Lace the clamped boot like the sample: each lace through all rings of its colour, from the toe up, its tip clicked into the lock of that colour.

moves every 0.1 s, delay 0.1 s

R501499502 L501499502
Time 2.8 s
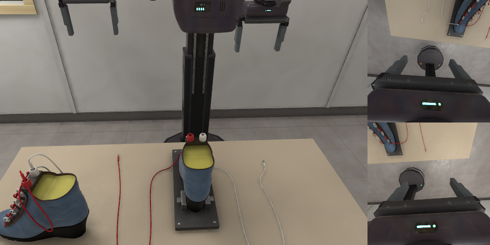C538 R439567430500600500400500491110e427496505 L555578434500600500400500491110e603500492

R501496502 L501497502
R501489501e503491496 L501490501e498492498
R501481501e502482496 L501481501e498483498
R501476502e502478497 L501476502e498479499
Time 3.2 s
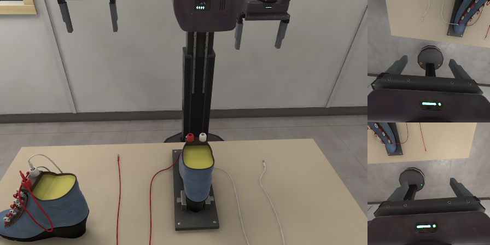C538 R439562430500600500400500491110e428492505 L555574434500600500400500491110e603495493

R501475503e504478497 L501476502e497479499
R501477502e504479496 L501477502e497480499
R502482501e501482496 L501482501e498482497
R501491501e499488496 L501491501e500488496
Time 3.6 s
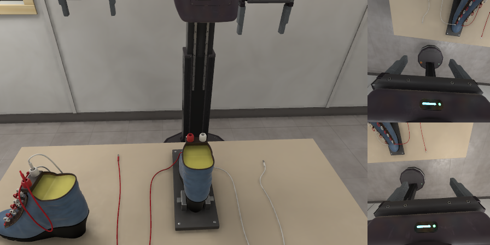C538 R439552430500600500400500491110e428482505 L555564434500600500400500491110e603486493

hold
hold
hold
hold
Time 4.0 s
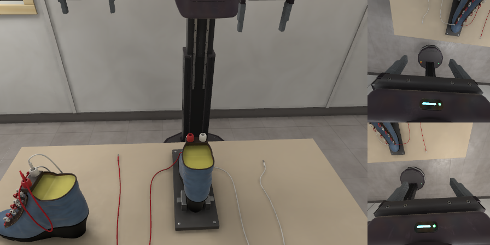C538 R439552430500600500400500491110e427481505 L555564434500600500400500491110e603485492

R502498502
B503501496
B509503486
B518506473
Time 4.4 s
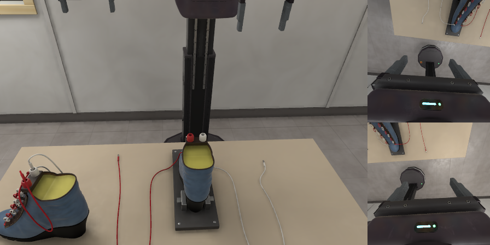C538 R437552431500600500400500492110e427481505 L553563433500600500400500493110e603485489

B526508461
B533509451
B538511443
B542512438
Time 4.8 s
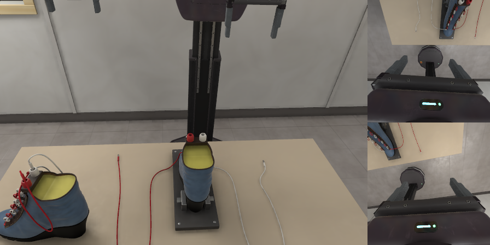C538 R425552430500600500400500507110e426481506 L540564415500600500400500507110e597485465

B545512434
B545512433
B544512434
B542511438
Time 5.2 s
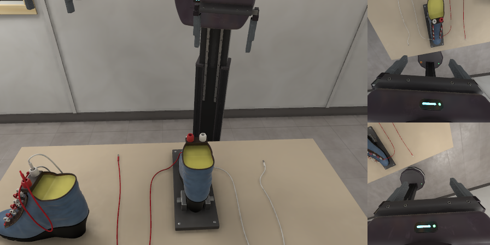C538 R410552433500600500403500525110e425481508 L521564398500600500403500525110e588485440

B537510444
B531509452
B525507462
B517505474
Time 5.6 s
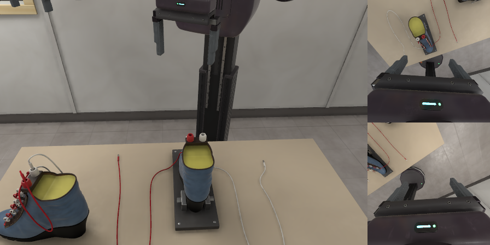C538 R396552438500600500409500542110e423481510 L498564384500600500409500542110e570485411

B509503486
hold
R503498502
hold
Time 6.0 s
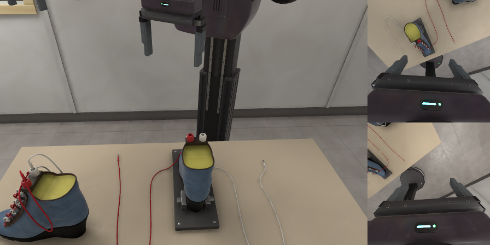C538 R394552440500600500410500544110e423481511 L495564383500600500410500544110e567485408

hold
hold
hold
R503500501499498500500
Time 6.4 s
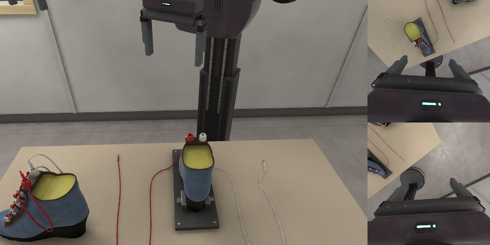C538 R394552440500600500410500544110e423481510 L495564383500600500410500544110e567485408

R508502502498494500500
R514506503496488500500
R521510501494482499500e496505518
R528512499492477499500e496507522
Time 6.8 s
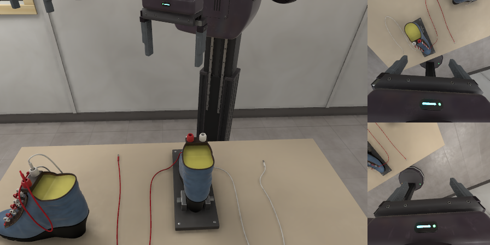C538 R399555440502600494404503527110e422483517 L495564383500600500410500544110e567485408

R536513497490474499500e494511525
R542512495488473499500e493513526
R545509494487474499500e493514524
R545506496488477499500e493515520
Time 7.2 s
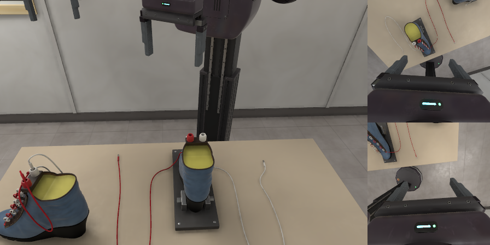C538 R414560438507598481401505491110e420487526 L495564383500600500410500544110e567485408

R539504498490481499500e495513514
R528502498493486500500
R516501499496493500500
hold
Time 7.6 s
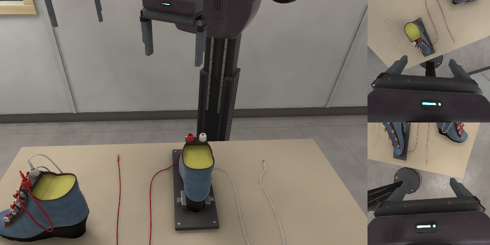C538 R428562437513595471406502465110e417493534 L495564383500600500410500544110e567485408

hold
L502499501
hold
hold
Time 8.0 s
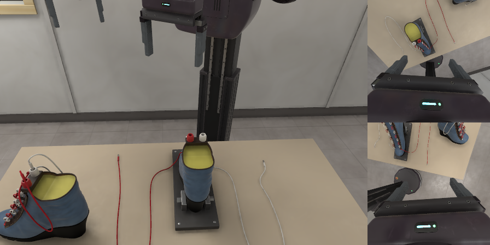C538 R428563437514595471406503465110e417494535 L495564383500600500410500544110e567485408

hold
R503498502
hold
hold
R502499501
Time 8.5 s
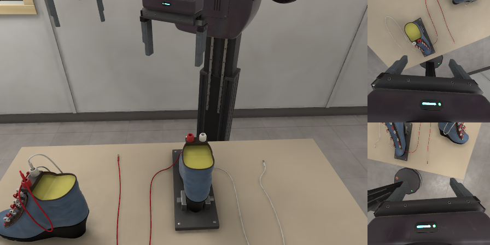C538 R429562437514595471406503465110e417494535 L495564383500600500410500544110e567485408

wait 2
R502500500500499500500
R501502499499498500500
R500506497497496499500
R500512495494493498500e494510502
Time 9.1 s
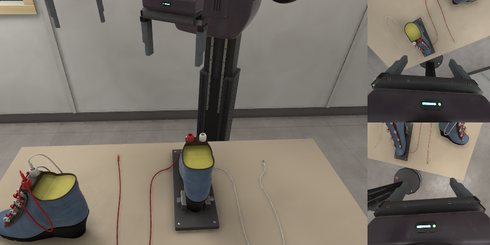C538 R429564436516594469408503462110e416495535 L495564383500600500410500544110e567485408

R499517492491490498500
R500521489489488499500
R502526487486486498500e487525503
R506530485483485498500e488528505
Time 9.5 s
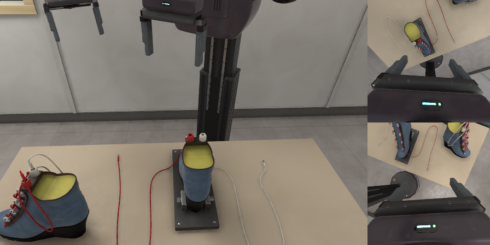C538 R428574431526587458416498445110e411504537 L495563383500600500410500544110e567485408

R510532483481486499500
R514533482479487500500
R518534481477488501500
R523534481475490503500
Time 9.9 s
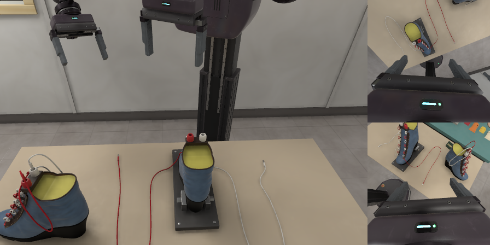C538 R434589422537570439429479433110e406522540 L495564383500600500410500544110e567485408

R528534482476494504500
R533531484477497504500
R537530487479499505500e502554498
R539527489481501506500
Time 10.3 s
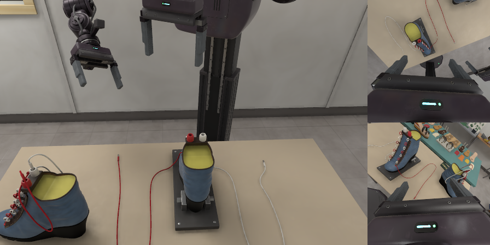C538 R447603415538548421436452440110e405544540 L495564383500600500410500544110e567485408

R542524491484503507500e510555496
R543524496489505507500e513551494
R544520499492505507500e515546492
R544517502495504507500e517542492
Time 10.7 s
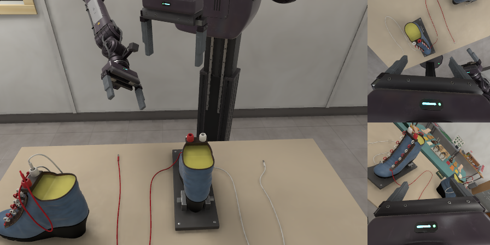C538 R465614412528536411439435455110e411566538 L495563383500600500410500544110e567485408

R543516506498503507500e518538491
R541514508501502506500e517532491
R538511509502501505500e517528491
R534508509502501505500e516524492
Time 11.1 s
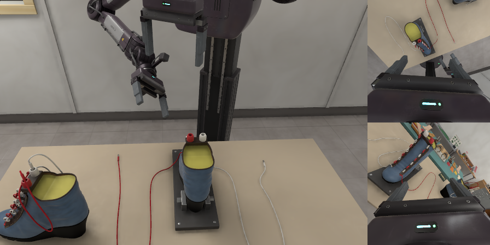C538 R483620415522538410443430457110e418581534 L495563383500600500410500544110e567485408

R529506509503500504500e513519492
R523504508503499503500e510513494
R516503506502499502500e507509496
R510501504e504505497
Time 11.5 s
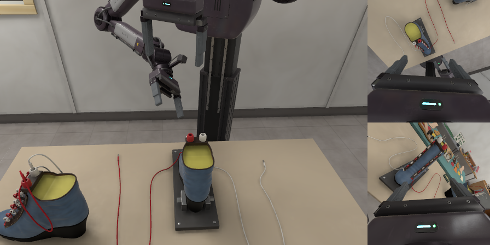C538 R493622418520542412447429454110e423587532 L495564383500600500410500544110e567485408

hold
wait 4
R501500500
hold
R500500501
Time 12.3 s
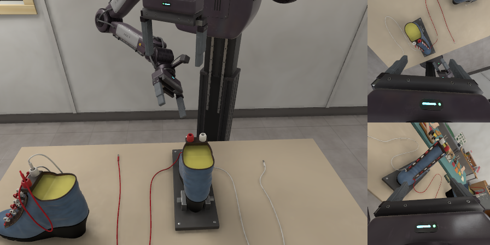C538 R493623418520542412447429454110e424588532 L495564383500600500410500544110e567485408

hold
hold
R508502502498496509460 L511509504500507500460
R515506503496491518460 L523521508500514500460
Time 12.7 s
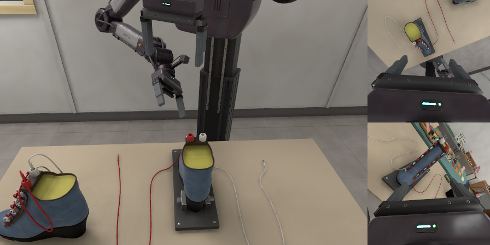C538 R493623418520542412448428454110e424588532 L495564383500600500411500545110e569485407

R524512504494488526460 L534531512500521500460
R531517504493486530500 L541538514500527501500
R530518502495489523500 L543541514500530500500e535511494
R523516499497494513460 L542542515500531500460e531510497
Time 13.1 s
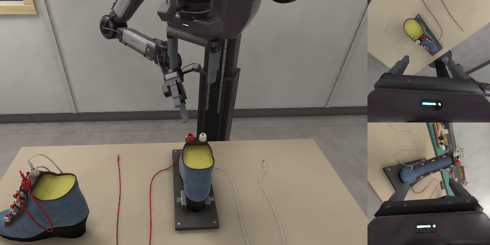C538 R504629419520542412489411455090e432596528 L511579388500600500432500574087e584490403

R512509499499497506460 L540542515500532500460e532520492
R503503501500499502460 L540542515500532500460e534532487
R500500501500500500460 L540543515500533499460e533535489
R500500501500500500460 L540543514500534499460e532537493
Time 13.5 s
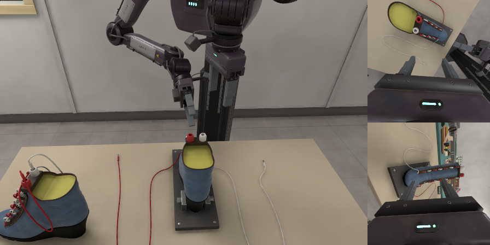C538 R509633419520543412498410456052e434598526 L529598394500600500476500597056e599502399

R500499501500500500467 L538543514500536500471e533541496
L538544514500537500500e534544500
L537544514500537500500e534546505
L535543514500538500500e534544511
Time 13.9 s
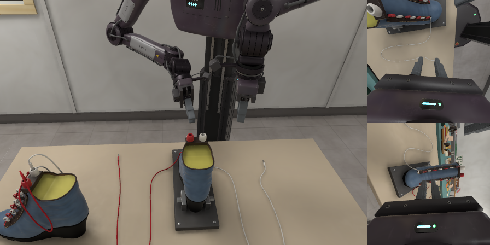C538 R509633419520543412498410456011e434598526 L546618400500600500530500595029e615521400

L533542512499538500500e531540516
L531541511499538500500e527534518
Re500501499 L528540511500538500500e523529520
L526539510500538500500e520521518
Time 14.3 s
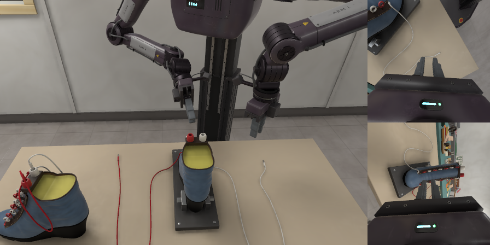C538 R509633419520543412498410456011e434598526 L561638405500600500578500563020e628537408

L525538510499539500500e514514516
L522535509499537500500e510512513
L517527507500529500500
L511518505500520500500
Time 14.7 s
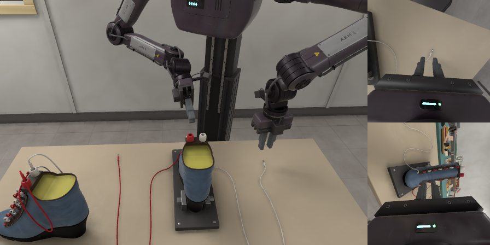C538 R509632419520543412498410456011e434598526 L571654409500600500599500513020e633542413

L504508503499511500500
hold
L499499501
hold
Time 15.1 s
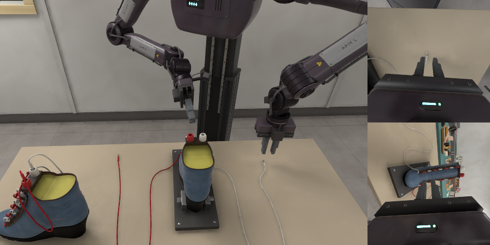C538 R509632419520543412498410456011e434598526 L573658409500600500600500499020e633543414

hold
hold
R499500502
R498500502 L499498502
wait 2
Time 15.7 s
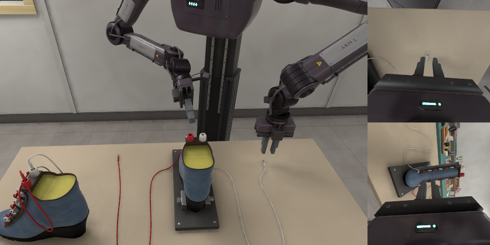C538 R508633419520543412498410456011e434598526 L573657409500600500600500499020e633543414

hold
L499504503500502500500
L498509504500503500500
L498513504500503500500
L498516503501503500500
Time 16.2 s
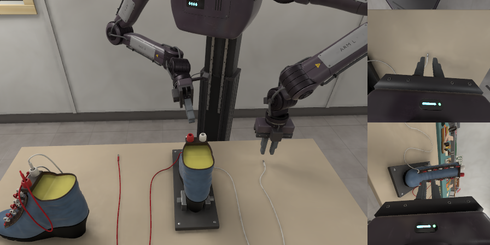C538 R508633419520543412498410456011e434598526 L572660410500600500600500496020e631544412

L499517503500503500500
L499517502
L499513502e496508497
L500508502e498507500
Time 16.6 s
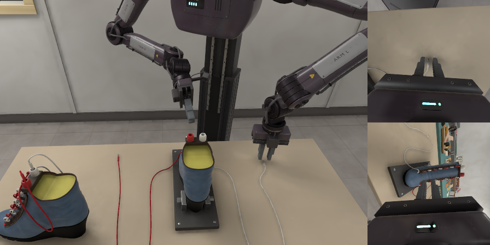C538 R508633419520543412498410456011e434598526 L572668411500600500600500493020e628548409

L500504501e499504500
hold
hold
hold
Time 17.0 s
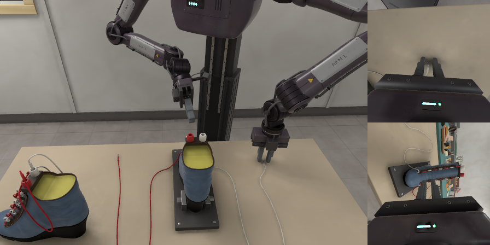C538 R509633419520543412498410456011e434598526 L572669411500600500600500493019e628549409

L500500500500500500480
hold
hold
hold
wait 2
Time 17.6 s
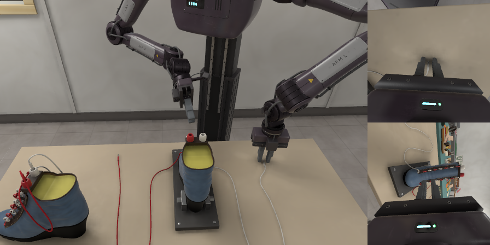C538 R508633419520543412498410456011e434598526 L572669411500600500600500493010e628549409

L500500501
hold
hold
hold
L499488501500499500500
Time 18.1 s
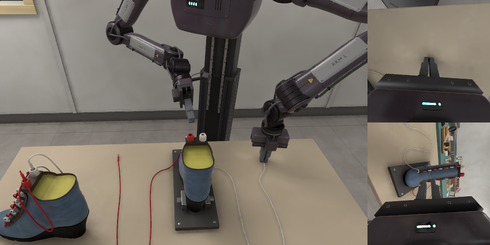C538 R508633419520543412498410456011e434598526 L572669411500600500600500493003e628549409

L496473501500496500500
L487461501501490499500
L478456501501484497500
L469457500501477495500
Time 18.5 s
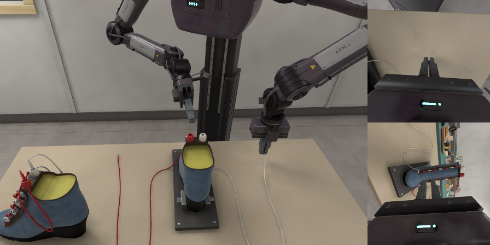C538 R509633419520543412498410456011e434598526 L568657411500600501600500504003e630546411

L462462499502472495500e463498468
L457469499502469495500e454498465
L456475500502467495500e448493467
L456480501502466495500e445487471
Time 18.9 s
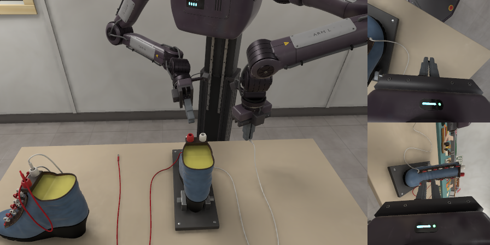C538 R508633419520543412498410456011e434598526 L549640410507600506586491551003e611543396

L456484500502466495500e444480476
L456488500502466495500e447481482
R500500501 L455491499502466495500e451486488
R500501498 L455496499502466496500e455489493
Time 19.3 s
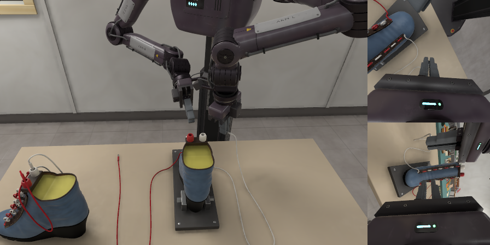C538 R508633419520543412498410456011e434598526 L532635410510599513554484583003e592537389

R501503494 L456500498502466496500e457493497
R501505490500501500500 L456504497502466496500
R502506488 L458508497501467496500
R502506490 L467511497501474496500
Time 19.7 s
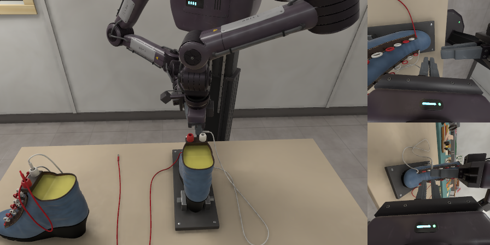C538 R508635415520543412498410456011e435598525 L511636408509597521504479598003e573535387

R501503494499500499500 L478510497501483498500
R501501498 L489506499500491499500
hold
hold
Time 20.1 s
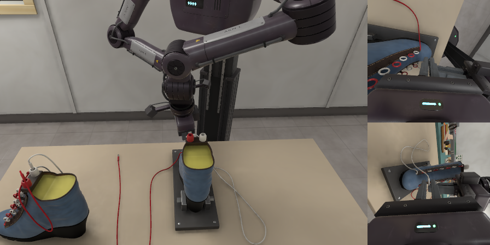C538 R509636413520542411497410457011e437600523 L503640407507597523481478596003e564541388

hold
L501500500
R500500500
L501500500
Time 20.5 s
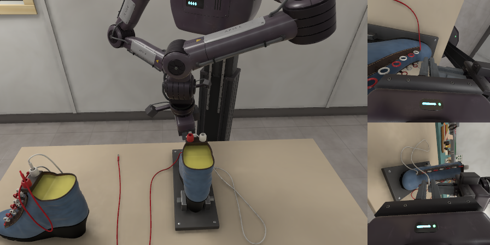C538 R509636413520542411497410457011e436600523 L503640407507597523481478596003e565541388

R501500500 L502500500
L502500500
hold
hold
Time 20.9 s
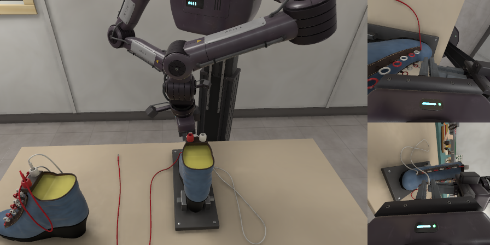C538 R509636412520542411497410457011e437600522 L503640407507597523482478596003e565541388

R502502495
R504505489
R504506487
R503506489
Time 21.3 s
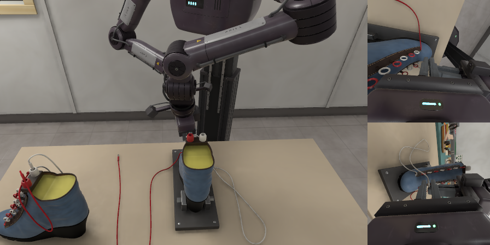C538 R510638408520542411497410457011e439601519 L503640407507597523481478596003e565541388

hold
R501500500500500501488
hold
hold
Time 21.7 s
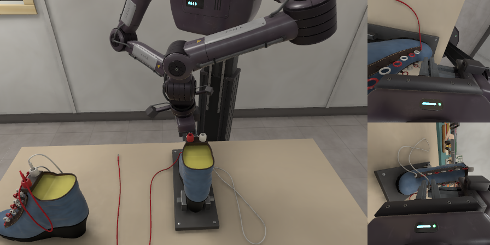C538 R510639407520542411497410457011e439602518 L503640407507597523482478596003e565541388

hold
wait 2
L501499501500500500510
L501499501500500500509
hold
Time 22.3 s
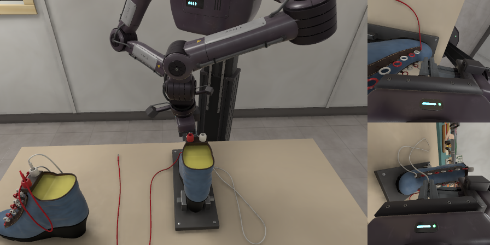C538 R510639407520542411497410457004e439602518 L503640407507597523481478596003e565541388

hold
L500499501
L496499500
L492498499
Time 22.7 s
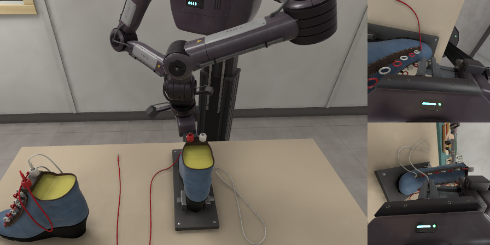C538 R510639407519542411497410457004e439602518 L503640407507597523481478596012e564541388

L489498499
L487497499500503500500
L490498500502519500500
L495500500505536500500e466490508
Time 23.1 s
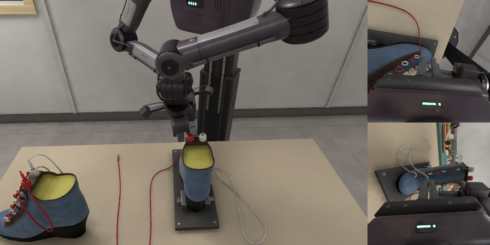C538 R510639407519542411497410457004e439602518 L498639406509597524487478597012e557540389

L497501501507543501500e465488511
L498501500508544502500
L499501500508545502500
L499501499509544503500
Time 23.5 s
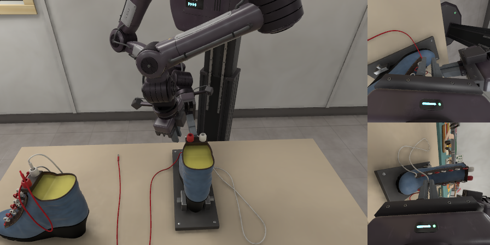C538 R510639407519542411497410457004e439603518 L497640406521595524541469586012e546536393

L500502499510544503500
L500502498510544504500e475489515
L499502498511543505500
L500502498511543505500
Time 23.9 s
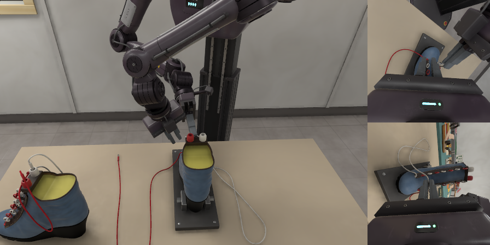C538 R510639407519542411497410457004e439603518 L496641405532593520586463535012e535532399

L500503499512543505500e487499509
L500503498513543505500e492507505
L501504498513543505500e494506504
R501500499 L501504498514543505500e494503503
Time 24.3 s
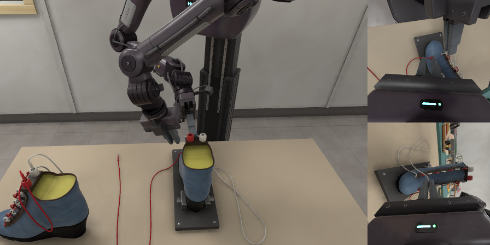C538 R510639407520542411497410457004e439602518 L495642404537592514590469468012e529532403

R501502498502500500500 L502503498515542505500e497504501
R502504496505500501500 L501503498515542505500e498505500
R502508493508499502500 L501504498516542505500e497504501
R501510490509499502500 L502505497515539505500e501508500
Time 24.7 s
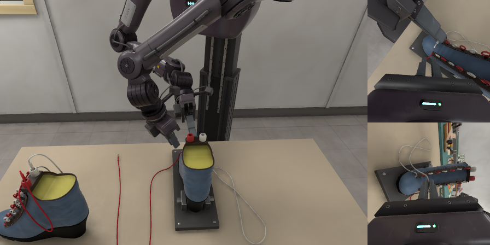C538 R510641405519547414498412452004e440603516 L495644402538592510545492411012e527533404

R501511489508499501500 L506507494509524503500
R502511490507499501500 L511509492503508501500
R501508493504499501500 L510507493
R501505495 L508504496
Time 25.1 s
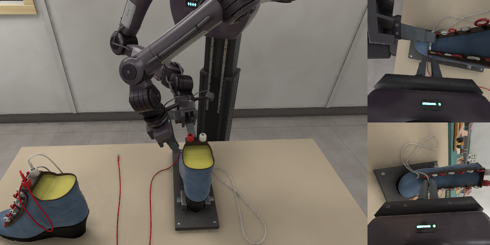C538 R510646400520557420501418442004e441604511 L498648399538592510517504401012e529536402

R499502498501500500500 L504502499
R496501500
R492500500
R491500499
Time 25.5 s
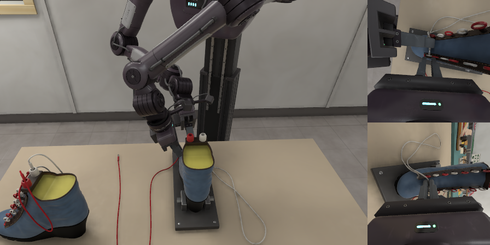C538 R509647399520558421501419441004e441604511 L499649398537592510517504402012e530536402

R493500499
R495501499
hold
hold
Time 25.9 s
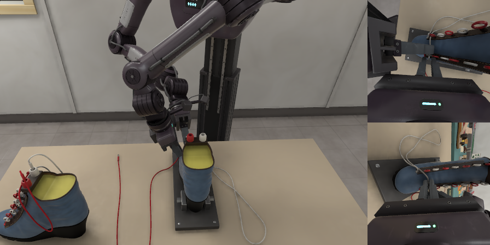C538 R506647399520558421501419441004e439603511 L499649398537592510517504402012e530536402

R501499501
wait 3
R502499501
L502499501
hold
hold
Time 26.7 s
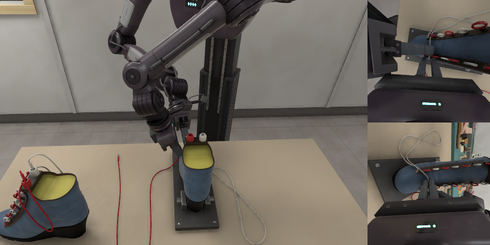C538 R506647399520558421501419441004e439603511 L499649399537592510517504402012e530536402

hold
L501499500500500500487
hold
hold
hold
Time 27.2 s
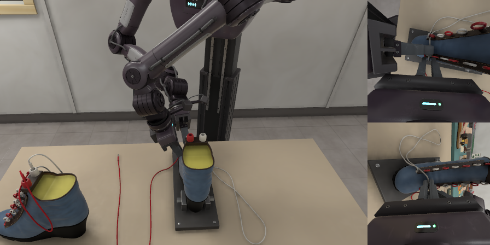C538 R506647399520558421501419441004e439603511 L499649398538592510517504402006e530536402

hold
hold
R501499501499500500510
R501499501499500500508
hold
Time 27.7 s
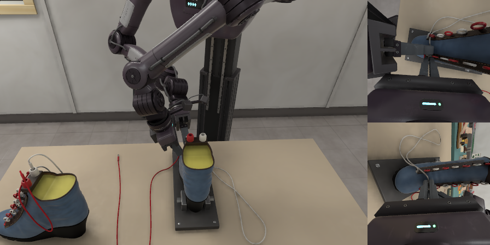C538 R506647399520557421501419442004e439603512 L499649398538592510517504402003e530536402

hold
R501500501
hold
R501497504 L494499500500500501500
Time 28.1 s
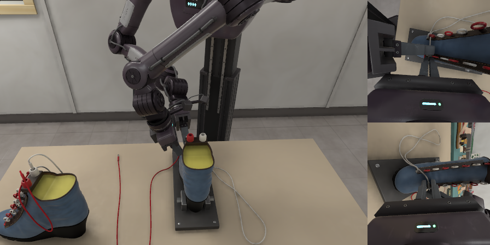C538 R506647399520557420501419442012e439603512 L499649398538592510517504402003e530536402

R501493509500501501500 L481499498500500502500
R501487515498503503500 L466498495500500506500e486513511
R502480520496506505500 L452495492499499511500e488511512
R504476521495509508500 L453492491499499513500
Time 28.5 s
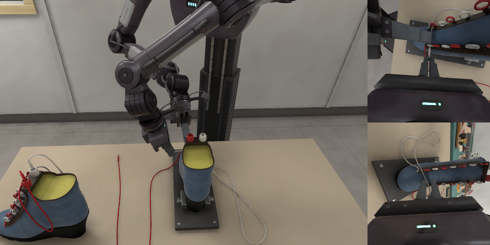C538 R506644402517557419501418443012e439602514 L490648397533594510517505402003e526539405

R505475520493511510500 L464492494499499511500
R505478517493512510500 L482490497498490509500
R504483512495510509500 L500486502496475506500
R503489507497507507500 L511483504495464503500
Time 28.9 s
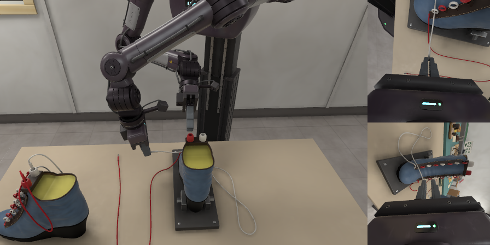C538 R507633412496549413504413450012e451607515 L474644394516598510528505404003e529538403

L515483504496460502500
L516484504497460502500
R500499501 L516486505497460502500e536499481
Re498500497 L518488506498460502500e538500484
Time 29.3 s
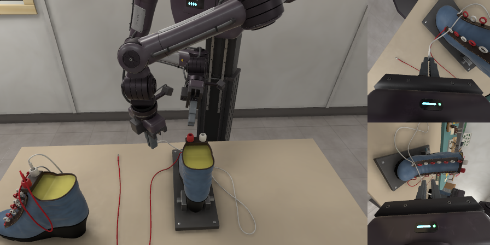C538 R508631413490548413506413452012e454608514 L479638395507599510573502431003e541537395

L520490505500460503500e540504486
L522492505501460503500
L523495505501460503500
L523496505502460504500
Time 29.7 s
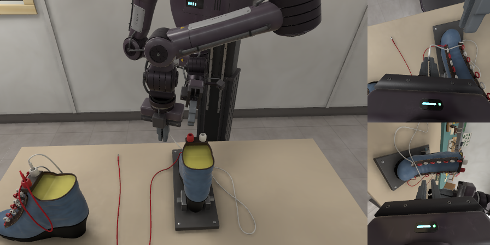C538 R508631413490548413506413452012e453608514 L489633398495599510600506494003e564539388

L522498506503460505500
L522500507504461505500
L522502507504461505500
L522504506505461506500
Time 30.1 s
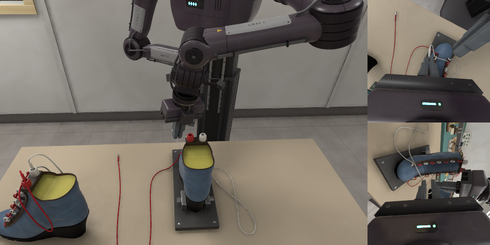C538 R508631413490548413506413452012e453608514 L499633400482598507585512552003e584545388

L521506506506461507500
R499501498 L520508505506461508500
R499504493 L518509505506462508500
R499506490 L515509504505467508500
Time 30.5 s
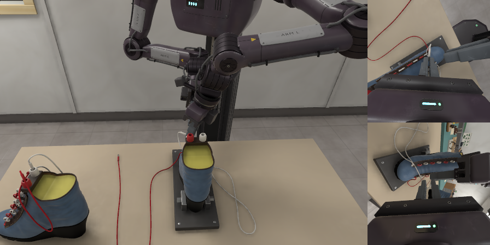C538 R507632412489548413506413452012e453608513 L508636402468595500538512592003e603551394

R498506490 L511507503504475506500
R498503493 L506504502503485504500
hold
L500500501500499500500
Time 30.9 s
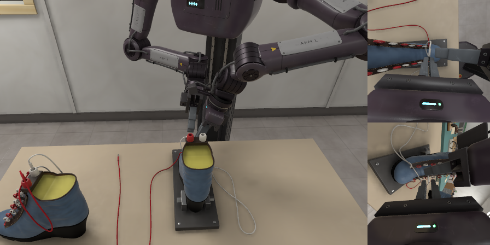C538 R507634408489548413506413452012e453608511 L513638402462592494507509599003e610553397

hold
R500500502
hold
hold
L498499502
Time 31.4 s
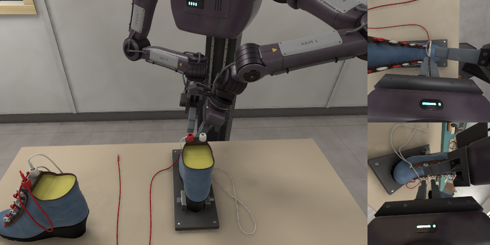C538 R507634408490548413506413452012e453608511 L513639402462592494506509599003e611553398

R499499502
hold
hold
hold
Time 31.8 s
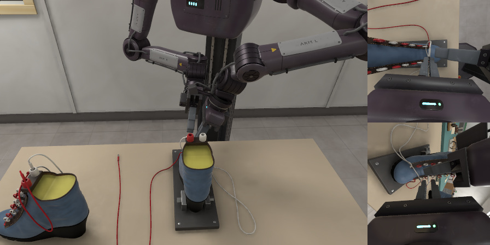C538 R507634408490548413506413452012e453608511 L512639403462592494506509599003e610553397

R499503495
R498505490
R497506488
R498505490
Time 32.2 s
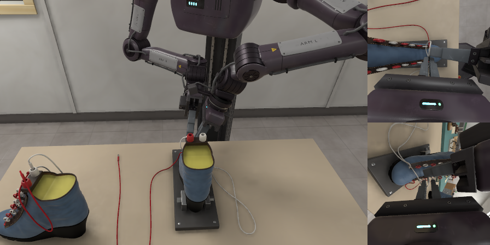C538 R506636404489548413506413452012e453608510 L512639402462592494506509599003e610553397

R498502495
R499500500
hold
hold
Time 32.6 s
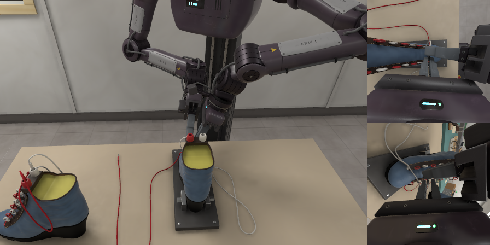C538 R506637402489548413506413452012e453608509 L512639403462592494506509599003e610553397

R500499502500500500488
hold
R500499501
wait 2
L500500502
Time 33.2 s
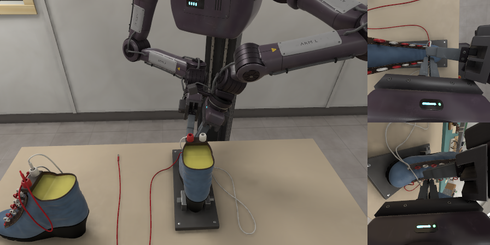C538 R506637402489548413506413452004e453608509 L512638402462592494506509599004e610553397

L500500502500500500510
L500500502500500500509
hold
hold
hold
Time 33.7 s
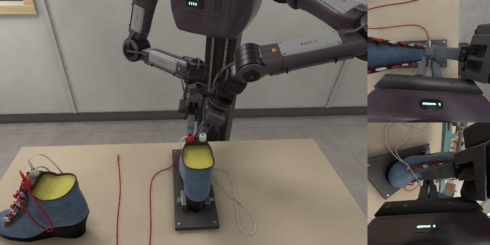C538 R506637402489548413506413452004e453608509 L513639403462592494506508599014e610553398

L502500501
R500500501 L506500500
R500502499499500500500 L511501499
R500504496 L513503497
R500506494 L510505494
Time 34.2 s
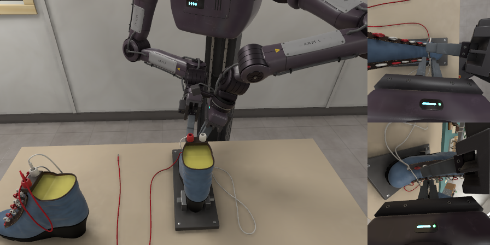C538 R506638402489547412506412452004e454608508 L516639402462592494506509599013e615553400

R500507492 L505507492500500499500
R500508491 L501508491
R500507491 L499508490
R500505493 L498506492
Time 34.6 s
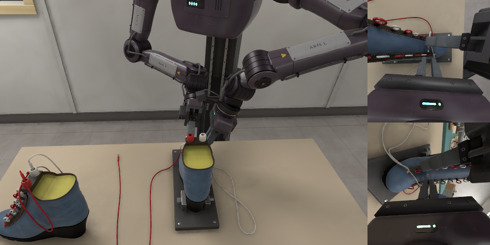C538 R506641397489547412506412452004e455608506 L518643398462593494506508599013e615553400

R501504496 L498504496
R503501499 L499502499499500500500e497498497
R505500501
R508500501
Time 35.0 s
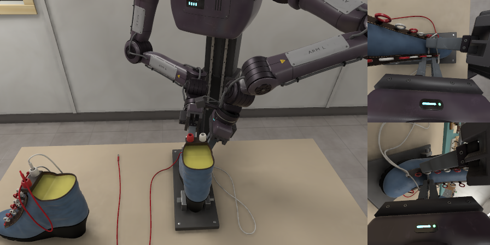C538 R507643395489547412506412452004e457609505 L518645395463593494506509599013e614553399

R509500501 L500499501
R508500501
R506500501
hold
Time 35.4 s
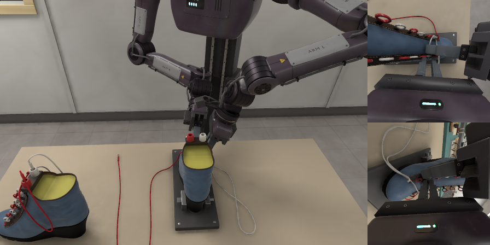C538 R511643395489547412506412452004e459610504 L518645395463592494506509599013e614553399

hold
L499499501500500500487
hold
hold
hold
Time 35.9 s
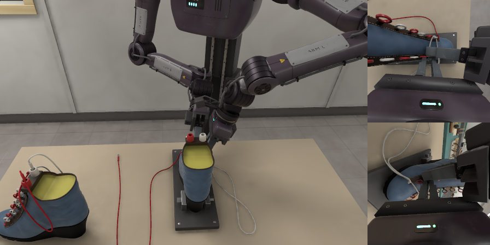C538 R511643395489547412506412452004e460610504 L517645395462592494506509599012e614553399

hold
hold
R500499501500500500510
R500499501500500500508
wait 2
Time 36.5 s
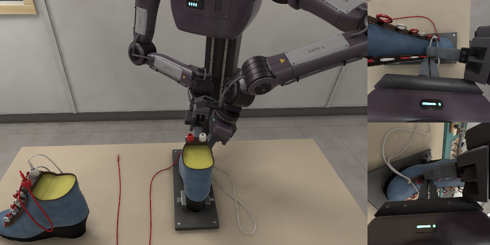C538 R511643395489547412506412452006e460610504 L517645395462592494506509599003e614553399

hold
hold
R499499502 L502499501
R499495508499500499500 L514501500
R498490515499498498500 L528502500
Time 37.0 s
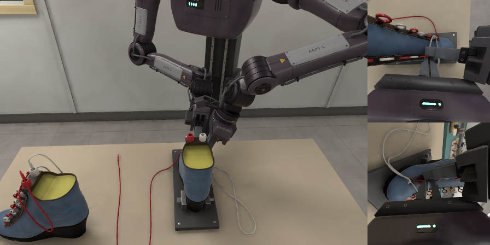C538 R511643395489547412506412452012e460610504 L518645395463593494506509599003e614553399

R497484521499495496500 L544503499
R496479524499492494500e466490516 L552504498
R495477523498489492500 L544503498
R494476520497487490500 L528501499499503499500
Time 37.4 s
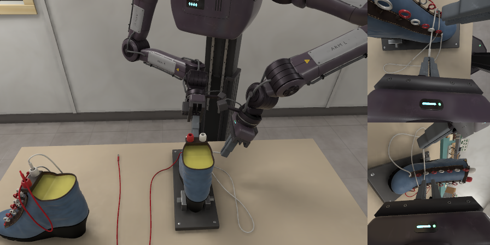C538 R510635404501546411504411454012e445605512 L538646394462592494505509599003e631547412

R494480515498489491500 L509493502497517495500
R495486510499492493500 L494484505494531491500
R498492505499495496500 L487480505494537489500
L486480504494538489500e470499472
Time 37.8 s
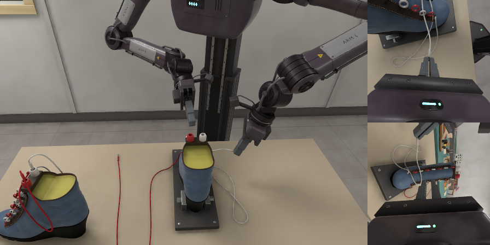C538 R508628410519542412499410457012e432598518 L541642395469595499538513592003e627546408

L484482504494539490500e465496470
L482484504495539490500
L480486504497539490500
L478487504498539491500
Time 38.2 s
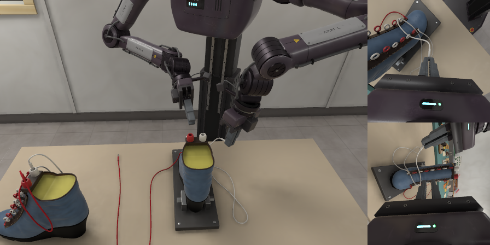C538 R508627410520542412500410457012e432598518 L534635396486599505585509553003e611544396

R499500501 L477490504498539491500e446482476
L477492505499539491500e440465479
L477493504500539491500e435459486
L477495503501539492500e435467495
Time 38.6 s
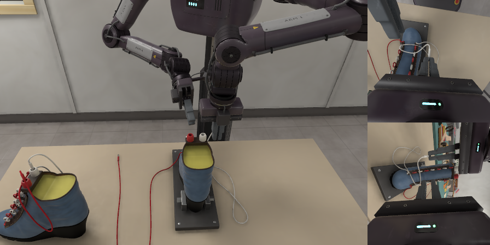C538 R508628410520542412500410457012e432598518 L524631397504600507600496494003e585532387

L477498503502539492500e438474501
L478500504503538491500e440482506
L478501504504538491500e441491511
R501500500 L479503504505539490500
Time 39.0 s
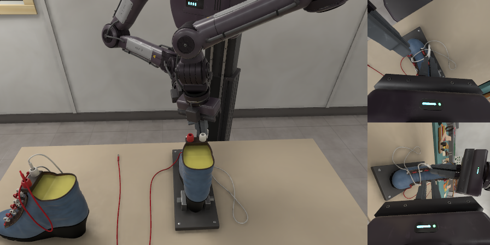C538 R508628410520542412499410457012e432598518 L514631398521598503578485439003e558523390

R502502496 L480505502506539490500
R503504491 L482507502507537490500
R504504489 L486506501505529493500
R503504490 L492504501504520495500
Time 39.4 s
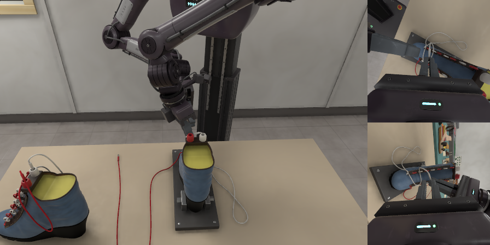C538 R509629407521542412499410457012e434600515 L505633399535593496530485406003e538524398

R503502495 L498502501502510497500
R502500499
L501499501
hold
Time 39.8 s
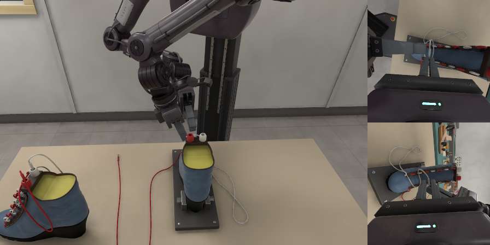C538 R509630405521542412499410457012e434600514 L503634399538592493517486402003e535525400

hold
hold
L502500500
R502499500 L503500500
hold
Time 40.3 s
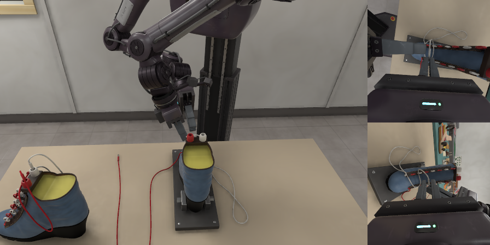C538 R509630405521542412499410457012e434600514 L503634399538592493517486402003e535525399

hold
hold
R502503495
R503506490
R504506488 L501499500
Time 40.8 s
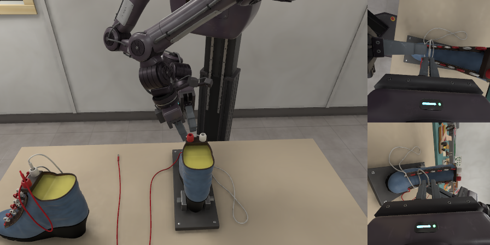C538 R509631403520542412499410457012e436601512 L503634399538592493517486402003e535525399

R504505490
R503502495
hold
hold
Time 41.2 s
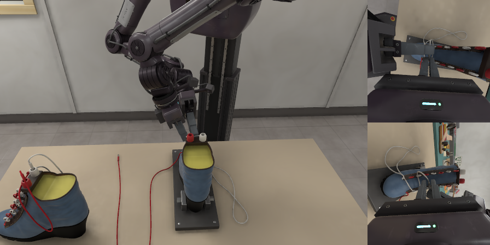C538 R510633399521542412499410457012e437602510 L503634399538592493517486402003e535525399

R500500501500500500488
hold
hold
hold
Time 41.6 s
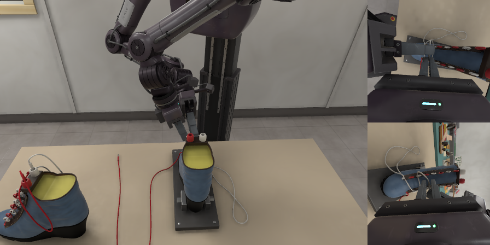C538 R510633400521542412499410457005e437601510 L503634399538592493517486402003e535525399

L501500501500500500510
L501499501500500500509
hold
hold
hold
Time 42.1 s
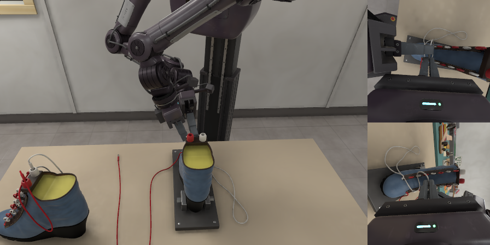C538 R510633400521542412499410457004e437601510 L503634399538592493517486402004e535525399

hold
hold
L498500500
L494501499
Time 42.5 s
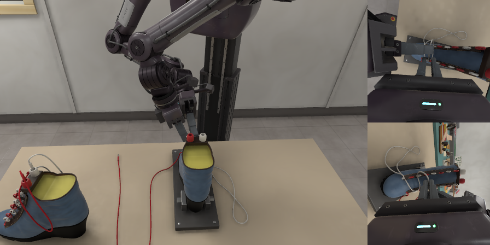C538 R510633400521542412499410457004e437601510 L503634399538592493517486402012e535525400

R502501498 L491502497
R502503495 L489503495
R502505492 L492505492
R502506490 L498507490
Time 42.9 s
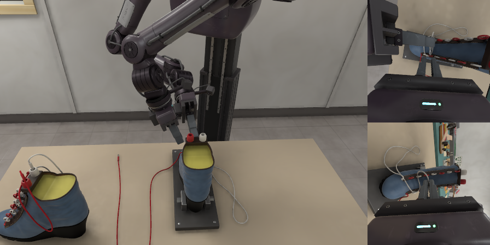C538 R511634397521542412499410457004e438602509 L498636396538592494517486402012e531527402

R502507490 L502508489
R502507490 L505507489
R501505492 L505505492
R500503495 L503504494
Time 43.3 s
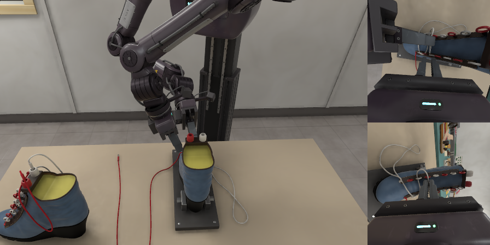C538 R511637393520542412499410457004e440603506 L499639392538592494517486402012e531529402

R498501498
R496500500
R493500500
R491500499 L501499501
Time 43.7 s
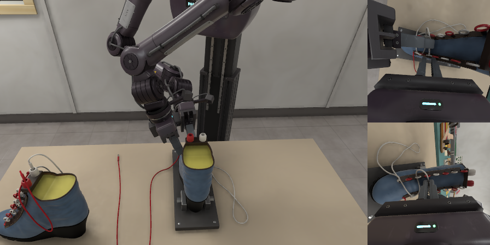C538 R509638392521542412499410457004e439602506 L499640391538592494517486402012e531530401

R493500499
R496501500
R498500500
hold
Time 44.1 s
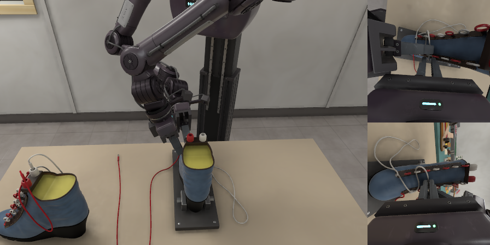C538 R506638391521542412499410457004e437601506 L499640391538592493517486402012e531530401

hold
hold
L501499501500500501487
hold
hold
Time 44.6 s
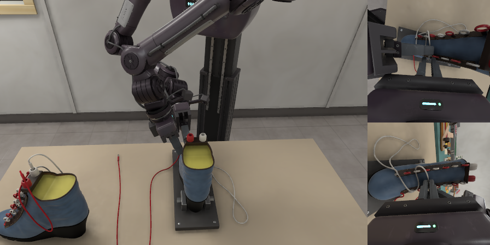C538 R506638391521542412499410457004e437601506 L499640391538592494517486402012e532530401

hold
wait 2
R501500501500500501510
R501500501500500501508
hold
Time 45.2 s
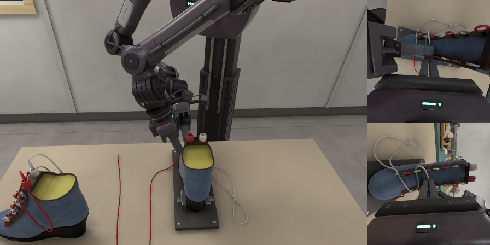C538 R506638391520542412500410457004e437601506 L499640391537592493517486402003e532530401

hold
hold
hold
R501497504 L494500499
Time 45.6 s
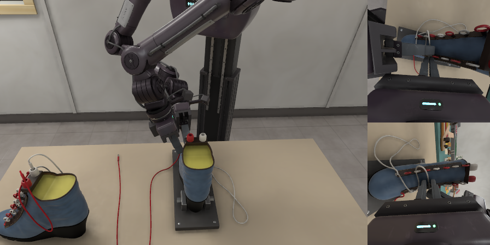C538 R506638391520542412500410457012e437601506 L499640391538592494517486402003e532530401

R501493511500501500500 L482500497500501502500
R501488518499504502500 L467497496500501506500
R502482523498507505500 L453492494499501511500
R503478524497510507500 L453490493499502513500
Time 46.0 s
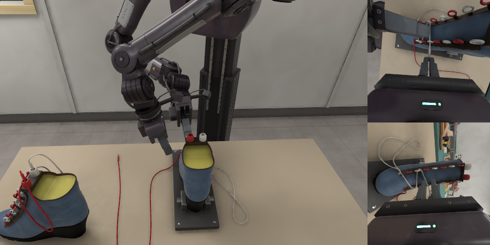C538 R506633398514542410501409458012e438602510 L485638388529595493517488402003e526531405

R504476522496513509500 L464491495499502511500
R505479519497513509500 L481491499498492510500
R505483514498511507500 L500489503497475509500
R503490508498507505500 L511487506496464509500
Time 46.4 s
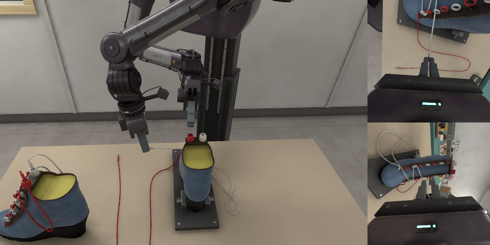C538 R507624407493539408504408461012e451608512 L475634388516599493535488407003e529530403

R501496503 L515488507497461508500
R501499501500501501500 L515489507498461508500
R500499501500501500500 L516490507498461508500
L519491507499461508500e534499485
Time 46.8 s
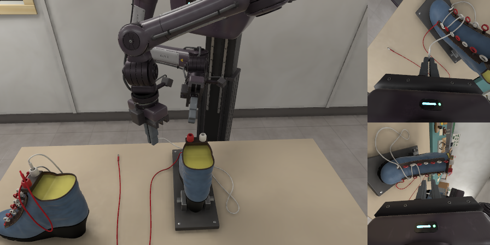C538 R508624407490538408505408462012e454609512 L481630390507600495578491438003e541529396

L520492507500461508500
L521493506501461508500
L522495506502461509500
L522497506503461509500
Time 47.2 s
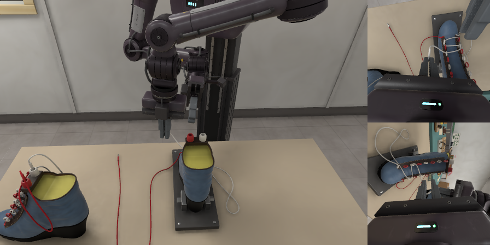C538 R508624407490538408505408462012e454609512 L491626393495600497600505500003e563532388

L522498506503461509500
L521499506503461510500e541509499
L521500505504461510500
L521502505505462511500
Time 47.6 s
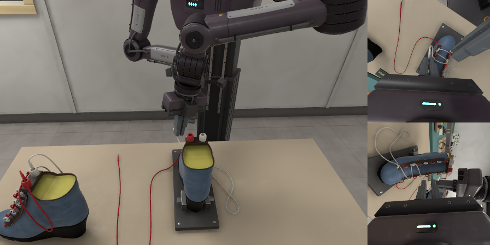C538 R508624407490538408505408462012e454609512 L500626395482598495580517557003e582536387

L521503505505462512500
R500501498 L520504504506462512500
R499503492e498498491 L519505503506463512500e540511513
R498504489 L516505503505468511500e534508513
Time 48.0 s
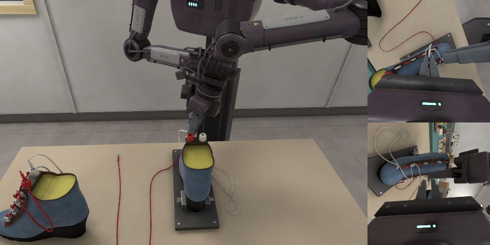C538 R508624405490537408505408462012e454608510 L509628396469594489531522593003e601542392

R498504490 L511504502504476509500e525505511
R498503493 L506502502503486505500e514505507
L502500502501495502500e505502503
hold
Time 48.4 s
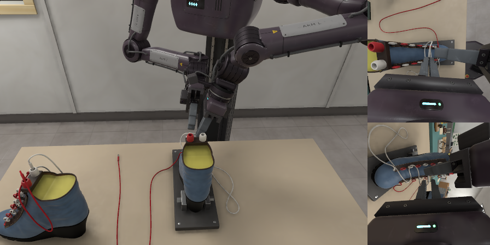C538 R507626402489538408505408462012e453608508 L513629396463592485506519598003e609544395

hold
L499499501500500500500
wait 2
R500499502
hold
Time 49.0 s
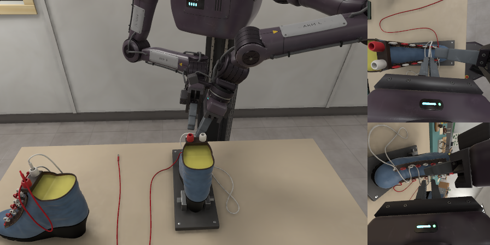C538 R507626402490538408505408462012e453609508 L513629396463592485506519598003e609544395

hold
hold
R499501495
R498503489
R498504487
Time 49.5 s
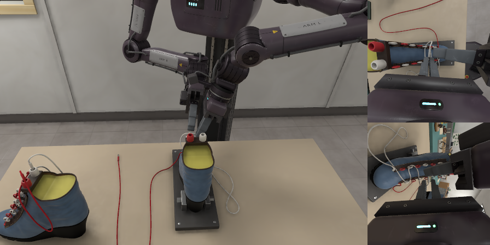C538 R507627399489538408505408462012e454609507 L513629396463592485506519598003e609544395

R498504489
hold
R499500500
R500499502
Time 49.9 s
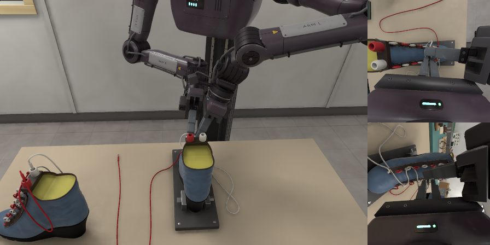C538 R506628396490538408505408462012e454608505 L513629396463592485506519598003e609544395

R500499502500500500488
hold
hold
hold
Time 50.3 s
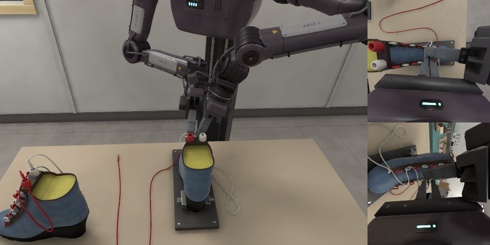C538 R506628396490538408505408462011e454608505 L513629396463592485506519598003e609544395

hold
hold
L500500502500500500510
L500500502500500500509
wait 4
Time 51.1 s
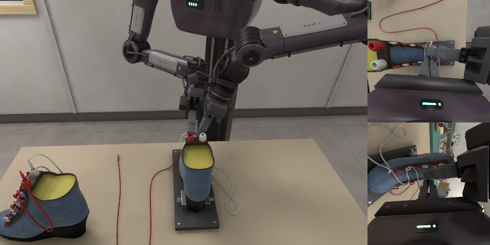C538 R507628396490538408505408462004e454608505 L513629396463592485506519598003e609544395

hold
hold
L501499500
L505500500
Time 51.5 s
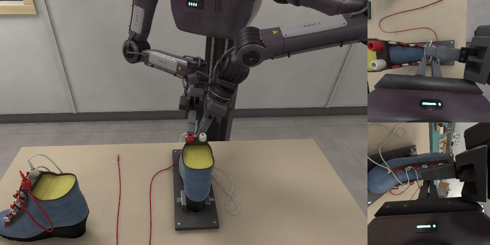C538 R506628396490538408505408462004e454608505 L513629396463592485506519598012e609544395

R500500500 L509501500
R500502497 L512502499
R499504494 L511503496
R499506492 L508505492
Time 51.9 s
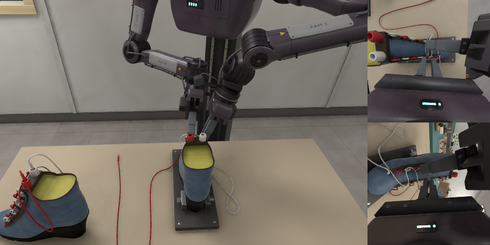C538 R507629395490538408505408462004e454608504 L517630395463592485506519598012e613544397

R500507491 L504507489
R499507490 L499508488
R500505492 L498507490
R500504495 L498504494
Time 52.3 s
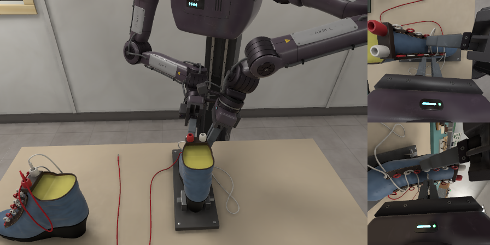C538 R507632390489538408505408462004e456609502 L518634389463592485506519598012e615545398

R502502498 L499502497
R504500500
R507500501
R509500501
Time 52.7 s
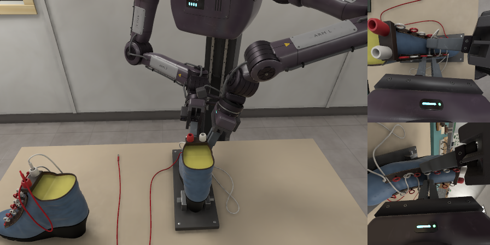C538 R508633389490538408505408462004e457609501 L518635388463592485506519598012e614545398

R509500500
R506500501
R503500501
R501500501
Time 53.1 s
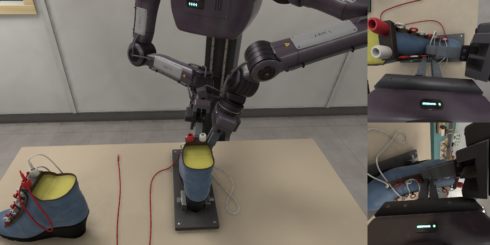C538 R511633388490538408505408462004e460609500 L518635388463592485506519598012e614545398

hold
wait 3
R499499501 L498499502
hold
hold
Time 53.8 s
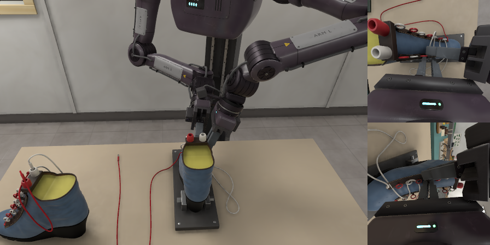C538 R512633388490538408505408462004e460609500 L518635389463592485506519598012e614545398

R499499502
hold
L500499502500500500487
hold
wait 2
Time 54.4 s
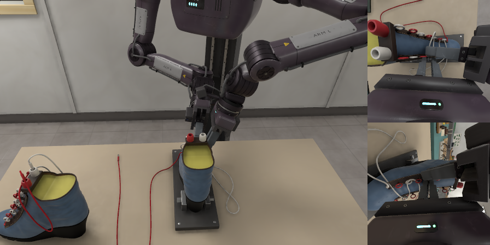C538 R511633388490538408505408462004e460609500 L518635389463592485506519598009e614545398

hold
hold
R499499500500500500510
R499499500500500500508
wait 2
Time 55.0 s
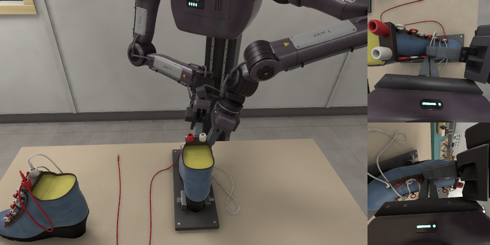C538 R511633388490538408505408461005e460609500 L518635388463592485506519598003e614545398

hold
hold
R500499503 L502499500
R499496509499499499500 L513500499
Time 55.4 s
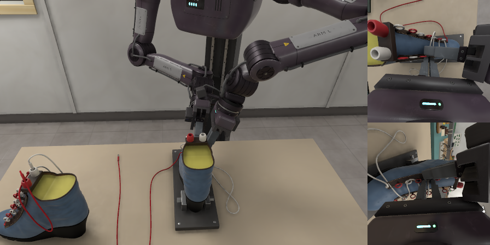C538 R511633388490538408505408461012e460609500 L518635389463592485506519598003e614545398

R498492516499498499500 L527502499
R498485522499495497500 L543503499
R496481525499492494500 L551503498
R495478526498488492500e454484519 L543503499
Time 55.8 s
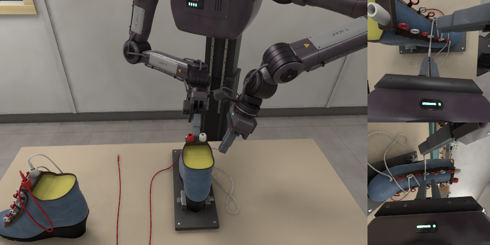C538 R510628397499537407503407463012e451608507 L536636387463592485506519598003e629543410

R494478523497486492500 L528501500499503498500
R494482517498488493500 L509493502496516493500
R495487512499491494500 L494485505494530488500
R498493506499495497500 L487482507494536485500e474496471
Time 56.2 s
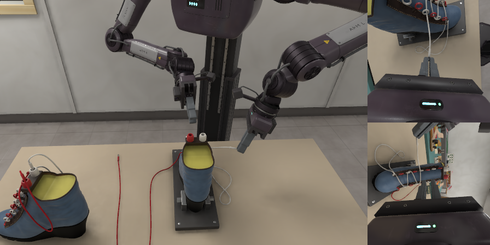C538 R508620405519534408499406466012e433599514 L542634388468594488531522592003e631541412

L486483507494537485500e466494468
L485485506495537486500e463492468
R500499502500500500500 L483486506496537487500e458491470
L480487506497538487500
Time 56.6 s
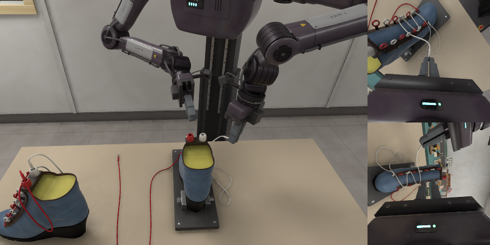C538 R508619405520533408499406466012e432598514 L536628390482598494575517564003e621539402

L478488506498538487500e449485474
L477490506499538487500e442471478
L478492505499538487500e439462484
L478494504500538488500e437462492
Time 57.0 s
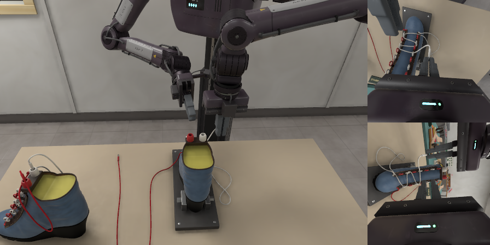C538 R508619405520533408499406466012e432598514 L525623392502600496600498502003e591526389

L478496504501538488500e439471498
L478497504502537487500e440482503
L478499504504537487500e440485508
L479501503505538487500e441485514
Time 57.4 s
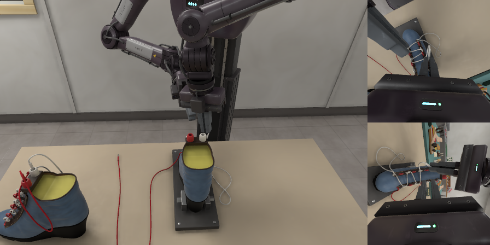C538 R508619405520533408499406466012e432598514 L515622393520598494582480447003e564516390

R501500500 L479502502505538487500e444491517
R502502495 L480504502506537487500e447500519
R503503490 L482505502506535487500e452503521
R503503489 L487504500505528489500
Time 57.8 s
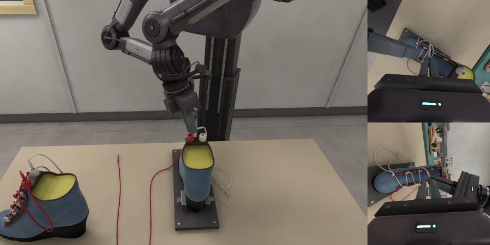C538 R508620403520533408499406466012e433599512 L506624394534593487536475410003e541514399

R504503491 L492502499504520492500
R503502495 L497501500503510496500
hold
R502499500 L502500501500500501500
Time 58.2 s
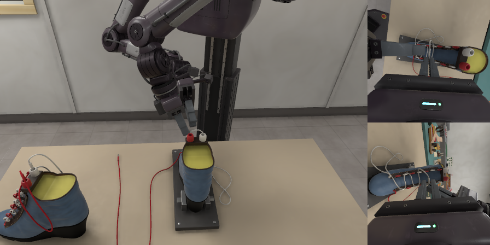C538 R509621400520533408499406466012e434600510 L504625393539591484516477404003e535515403

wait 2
R501500501
hold
R502500501
R503500501 L502499500
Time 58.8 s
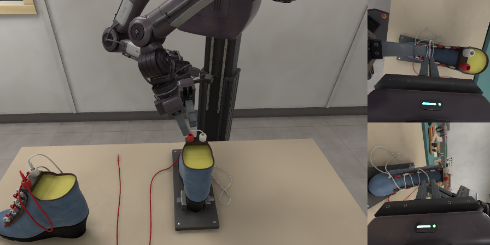C538 R509621400520533408499406466012e434600510 L504625393538591484517477404003e535515402

hold
hold
hold
R502502495
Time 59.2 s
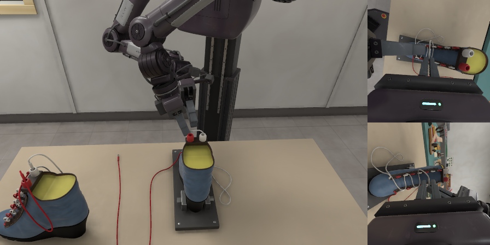C538 R509621400520533408499406466012e434600510 L504625393538591484517477404003e535515402

R503504489
R504503487
R504503489
R502502494
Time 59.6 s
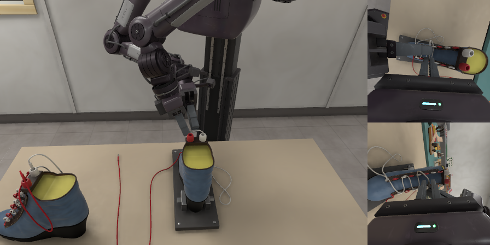C538 R510623394520533408499406466012e437601507 L504625393538591484517477404003e535515402

hold
hold
R501499502500500500488
hold
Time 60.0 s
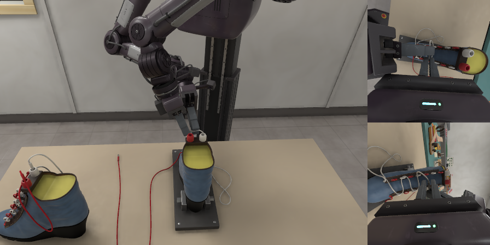C538 R510623394520533408499406466012e437601506 L504625393538591484517477404003e535515402

hold
hold
hold
hold
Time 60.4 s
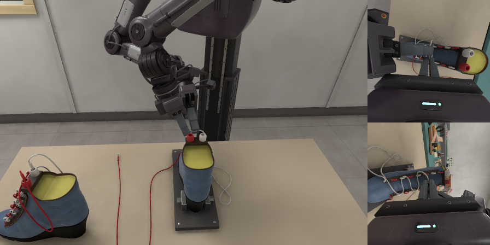C538 R510623394520533408499406466004e437601506 L504625393538591484517477404003e535515402

L501500501500500500510
L501500501500500500509
hold
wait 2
L498499500
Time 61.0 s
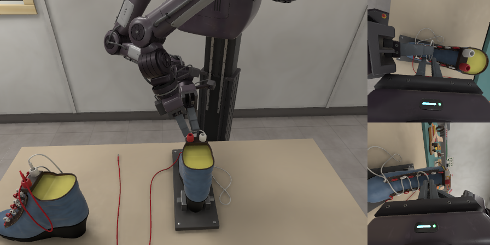C538 R510623394520533408499406466004e437601506 L504625393538591484517477404012e535515402

R501499500 L494500499
R502501498 L491501497
R502503495 L489502495
R502505492 L492504492
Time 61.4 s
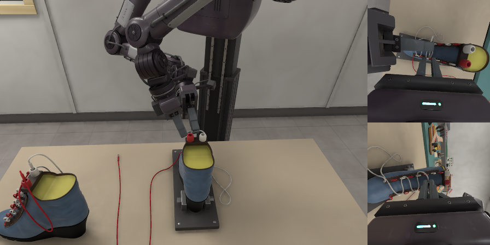C538 R511624393520533408499406466004e437602505 L500625392538591484517477404012e532516404

R502506489 L497507489
R502506489 L502507488
R502506490 L504506489
R501505492 L504505491499500500500
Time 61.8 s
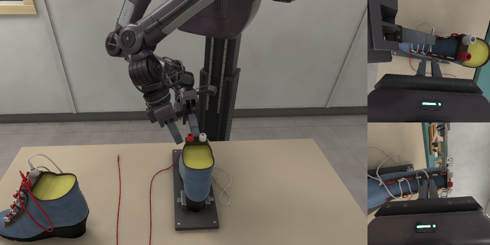C538 R511626389520533408499406466004e439602503 L499628388538591485517477404012e531519404

R501503494 L503503494
R498501497 L502501498
R495500499
R493500500
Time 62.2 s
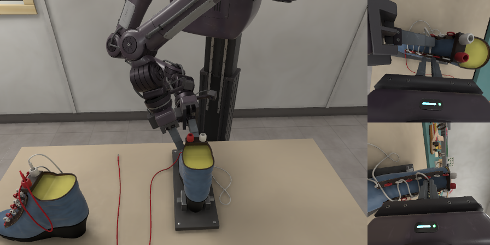C538 R510628386520533408499406466004e439602501 L500630385539591484517476404012e531520403

R492500500 L501499500
R493500499
R495500499
hold
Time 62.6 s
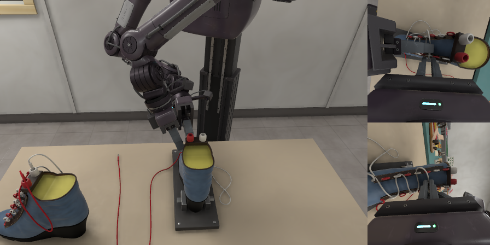C538 R507628385520533408499406466004e437601502 L500630384539591484517476404012e531520403

hold
R501499501
hold
hold
hold
L501499501500500500487
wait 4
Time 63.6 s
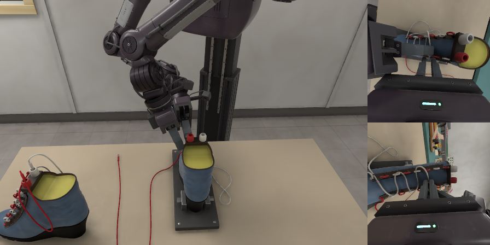C538 R506628385520533408499406466004e437601502 L500629384539591484517476404012e531520403

hold
hold
hold
R501499501500499500510
R501499501500499500508
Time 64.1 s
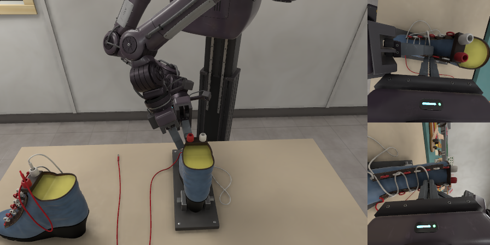C538 R506628385521533408499406466004e437601502 L500629384539591484517476404003e531520403

R501499500499500500500
hold
R502499500500500500500
R501500501
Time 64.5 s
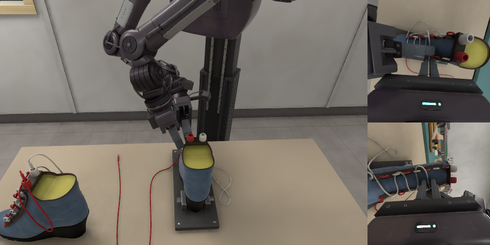C538 R506628385521533408499406466012e437601502 L500630385539591484517476404003e531520403

R501498505 L494499499500500501500
R501495512500501501500 L481499497500501502500
R501490519499504502500 L466497496500502506500
R501485524498507504500 L452493495499502511500
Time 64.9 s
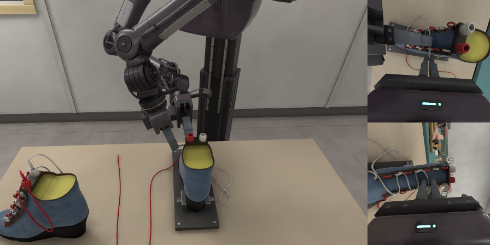C538 R506626390518533407500406467012e437601505 L491629383534592484516477404003e527522406

R503481526497511506500 L452490495499502513500e491508505
R504478525496514507500 L464490496499503511500e497505501
R505480521497514507500 L482490498498493510500e506500495
R504485515498512506500 L499489504496476512500e518496486
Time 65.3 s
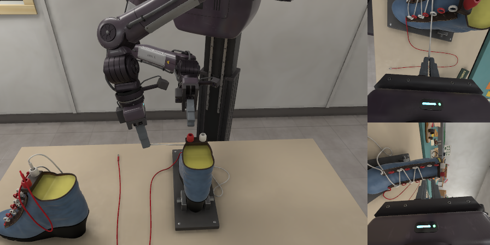C538 R507617400498529404503404470012e448606508 L475625381519596482522478405003e526523406

R503490509499508504500 L510488508496466513500e526492481
L515488508497463512500e529493481
R501499501499501501500 L516489508498462512500
L517491508498461512500
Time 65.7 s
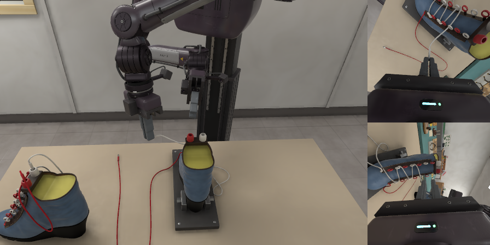C538 R508615402490528405504404471012e454608508 L480620384509598485572483433003e540520398

L519492507499461512500
L520493507500462512500e536500486
L521493507501462512500e536499489
L522494506502462512500e540505489
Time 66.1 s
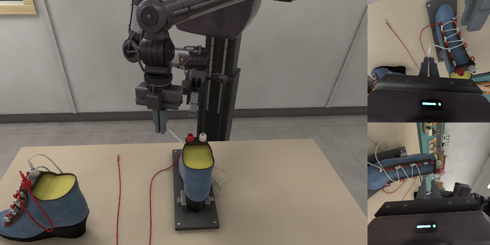C538 R508615402490528404505404472012e454609508 L488617387499599487599499486003e557520391

L522497506502462513500e543509490
L522499506502463513500e542510493
L523500506503463514500e544513496
L522501505504463514500e543513499
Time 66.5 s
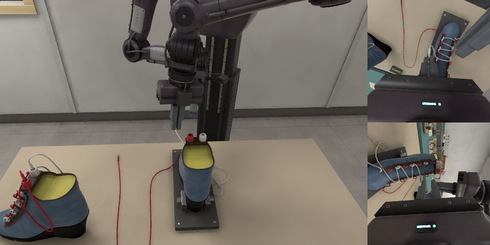C538 R508615402490528404505404472012e454608508 L498616389486598486589519542003e577524388

L521502505505463515500
R500499501 L521503505506463515500
R500500498 L520504504506464516500
R499502492 L519505503506464516500
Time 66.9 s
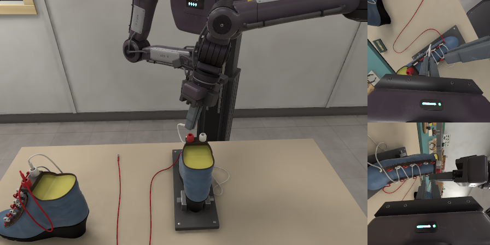C538 R508615402490528405505404472012e454609508 L508618391472594482546530584003e597531390

R498503489 L516505502505469514500e534513511
R498502489 L511504501504477511500e525508510
R498502493 L506503502502486507500e515505506
R499501498
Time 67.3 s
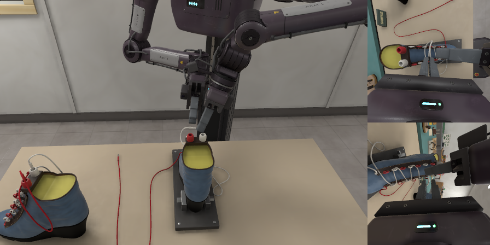C538 R508617397490528404505404472012e454608505 L513620391464590475507529595003e609535394

hold
L499499501500500500500
hold
R500499501
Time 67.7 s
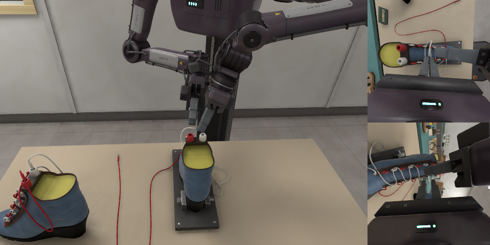C538 R507617397490528404505404472012e454608505 L513620391463590475506529596003e609536395

hold
R499498501 L499499502
hold
hold
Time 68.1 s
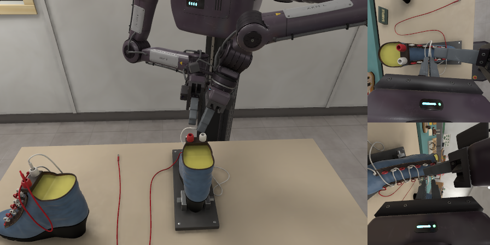C538 R507616397490528404505404472012e454608505 L513620391463590475506529596003e609536394

hold
hold
R498501496
R498503490
R498503488
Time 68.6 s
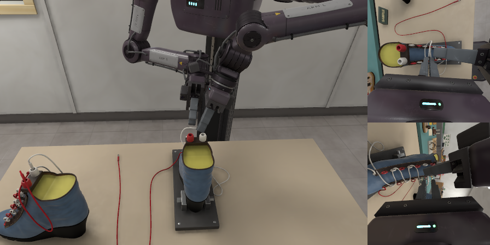C538 R507617396490528405505404472012e454608505 L513620391463590475506529596003e609536394

R498503490
R498501495500500500500
hold
hold
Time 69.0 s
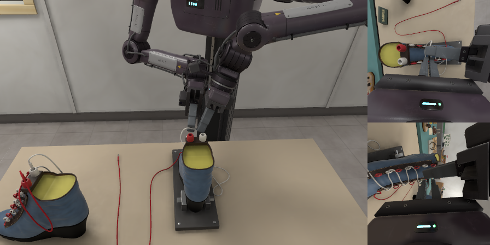C538 R506618391490528405505404471012e454608502 L513620391463590475506529596003e609536394

R500499502500500500488
Re498500496
hold
hold
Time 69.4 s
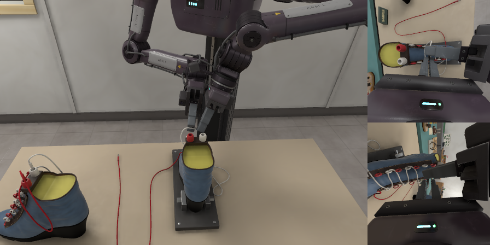C538 R506618391490528405505404471004e454608501 L513620391463590475506529596003e609536394

L500500502500500500510
L500500502500500500509
hold
hold
hold
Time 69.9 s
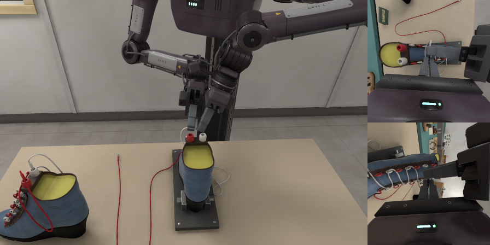C538 R506618391490528405505404471004e454608501 L513620391463590475506529596009e609536395

hold
hold
L503499501
R500500501 L507500500
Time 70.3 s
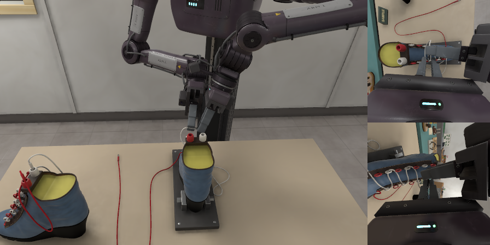C538 R506618391490528405505404471004e454608501 L514620391463590475506529596012e610536395

R500501498 L511501499
R500502495 L512502497
R500504493 L509504493500500499500
R500505491 L505505490
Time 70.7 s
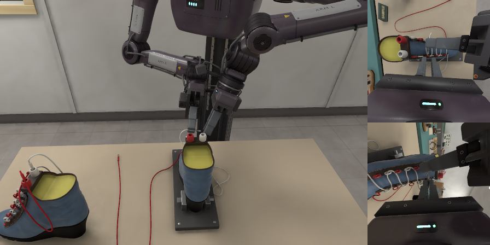C538 R507620389490528405505404471004e454608500 L519621389464590475506529596012e615537398

R500505489 L501506488
R500505490 L499506488
R501504493 L498504491
R501502495 L498502495
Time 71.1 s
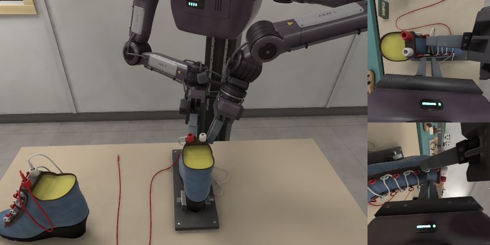C538 R507622384490528405505404471004e456608498 L519624383464590476506529596012e615538398

R502501498
R504500500
R508499501
R510499501
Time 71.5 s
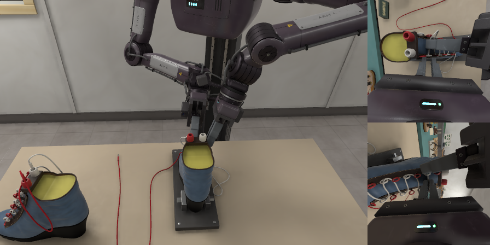C538 R509622383490528405505404471004e458608496 L518624383464590475506529596012e614538398

R508500501
R505500501
hold
hold
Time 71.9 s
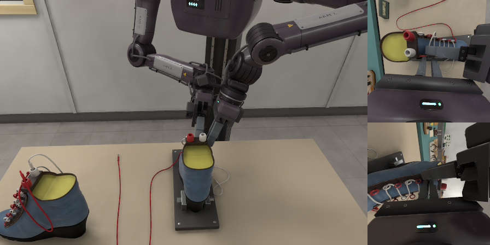C538 R512623382490528405505404471004e460608496 L519624383464590475506529596012e614538398

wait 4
R499500502
hold
hold
hold
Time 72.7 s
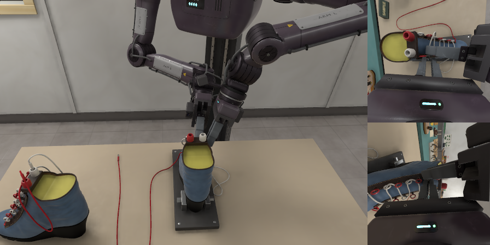C538 R512623383490528405505404471004e460608496 L519624383464590475506529596012e614538398

L500499501500500500487
hold
hold
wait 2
L499500502
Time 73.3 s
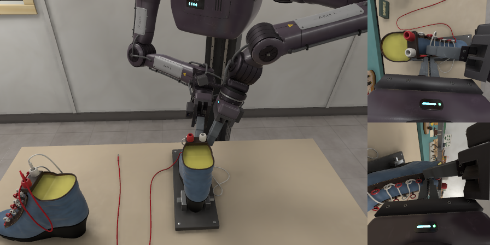C538 R512623383490528405505404471004e460608496 L519624382464590475506529596003e615538398

R500499501500500500510
R500498501500500500508
hold
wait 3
R499499505500500499500 L507499500
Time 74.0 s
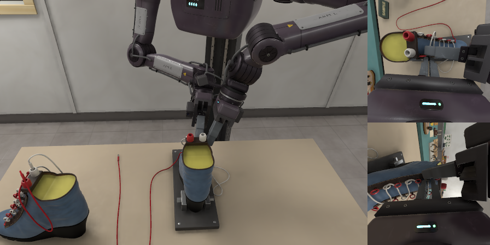C538 R512623383490528405505404471012e460608496 L519624383464590476506529596003e614538398

R498496512500499499500 L520500499
R498491520499497497500 L536502499
R498485526498494495500 L550503498
R496481528498491492500 L550502498
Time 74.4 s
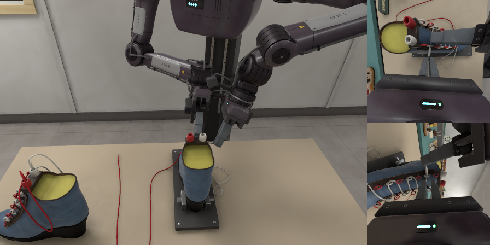C538 R511620388494528404502404472012e454608502 L530625382464590476506528596003e629538409

R494479526498489490500 L539502499
R493481521497489490500e457482517 L520497501498507495500
R495485515498491491500 L502490504495520488500
R497491509499494494500 L490485507494529483500e477491471
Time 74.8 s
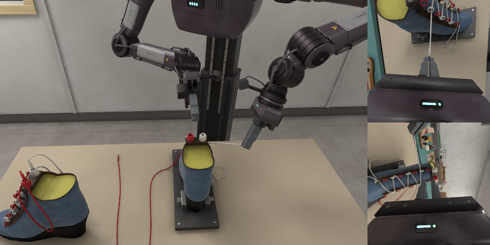C538 R509612399513524404493404475012e437601510 L544625381466591476516530594003e635538416

R498496504499497498500 L486484508494532482500e469487466
L486484507494533482500
L485485507495533482500
L484486507496533483500
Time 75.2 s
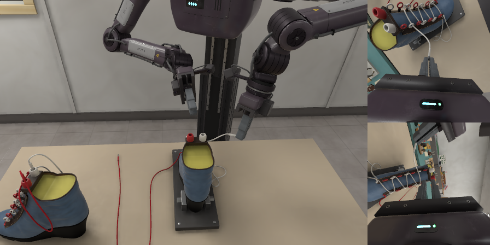C538 R508610400518523404491404475012e435600511 L539619384479596481561528574003e625534405

L481488506497533483500e453479473
L479490506498533484500e446466478
L479491505499533483500e442458485
L480492504500533483500e441463492
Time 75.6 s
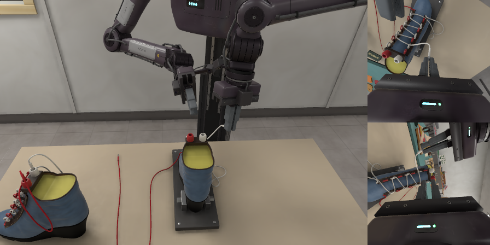C538 R509610400517523404491404475012e435600511 L531614386495598483594510532003e604523393

L479494505501534484500e442469498
R501499501 L479495505502534484500e442475502
L479497504503533483500e441479507
L479499503503533483500e441482512
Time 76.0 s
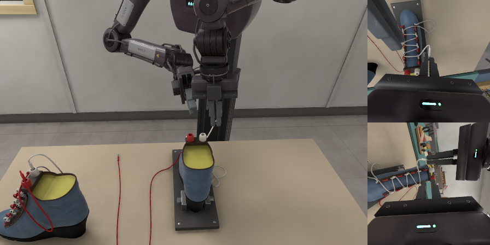C538 R509610400517523404491404475012e435600511 L521611387514597482595482475003e571506393

L479500503504533483500e444489514
L480502503505532483500e448497515
L482503502506532483500
R501500498 L483504501507532482500
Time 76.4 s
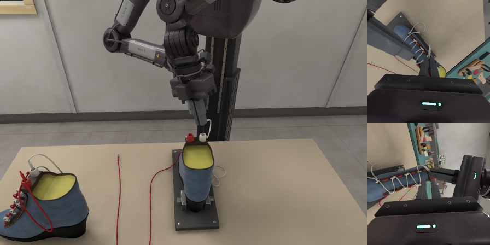C538 R508610400517523404491404475012e435600511 L512612388530593478563463432003e548504400

R502501492 L484505501508532481500
R503502488 L487505501507528484500
R504502488 L491504500505520488500
R504501492 L496502500503512493500
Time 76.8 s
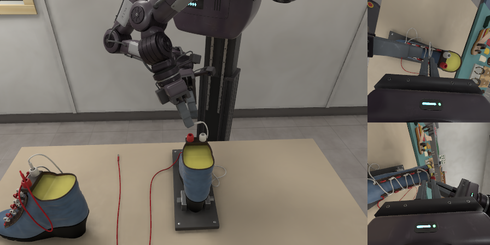C538 R509611397517523404490404475012e436601508 L505614388541587472521461410003e534506407

L500500500
L502499500501501500500
hold
R501500501
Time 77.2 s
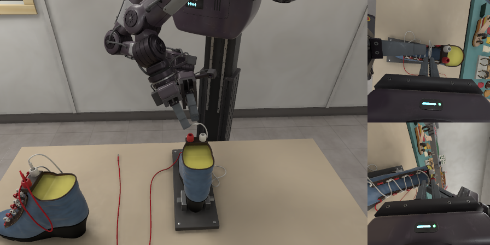C538 R509611395518523404491404475012e437601507 L504614388544585470508463407003e530507409

L501500501
hold
R502500500 L503500501
hold
hold
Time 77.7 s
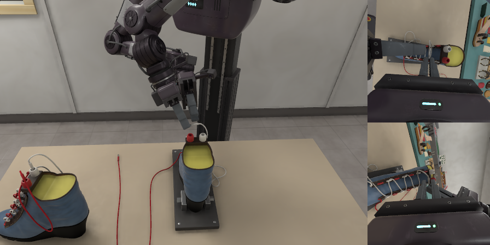C538 R509612394518523404491404475012e437601507 L504615388544585470509463407003e530507409

hold
hold
R503501495
R504503489
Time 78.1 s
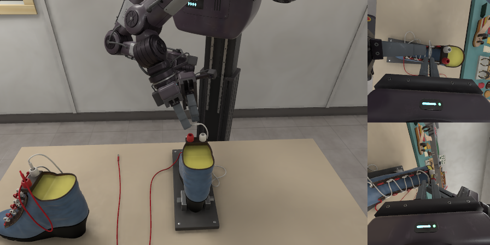C538 R510612393518523404490404475012e438602506 L504615388544585470509463407003e530507409

R505503487
R504502489
R503501494
hold
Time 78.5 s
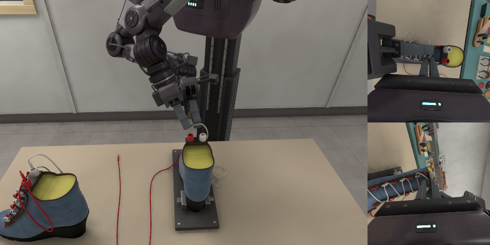C538 R511613389517523404490404475012e439602503 L504615388543585470509463407003e530507409

hold
R501499502500500500488
hold
hold
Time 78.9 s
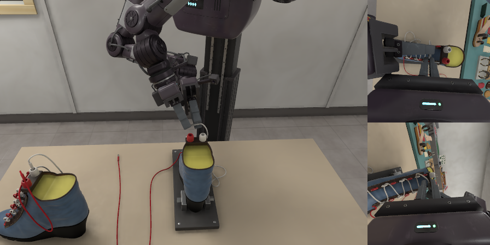C538 R511613389517523404490404475012e440602503 L504615388544585470509463407003e530507409

R501500500
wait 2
L501499501500500500510
L501499501500500500509
hold
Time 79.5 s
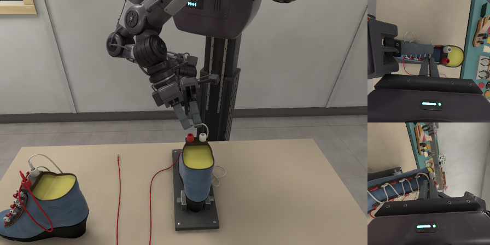C538 R511613389517523404490404475004e440602503 L504615388543585471509464407003e530507409

hold
hold
R501499501 L501500501
hold
L498500500
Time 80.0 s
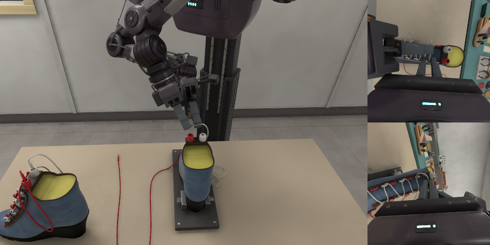C538 R511613389518523404490404475004e440602503 L504615388543585471509464407012e530507409

L494500499
R501501498 L491502497
R501502494 L489503495499500501500
R501503491 L492504492499501502500
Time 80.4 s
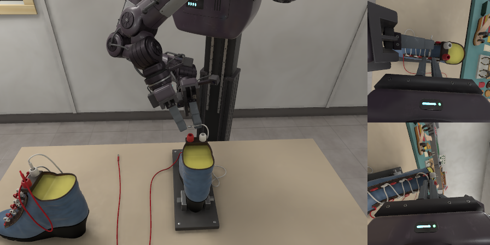C538 R511614387518523404490404475004e440602502 L500616386543585470509463407012e527510410

R502504489 L497505489500501503500
R502505488 L502505487500501503500
R502504489 L505505487
R501504492 L504504491
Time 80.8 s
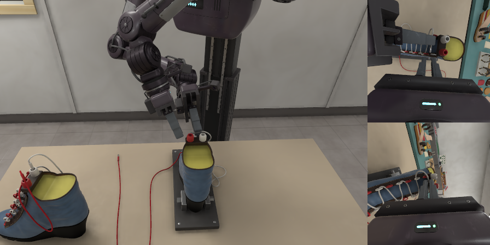C538 R511616382517523404490404475004e442603499 L500618381540586469509463407012e529511409

R500503495 L502502495
R498501498 L502500498
R496500499
R493500500
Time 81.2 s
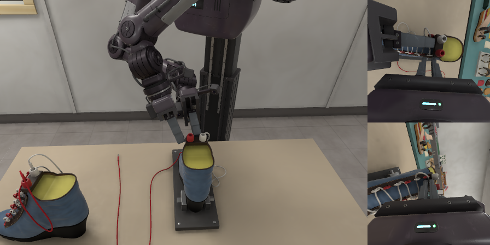C538 R510617380518523404490404475004e442603498 L500619379540586469509463407012e529511408

R491500500
R493500499
R496500499
hold
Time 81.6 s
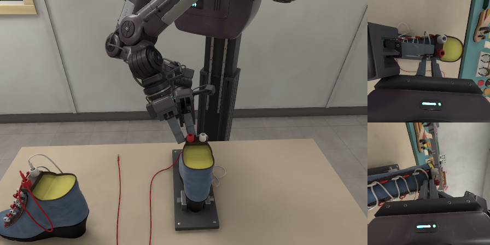C538 R507617379518523404490404475004e439602499 L500619379540586469509463407012e529511408

R500500501
hold
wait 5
L501499500500500501487
hold
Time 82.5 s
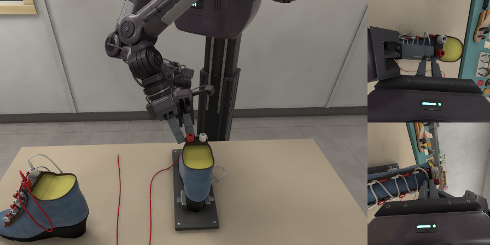C538 R507617379517523404491404475004e439602499 L500619379540586469509463408012e529511408

hold
L502499501
hold
hold
R501499501500500500510
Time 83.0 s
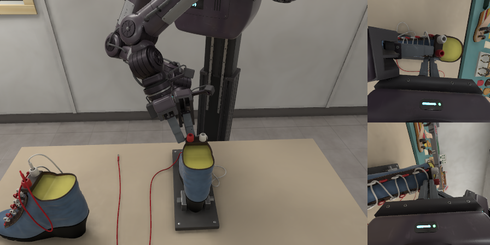C538 R507617380517523404491404475004e439602499 L500619379539587469509463408003e530511408

R501499501500500500508
hold
hold
hold
hold
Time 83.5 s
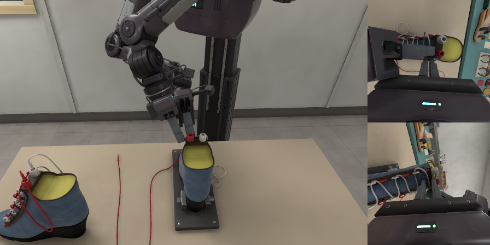C538 R507617380517523404491404475012e439602499 L500619379540587469509463408003e530511408

R500499504 L497500500
R499497510 L489500499500499501500
R494495516499500502500 L481499495499496504500
R487494519498502506500 L474498491498491508500
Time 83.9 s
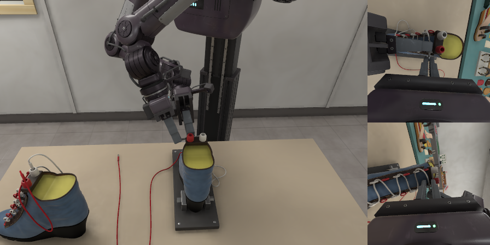C538 R505616383517523404492403476012e437601502 L496619377538587470513463408003e527513409

R480496516498503509500 L474497490498488510500
R475497507498503512500 L482496491498489509500
R476498500497503512500 L490497494498492507500
R482499497498503509500 L496498497
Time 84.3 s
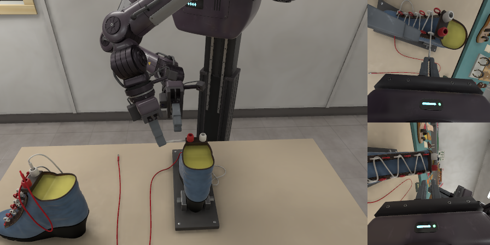C538 R495615387509522403506402479012e432598506 L487618374532591473532463413003e527516409

R490500495499502505500e495496494
R497501491e499498490
R501503488500500501500
R503502488
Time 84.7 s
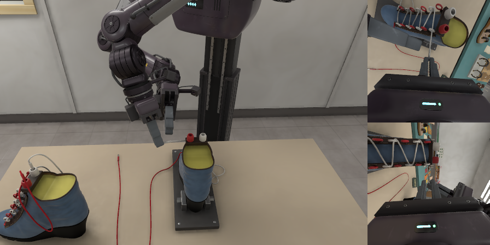C538 R492616383506521402511403480012e432598503 L486618373531591473532463413003e527516408

R502501492
R502500497
hold
hold
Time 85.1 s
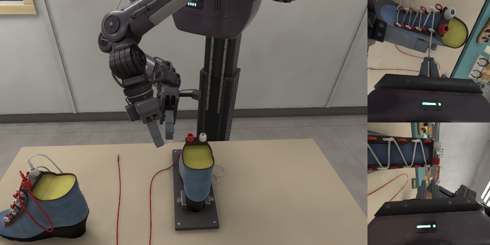C538 R492616381506521402511403480012e433598501 L486618373531591473532463413003e527516408

hold
hold
R502501494
R502502488
R502501486
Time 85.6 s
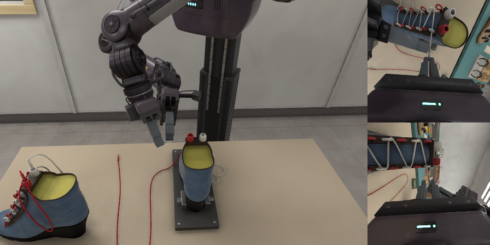C538 R492617378506521402511403480012e434598499 L486618373531591473532463413003e527516408

R502501489
R502501494
R502499499500500500488
R501499501
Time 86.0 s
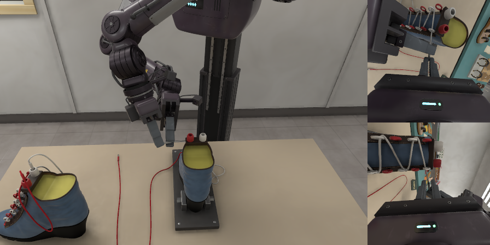C538 R493617375506521403511403479012e435599497 L486618373531591473532463413003e527516408

hold
hold
hold
hold
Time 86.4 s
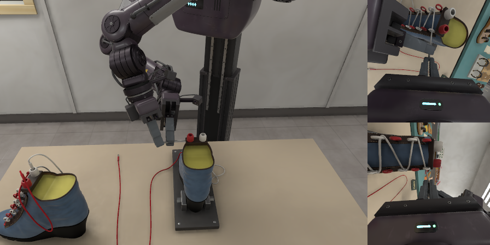C538 R493617375506521403511403479004e435599497 L486618373531591473532463413003e527516408

L502499501500500500510
L502499501500500500509
hold
hold
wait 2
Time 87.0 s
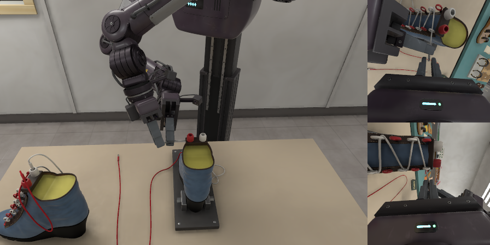C538 R493617375506521403511403479004e435599497 L486618373531591473532463413012e527516408

L501497501
L502487501500498501500
L506475502500494503500
L517466504501485506500e523476492
R500498500 L528463507502476508500e535469490
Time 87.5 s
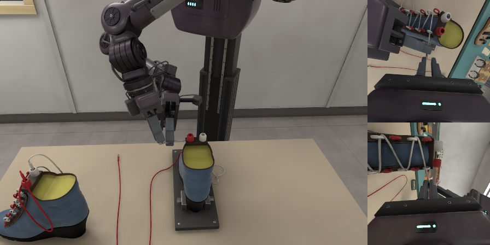C538 R493617375506521403511403479004e435599497 L488610374530592475540464415012e533508407

R490494496 L537469510502469510500e545472486
R478488492499500501500 L540478512502464511500
R464479487498500504500 L539487512503463510500
R454471484497500506500 L538494512503463510500e556496486
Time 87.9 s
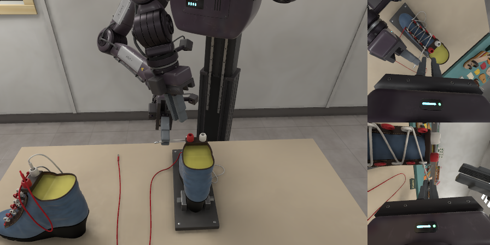C538 R487614372507521402512403480004e429595497 L504598378523597491580476445012e557500399

R449465483497501508500 L536500513503462509500e557498491
R449462484496501509500 L534503514503462509500
R450461484496501509500 L533506514504463509500
R452460484496501510500 L533509514504463509500
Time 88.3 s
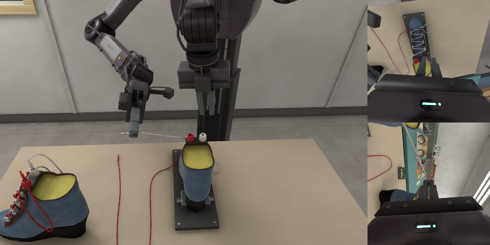C538 R467600365505517402524404484004e419585498 L519599383509599505600491497012e585503395

R453458484495501511500 L531512514504463508500
R453458485495501511500 L530515513505463508500
R453458485495501512500 L528519514505463508500
R453457485495501512500 L527521514505463507500
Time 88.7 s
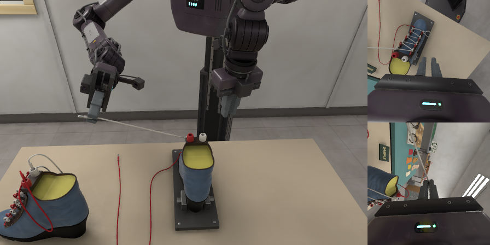C538 R450585359503513401538408489004e413578497 L532604388492599512589501545012e606512397

R453456486495501512500 L526524514506463507500
R456457487495501512500 L525526514506463507500
R464465490496501509500 L524529514507463507500
R474475494497501506500 L522531514507464507500
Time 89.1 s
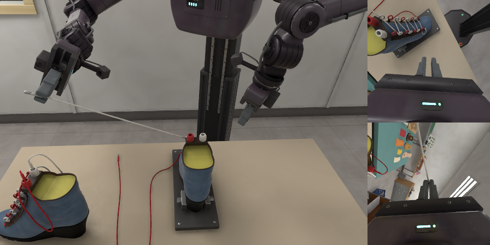C538 R430566352501506400555417496004e408568495 L545616394472595510543503590012e633532414

R485486497498501504500 L517526511506472505500
L511517508504481503500
L505508504502490502500
hold
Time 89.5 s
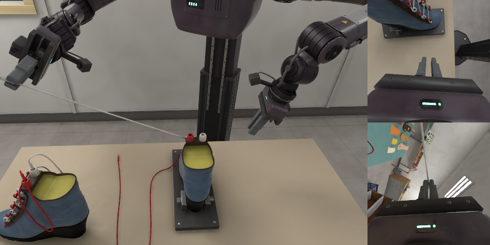C538 R425561350500504400559419497004e408567494 L552626398462592505506497600012e641538426

hold
hold
hold
hold
R500498502 L499499502
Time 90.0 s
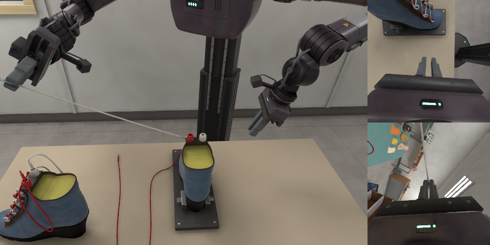C538 R425562350500504400559419497004e408567494 L552627398462592505505496600012e641539426

hold
hold
R500499502
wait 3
R507503504503502494500
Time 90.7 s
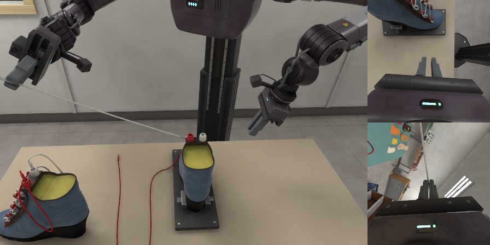C538 R425561350500504400559419497004e408567494 L551627398462592505506496600012e641538426

R516508506507504488500
R526513508511506483500
R532515510513508479500
R535516510513508477500
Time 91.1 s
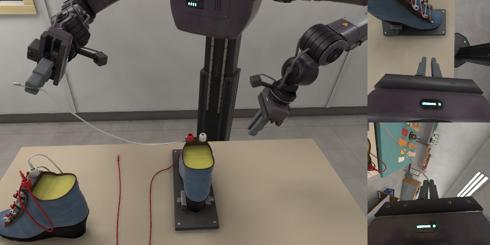C538 R435567353494520402536409480004e410569492 L551627398462592505506496600012e641538426

R536516510513508476500
R536516510513508476500
R537515509512509476500
R538515509512509476500
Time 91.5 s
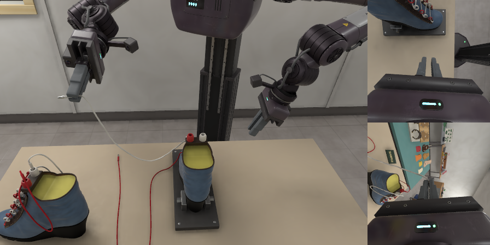C538 R452574357493540409497408460004e418577483 L551627398462592505506496600012e641538426

R538515509511508476500
R539514509510508475500
R540514509509509474500 L499499502
R540514509509509474500
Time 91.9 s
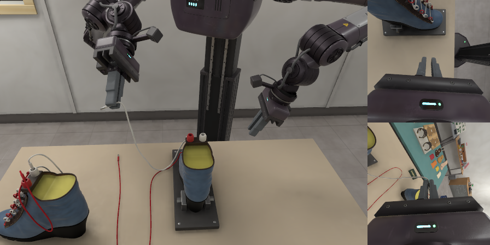C538 R469581360500555417459424450004e434587473 L551627398462592505506496600012e641538426

R540513509508509474500
R541513509506509474500
R542513509505509474500
R541512509503508474500
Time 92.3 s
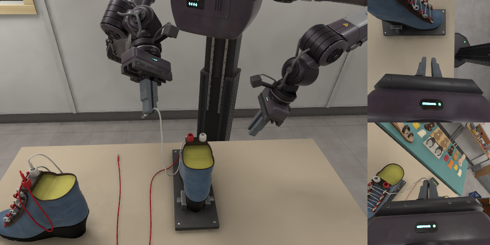C538 R488587363513561422427453451004e451596472 L551627398462592505506496600012e641538425

R541512510501508473500
R541512511498508473500
R539512512495508474500
R533514514490506477500
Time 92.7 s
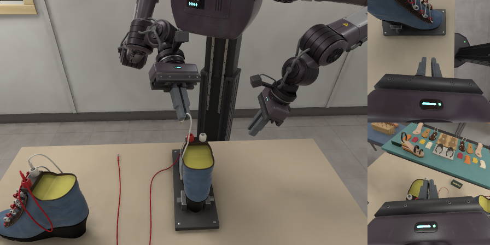C538 R506593367526552419408487462004e455603483 L551627398462592505506496600012e641538425

R526514515486505480500
R515515515486504486500
R506515514487503493500
R501510510492501497500
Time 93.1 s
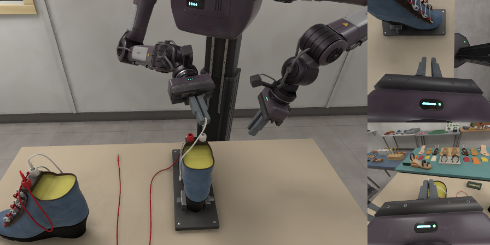C538 R514600373530528409405500468004e450606497 L551626398462592505506496600012e641538425

R499504504497500499500
hold
hold
hold
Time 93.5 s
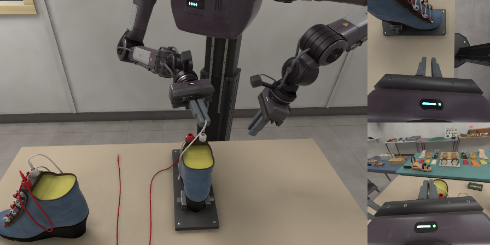C538 R514601374531526408405500468004e449606499 L551627398462592506506496600012e641538425

hold
hold
R499499502
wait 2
R499501502
R499504502
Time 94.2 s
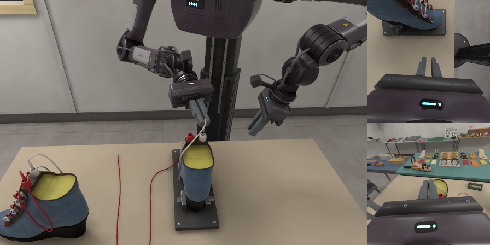C538 R514601374531526408405500468004e449606499 L551627398462592505506496600012e641538425

R499507501500501500500
R499508501
R500506502
R500504502
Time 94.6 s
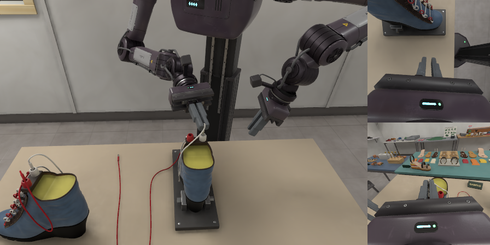C538 R514604374530526408405500469004e449606500 L551627398462592505506496600012e641538425

hold
hold
R500505502
R500507502502500501500
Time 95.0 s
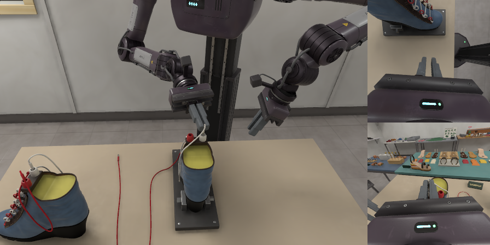C538 R514605374530525408405500469004e450606500 L551626398462592505506496600012e641538425

R499508502
R499507501
R499507501
hold
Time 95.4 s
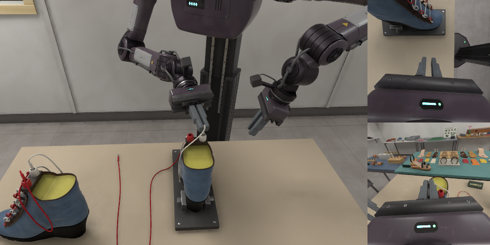C538 R514605374530525408405500469004e450606500 L551626398462592505506496600012e641538425

hold
R499510501503500501500
R499513501
R499515501
R499518501
R499519500504500502500
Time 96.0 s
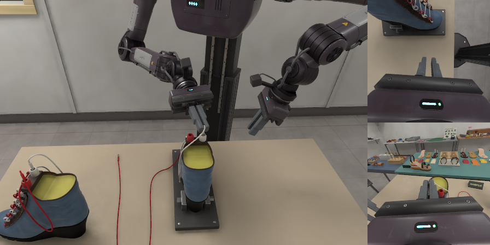C538 R514607374530525408405500469004e450606500 L551626399462592505506497600012e641538425

hold
R499510501
R499506501503500501500
R499501501501500500500
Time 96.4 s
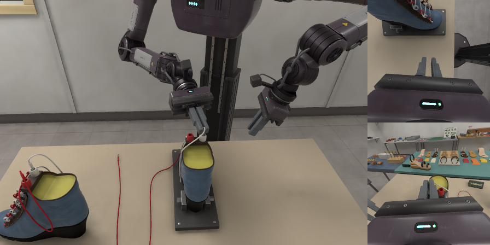C538 R514607374530526408405500469004e450606500 L551627398462592505506496600012e641538425

R499498502
R499497502
hold
R499497502499500500500
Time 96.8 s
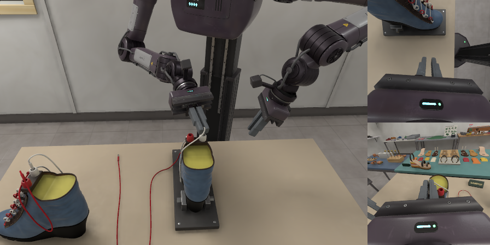C538 R514607374530527408405500469004e450607501 L551627398462592506506496600012e641538425

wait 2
R499501502500500500500
R499506501501500501500e498499497
R499511501502500501500e499499497
R499515501503500501500e501500498
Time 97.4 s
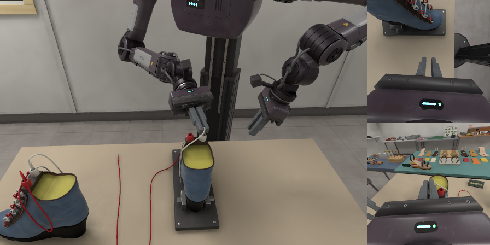C538 R514607374530526408405500469004e449606500 L551626399462592505506497600012e641538425

R499518501e501501499
hold
R499514501
R499508501503500501500
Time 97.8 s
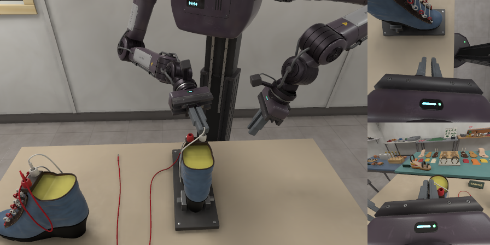C538 R514607374530525408405500469004e449606500 L551626399462592505506497600012e641538425

R499502501502500501500
R499498502501500501500
R499497502500501500500
hold
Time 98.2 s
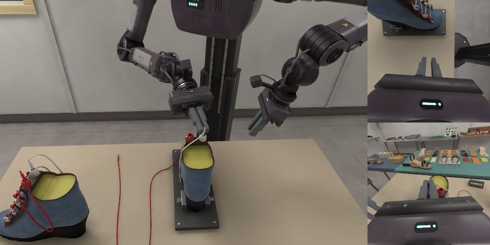C538 R514607374530527409405500469004e449606500 L551627398462592506506496600012e641538425

R499497502499500500500
hold
hold
R499499502
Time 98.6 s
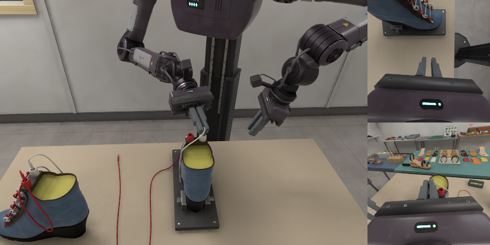C538 R514607374530527408405500469004e449606500 L551626398462592505506496600012e641538425

R499500502499500500510
R499501502
hold
hold
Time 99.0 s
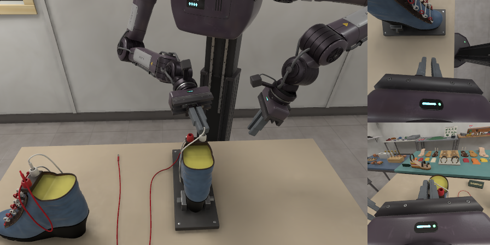C538 R514607374530526408405500469014e449606500 L551626398462592505506496600012e641538425

R499500503500500501506
R494498513500499504500
R488495524500496509500
R481495529500491518500
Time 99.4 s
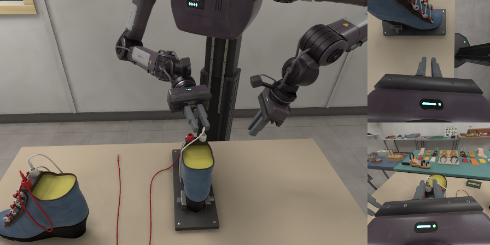C538 R511606379531528409406493466020e444605504 L551627398462592506506496600012e641538425

R476497527499486526500
R475500522499482529500
R476502517499481529500
R477503515499480528500
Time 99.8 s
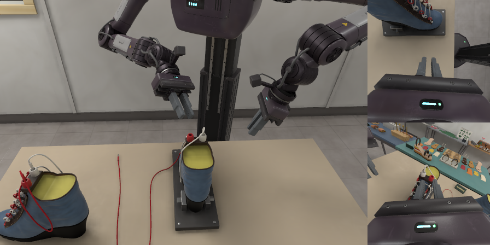C538 R502606389537539416424461448020e431597507 L551626398462592505506496600012e641538425

R477504514499479527500
R478505513500478526500
R477506512500477526500
R477507511500476525500
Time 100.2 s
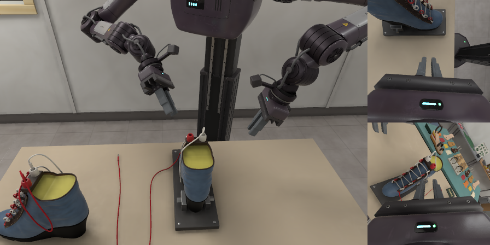C538 R492608394543555428466437431020e418585504 L551627398462592505506496600012e641538425

R477508511500475524500 L499500501
R477508511500475523500 L494502504
R477509511501474523500 L487504507
R477511510502474522500 L481507509
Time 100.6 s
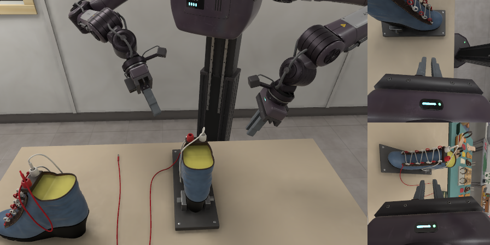C538 R481613399543574448525435429020e410573497 L548628400462592505506496600012e639537422

R476512509502474521500e497491487 L476509510e482497474
R476514510502473520500e497482481 L474510511
R476515510503472520500e496477478 L474511512
R475516509503472520500e497475477 L474511509499500500500
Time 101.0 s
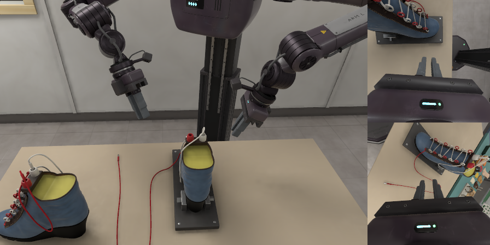C538 R470619403535588467570452447020e409565489 L537633404462592506506496600012e631537411

R475519509504472519500e498470476 L475513508
R473522509505472519500e500468475 L476514508
R473526509505471518500e503472476 L477515506
R471533509506471517500e508484476 L482512504
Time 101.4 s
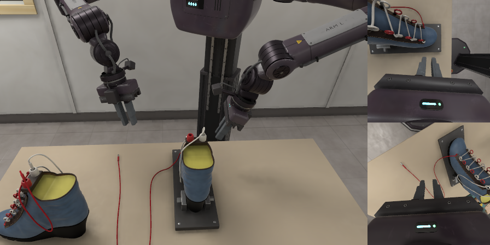C538 R458629406519597486596479483020e408552479 L526639406462593505506497600012e618538400

R471540508507473516500e513498476 L488508502
R476547507506477513500e515508478 L494504501
R480549505505483509500 L499501501
R487540504503491505500
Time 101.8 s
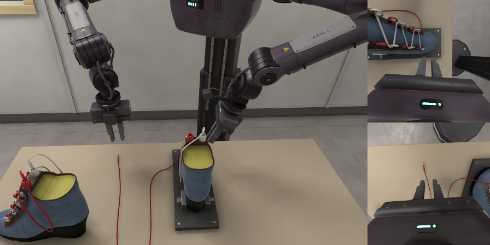C538 R448647408504600498599497514020e412552472 L523642407462593505506497600012e614540397

R493528502501496502500
R497514502
hold
hold
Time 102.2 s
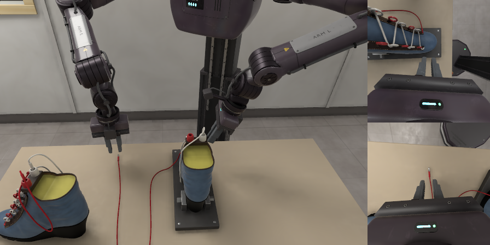C538 R445657409501600501598499520020e416557469 L523642407462592505506497600012e614540398

hold
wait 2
R501500500 L500500500
L501500500
hold
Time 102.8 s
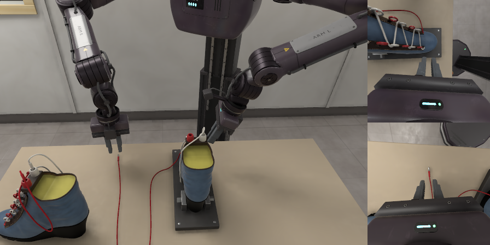C538 R445657409501600501598499520020e416557469 L523642406462592505506497600012e614540398

hold
L500499501
hold
R500502501
R501506502499501501500
R502510502
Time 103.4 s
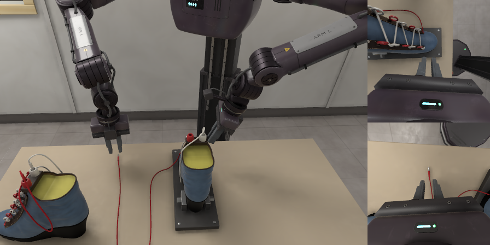C538 R445658409500600500598499520020e416558469 L523642406462592505506497600012e615540398

R501514503500501500500
R500517503500501500500
R500518502
R500516501
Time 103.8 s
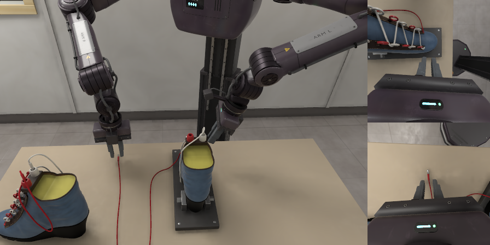C538 R446665409500600500598500518020e418561468 L523642406462592505506497600012e615540398

R500511500
R501506502
hold
R500500501
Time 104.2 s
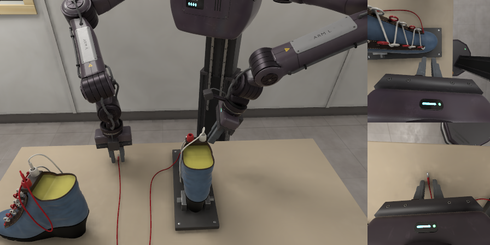C538 R446670409500600500598500518020e419563468 L523642406462592505506497600012e615540398

hold
R500500501500501500480
hold
R500500501500500500500
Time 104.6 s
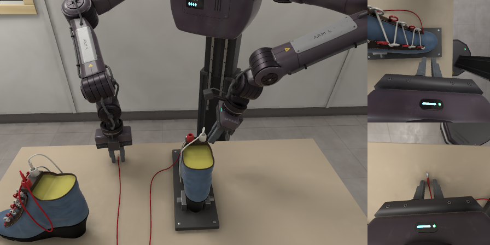C538 R446670409500600500598500517020e419563468 L523642406462592505506497600012e615540398

hold
hold
hold
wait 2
R502488501499501499500
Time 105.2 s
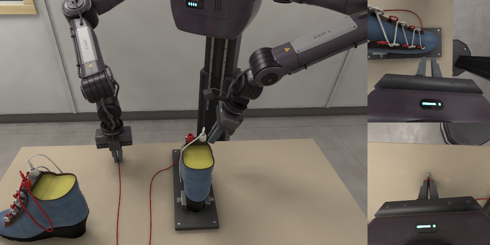C538 R446670409500600500598500518004e419563468 L523642406462592505506497600012e615540398

R506475501497503497500
R514465501492509492500
R520462502488514487500
R522465502485517484500
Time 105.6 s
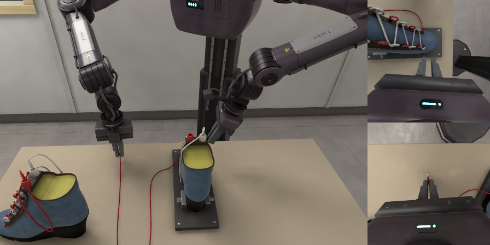C538 R451658409508599491599493508004e411559478 L523642406462592505506497600012e615540398

R523472501484518482500
R522477500483519482500
R522481500483520483500
R522483500484520483500
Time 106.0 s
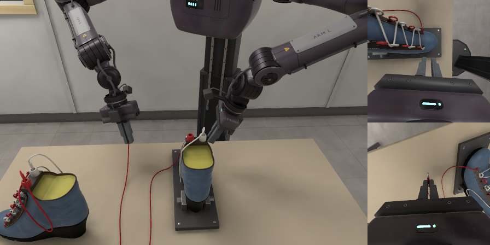C538 R460646409526589462593466485004e404561498 L523642407462592505506497600012e615540398

R522484499484520483500
R522486499484520483500
R522487500485521483500
R523488500485522484500e507517514
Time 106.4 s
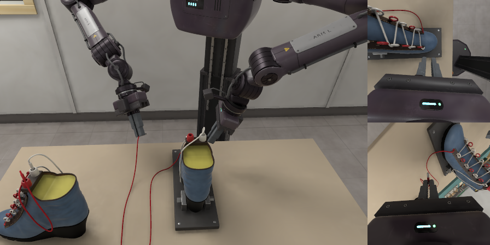C538 R470639409531569435573439470004e405565512 L523642406462592505506497600012e614540398

R524490499486522484500
R525491499487523484500
R527493499488524484500
R531496499491525485500
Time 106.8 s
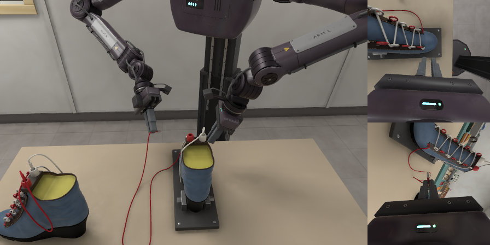C538 R479636408521550416548420464004e409574514 L523642406462593505506497600012e614540398

R535499499495526486500
R541505498502524489500
R544510497509519492500
R537510497512512496500
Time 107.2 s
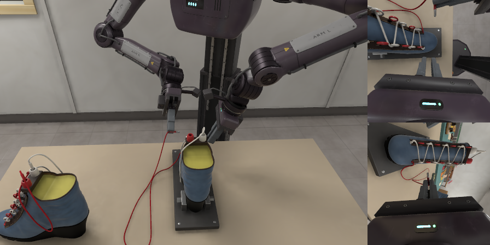C538 R496637407495545411512412455004e438602506 L523642406462593505506497600012e614540398

R526508497512505499500
R513504499508501500500
hold
hold
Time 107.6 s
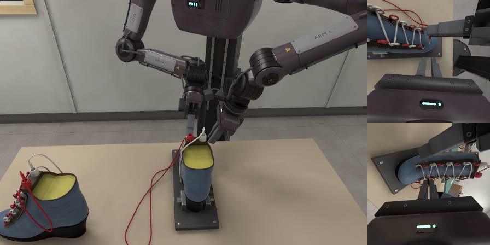C538 R506640406489557419506419442004e448606502 L524642406462592505506497600012e614540397

hold
hold
hold
hold
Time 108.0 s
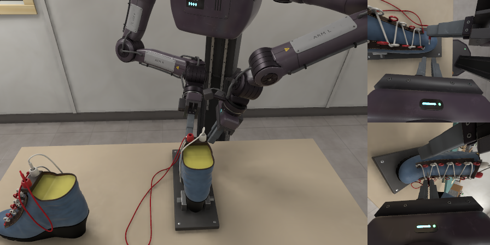C538 R506640406489557419506419442004e448606502 L523642406462592505506497600012e614540398

hold
hold
hold
R500501499 L496501500
R500504496 L493503498
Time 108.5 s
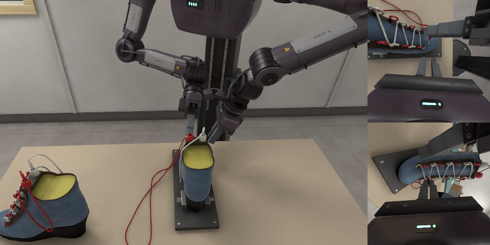C538 R506640406489557419506419442004e448606501 L523642406462592505506497600012e614540397

R499507494 L491506495
R499508493 L490508492
R500509492 L490509491
R501508492500500499500 L493509491
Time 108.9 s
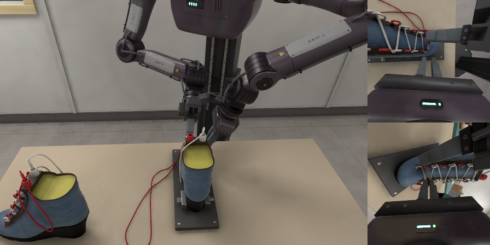C538 R506643403489557419506419442004e449606500 L519645403462592505506497600012e609542395

R501506495 L496507494
R501504497 L498505496
R503502499 L499502498
R505500501
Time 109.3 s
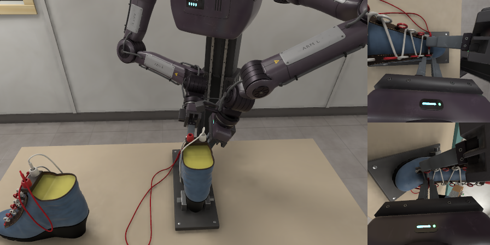C538 R506646400490557419506419442004e450607500 L518648400462592505506497600012e607543394

R508500502
R509501501
R508500501
R505500501
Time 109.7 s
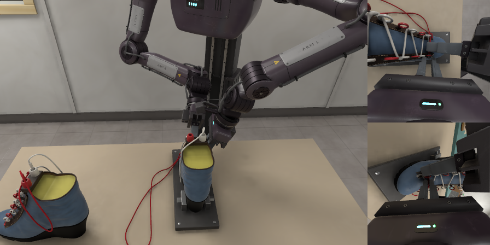C538 R510647400489557419506419442004e453607498 L518648400462592505506497600012e607543394

R502500501
hold
hold
hold
hold
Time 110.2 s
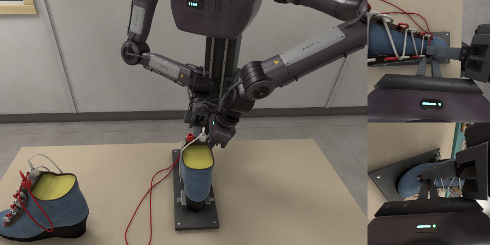C538 R511647400490557419506419442004e454607498 L517648400462592505506497600012e607543394

L499499502
R499499502
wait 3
L499500501500500500487
hold
hold
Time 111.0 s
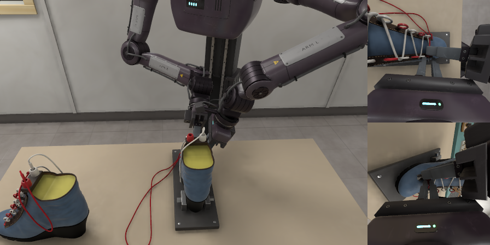C538 R511647400490557419506419442004e454607498 L517648400462592505506497600012e606543394

L500499502
hold
hold
R499500501500501500510
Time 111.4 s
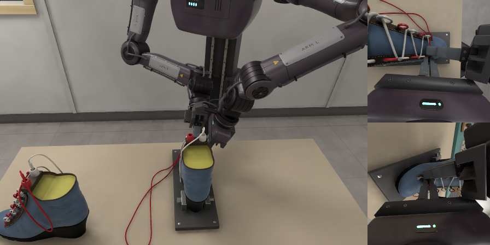C538 R511647400490557419506419442004e454607498 L517648400462592505505497600004e606543394

R499500501500501500508
hold
L500499501
R500496504499499500500e495498498 L507500500
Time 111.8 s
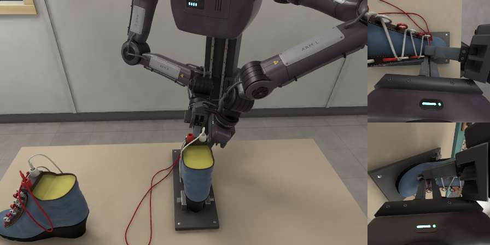C538 R511647400489558419505419442012e454608498 L517648400462592505506497600003e606543394

R499492510 L520501500
R498486516499497497500 L535503500e532501518
R498480520497494494500 L549504499e542502528
R496477521495491492500 L548504499e539497528
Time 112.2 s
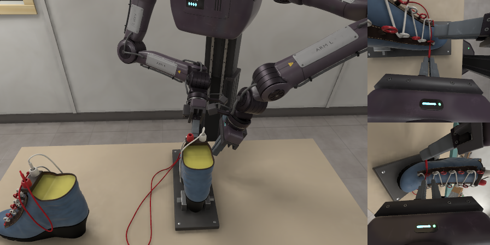C538 R510641405496556417505417444012e447605502 L532650399462592505506497600003e620543402

R495476521494489489500 L536503499e527497522
R493478517495489489500 L518497500498509498500e511502511
R494483512496490491500 L501486503494525494500
R497490507497493494500 L491479504492536492500
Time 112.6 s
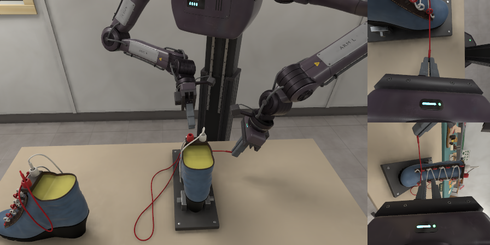C538 R508632413517549414500413451012e429597512 L542648400466594507523501597003e627542407

R499496504 L487478503492539492500
L485480503493539493500
L484481503494539494500e462485474
R501499501 L482483503495539494500
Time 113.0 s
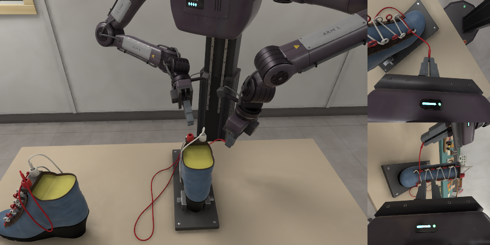C538 R508631413520547414500412452012e428595513 L535639400483598513575505566003e613537397

L480486502496540494500
L479488503497540494500
L478490503498539494500
L478492503499539494500e446486489
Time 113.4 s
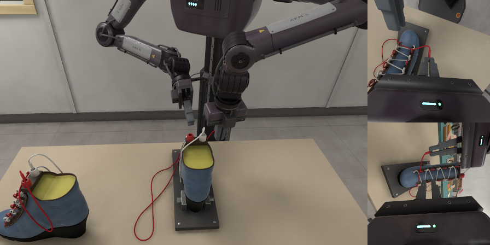C538 R508631413520547414500412452012e428595513 L528634401498599513598500518003e598533390

L478495503500540494500e442483494
L478497503501540494500e443485499
L478500504502539494500e443491504
L478502504504539494500e445493508
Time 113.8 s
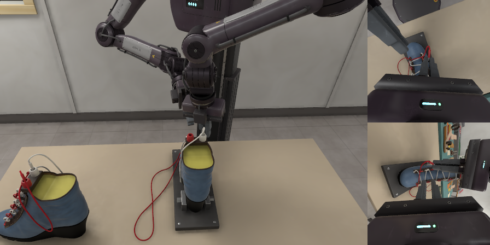C538 R508631413520547414500412452012e428595513 L518633402515598510590491458003e573527387

L479504503505539493500e445498512
R501501498 L481506502505539493500e447500516
R502504493 L481508503506539493500
R503505490 L485508502506534493500
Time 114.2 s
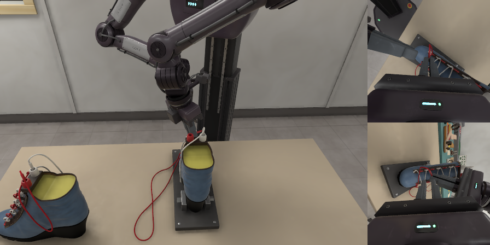C538 R508632413520547414500412452012e428595512 L508635403530595504549488414003e549525392

R504505490 L490507501505525495500
R504504493 L494505500503515497500
L499502500501506499500
hold
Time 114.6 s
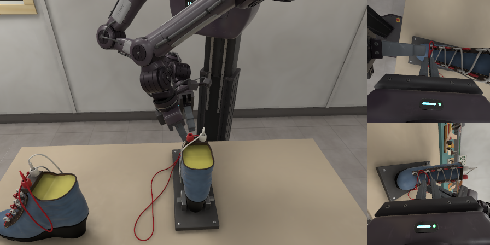C538 R509634409520547414500412452012e430597510 L503638403538592499517492402003e534526400

L502499501
hold
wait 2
R502500500 L502499500
hold
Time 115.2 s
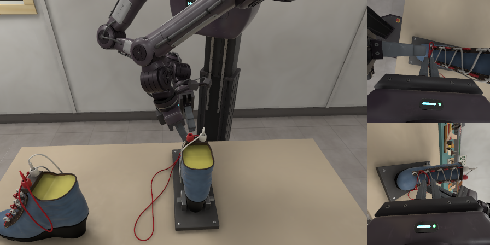C538 R509634409520547414500412452012e430597510 L504638403538593499517492402003e535526399

L502500500
hold
hold
R502503495
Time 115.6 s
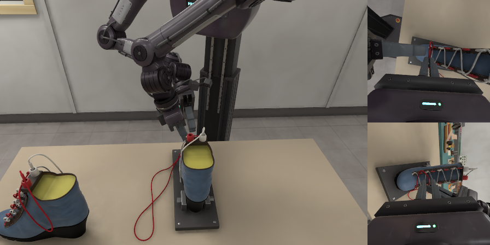C538 R509634408520547414500412452012e430597509 L504638403538593499517492402003e535526399

R504506490
R504505489
R504504490
R502503495
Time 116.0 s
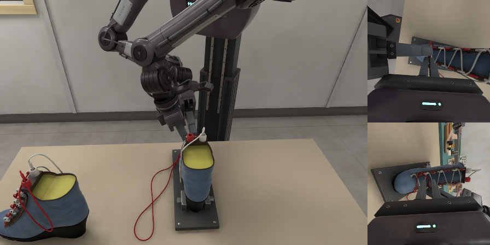C538 R510636404520547414500412452012e432598506 L504638403538593499517492402003e535526399

L501499501
R501500501
R502499501500500500488
hold
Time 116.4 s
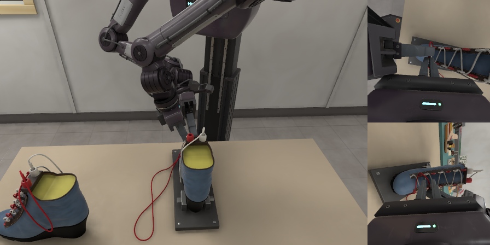C538 R510637403520547414500412452012e432598506 L504638403538593499517491402003e535526399

hold
hold
hold
hold
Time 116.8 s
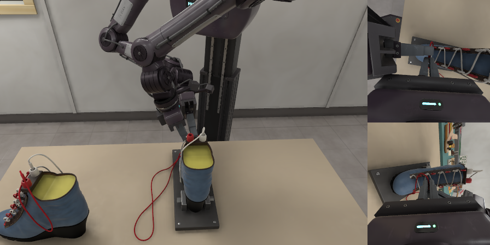C538 R510636403520547414500412452004e432598506 L504638403538593499517492402003e535526399

L501499501500501500510
L501499501500501500509
hold
hold
hold
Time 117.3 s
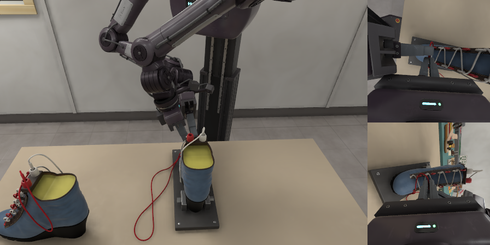C538 R510636403520547414500412452004e432598506 L504638403538593498517492402010e535526399

hold
L500500500
L497500500
R501500500 L494500499
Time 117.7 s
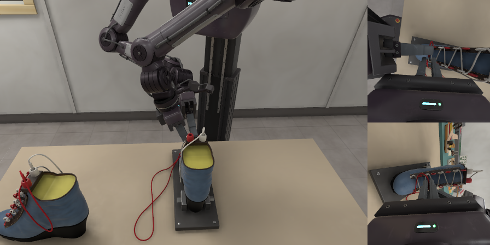C538 R510637403520547414500412452004e432598506 L503638403538593498517492402012e534526400

R501502498 L491502497
R501503495 L490504496
R501505493 L492505493
R502507491 L496507490
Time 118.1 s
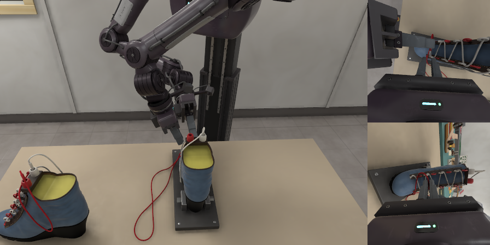C538 R510638401520547414500412452004e433599505 L499640400538592498516492402012e531529402

R502508490 L500509489
R502507490 L503509490
R502506493 L504506492
R501504495 L504503494
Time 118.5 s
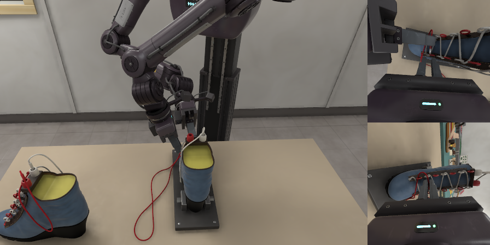C538 R511641397520547414500412452004e435600503 L499643396538593499517492402012e530531402

R498501498499500500500
R495500500 L501500500
R493501500
R492501499
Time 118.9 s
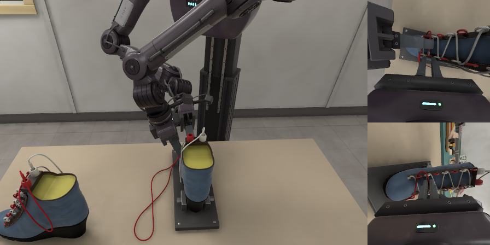C538 R509642396520546414500412453004e435599502 L499644395538593498516492402012e530532402

R493500499
R495500499
hold
hold
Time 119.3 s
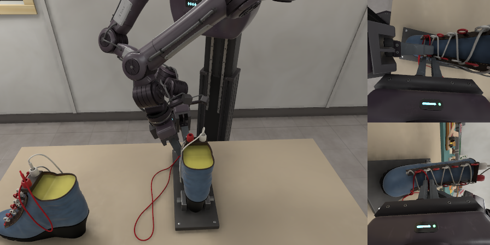C538 R506643395520546414500412453004e433598503 L499644395538593498516492402012e530532402

R501499501
hold
L501500501499500500487
hold
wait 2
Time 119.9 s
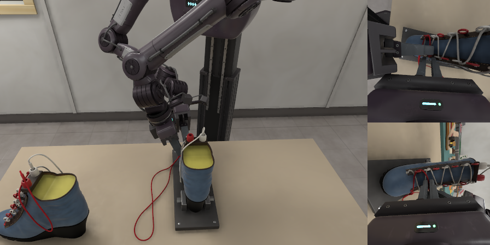C538 R506643395520546414500412453004e433598503 L499644395538593498517491402004e530532402

hold
hold
R501499501500500500510
R501499501500500500508
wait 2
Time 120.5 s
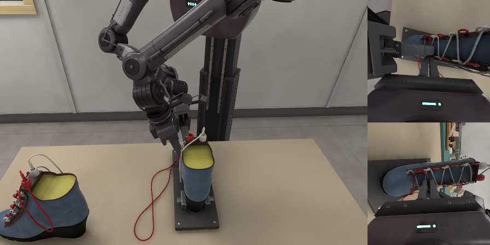C538 R506643395520547414500412452013e433598503 L499644395538592498516491402003e530532402

R501499502 L499499500500500501500
R501496507500501501500 L488499498500500502500
R502491514500502502500 L474498496500500504500
R502484520498505503500 L459495495500501508500
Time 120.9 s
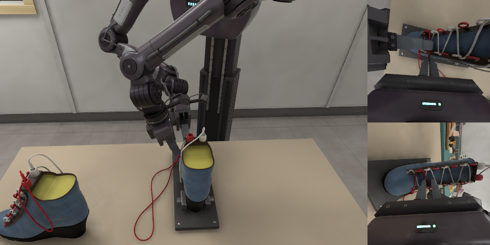C538 R506641398518547414500412452012e432598505 L493644394535594498517492402003e527533404

R502479523497508506500 L450491493499501512500e490509508
R503476522497511508500 L458491494499500512500e495506503
R505475520497513510500e532518495 L474492496499498510500e500497500
R505480516497512509500e535515495 L492489500497484509500e512492490
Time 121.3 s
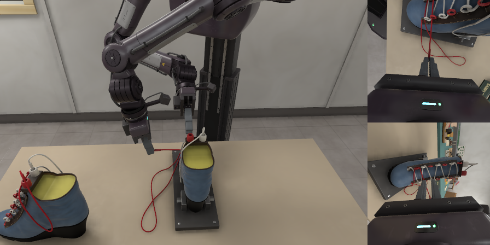C538 R506631408500544410503410456012e441604506 L475641391520598497518493402003e525534406

R504486511498509507500e532512502 L506485504496468508500
R502493506499505504500e520508504 L513486507497462507500
R501497502 L515486507498461506500
L516488507498460505500
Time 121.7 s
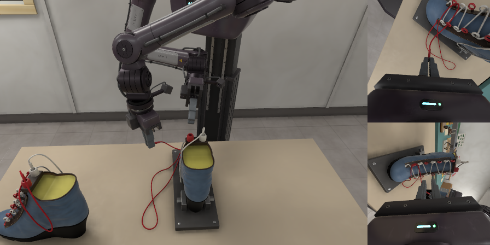C538 R507627411490542410505410457012e450607507 L479634393509600499567493426003e538531397

L518489506499460505500
L520491506500460506500
L521492506500460507500
L522494506501460507500
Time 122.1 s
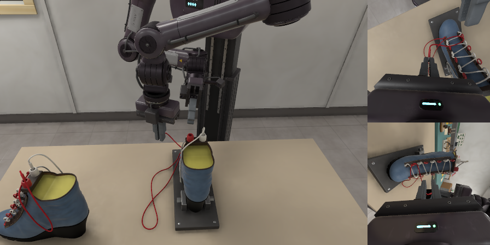C538 R507627411490542410505410457012e450607507 L486631395501600501596500471003e551533391

Re499500500 L522495505502461507500e540507492
L521497505503461507500e539507494
L521499506504461508500
L522501506504461508500
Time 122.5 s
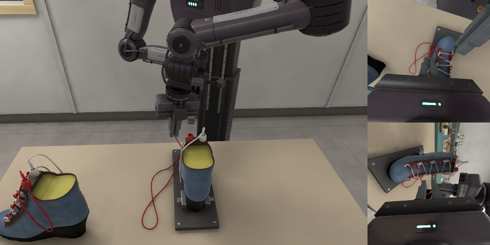C538 R507627411490542410505410457012e450607507 L497629397487599501592512538003e575538387

L522502506505461508500
L521503505505462509500
R500500500 L520504505505462510500
R499502496e503502501 L519506504506462511500
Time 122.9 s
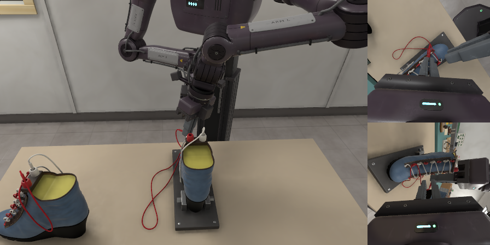C538 R507627410490542410505410457012e450607507 L506631399473596497552517583003e595544390

R499504491e503502499 L517507503506464511500
R499505490e501500496 L513505503505471508500
R498504491 L509504502504480506500
R498502495 L504502501502490503500
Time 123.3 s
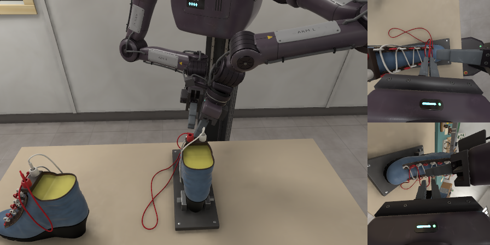C538 R507629406490542410505410457012e451607506 L512633400464593490508514599003e608548395

L500500501
hold
hold
hold
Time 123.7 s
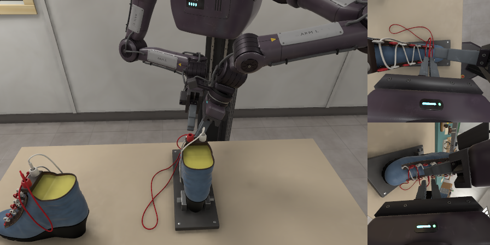C538 R507630405490542410505410457012e451607506 L513634400463592489506514599003e609548396

hold
hold
R499499502 L499499502
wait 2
L499500502
hold
R499501498
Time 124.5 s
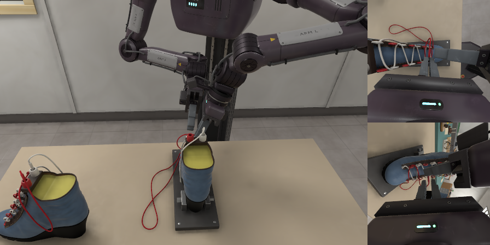C538 R507630405490542410505410457012e450607506 L512634400463592489506514599003e608549395

R498503492 L500499501
R498504489
R498505489500501500500
R499504493
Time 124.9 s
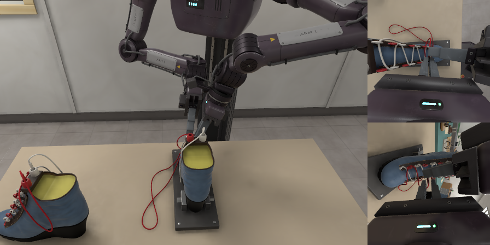C538 R506632401489542410505410457012e451607504 L512634400463592489506514599003e609548395

R499501498
R499499501
hold
R500499501500500500488
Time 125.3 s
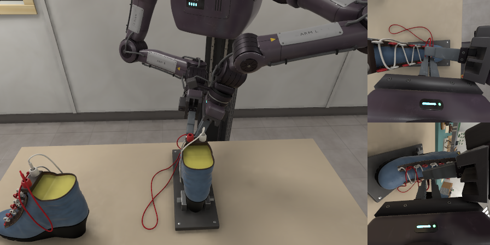C538 R506632400489542410505410457012e451607504 L512634400463592489506514599003e609548395

hold
hold
hold
hold
hold
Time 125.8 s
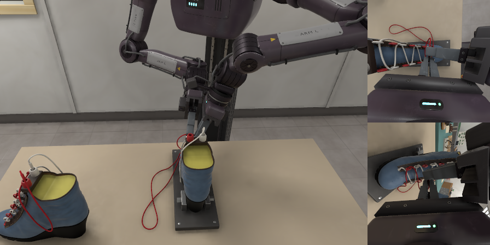C538 R506632400489543410505410457004e451607504 L512634400463592489506514599003e609548395

L500500502500500500510
L500500502500500500509
hold
hold
hold
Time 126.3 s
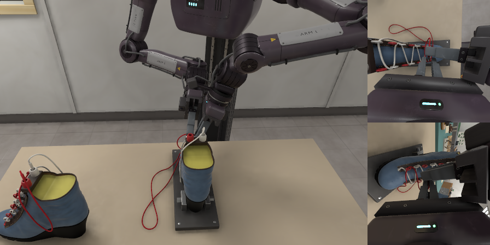C538 R506632400489542410505410457004e451607504 L512634400463592489506514599013e609548396

L503499500
L507500500
R500502499 L510502499
R500504496 L512503497
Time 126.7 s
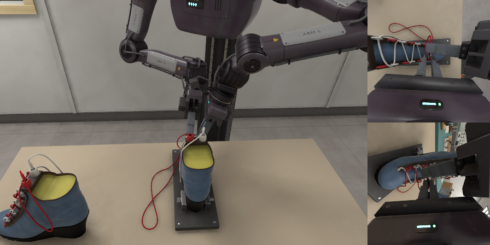C538 R506632399489542410505410457004e451608503 L515634400463592489506514599012e612548397

R500505493 L510505494
R500507491 L506507491
R500508491 L502508489
R500507491 L499508489
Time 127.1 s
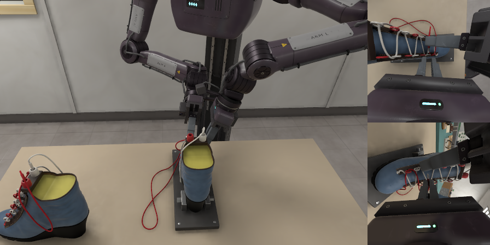C538 R506636395489542410505410457004e452608501 L518637395463592489506514599012e615549399

R500505493 L498506492
R501503496 L498504495
R503501499
R506500501
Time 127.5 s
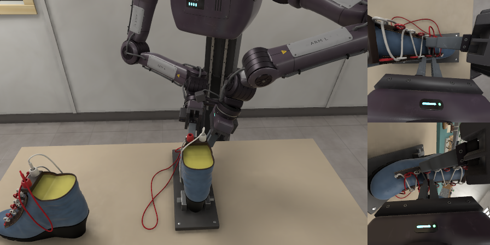C538 R507638392489542410505410457004e454608500 L518640392463592490506514599012e614549398

R508500501 L500499501
R509500501
R508500501
R505500501
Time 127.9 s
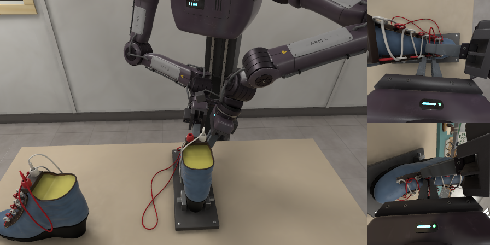C538 R510638392489542410505410457004e456608499 L518640392463592489506514599012e614549399

R502500501
hold
hold
L499499501500500500487
hold
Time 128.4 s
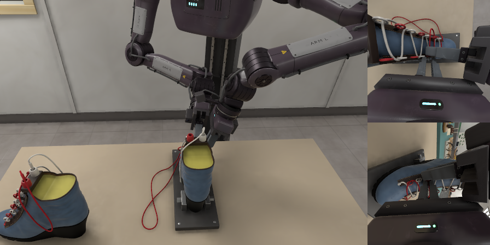C538 R511638392489542410505410457004e458609499 L518640392463592490506514599012e614549398

hold
hold
hold
hold
R499499501500499500510
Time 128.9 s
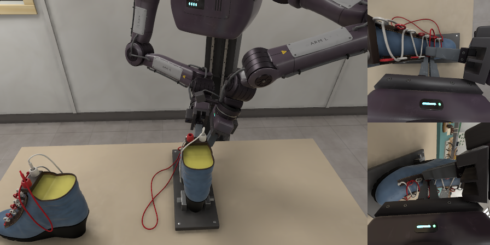C538 R511638392489542410505410457004e458609499 L518639392463592490506514599003e614549398

R499499501500499500508
hold
hold
R500499503 L503500502
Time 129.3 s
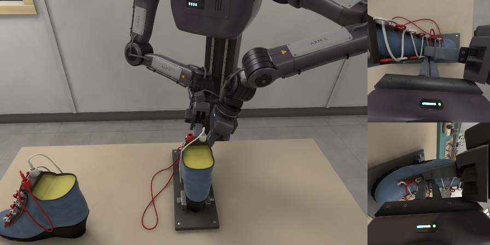C538 R511638392490542410505410457012e457608499 L518639392463592490506514599003e614549398

R499496509 L514501501
R498491515499498499500 L528502499
R498485521499495496500e476494511 L543503498
R497480525498492494500 L551504498
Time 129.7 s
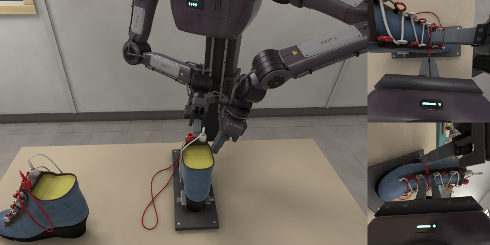C538 R511634398494542409504410458012e452607502 L530641391463592490506514599003e624547406

R494477524498489492500 L543503499
R494477522498486491500 L529501500499502499500
R494481517498488492500 L509494502496516494500
R495487511498491494500 L494486505494531490500
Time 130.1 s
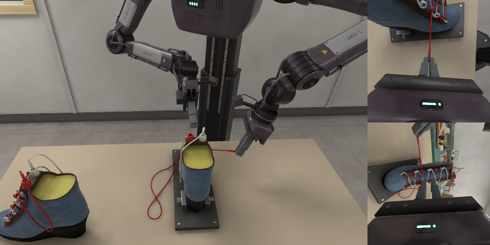C538 R509625407515539409501408461012e433599511 L543641391465593491517516597003e633543414

R498492505499495496500 L487482506494537487500e475498473
L485482506494538487500e467497469
L484484505495538488500e464496469
L483485505496538488500
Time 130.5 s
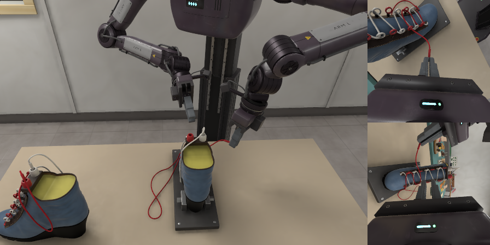C538 R508623408520538410499408461012e430597512 L537633393480598498570515570003e620542402

L481486505496538489500
L478488505497538489500e452488474
Re500496500 L477491505499538489500e443473476
R500500502 L477492504500538489500e439462481
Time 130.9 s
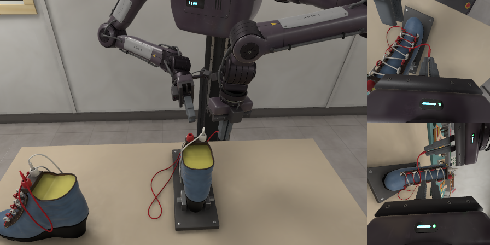C538 R508623408520538410499408461012e430596512 L528628395497600502598502517003e599536390

L478494503500538489500e438464489
L478495504501539489500e438472496
L477497505502539490500e437475503
L478499504503538489500e439481508
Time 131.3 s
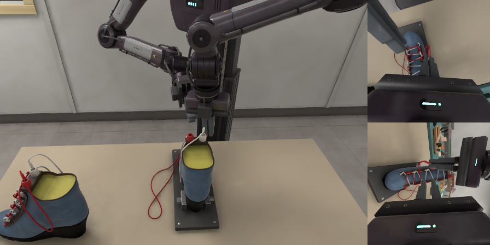C538 R508623408520538410499408461012e430597512 L518627396515599500590486459003e571522388

L478500503504538489500e441490512
R501500500 L479502503505538489500
R502502495 L480504502506538488500
R503503490 L483505502507536488500
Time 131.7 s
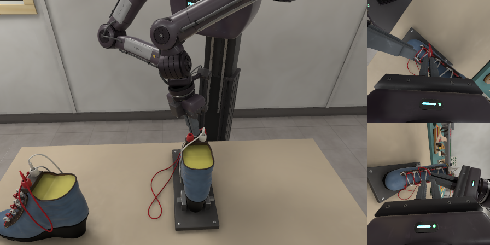C538 R508624407520538410499408461012e430597512 L508628397531595494548478415003e546519395

R503504489 L487504501506529491500
R503504490 L492503500504520494500
L497502500502510497500
R503500499
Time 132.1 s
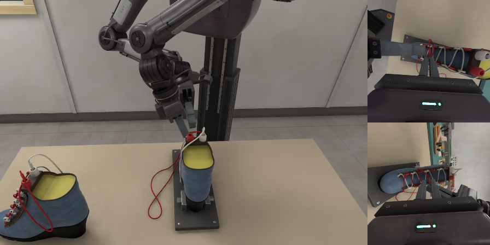C538 R509625403520538410499408461012e432598509 L503629397538592489517481403003e535520400

hold
hold
L501499501
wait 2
L502499501
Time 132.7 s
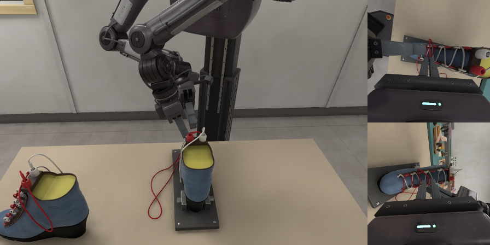C538 R509625403520538410499408461012e432598509 L503629397538592489517481403003e535520400

hold
hold
hold
R503502495
R504505489
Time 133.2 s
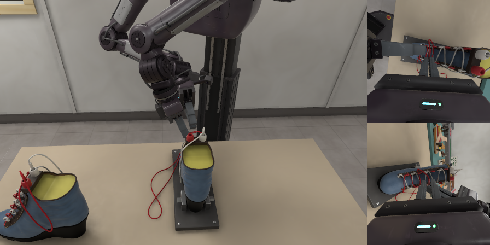C538 R509625403520538410499408461012e432598509 L504629397538592489517481403003e536520400

R504505487
R503503489
R502501495
hold
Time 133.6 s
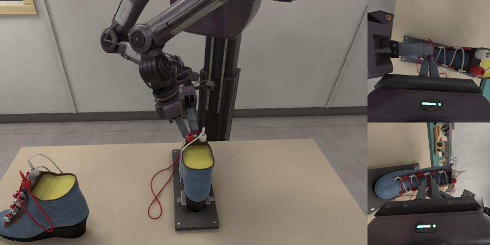C538 R510628398520538410499408461012e434599506 L504629397538592489517481403003e536520400

L501499501
R501499501500500500488
hold
hold
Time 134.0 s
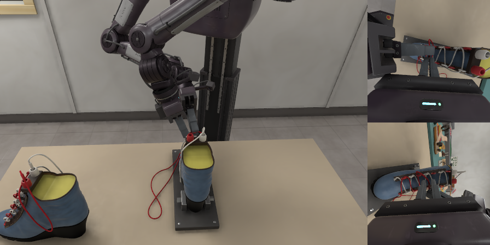C538 R510628397520538410499408461012e434599505 L504629397538592489517481403003e536520400

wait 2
R501500501
L501499501500500500510
L501499501500500500509
hold
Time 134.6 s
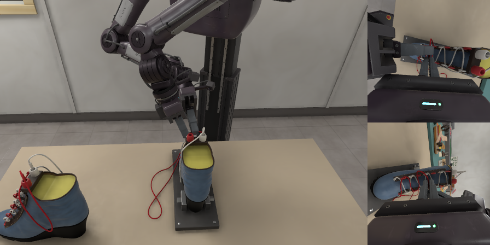C538 R510628397520538410499408461004e434599505 L504629397538592489517481403003e536520400

hold
hold
hold
L501500500
L498500500
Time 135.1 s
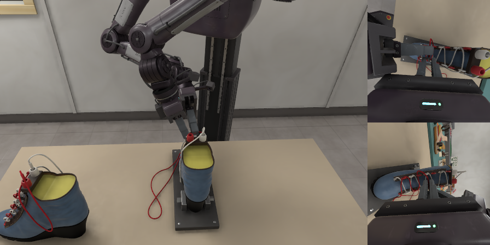C538 R510628397520538410499408461004e434599505 L504629397538592489517481403012e536520400

L494500499
R501501498 L490501497
R502503495 L490503495
R502505492 L493505492
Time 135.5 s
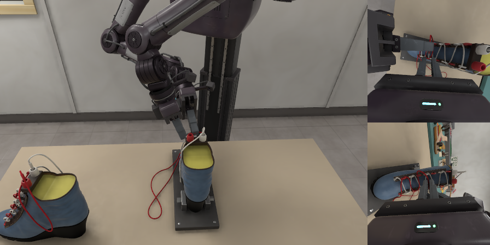C538 R510628397520538410499408461004e435600504 L500630395538592489517481403012e532522402

R502506490 L497506489
R503507489 L501507488
R503507490 L504507489
R501505492500500501500 L505505491
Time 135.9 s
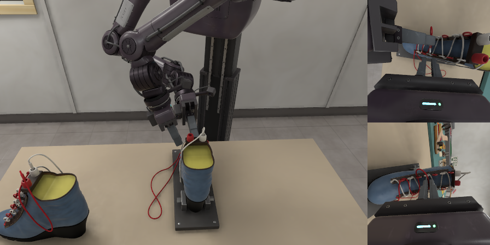C538 R511631392520538410499408461004e436600502 L499633391538592489517481403012e531524402

R500503495 L504503494
R499501498
R496500499
R492500499 L500500501
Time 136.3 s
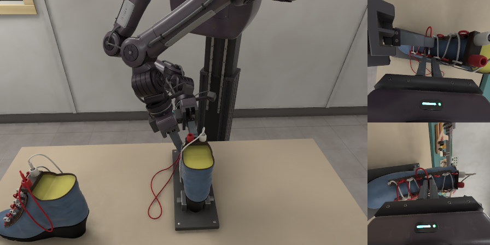C538 R510633389520538410499408461004e437600501 L500634388538592489517481403012e532525402

R491500499
R493500499
R496500500
L502499501
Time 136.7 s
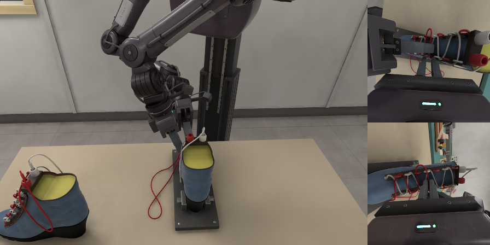C538 R507633389520538410499408461004e435599502 L500635388538592489517481403012e532525402

R500500501
hold
hold
L501499501500500500487
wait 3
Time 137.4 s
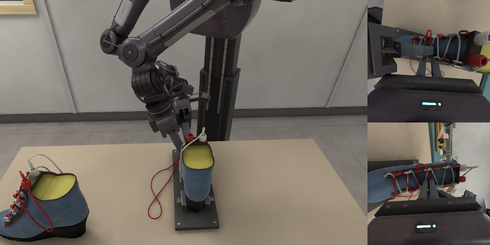C538 R506633389520538410499408461004e434599502 L500634388538592489517481403012e532525402

hold
hold
R501499501499500500510
R501499501499500500508
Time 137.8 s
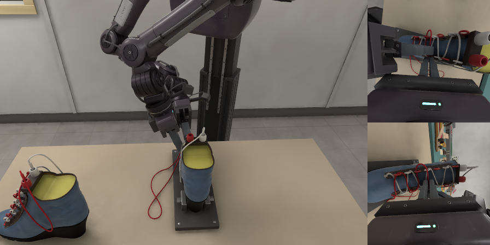C538 R506633389520538410499408461004e435599502 L500634388538592489517481403003e532525402

R501499501500500500500
hold
L501500500
hold
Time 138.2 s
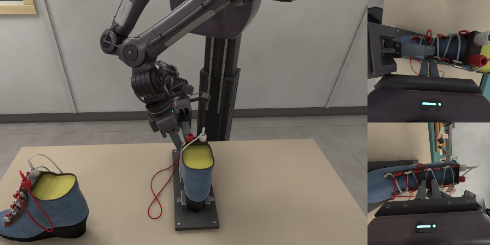C538 R506633389520537409499408462012e434599502 L500634388538592489517481403003e532525402

R501499501 L499499501
R501496507500501501500e497498500 L488499499499500501500
R501492515499502501500 L474498496499501503500
R502486522498505503500 L459495495500502508500
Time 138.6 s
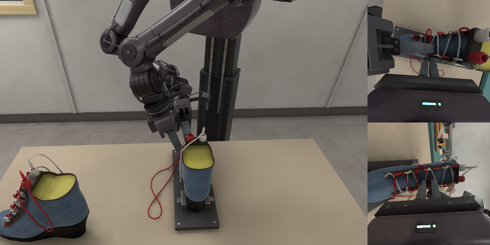C538 R506632391519537409500408462012e434599503 L496634387537592488517481403003e528526404

R502481525498509505500 L450491494499502513500
R504477525497512507500 L458490495499502513500
R505477523497514509500 L472490497499499511500
R505482518498513508500 L491489501497484510500
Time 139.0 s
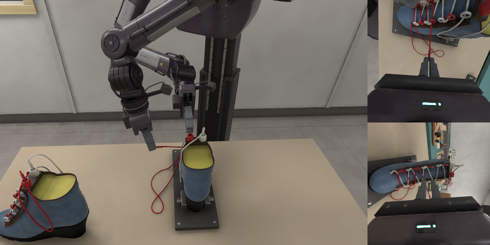C538 R507625400506535407501406465012e439602506 L478632385523596487517483403003e525526407

R504488512498509506500e531513504 L506488505496469510500
R502493506499505503500 L513488508497463510500
L515489508497462510500
L517490507498461510500
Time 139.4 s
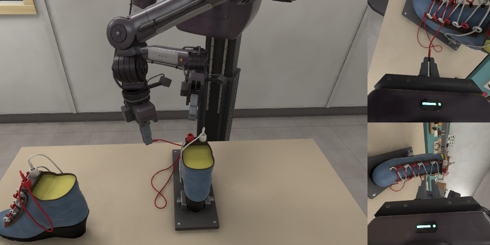C538 R508619406490533406505406466012e452608507 L478626387511599489561484422003e538524398

L518491507499461510500e535498483
L519492507499461510500e534498486
L520492507500461510500
L522494507502461511500
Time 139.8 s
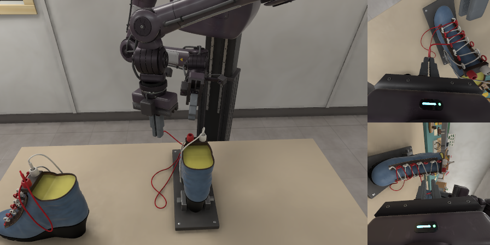C538 R508619405490533406505406466012e452608507 L485623389503600491593494464003e550524392

L522496506502461511500
L522498506502462511500
L522499506503462511500
L522500506504462512500e543510499
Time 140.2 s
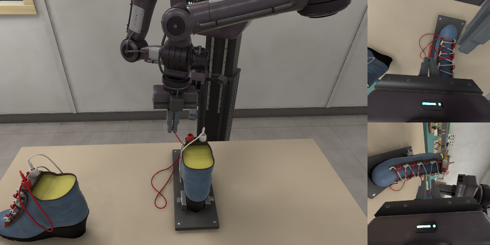C538 R508619405490533406505406466012e452608507 L495621392491599491597511523003e570528387

L521501505504463513500
L521502505505463513500
R500500500 L521504505506463513500
R499502496e504501502 L519505503506463514500
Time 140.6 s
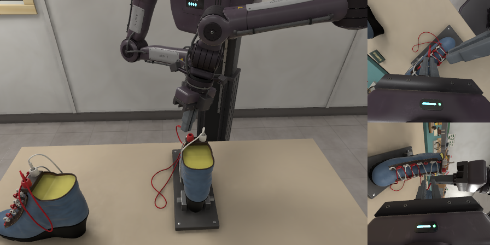C538 R508619405490533406505406466012e452608507 L504621394477597489565524572003e589534388

R499503491e505501500 L517505503506465514500
R499503489 L513504502505472512500
R498503490 L509503501503481508500
R498502495 L504501501501491504500
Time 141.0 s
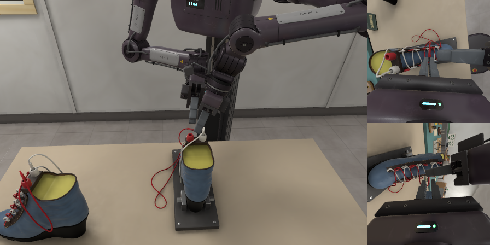C538 R508621401490533406505406466012e453608506 L512624394464591481512524596003e608540394

L500500501500497501500
hold
hold
hold
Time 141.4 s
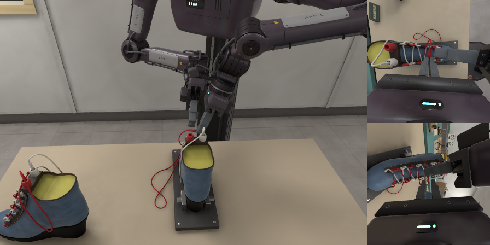C538 R507621400490533406505406466012e453608506 L513624394463591480506524597003e609541395

hold
L499499502
hold
hold
L499500501
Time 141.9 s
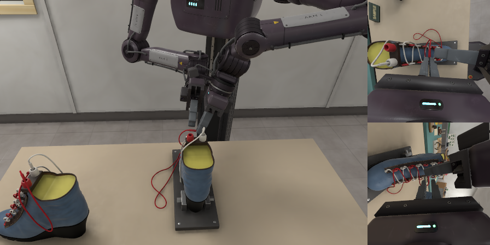C538 R507621400490533406505406466012e453608506 L513624394463591480506524597003e609541395

hold
hold
R499502495
R498504489
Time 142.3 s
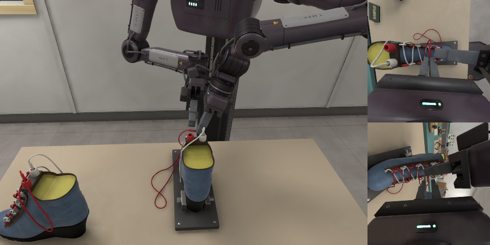C538 R507622399490533406505406466012e453608505 L513624394463591480506524597003e609541395

R498504487
R498503489
hold
R499500500
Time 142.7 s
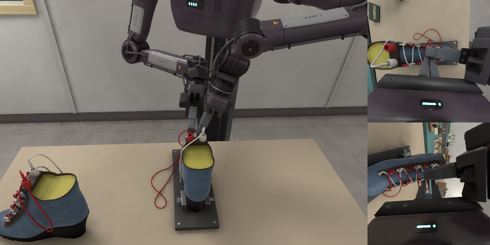C538 R507623394490533406505406466012e453608503 L513624394463591480506524597003e609541395

hold
R499499502500500500488
hold
hold
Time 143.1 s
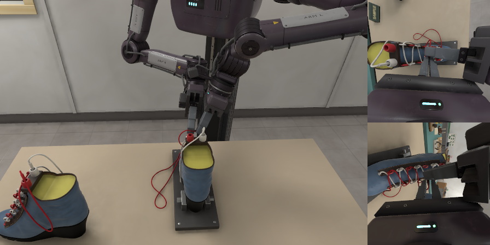C538 R506623394490533406505406466012e453608503 L513624394463591480506524597003e609541395

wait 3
R500499501 L499499502500500500510
L499499502500500500509
hold
hold
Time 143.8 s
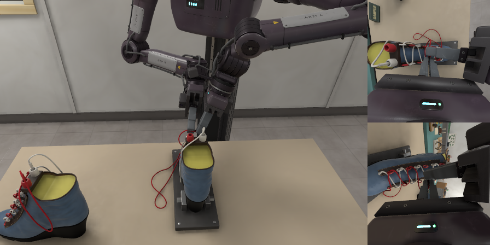C538 R506623394490533406505406466004e453608503 L513624394463591480506524597003e609541395

hold
hold
L502500501
L505500500
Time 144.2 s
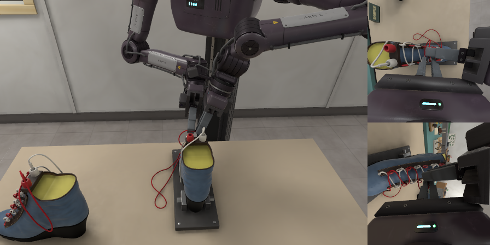C538 R507623394490533406505406466004e453608503 L513624394463591480506524597012e609541395

R500500500 L509500499
R500502498 L513502498
R500503495 L512504496e511496506
R500504492 L508505492e507497504
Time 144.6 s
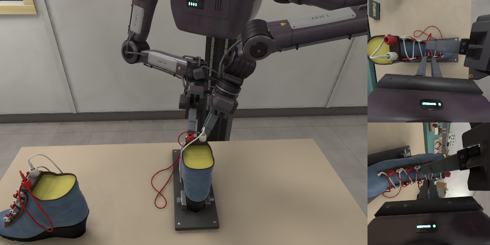C538 R507624393490533406505406466004e453608503 L517625393463591480506524597012e613541397

R499506490 L503506489
R500506489 L500507489
R500504491 L498506489
R500503495 L498504493
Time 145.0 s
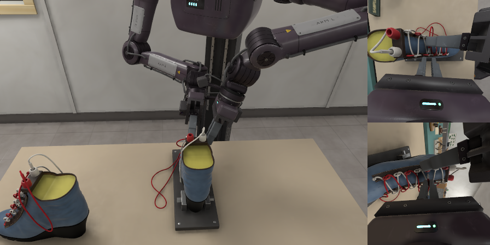C538 R507627387490533406505406466004e455608499 L518629387463591480506524597012e615541398

R502502498 L499501497
R504500500
R507500501
R509500501
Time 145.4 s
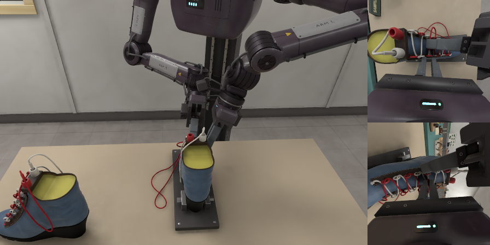C538 R509628386490533406505406466004e457608498 L518629386463591480506524597012e615541398

R508500500 L500500501
R506500500
R504499501
hold
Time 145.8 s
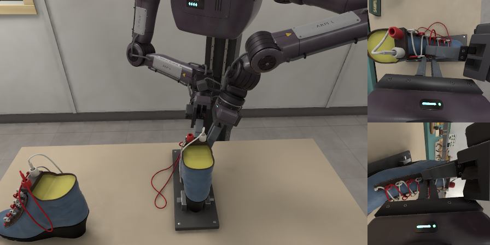C538 R512628386490533406505406466004e459609497 L518629386463591480506524597012e615541398

R500499502
R500499502499500500500
hold
hold
L499499501500500500487
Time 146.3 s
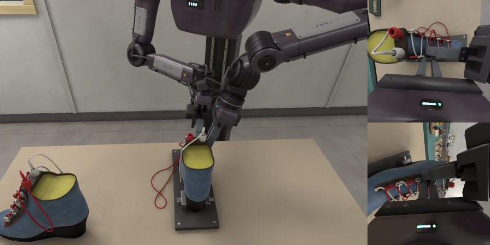C538 R512628386490532406505406467004e460609498 L518629386463591480506524597012e615541398

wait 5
R500499501500500500510
R500499501500500500508
hold
hold
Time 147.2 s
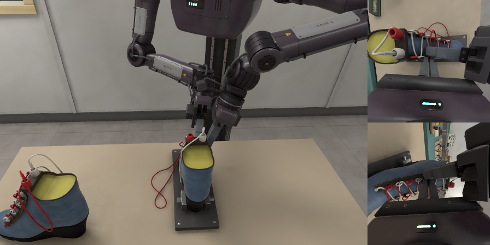C538 R512628386490533406505406467004e460609497 L518629386463591480506524597003e614541398

hold
hold
R499498505 L507500501
R498495512500499500500 L520501500
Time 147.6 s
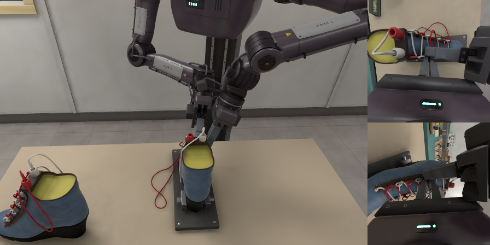C538 R512628386490533406505406467012e460609497 L518629386463591480506524597003e614541398

R498490520499496498500 L536502499
R497485525499493496500 L549502498
R495481527498490494500 L549503498
R493479525498487492500e450481519 L537502499
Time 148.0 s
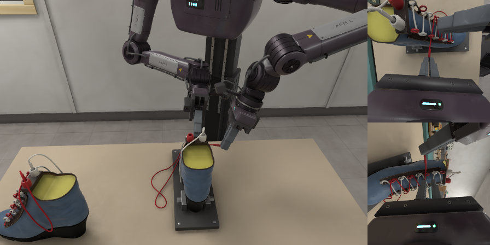C538 R511623395499532405503405468012e448607506 L536630385463591480506524597003e632540413

R493480521498486493500 L519497501498509495500
R494485515498489494500 L500489505496523488500
R497491508499493496500 L489484507494533485500
R499496503 L486483507494536484500e470492468
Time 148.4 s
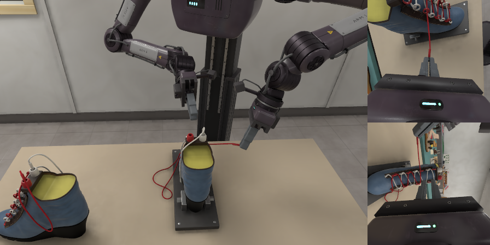C538 R508615403518529406499404471012e432598511 L542628386469594484531526592003e631539411

L485484508495537484500e463489466
L484485507495537484500e458489466
L482487506496537485500e453488469
L479488506497537485500e450482472
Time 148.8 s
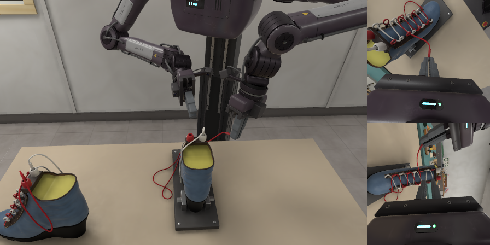C538 R509615403520529406499404471012e432598511 L535621388485598490581518556003e614534397

R499499502 L478490506498537485500e443469477
L477491505499537485500e440462483
L478493505501537486500e438464491
L478495505502537486500e437467498
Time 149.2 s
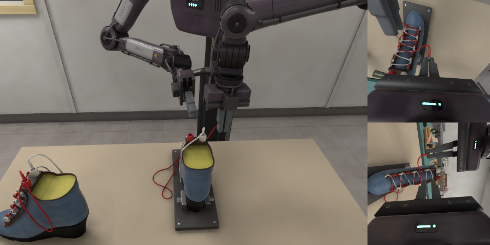C538 R508615403520528406499404471012e432598511 L526617390503600491600497502003e588519390

L478497503502537486500e440478502
L477498504503537486500e440485507
L478500504504537485500e439485513
L479502502504537485500e441489517
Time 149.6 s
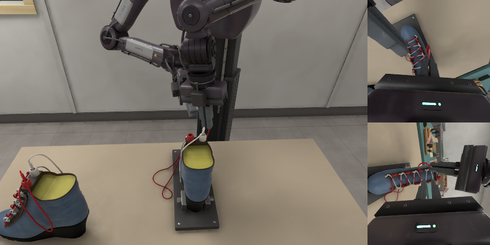C538 R508615403520529406499404471012e432598512 L516617391520597489582478447003e561510393

R501500498 L479503501505536485500e446498518
R503502492 L481505502507536485500e449503520
R504503488 L485505501507532486500
R503503489 L490504499505523490500
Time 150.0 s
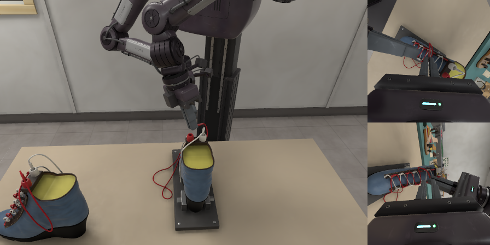C538 R509615401520528406499404471012e433599509 L506619391535592483535470411003e539509402

R503502492 L495502500503514494500
L499500501
hold
hold
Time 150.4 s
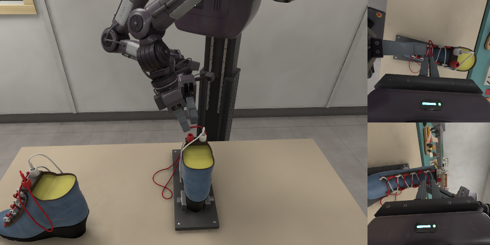C538 R509616398520528406499404471012e434599508 L504620391539590480516471406003e535510404

L501499500500500500500
hold
hold
hold
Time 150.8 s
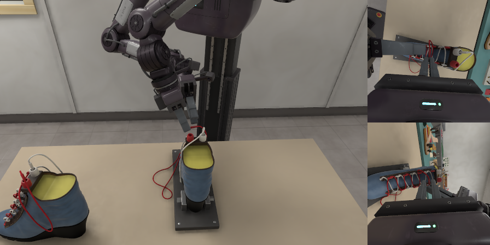C538 R509616398520528406499404471012e434599508 L504619391539590480516472406003e535510404

L502500501
L503500501
hold
hold
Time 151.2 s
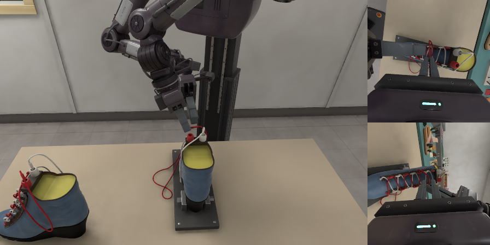C538 R509616398520528406499404471012e434599508 L504620391539590480516471406003e535510404

hold
R503501495
R504503489500499499500
R505504487
R504503489
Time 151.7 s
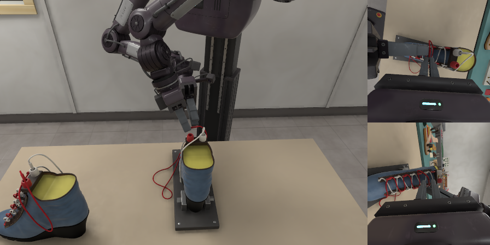C538 R510617394521528406499404471012e435600505 L504620391539590480517471406003e535510404

R503501494
hold
hold
R501499501500500500488
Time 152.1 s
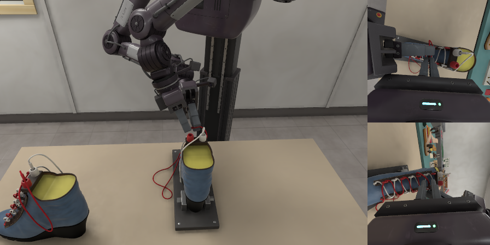C538 R511618392521528406499404471012e436600504 L504620391539590480517471406003e535510404

hold
hold
hold
hold
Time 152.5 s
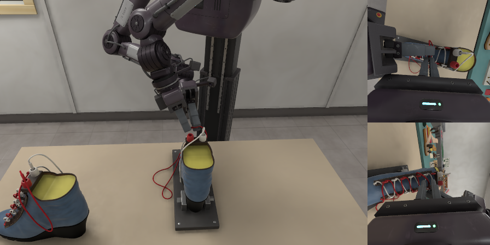C538 R511618392521528406498404471005e436600504 L504620391539590480517471406003e535510404

hold
L501499501500500500510
L501499501500500500509
hold
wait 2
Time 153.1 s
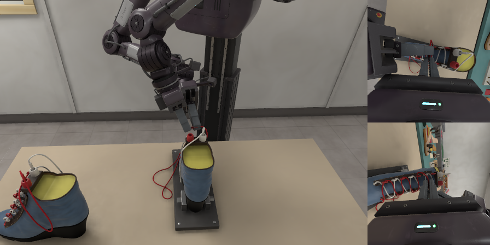C538 R511618392521528406498404471004e436600504 L504619391539590480517472406011e535510404

hold
L501500500
L498500500
L494500499
R501501498 L490501497
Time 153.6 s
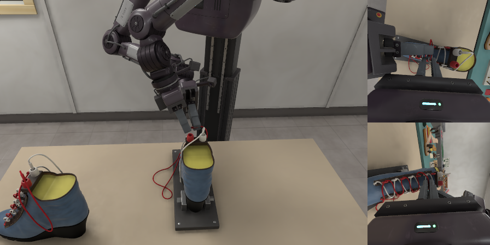C538 R511618392521528406498404471004e436600504 L503620391539590480517472406012e534511405

R501503495 L489502495
R501504492 L493504492
R502505490 L497505489
R503505489 L501506488
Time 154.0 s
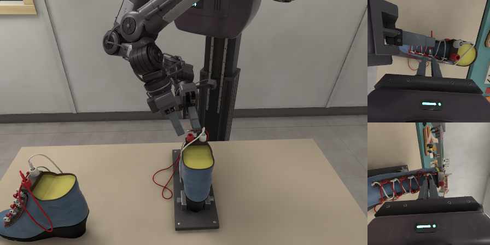C538 R511619390521528406499404471004e437600502 L499621388539590480517471406012e531513406

R502505489 L504506488
R501504492 L504505490
R501502495 L503503494499500501500
R499501498
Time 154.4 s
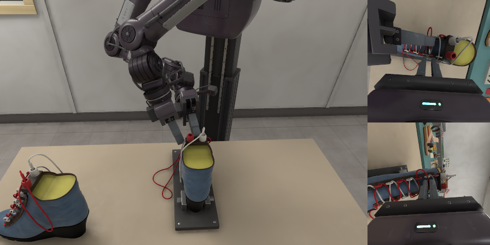C538 R511622384521528406498404471004e439601499 L500624382539590480517472406012e531515405

R496500499
R492500499 L501499501500500500500
R491500499
R493500499
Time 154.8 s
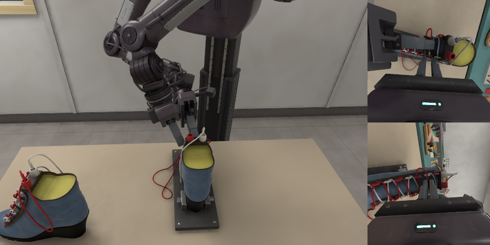C538 R509622383521528406498404471004e437600500 L500624382539590479517471406012e531515405

R496500500
hold
R500499501
hold
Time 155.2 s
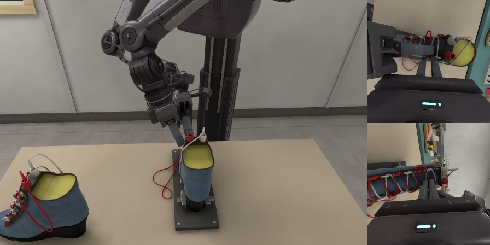C538 R507623383521528406498404471004e436600500 L500624382539590479517471406012e531515405

hold
L501499500500500500487
hold
hold
hold
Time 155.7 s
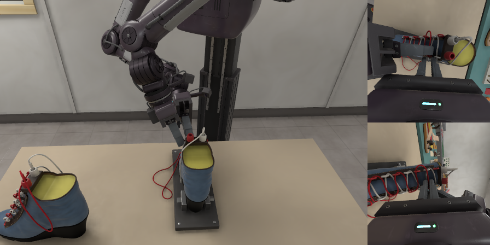C538 R506623383521528406498404471004e436600500 L500624382539590479517471406010e531515405

hold
hold
R501500501500500500510
R501500501500500500508
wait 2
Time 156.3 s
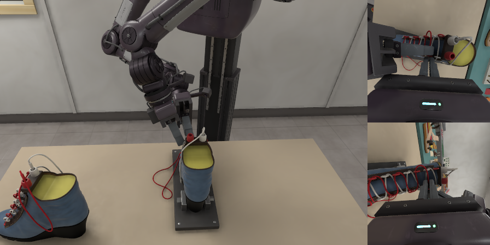C538 R507622383521528406498404471004e436600500 L500624382539590480517471406004e531515405

hold
hold
R501498502 L499499501
R501496508499501501500 L488499499500500502500
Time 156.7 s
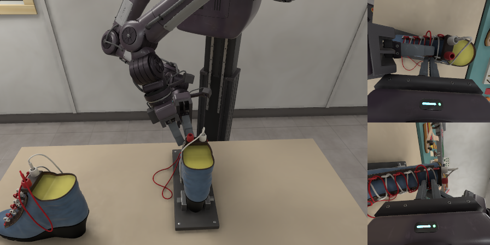C538 R507622383521528406498404471012e436600500 L500624382539590479517471406004e531515405

R501493515499502502500 L474498497500501504500
R501489522498504504500 L458495495500503508500
R501483526497507507500 L449492494499504512500e489510506
R503480526497510509500 L457491496499503512500e495508502
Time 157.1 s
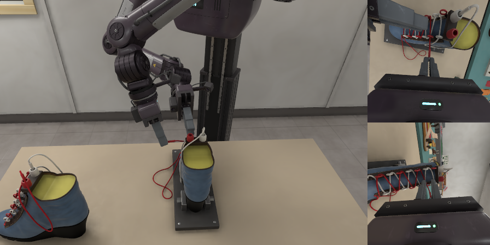C538 R507618392513527405503404473012e437601505 L483622380528594478517473405004e526518408

R504479523496512510500 L471491497498500511500
R504483518497511510500 L490490502497487512500
R503488512498509508500 L505489507495473514500
R502493506 L512489508495467514500e526492483
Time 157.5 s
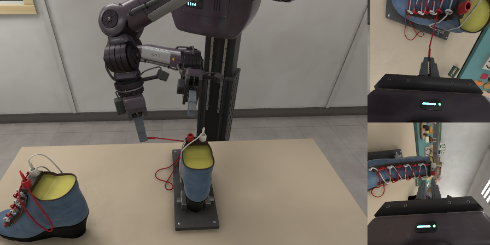C538 R507610400495523403512404476012e449607506 L476618380515596477540473412004e531517404

L514489508496466514500e526492485
L515490508497465514500
L516491507498465514500
L518492506499466514500
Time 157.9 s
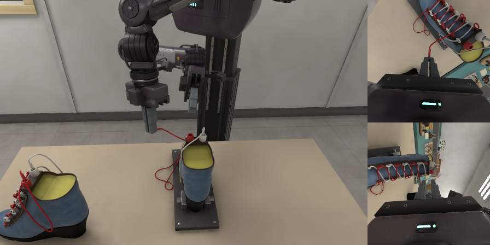C538 R507610400494523403512404476012e450607506 L482614383505597477583483447004e545514397

L520493506500466514500
L520494506501466514500
L520495506501465515500
L520497506501466515500e535505492
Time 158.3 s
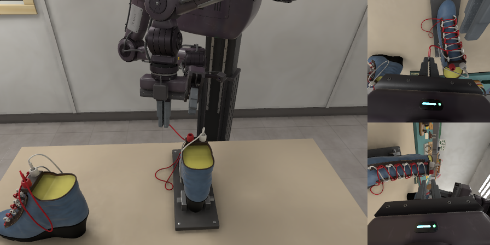C538 R508610400494523403512404476012e450607506 L491611385495597478600505497004e562517391

L520498506502466515500
L521499506504466516500
L520500505504467516500
L520501504504467517500
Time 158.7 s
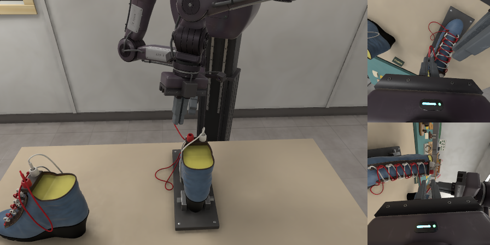C538 R508610400494523403512404476012e450607506 L500611387483596477584527547004e579521388

L519503504505467517500
L518504504506468518500
R500500501 L518504504506469518500
R500501496 L517504503506469518500
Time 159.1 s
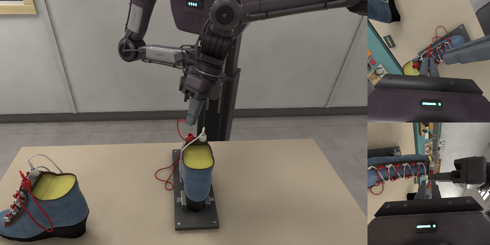C538 R508610400494523403512404476012e450607506 L508612389469591473542539582004e598529391

R499502490 L515505502506470518500
R499502488e499498489 L511505501505476515500
R499502490 L507503500503484511500
R498501495 L502501501501492505500
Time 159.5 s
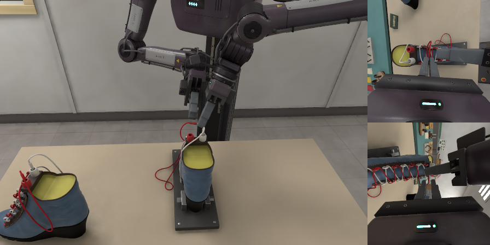C538 R508611396494523403512404476012e450607503 L513614389461586467503537593004e609534395

L500500502500498501500
hold
hold
hold
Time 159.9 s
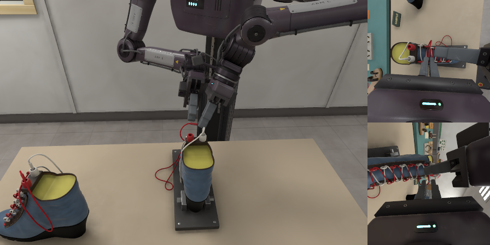C538 R507611395494523403512404476012e450607502 L513615389460585466498537593004e612535396

hold
L499499501
L498499502
L498499502
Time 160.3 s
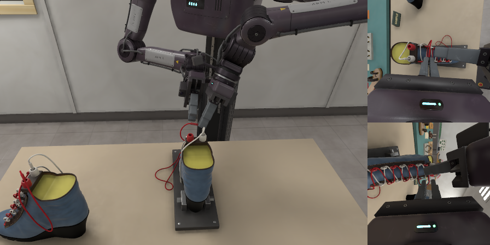C538 R507611395494523403512404476012e450607502 L513615389460585466498537593004e612535396

hold
hold
R500500495
R500502488
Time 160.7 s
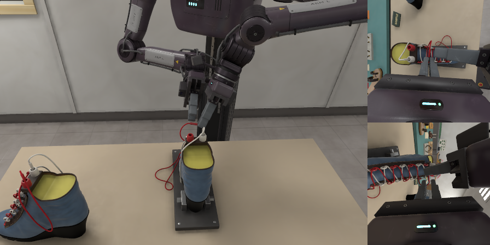C538 R507612394494523403512404476012e450607501 L513615389460585466498537593004e611535396

R499503487
R499503489
R499501494
hold
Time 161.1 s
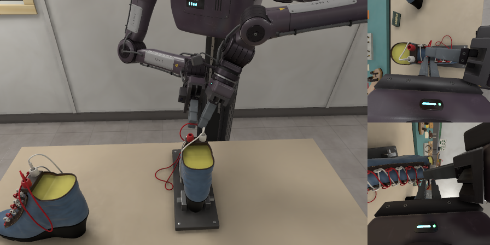C538 R507613388494523403512404476012e451606499 L513615388460585466498537593004e611535396

hold
R499499502500501500488
R499499502
hold
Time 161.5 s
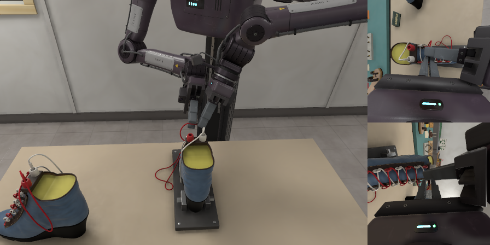C538 R507613388493523403512404476012e451607498 L513615389460585466498537593004e611535396

hold
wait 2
L499499501500500500510
L499499501500500500509
hold
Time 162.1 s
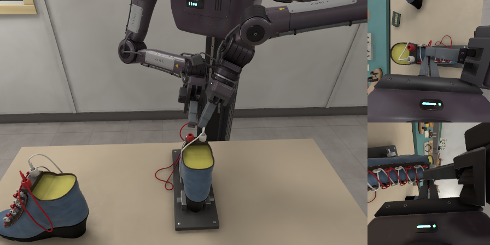C538 R507613388493523403512404476004e451607499 L513615389460585466499537593004e611535396

hold
hold
hold
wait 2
L501500502
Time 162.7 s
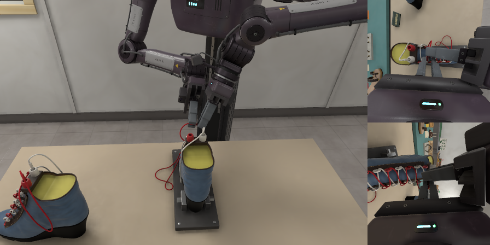C538 R507613388493523403512404476004e451607499 L513615389460585466499537593013e611535396

L504500502
R500499501 L507500501
R500500499 L510501499
R500502496 L512503498500499499500
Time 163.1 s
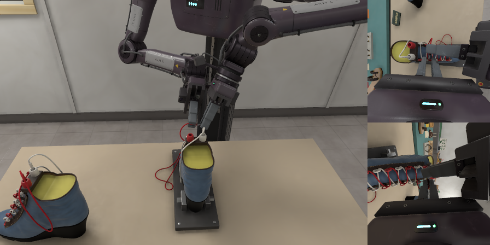C538 R507613388493523403512404476004e451607498 L515615388460585466498537593013e613535397

R500503492 L510504494500499497500
R499504490 L506505490500499497500
R499504489 L501505488500499498500
R500504490 L499505489500499498500
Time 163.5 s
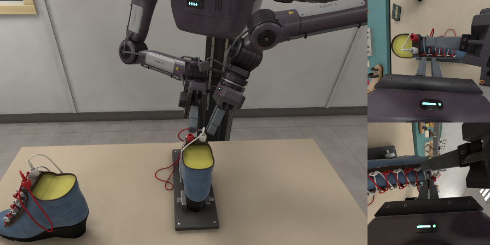C538 R507615383493523403512404476004e452606496 L519617384464586465498537593013e616536399

R500503493 L498504492
R501502496 L498502495
R503500499 L499500498
R505500501
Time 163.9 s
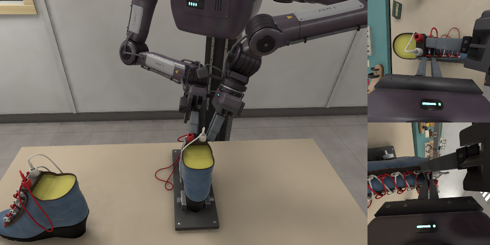C538 R508616380493523403512404476004e454606494 L519619381465587465498536593012e615536398

R507501501
R509501501
R508500501
R505500501
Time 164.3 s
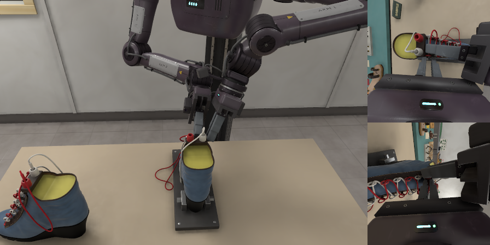C538 R511617380493523403512404476004e456607493 L519619381465587465498536593012e615536398

R502500501
hold
R501500501499500501500
hold
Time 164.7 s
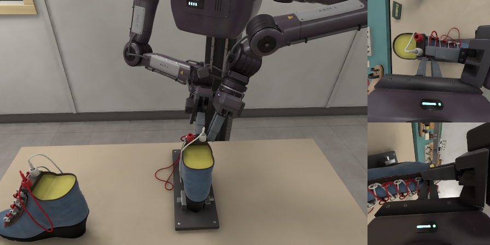C538 R512617380493523403512403477004e457607493 L519619381464587465499537593012e615536398

R500500501500500501500
hold
L499499500500499500488
hold
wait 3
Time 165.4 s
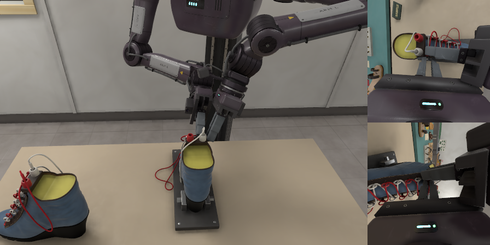C538 R512617380494523403512403477004e457607493 L519619381464587465499537593012e615537398

hold
R500499503500500501510 L499499502
R500499503500500501508
hold
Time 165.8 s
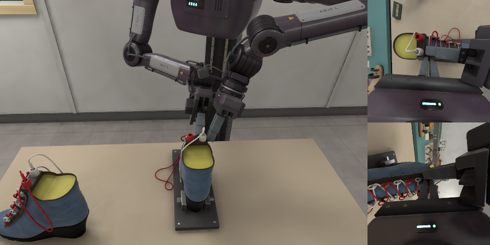C538 R512617380494523403512404477004e457607493 L519619380464587465498537593004e615537398

hold
R500499503 L502499501
R500497509 L513500500500500499500
R499495518 L527500498
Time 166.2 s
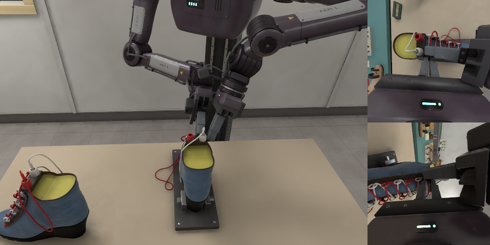C538 R512617381494523403513404476012e457607494 L520619380464587465498537593004e618537400

R500493526 L543500495500502499500
R502492531e494501511 L554499491500503498500
R502494526 L558497489499503497500
R502496517 L560497487499502496500
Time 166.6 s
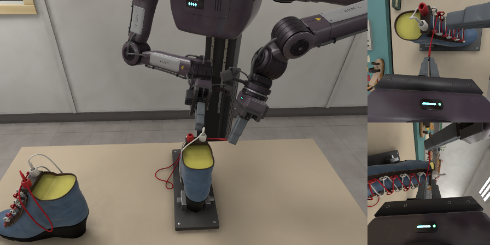C538 R512614392494523403513404476012e454608499 L539619377465587467502537593004e637538418

R502498508 L561497485500502496500
L561497484500503496500
L561497484500503496500e516505540
L561496485500503496500e511508534
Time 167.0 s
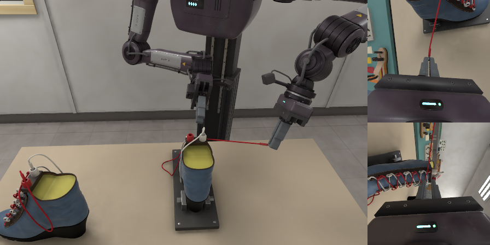C538 R513614395493523403513404476012e455608500 L565618370467589468509537593004e647539438

L559495485500503496500
L560495484499503496500
L560495484499503496500
R500499502 L561495484500503496500
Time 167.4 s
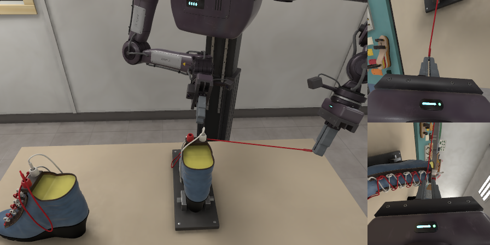C538 R513614395493523403513404476012e455608500 L590616364469590469516537592004e649540448

L560494483500503496500e500501501
L557494484500503496500
L546495488500502496500
L532496491499501497500
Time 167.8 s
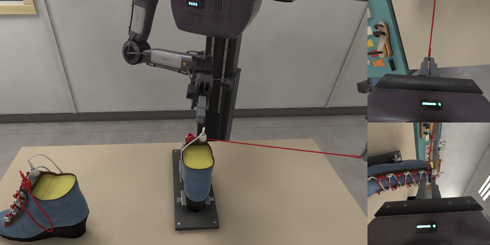C538 R513614395493523403513404476012e455608500 L615614357471591471522536591004e649539449

L516497496
hold
hold
L499499501
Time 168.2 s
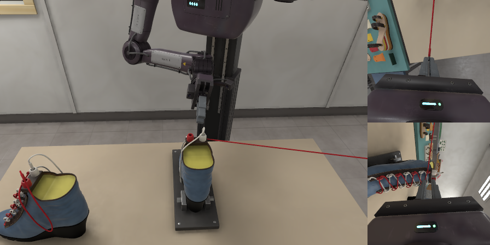C538 R513614395493523403513404476012e455608500 L621613355473592471524536590004e649539448

hold
hold
R499499501
R498499501 L499498501
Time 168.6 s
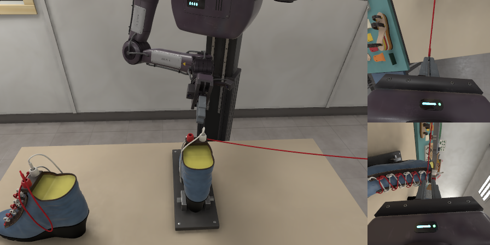C538 R513614395493523403513404476012e454608500 L621613355473592471524536590004e649539448

hold
R499499502
L499499501
hold
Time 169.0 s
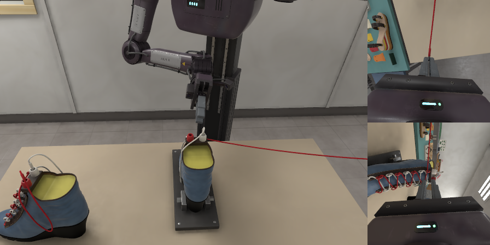C538 R513613395493523403513404476012e454608500 L621613355473592471524536590004e649539448

hold
hold
R500490503500489497500 L485498507499506496500
R500480506500478495500 L469497512498512493500
R496478508500476495500 L453495516497518490500
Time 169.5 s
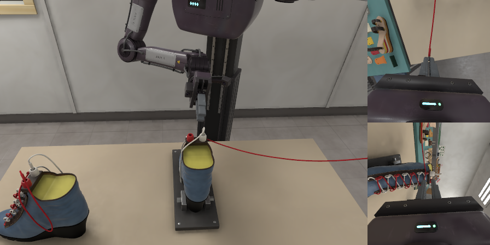C538 R513609396510523403513403479012e442603502 L615613357475593472533536587004e649538448

R497481509500479495500 L443494519497523487500e496501485
R499489506500487497500 L441495521497525486500
L443496520498526487500
L443497519499527487500
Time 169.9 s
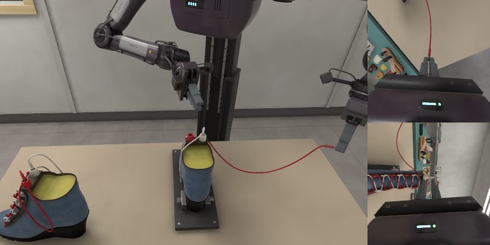C538 R512604398530522407513403481012e428595504 L592611364484595474565530570004e648538442

L442496519499527486500
R499499502 L440496519499528485500
Re500500500 L438496519500530485500e456493436
L438496518502530486500e443480438
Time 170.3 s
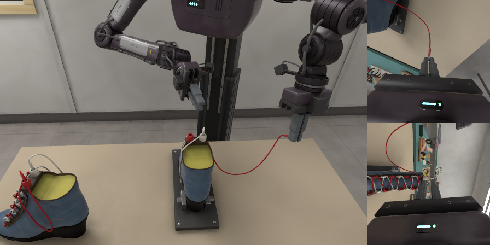C538 R513604398530522407513403481012e428595504 L563610373496598478595510529004e633535413

L442495516503530485500e434468444
L446496515504531484500e424464454
L445497515505533484500e416467465
L446498514506533484500e412465479
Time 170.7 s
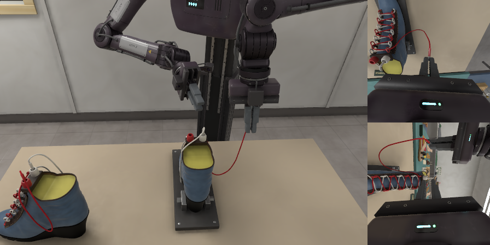C538 R513604398530522407513403481012e428595504 L541609378509598482599489487004e609524396

L448498513508532484500e410462494
R501500498 L451497511509533484500e409463509
R503501492 L455498508511533483500e410469522
R505502489 L465499505510527485500e426482525
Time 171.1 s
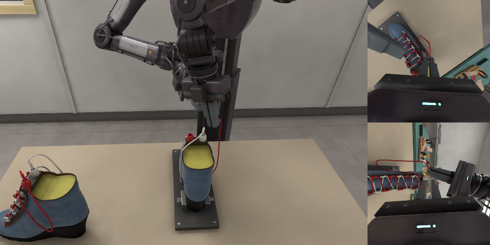C538 R513605396530522407513403481012e429595503 L516608383529595487569470434004e560505395

R505502490 L477499503507519489500e448492522
R504501493 L489499502504511494500e471497514
Le489500505
hold
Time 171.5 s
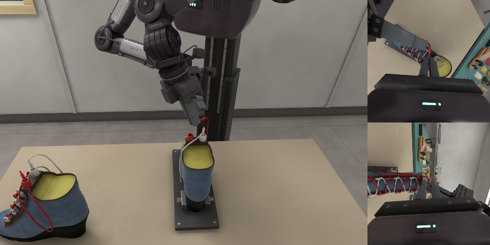C538 R514605392530522407513403481012e430596500 L509608383537592487552468421004e545502402

L502500501
hold
hold
hold
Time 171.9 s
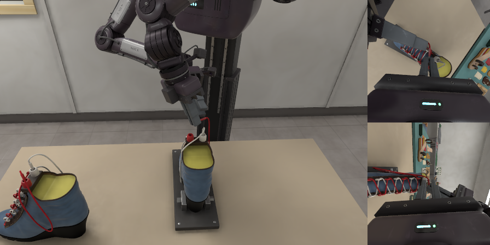C538 R514605392530522407513403481012e430596500 L509608383537592487552468421004e545502402

L502500501
hold
hold
hold
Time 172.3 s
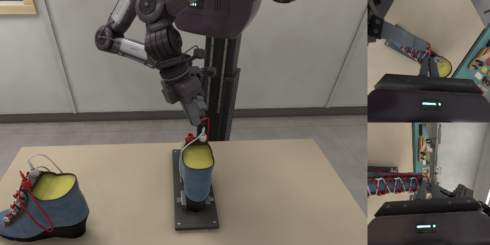C538 R514605392530522407513403481012e430596500 L510608383537592487552468421004e546502402

hold
hold
hold
hold
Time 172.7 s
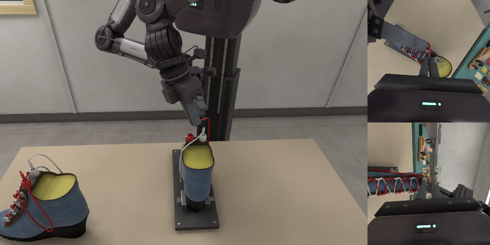C538 R514605392530522407513403481012e430596500 L510608383537592487552468421004e546502402

hold
hold
hold
hold
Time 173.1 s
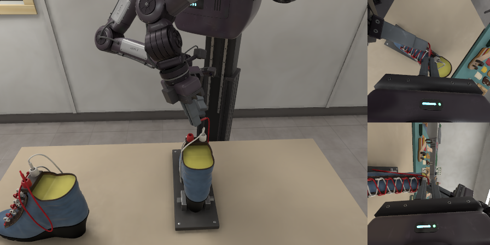C538 R514605392530522407513403481012e430596500 L510608383537592487552468421004e546502402

hold
R503501495
R505503489
R505503487
R504503489501500500500
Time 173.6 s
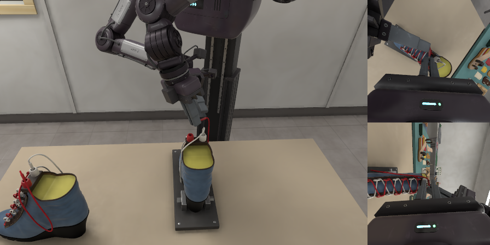C538 R515607389530522407513403481012e432597497 L510608383537592487552468421004e546502402

R503501494
R502500499500500500488
hold
hold
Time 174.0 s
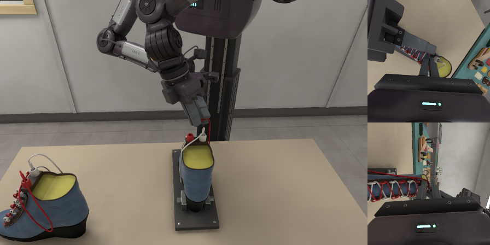C538 R516607386530522407512403480012e433597496 L510608383537592487552468421004e546502402

L501499501
hold
hold
L501499501500500500510
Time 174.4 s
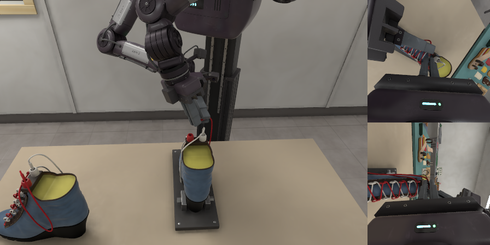C538 R516607386530522407512403480004e433597496 L510608383536592487552468421004e546502402

L501499501500500500509
hold
hold
hold
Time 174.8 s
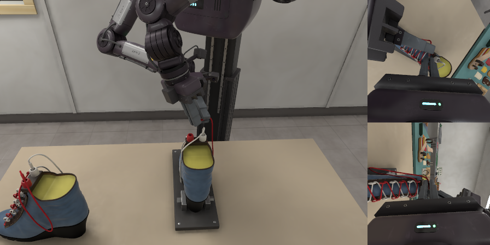C538 R516607387530522407513403481004e433597496 L510608383537592487552468421004e546502402

hold
hold
hold
L500499500
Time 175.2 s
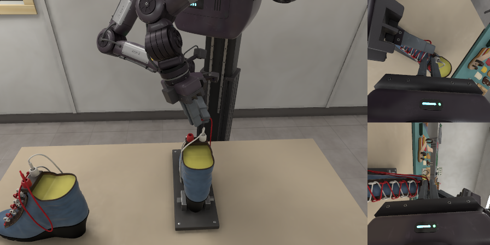C538 R516607386530523407513403480004e433597496 L510608383537592487552468421013e546502402

L494496496
L488491491
L485485485
R500498501500500499500 L483479480
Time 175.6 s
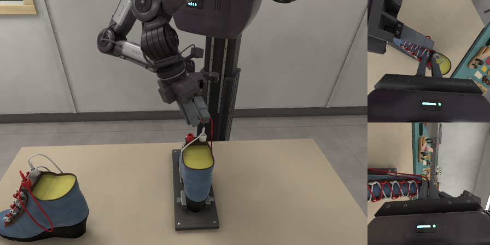C538 R516607386530523407513403480004e433597496 L506605380537592487552468421013e542502404

R499496499502502492500 L485475478e484495513
R497494496505504484500 L489473478e483492517
R495492494509506476500 L492471477e484493517
R494490492511508470500 L494471478
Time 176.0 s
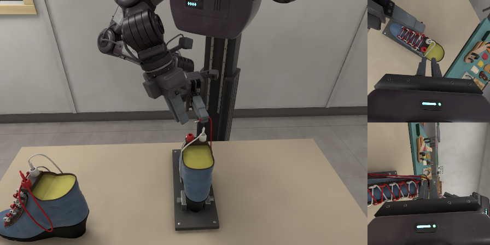C538 R515606385530523407495403475004e434598497 L500595370537592487552468421013e536499410

R494489491511508468500 L496477483
R494489491511508467500e507505503 L499485489
R493490491512509467500e508505502 L501492495
R493492491512509467500
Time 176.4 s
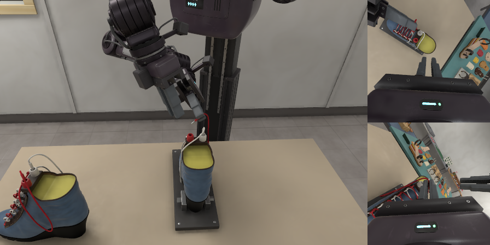C538 R512602381530524407452420464004e437600499 L498586363536592488552469421013e533498413

R493493492511509467500
R493494492511509467500
R494496491511508467500
R494500491511508469500
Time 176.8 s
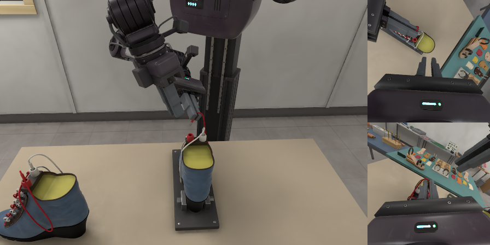C538 R508598376530525408413468463004e445605502 L498586363537592487552468421013e533498413

R496506494508506477500
R498509497505504487500
R499506500502502494500
hold
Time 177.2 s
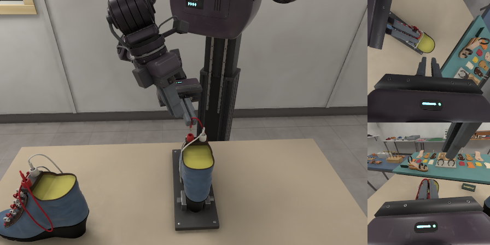C538 R506601374530526408405499469004e450607503 L498586363537592487552468421013e533498413

R501500501
hold
hold
hold
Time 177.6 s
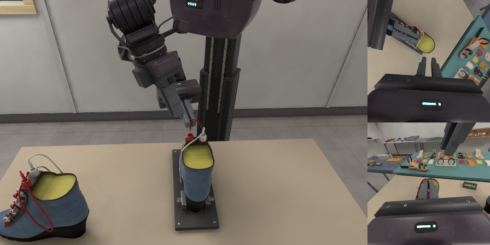C538 R506602374530526408405500469004e450607503 L498586363537592487552468421013e533498413

R502499501 L502500501
L503500501
R502499500
hold
R501499501
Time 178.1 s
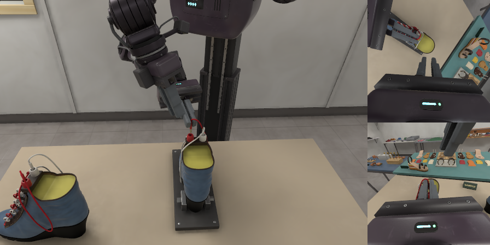C538 R506601374530526408405500469004e450607503 L498586363537592487552468421013e533498413

hold
hold
R501502501
R501504501
R500506502
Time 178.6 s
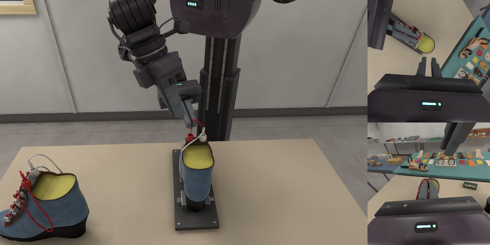C538 R506602374530526408405500469004e450607503 L498586363537592487552468421013e533498413

R500508502
R500507501
R501505501
hold
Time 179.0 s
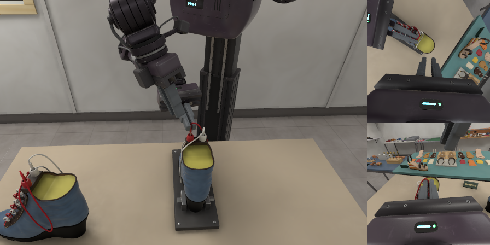C538 R506604374530525408405500469004e450607504 L498586363537592487552468421013e533498413

hold
hold
R501508501502500501500
R501513500503500501500
R501516500503500501500
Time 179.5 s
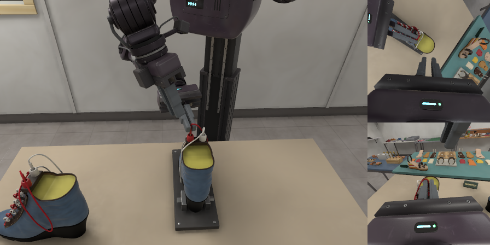C538 R506606374530525408405500469004e450607504 L498586363537592487552468421013e533498413

R501519501504500501500
R501521500
R501517501
R501513501
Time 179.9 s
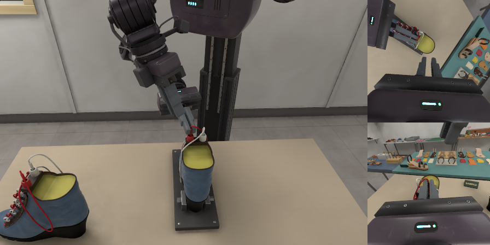C538 R506607374530524408405500469004e451607504 L498586363537592487552468421013e533498413

R501508501504500501500
R501503501502500501500
R501498502
hold
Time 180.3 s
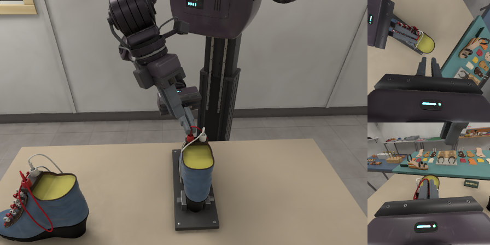C538 R506607374530526408405500469004e450607505 L498586362537592487552468421013e533498413

R501497502500500500500
hold
hold
hold
R501496502
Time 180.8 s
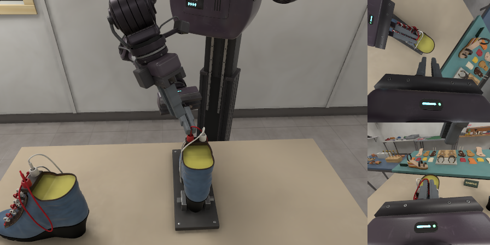C538 R506607374530527408405500469004e450607505 L498586362537592487552468421013e533498413

hold
R500495502
hold
hold
R500497502
R500499502499500500510
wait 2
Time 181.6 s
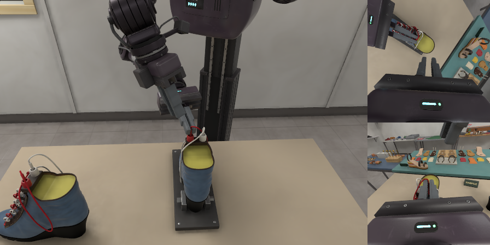C538 R506607374530527408405500469004e450607505 L498586362537592487552468421013e533498413

hold
hold
hold
R501501503 L501499501500500500540
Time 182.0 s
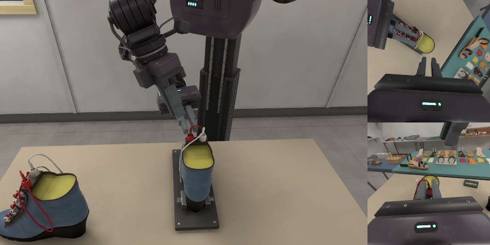C538 R506606374530526408405500469014e450607505 L498586363537592487552468421013e533498413

R498498512 L501499501500500500540
R493495524501500500540 L501500501500500500540
R488498538508500500540 L501500502500500500540
R487503547516499501540 L501499503500500500540
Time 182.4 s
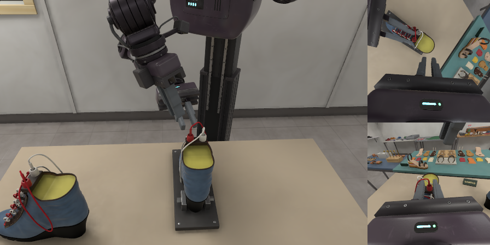C538 R504606381530528409405501469035e446606513 L498586362537592487552468421013e533498413

R489507542520499501528e478490511 L501499502500500501540
R491510534522500501500e477490495 L502499501500500501540
R492511529522500502500e481491483 L502500499500500500540
R493511525519500502500e493497478 L502500499500500500540
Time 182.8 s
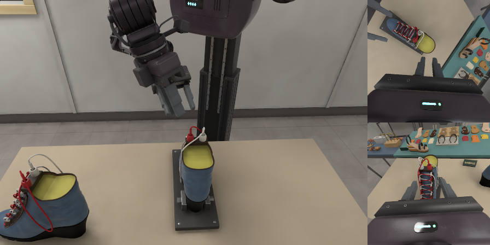C538 R499608397531551420405508469068e439602516 L498585363536592487552469421025e533498413

R493510521516500502500e504503476 L502500501500500500530
R496506513510500501500
R500502505
hold
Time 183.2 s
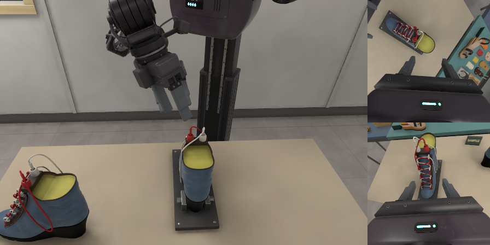C538 R496612406529568433405513472070e438602509 L498586363536592487552469421069e533498413

R501500500501500500500
hold
hold
hold
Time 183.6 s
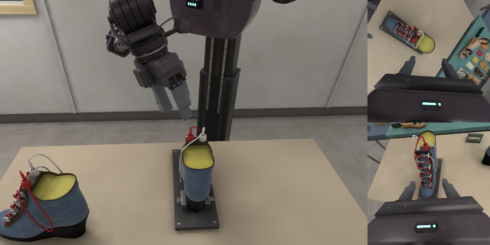C538 R496612406529569434405513472070e438602508 L498586363536592487552469421069e533498413

hold
hold
hold
hold
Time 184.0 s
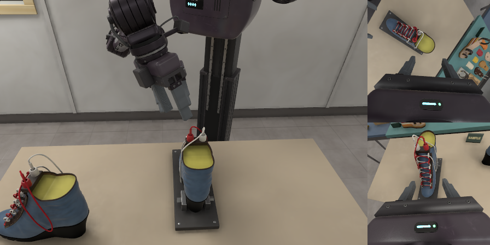C538 R496612406529569434405513472070e438602508 L498586363536592487552469421069e533498413

hold
hold
hold
hold
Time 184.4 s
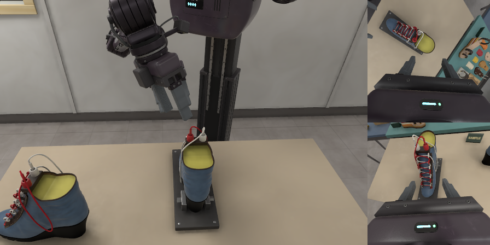C538 R496612406529569434405513472070e438602507 L498586363536592487552469421069e533498413

done
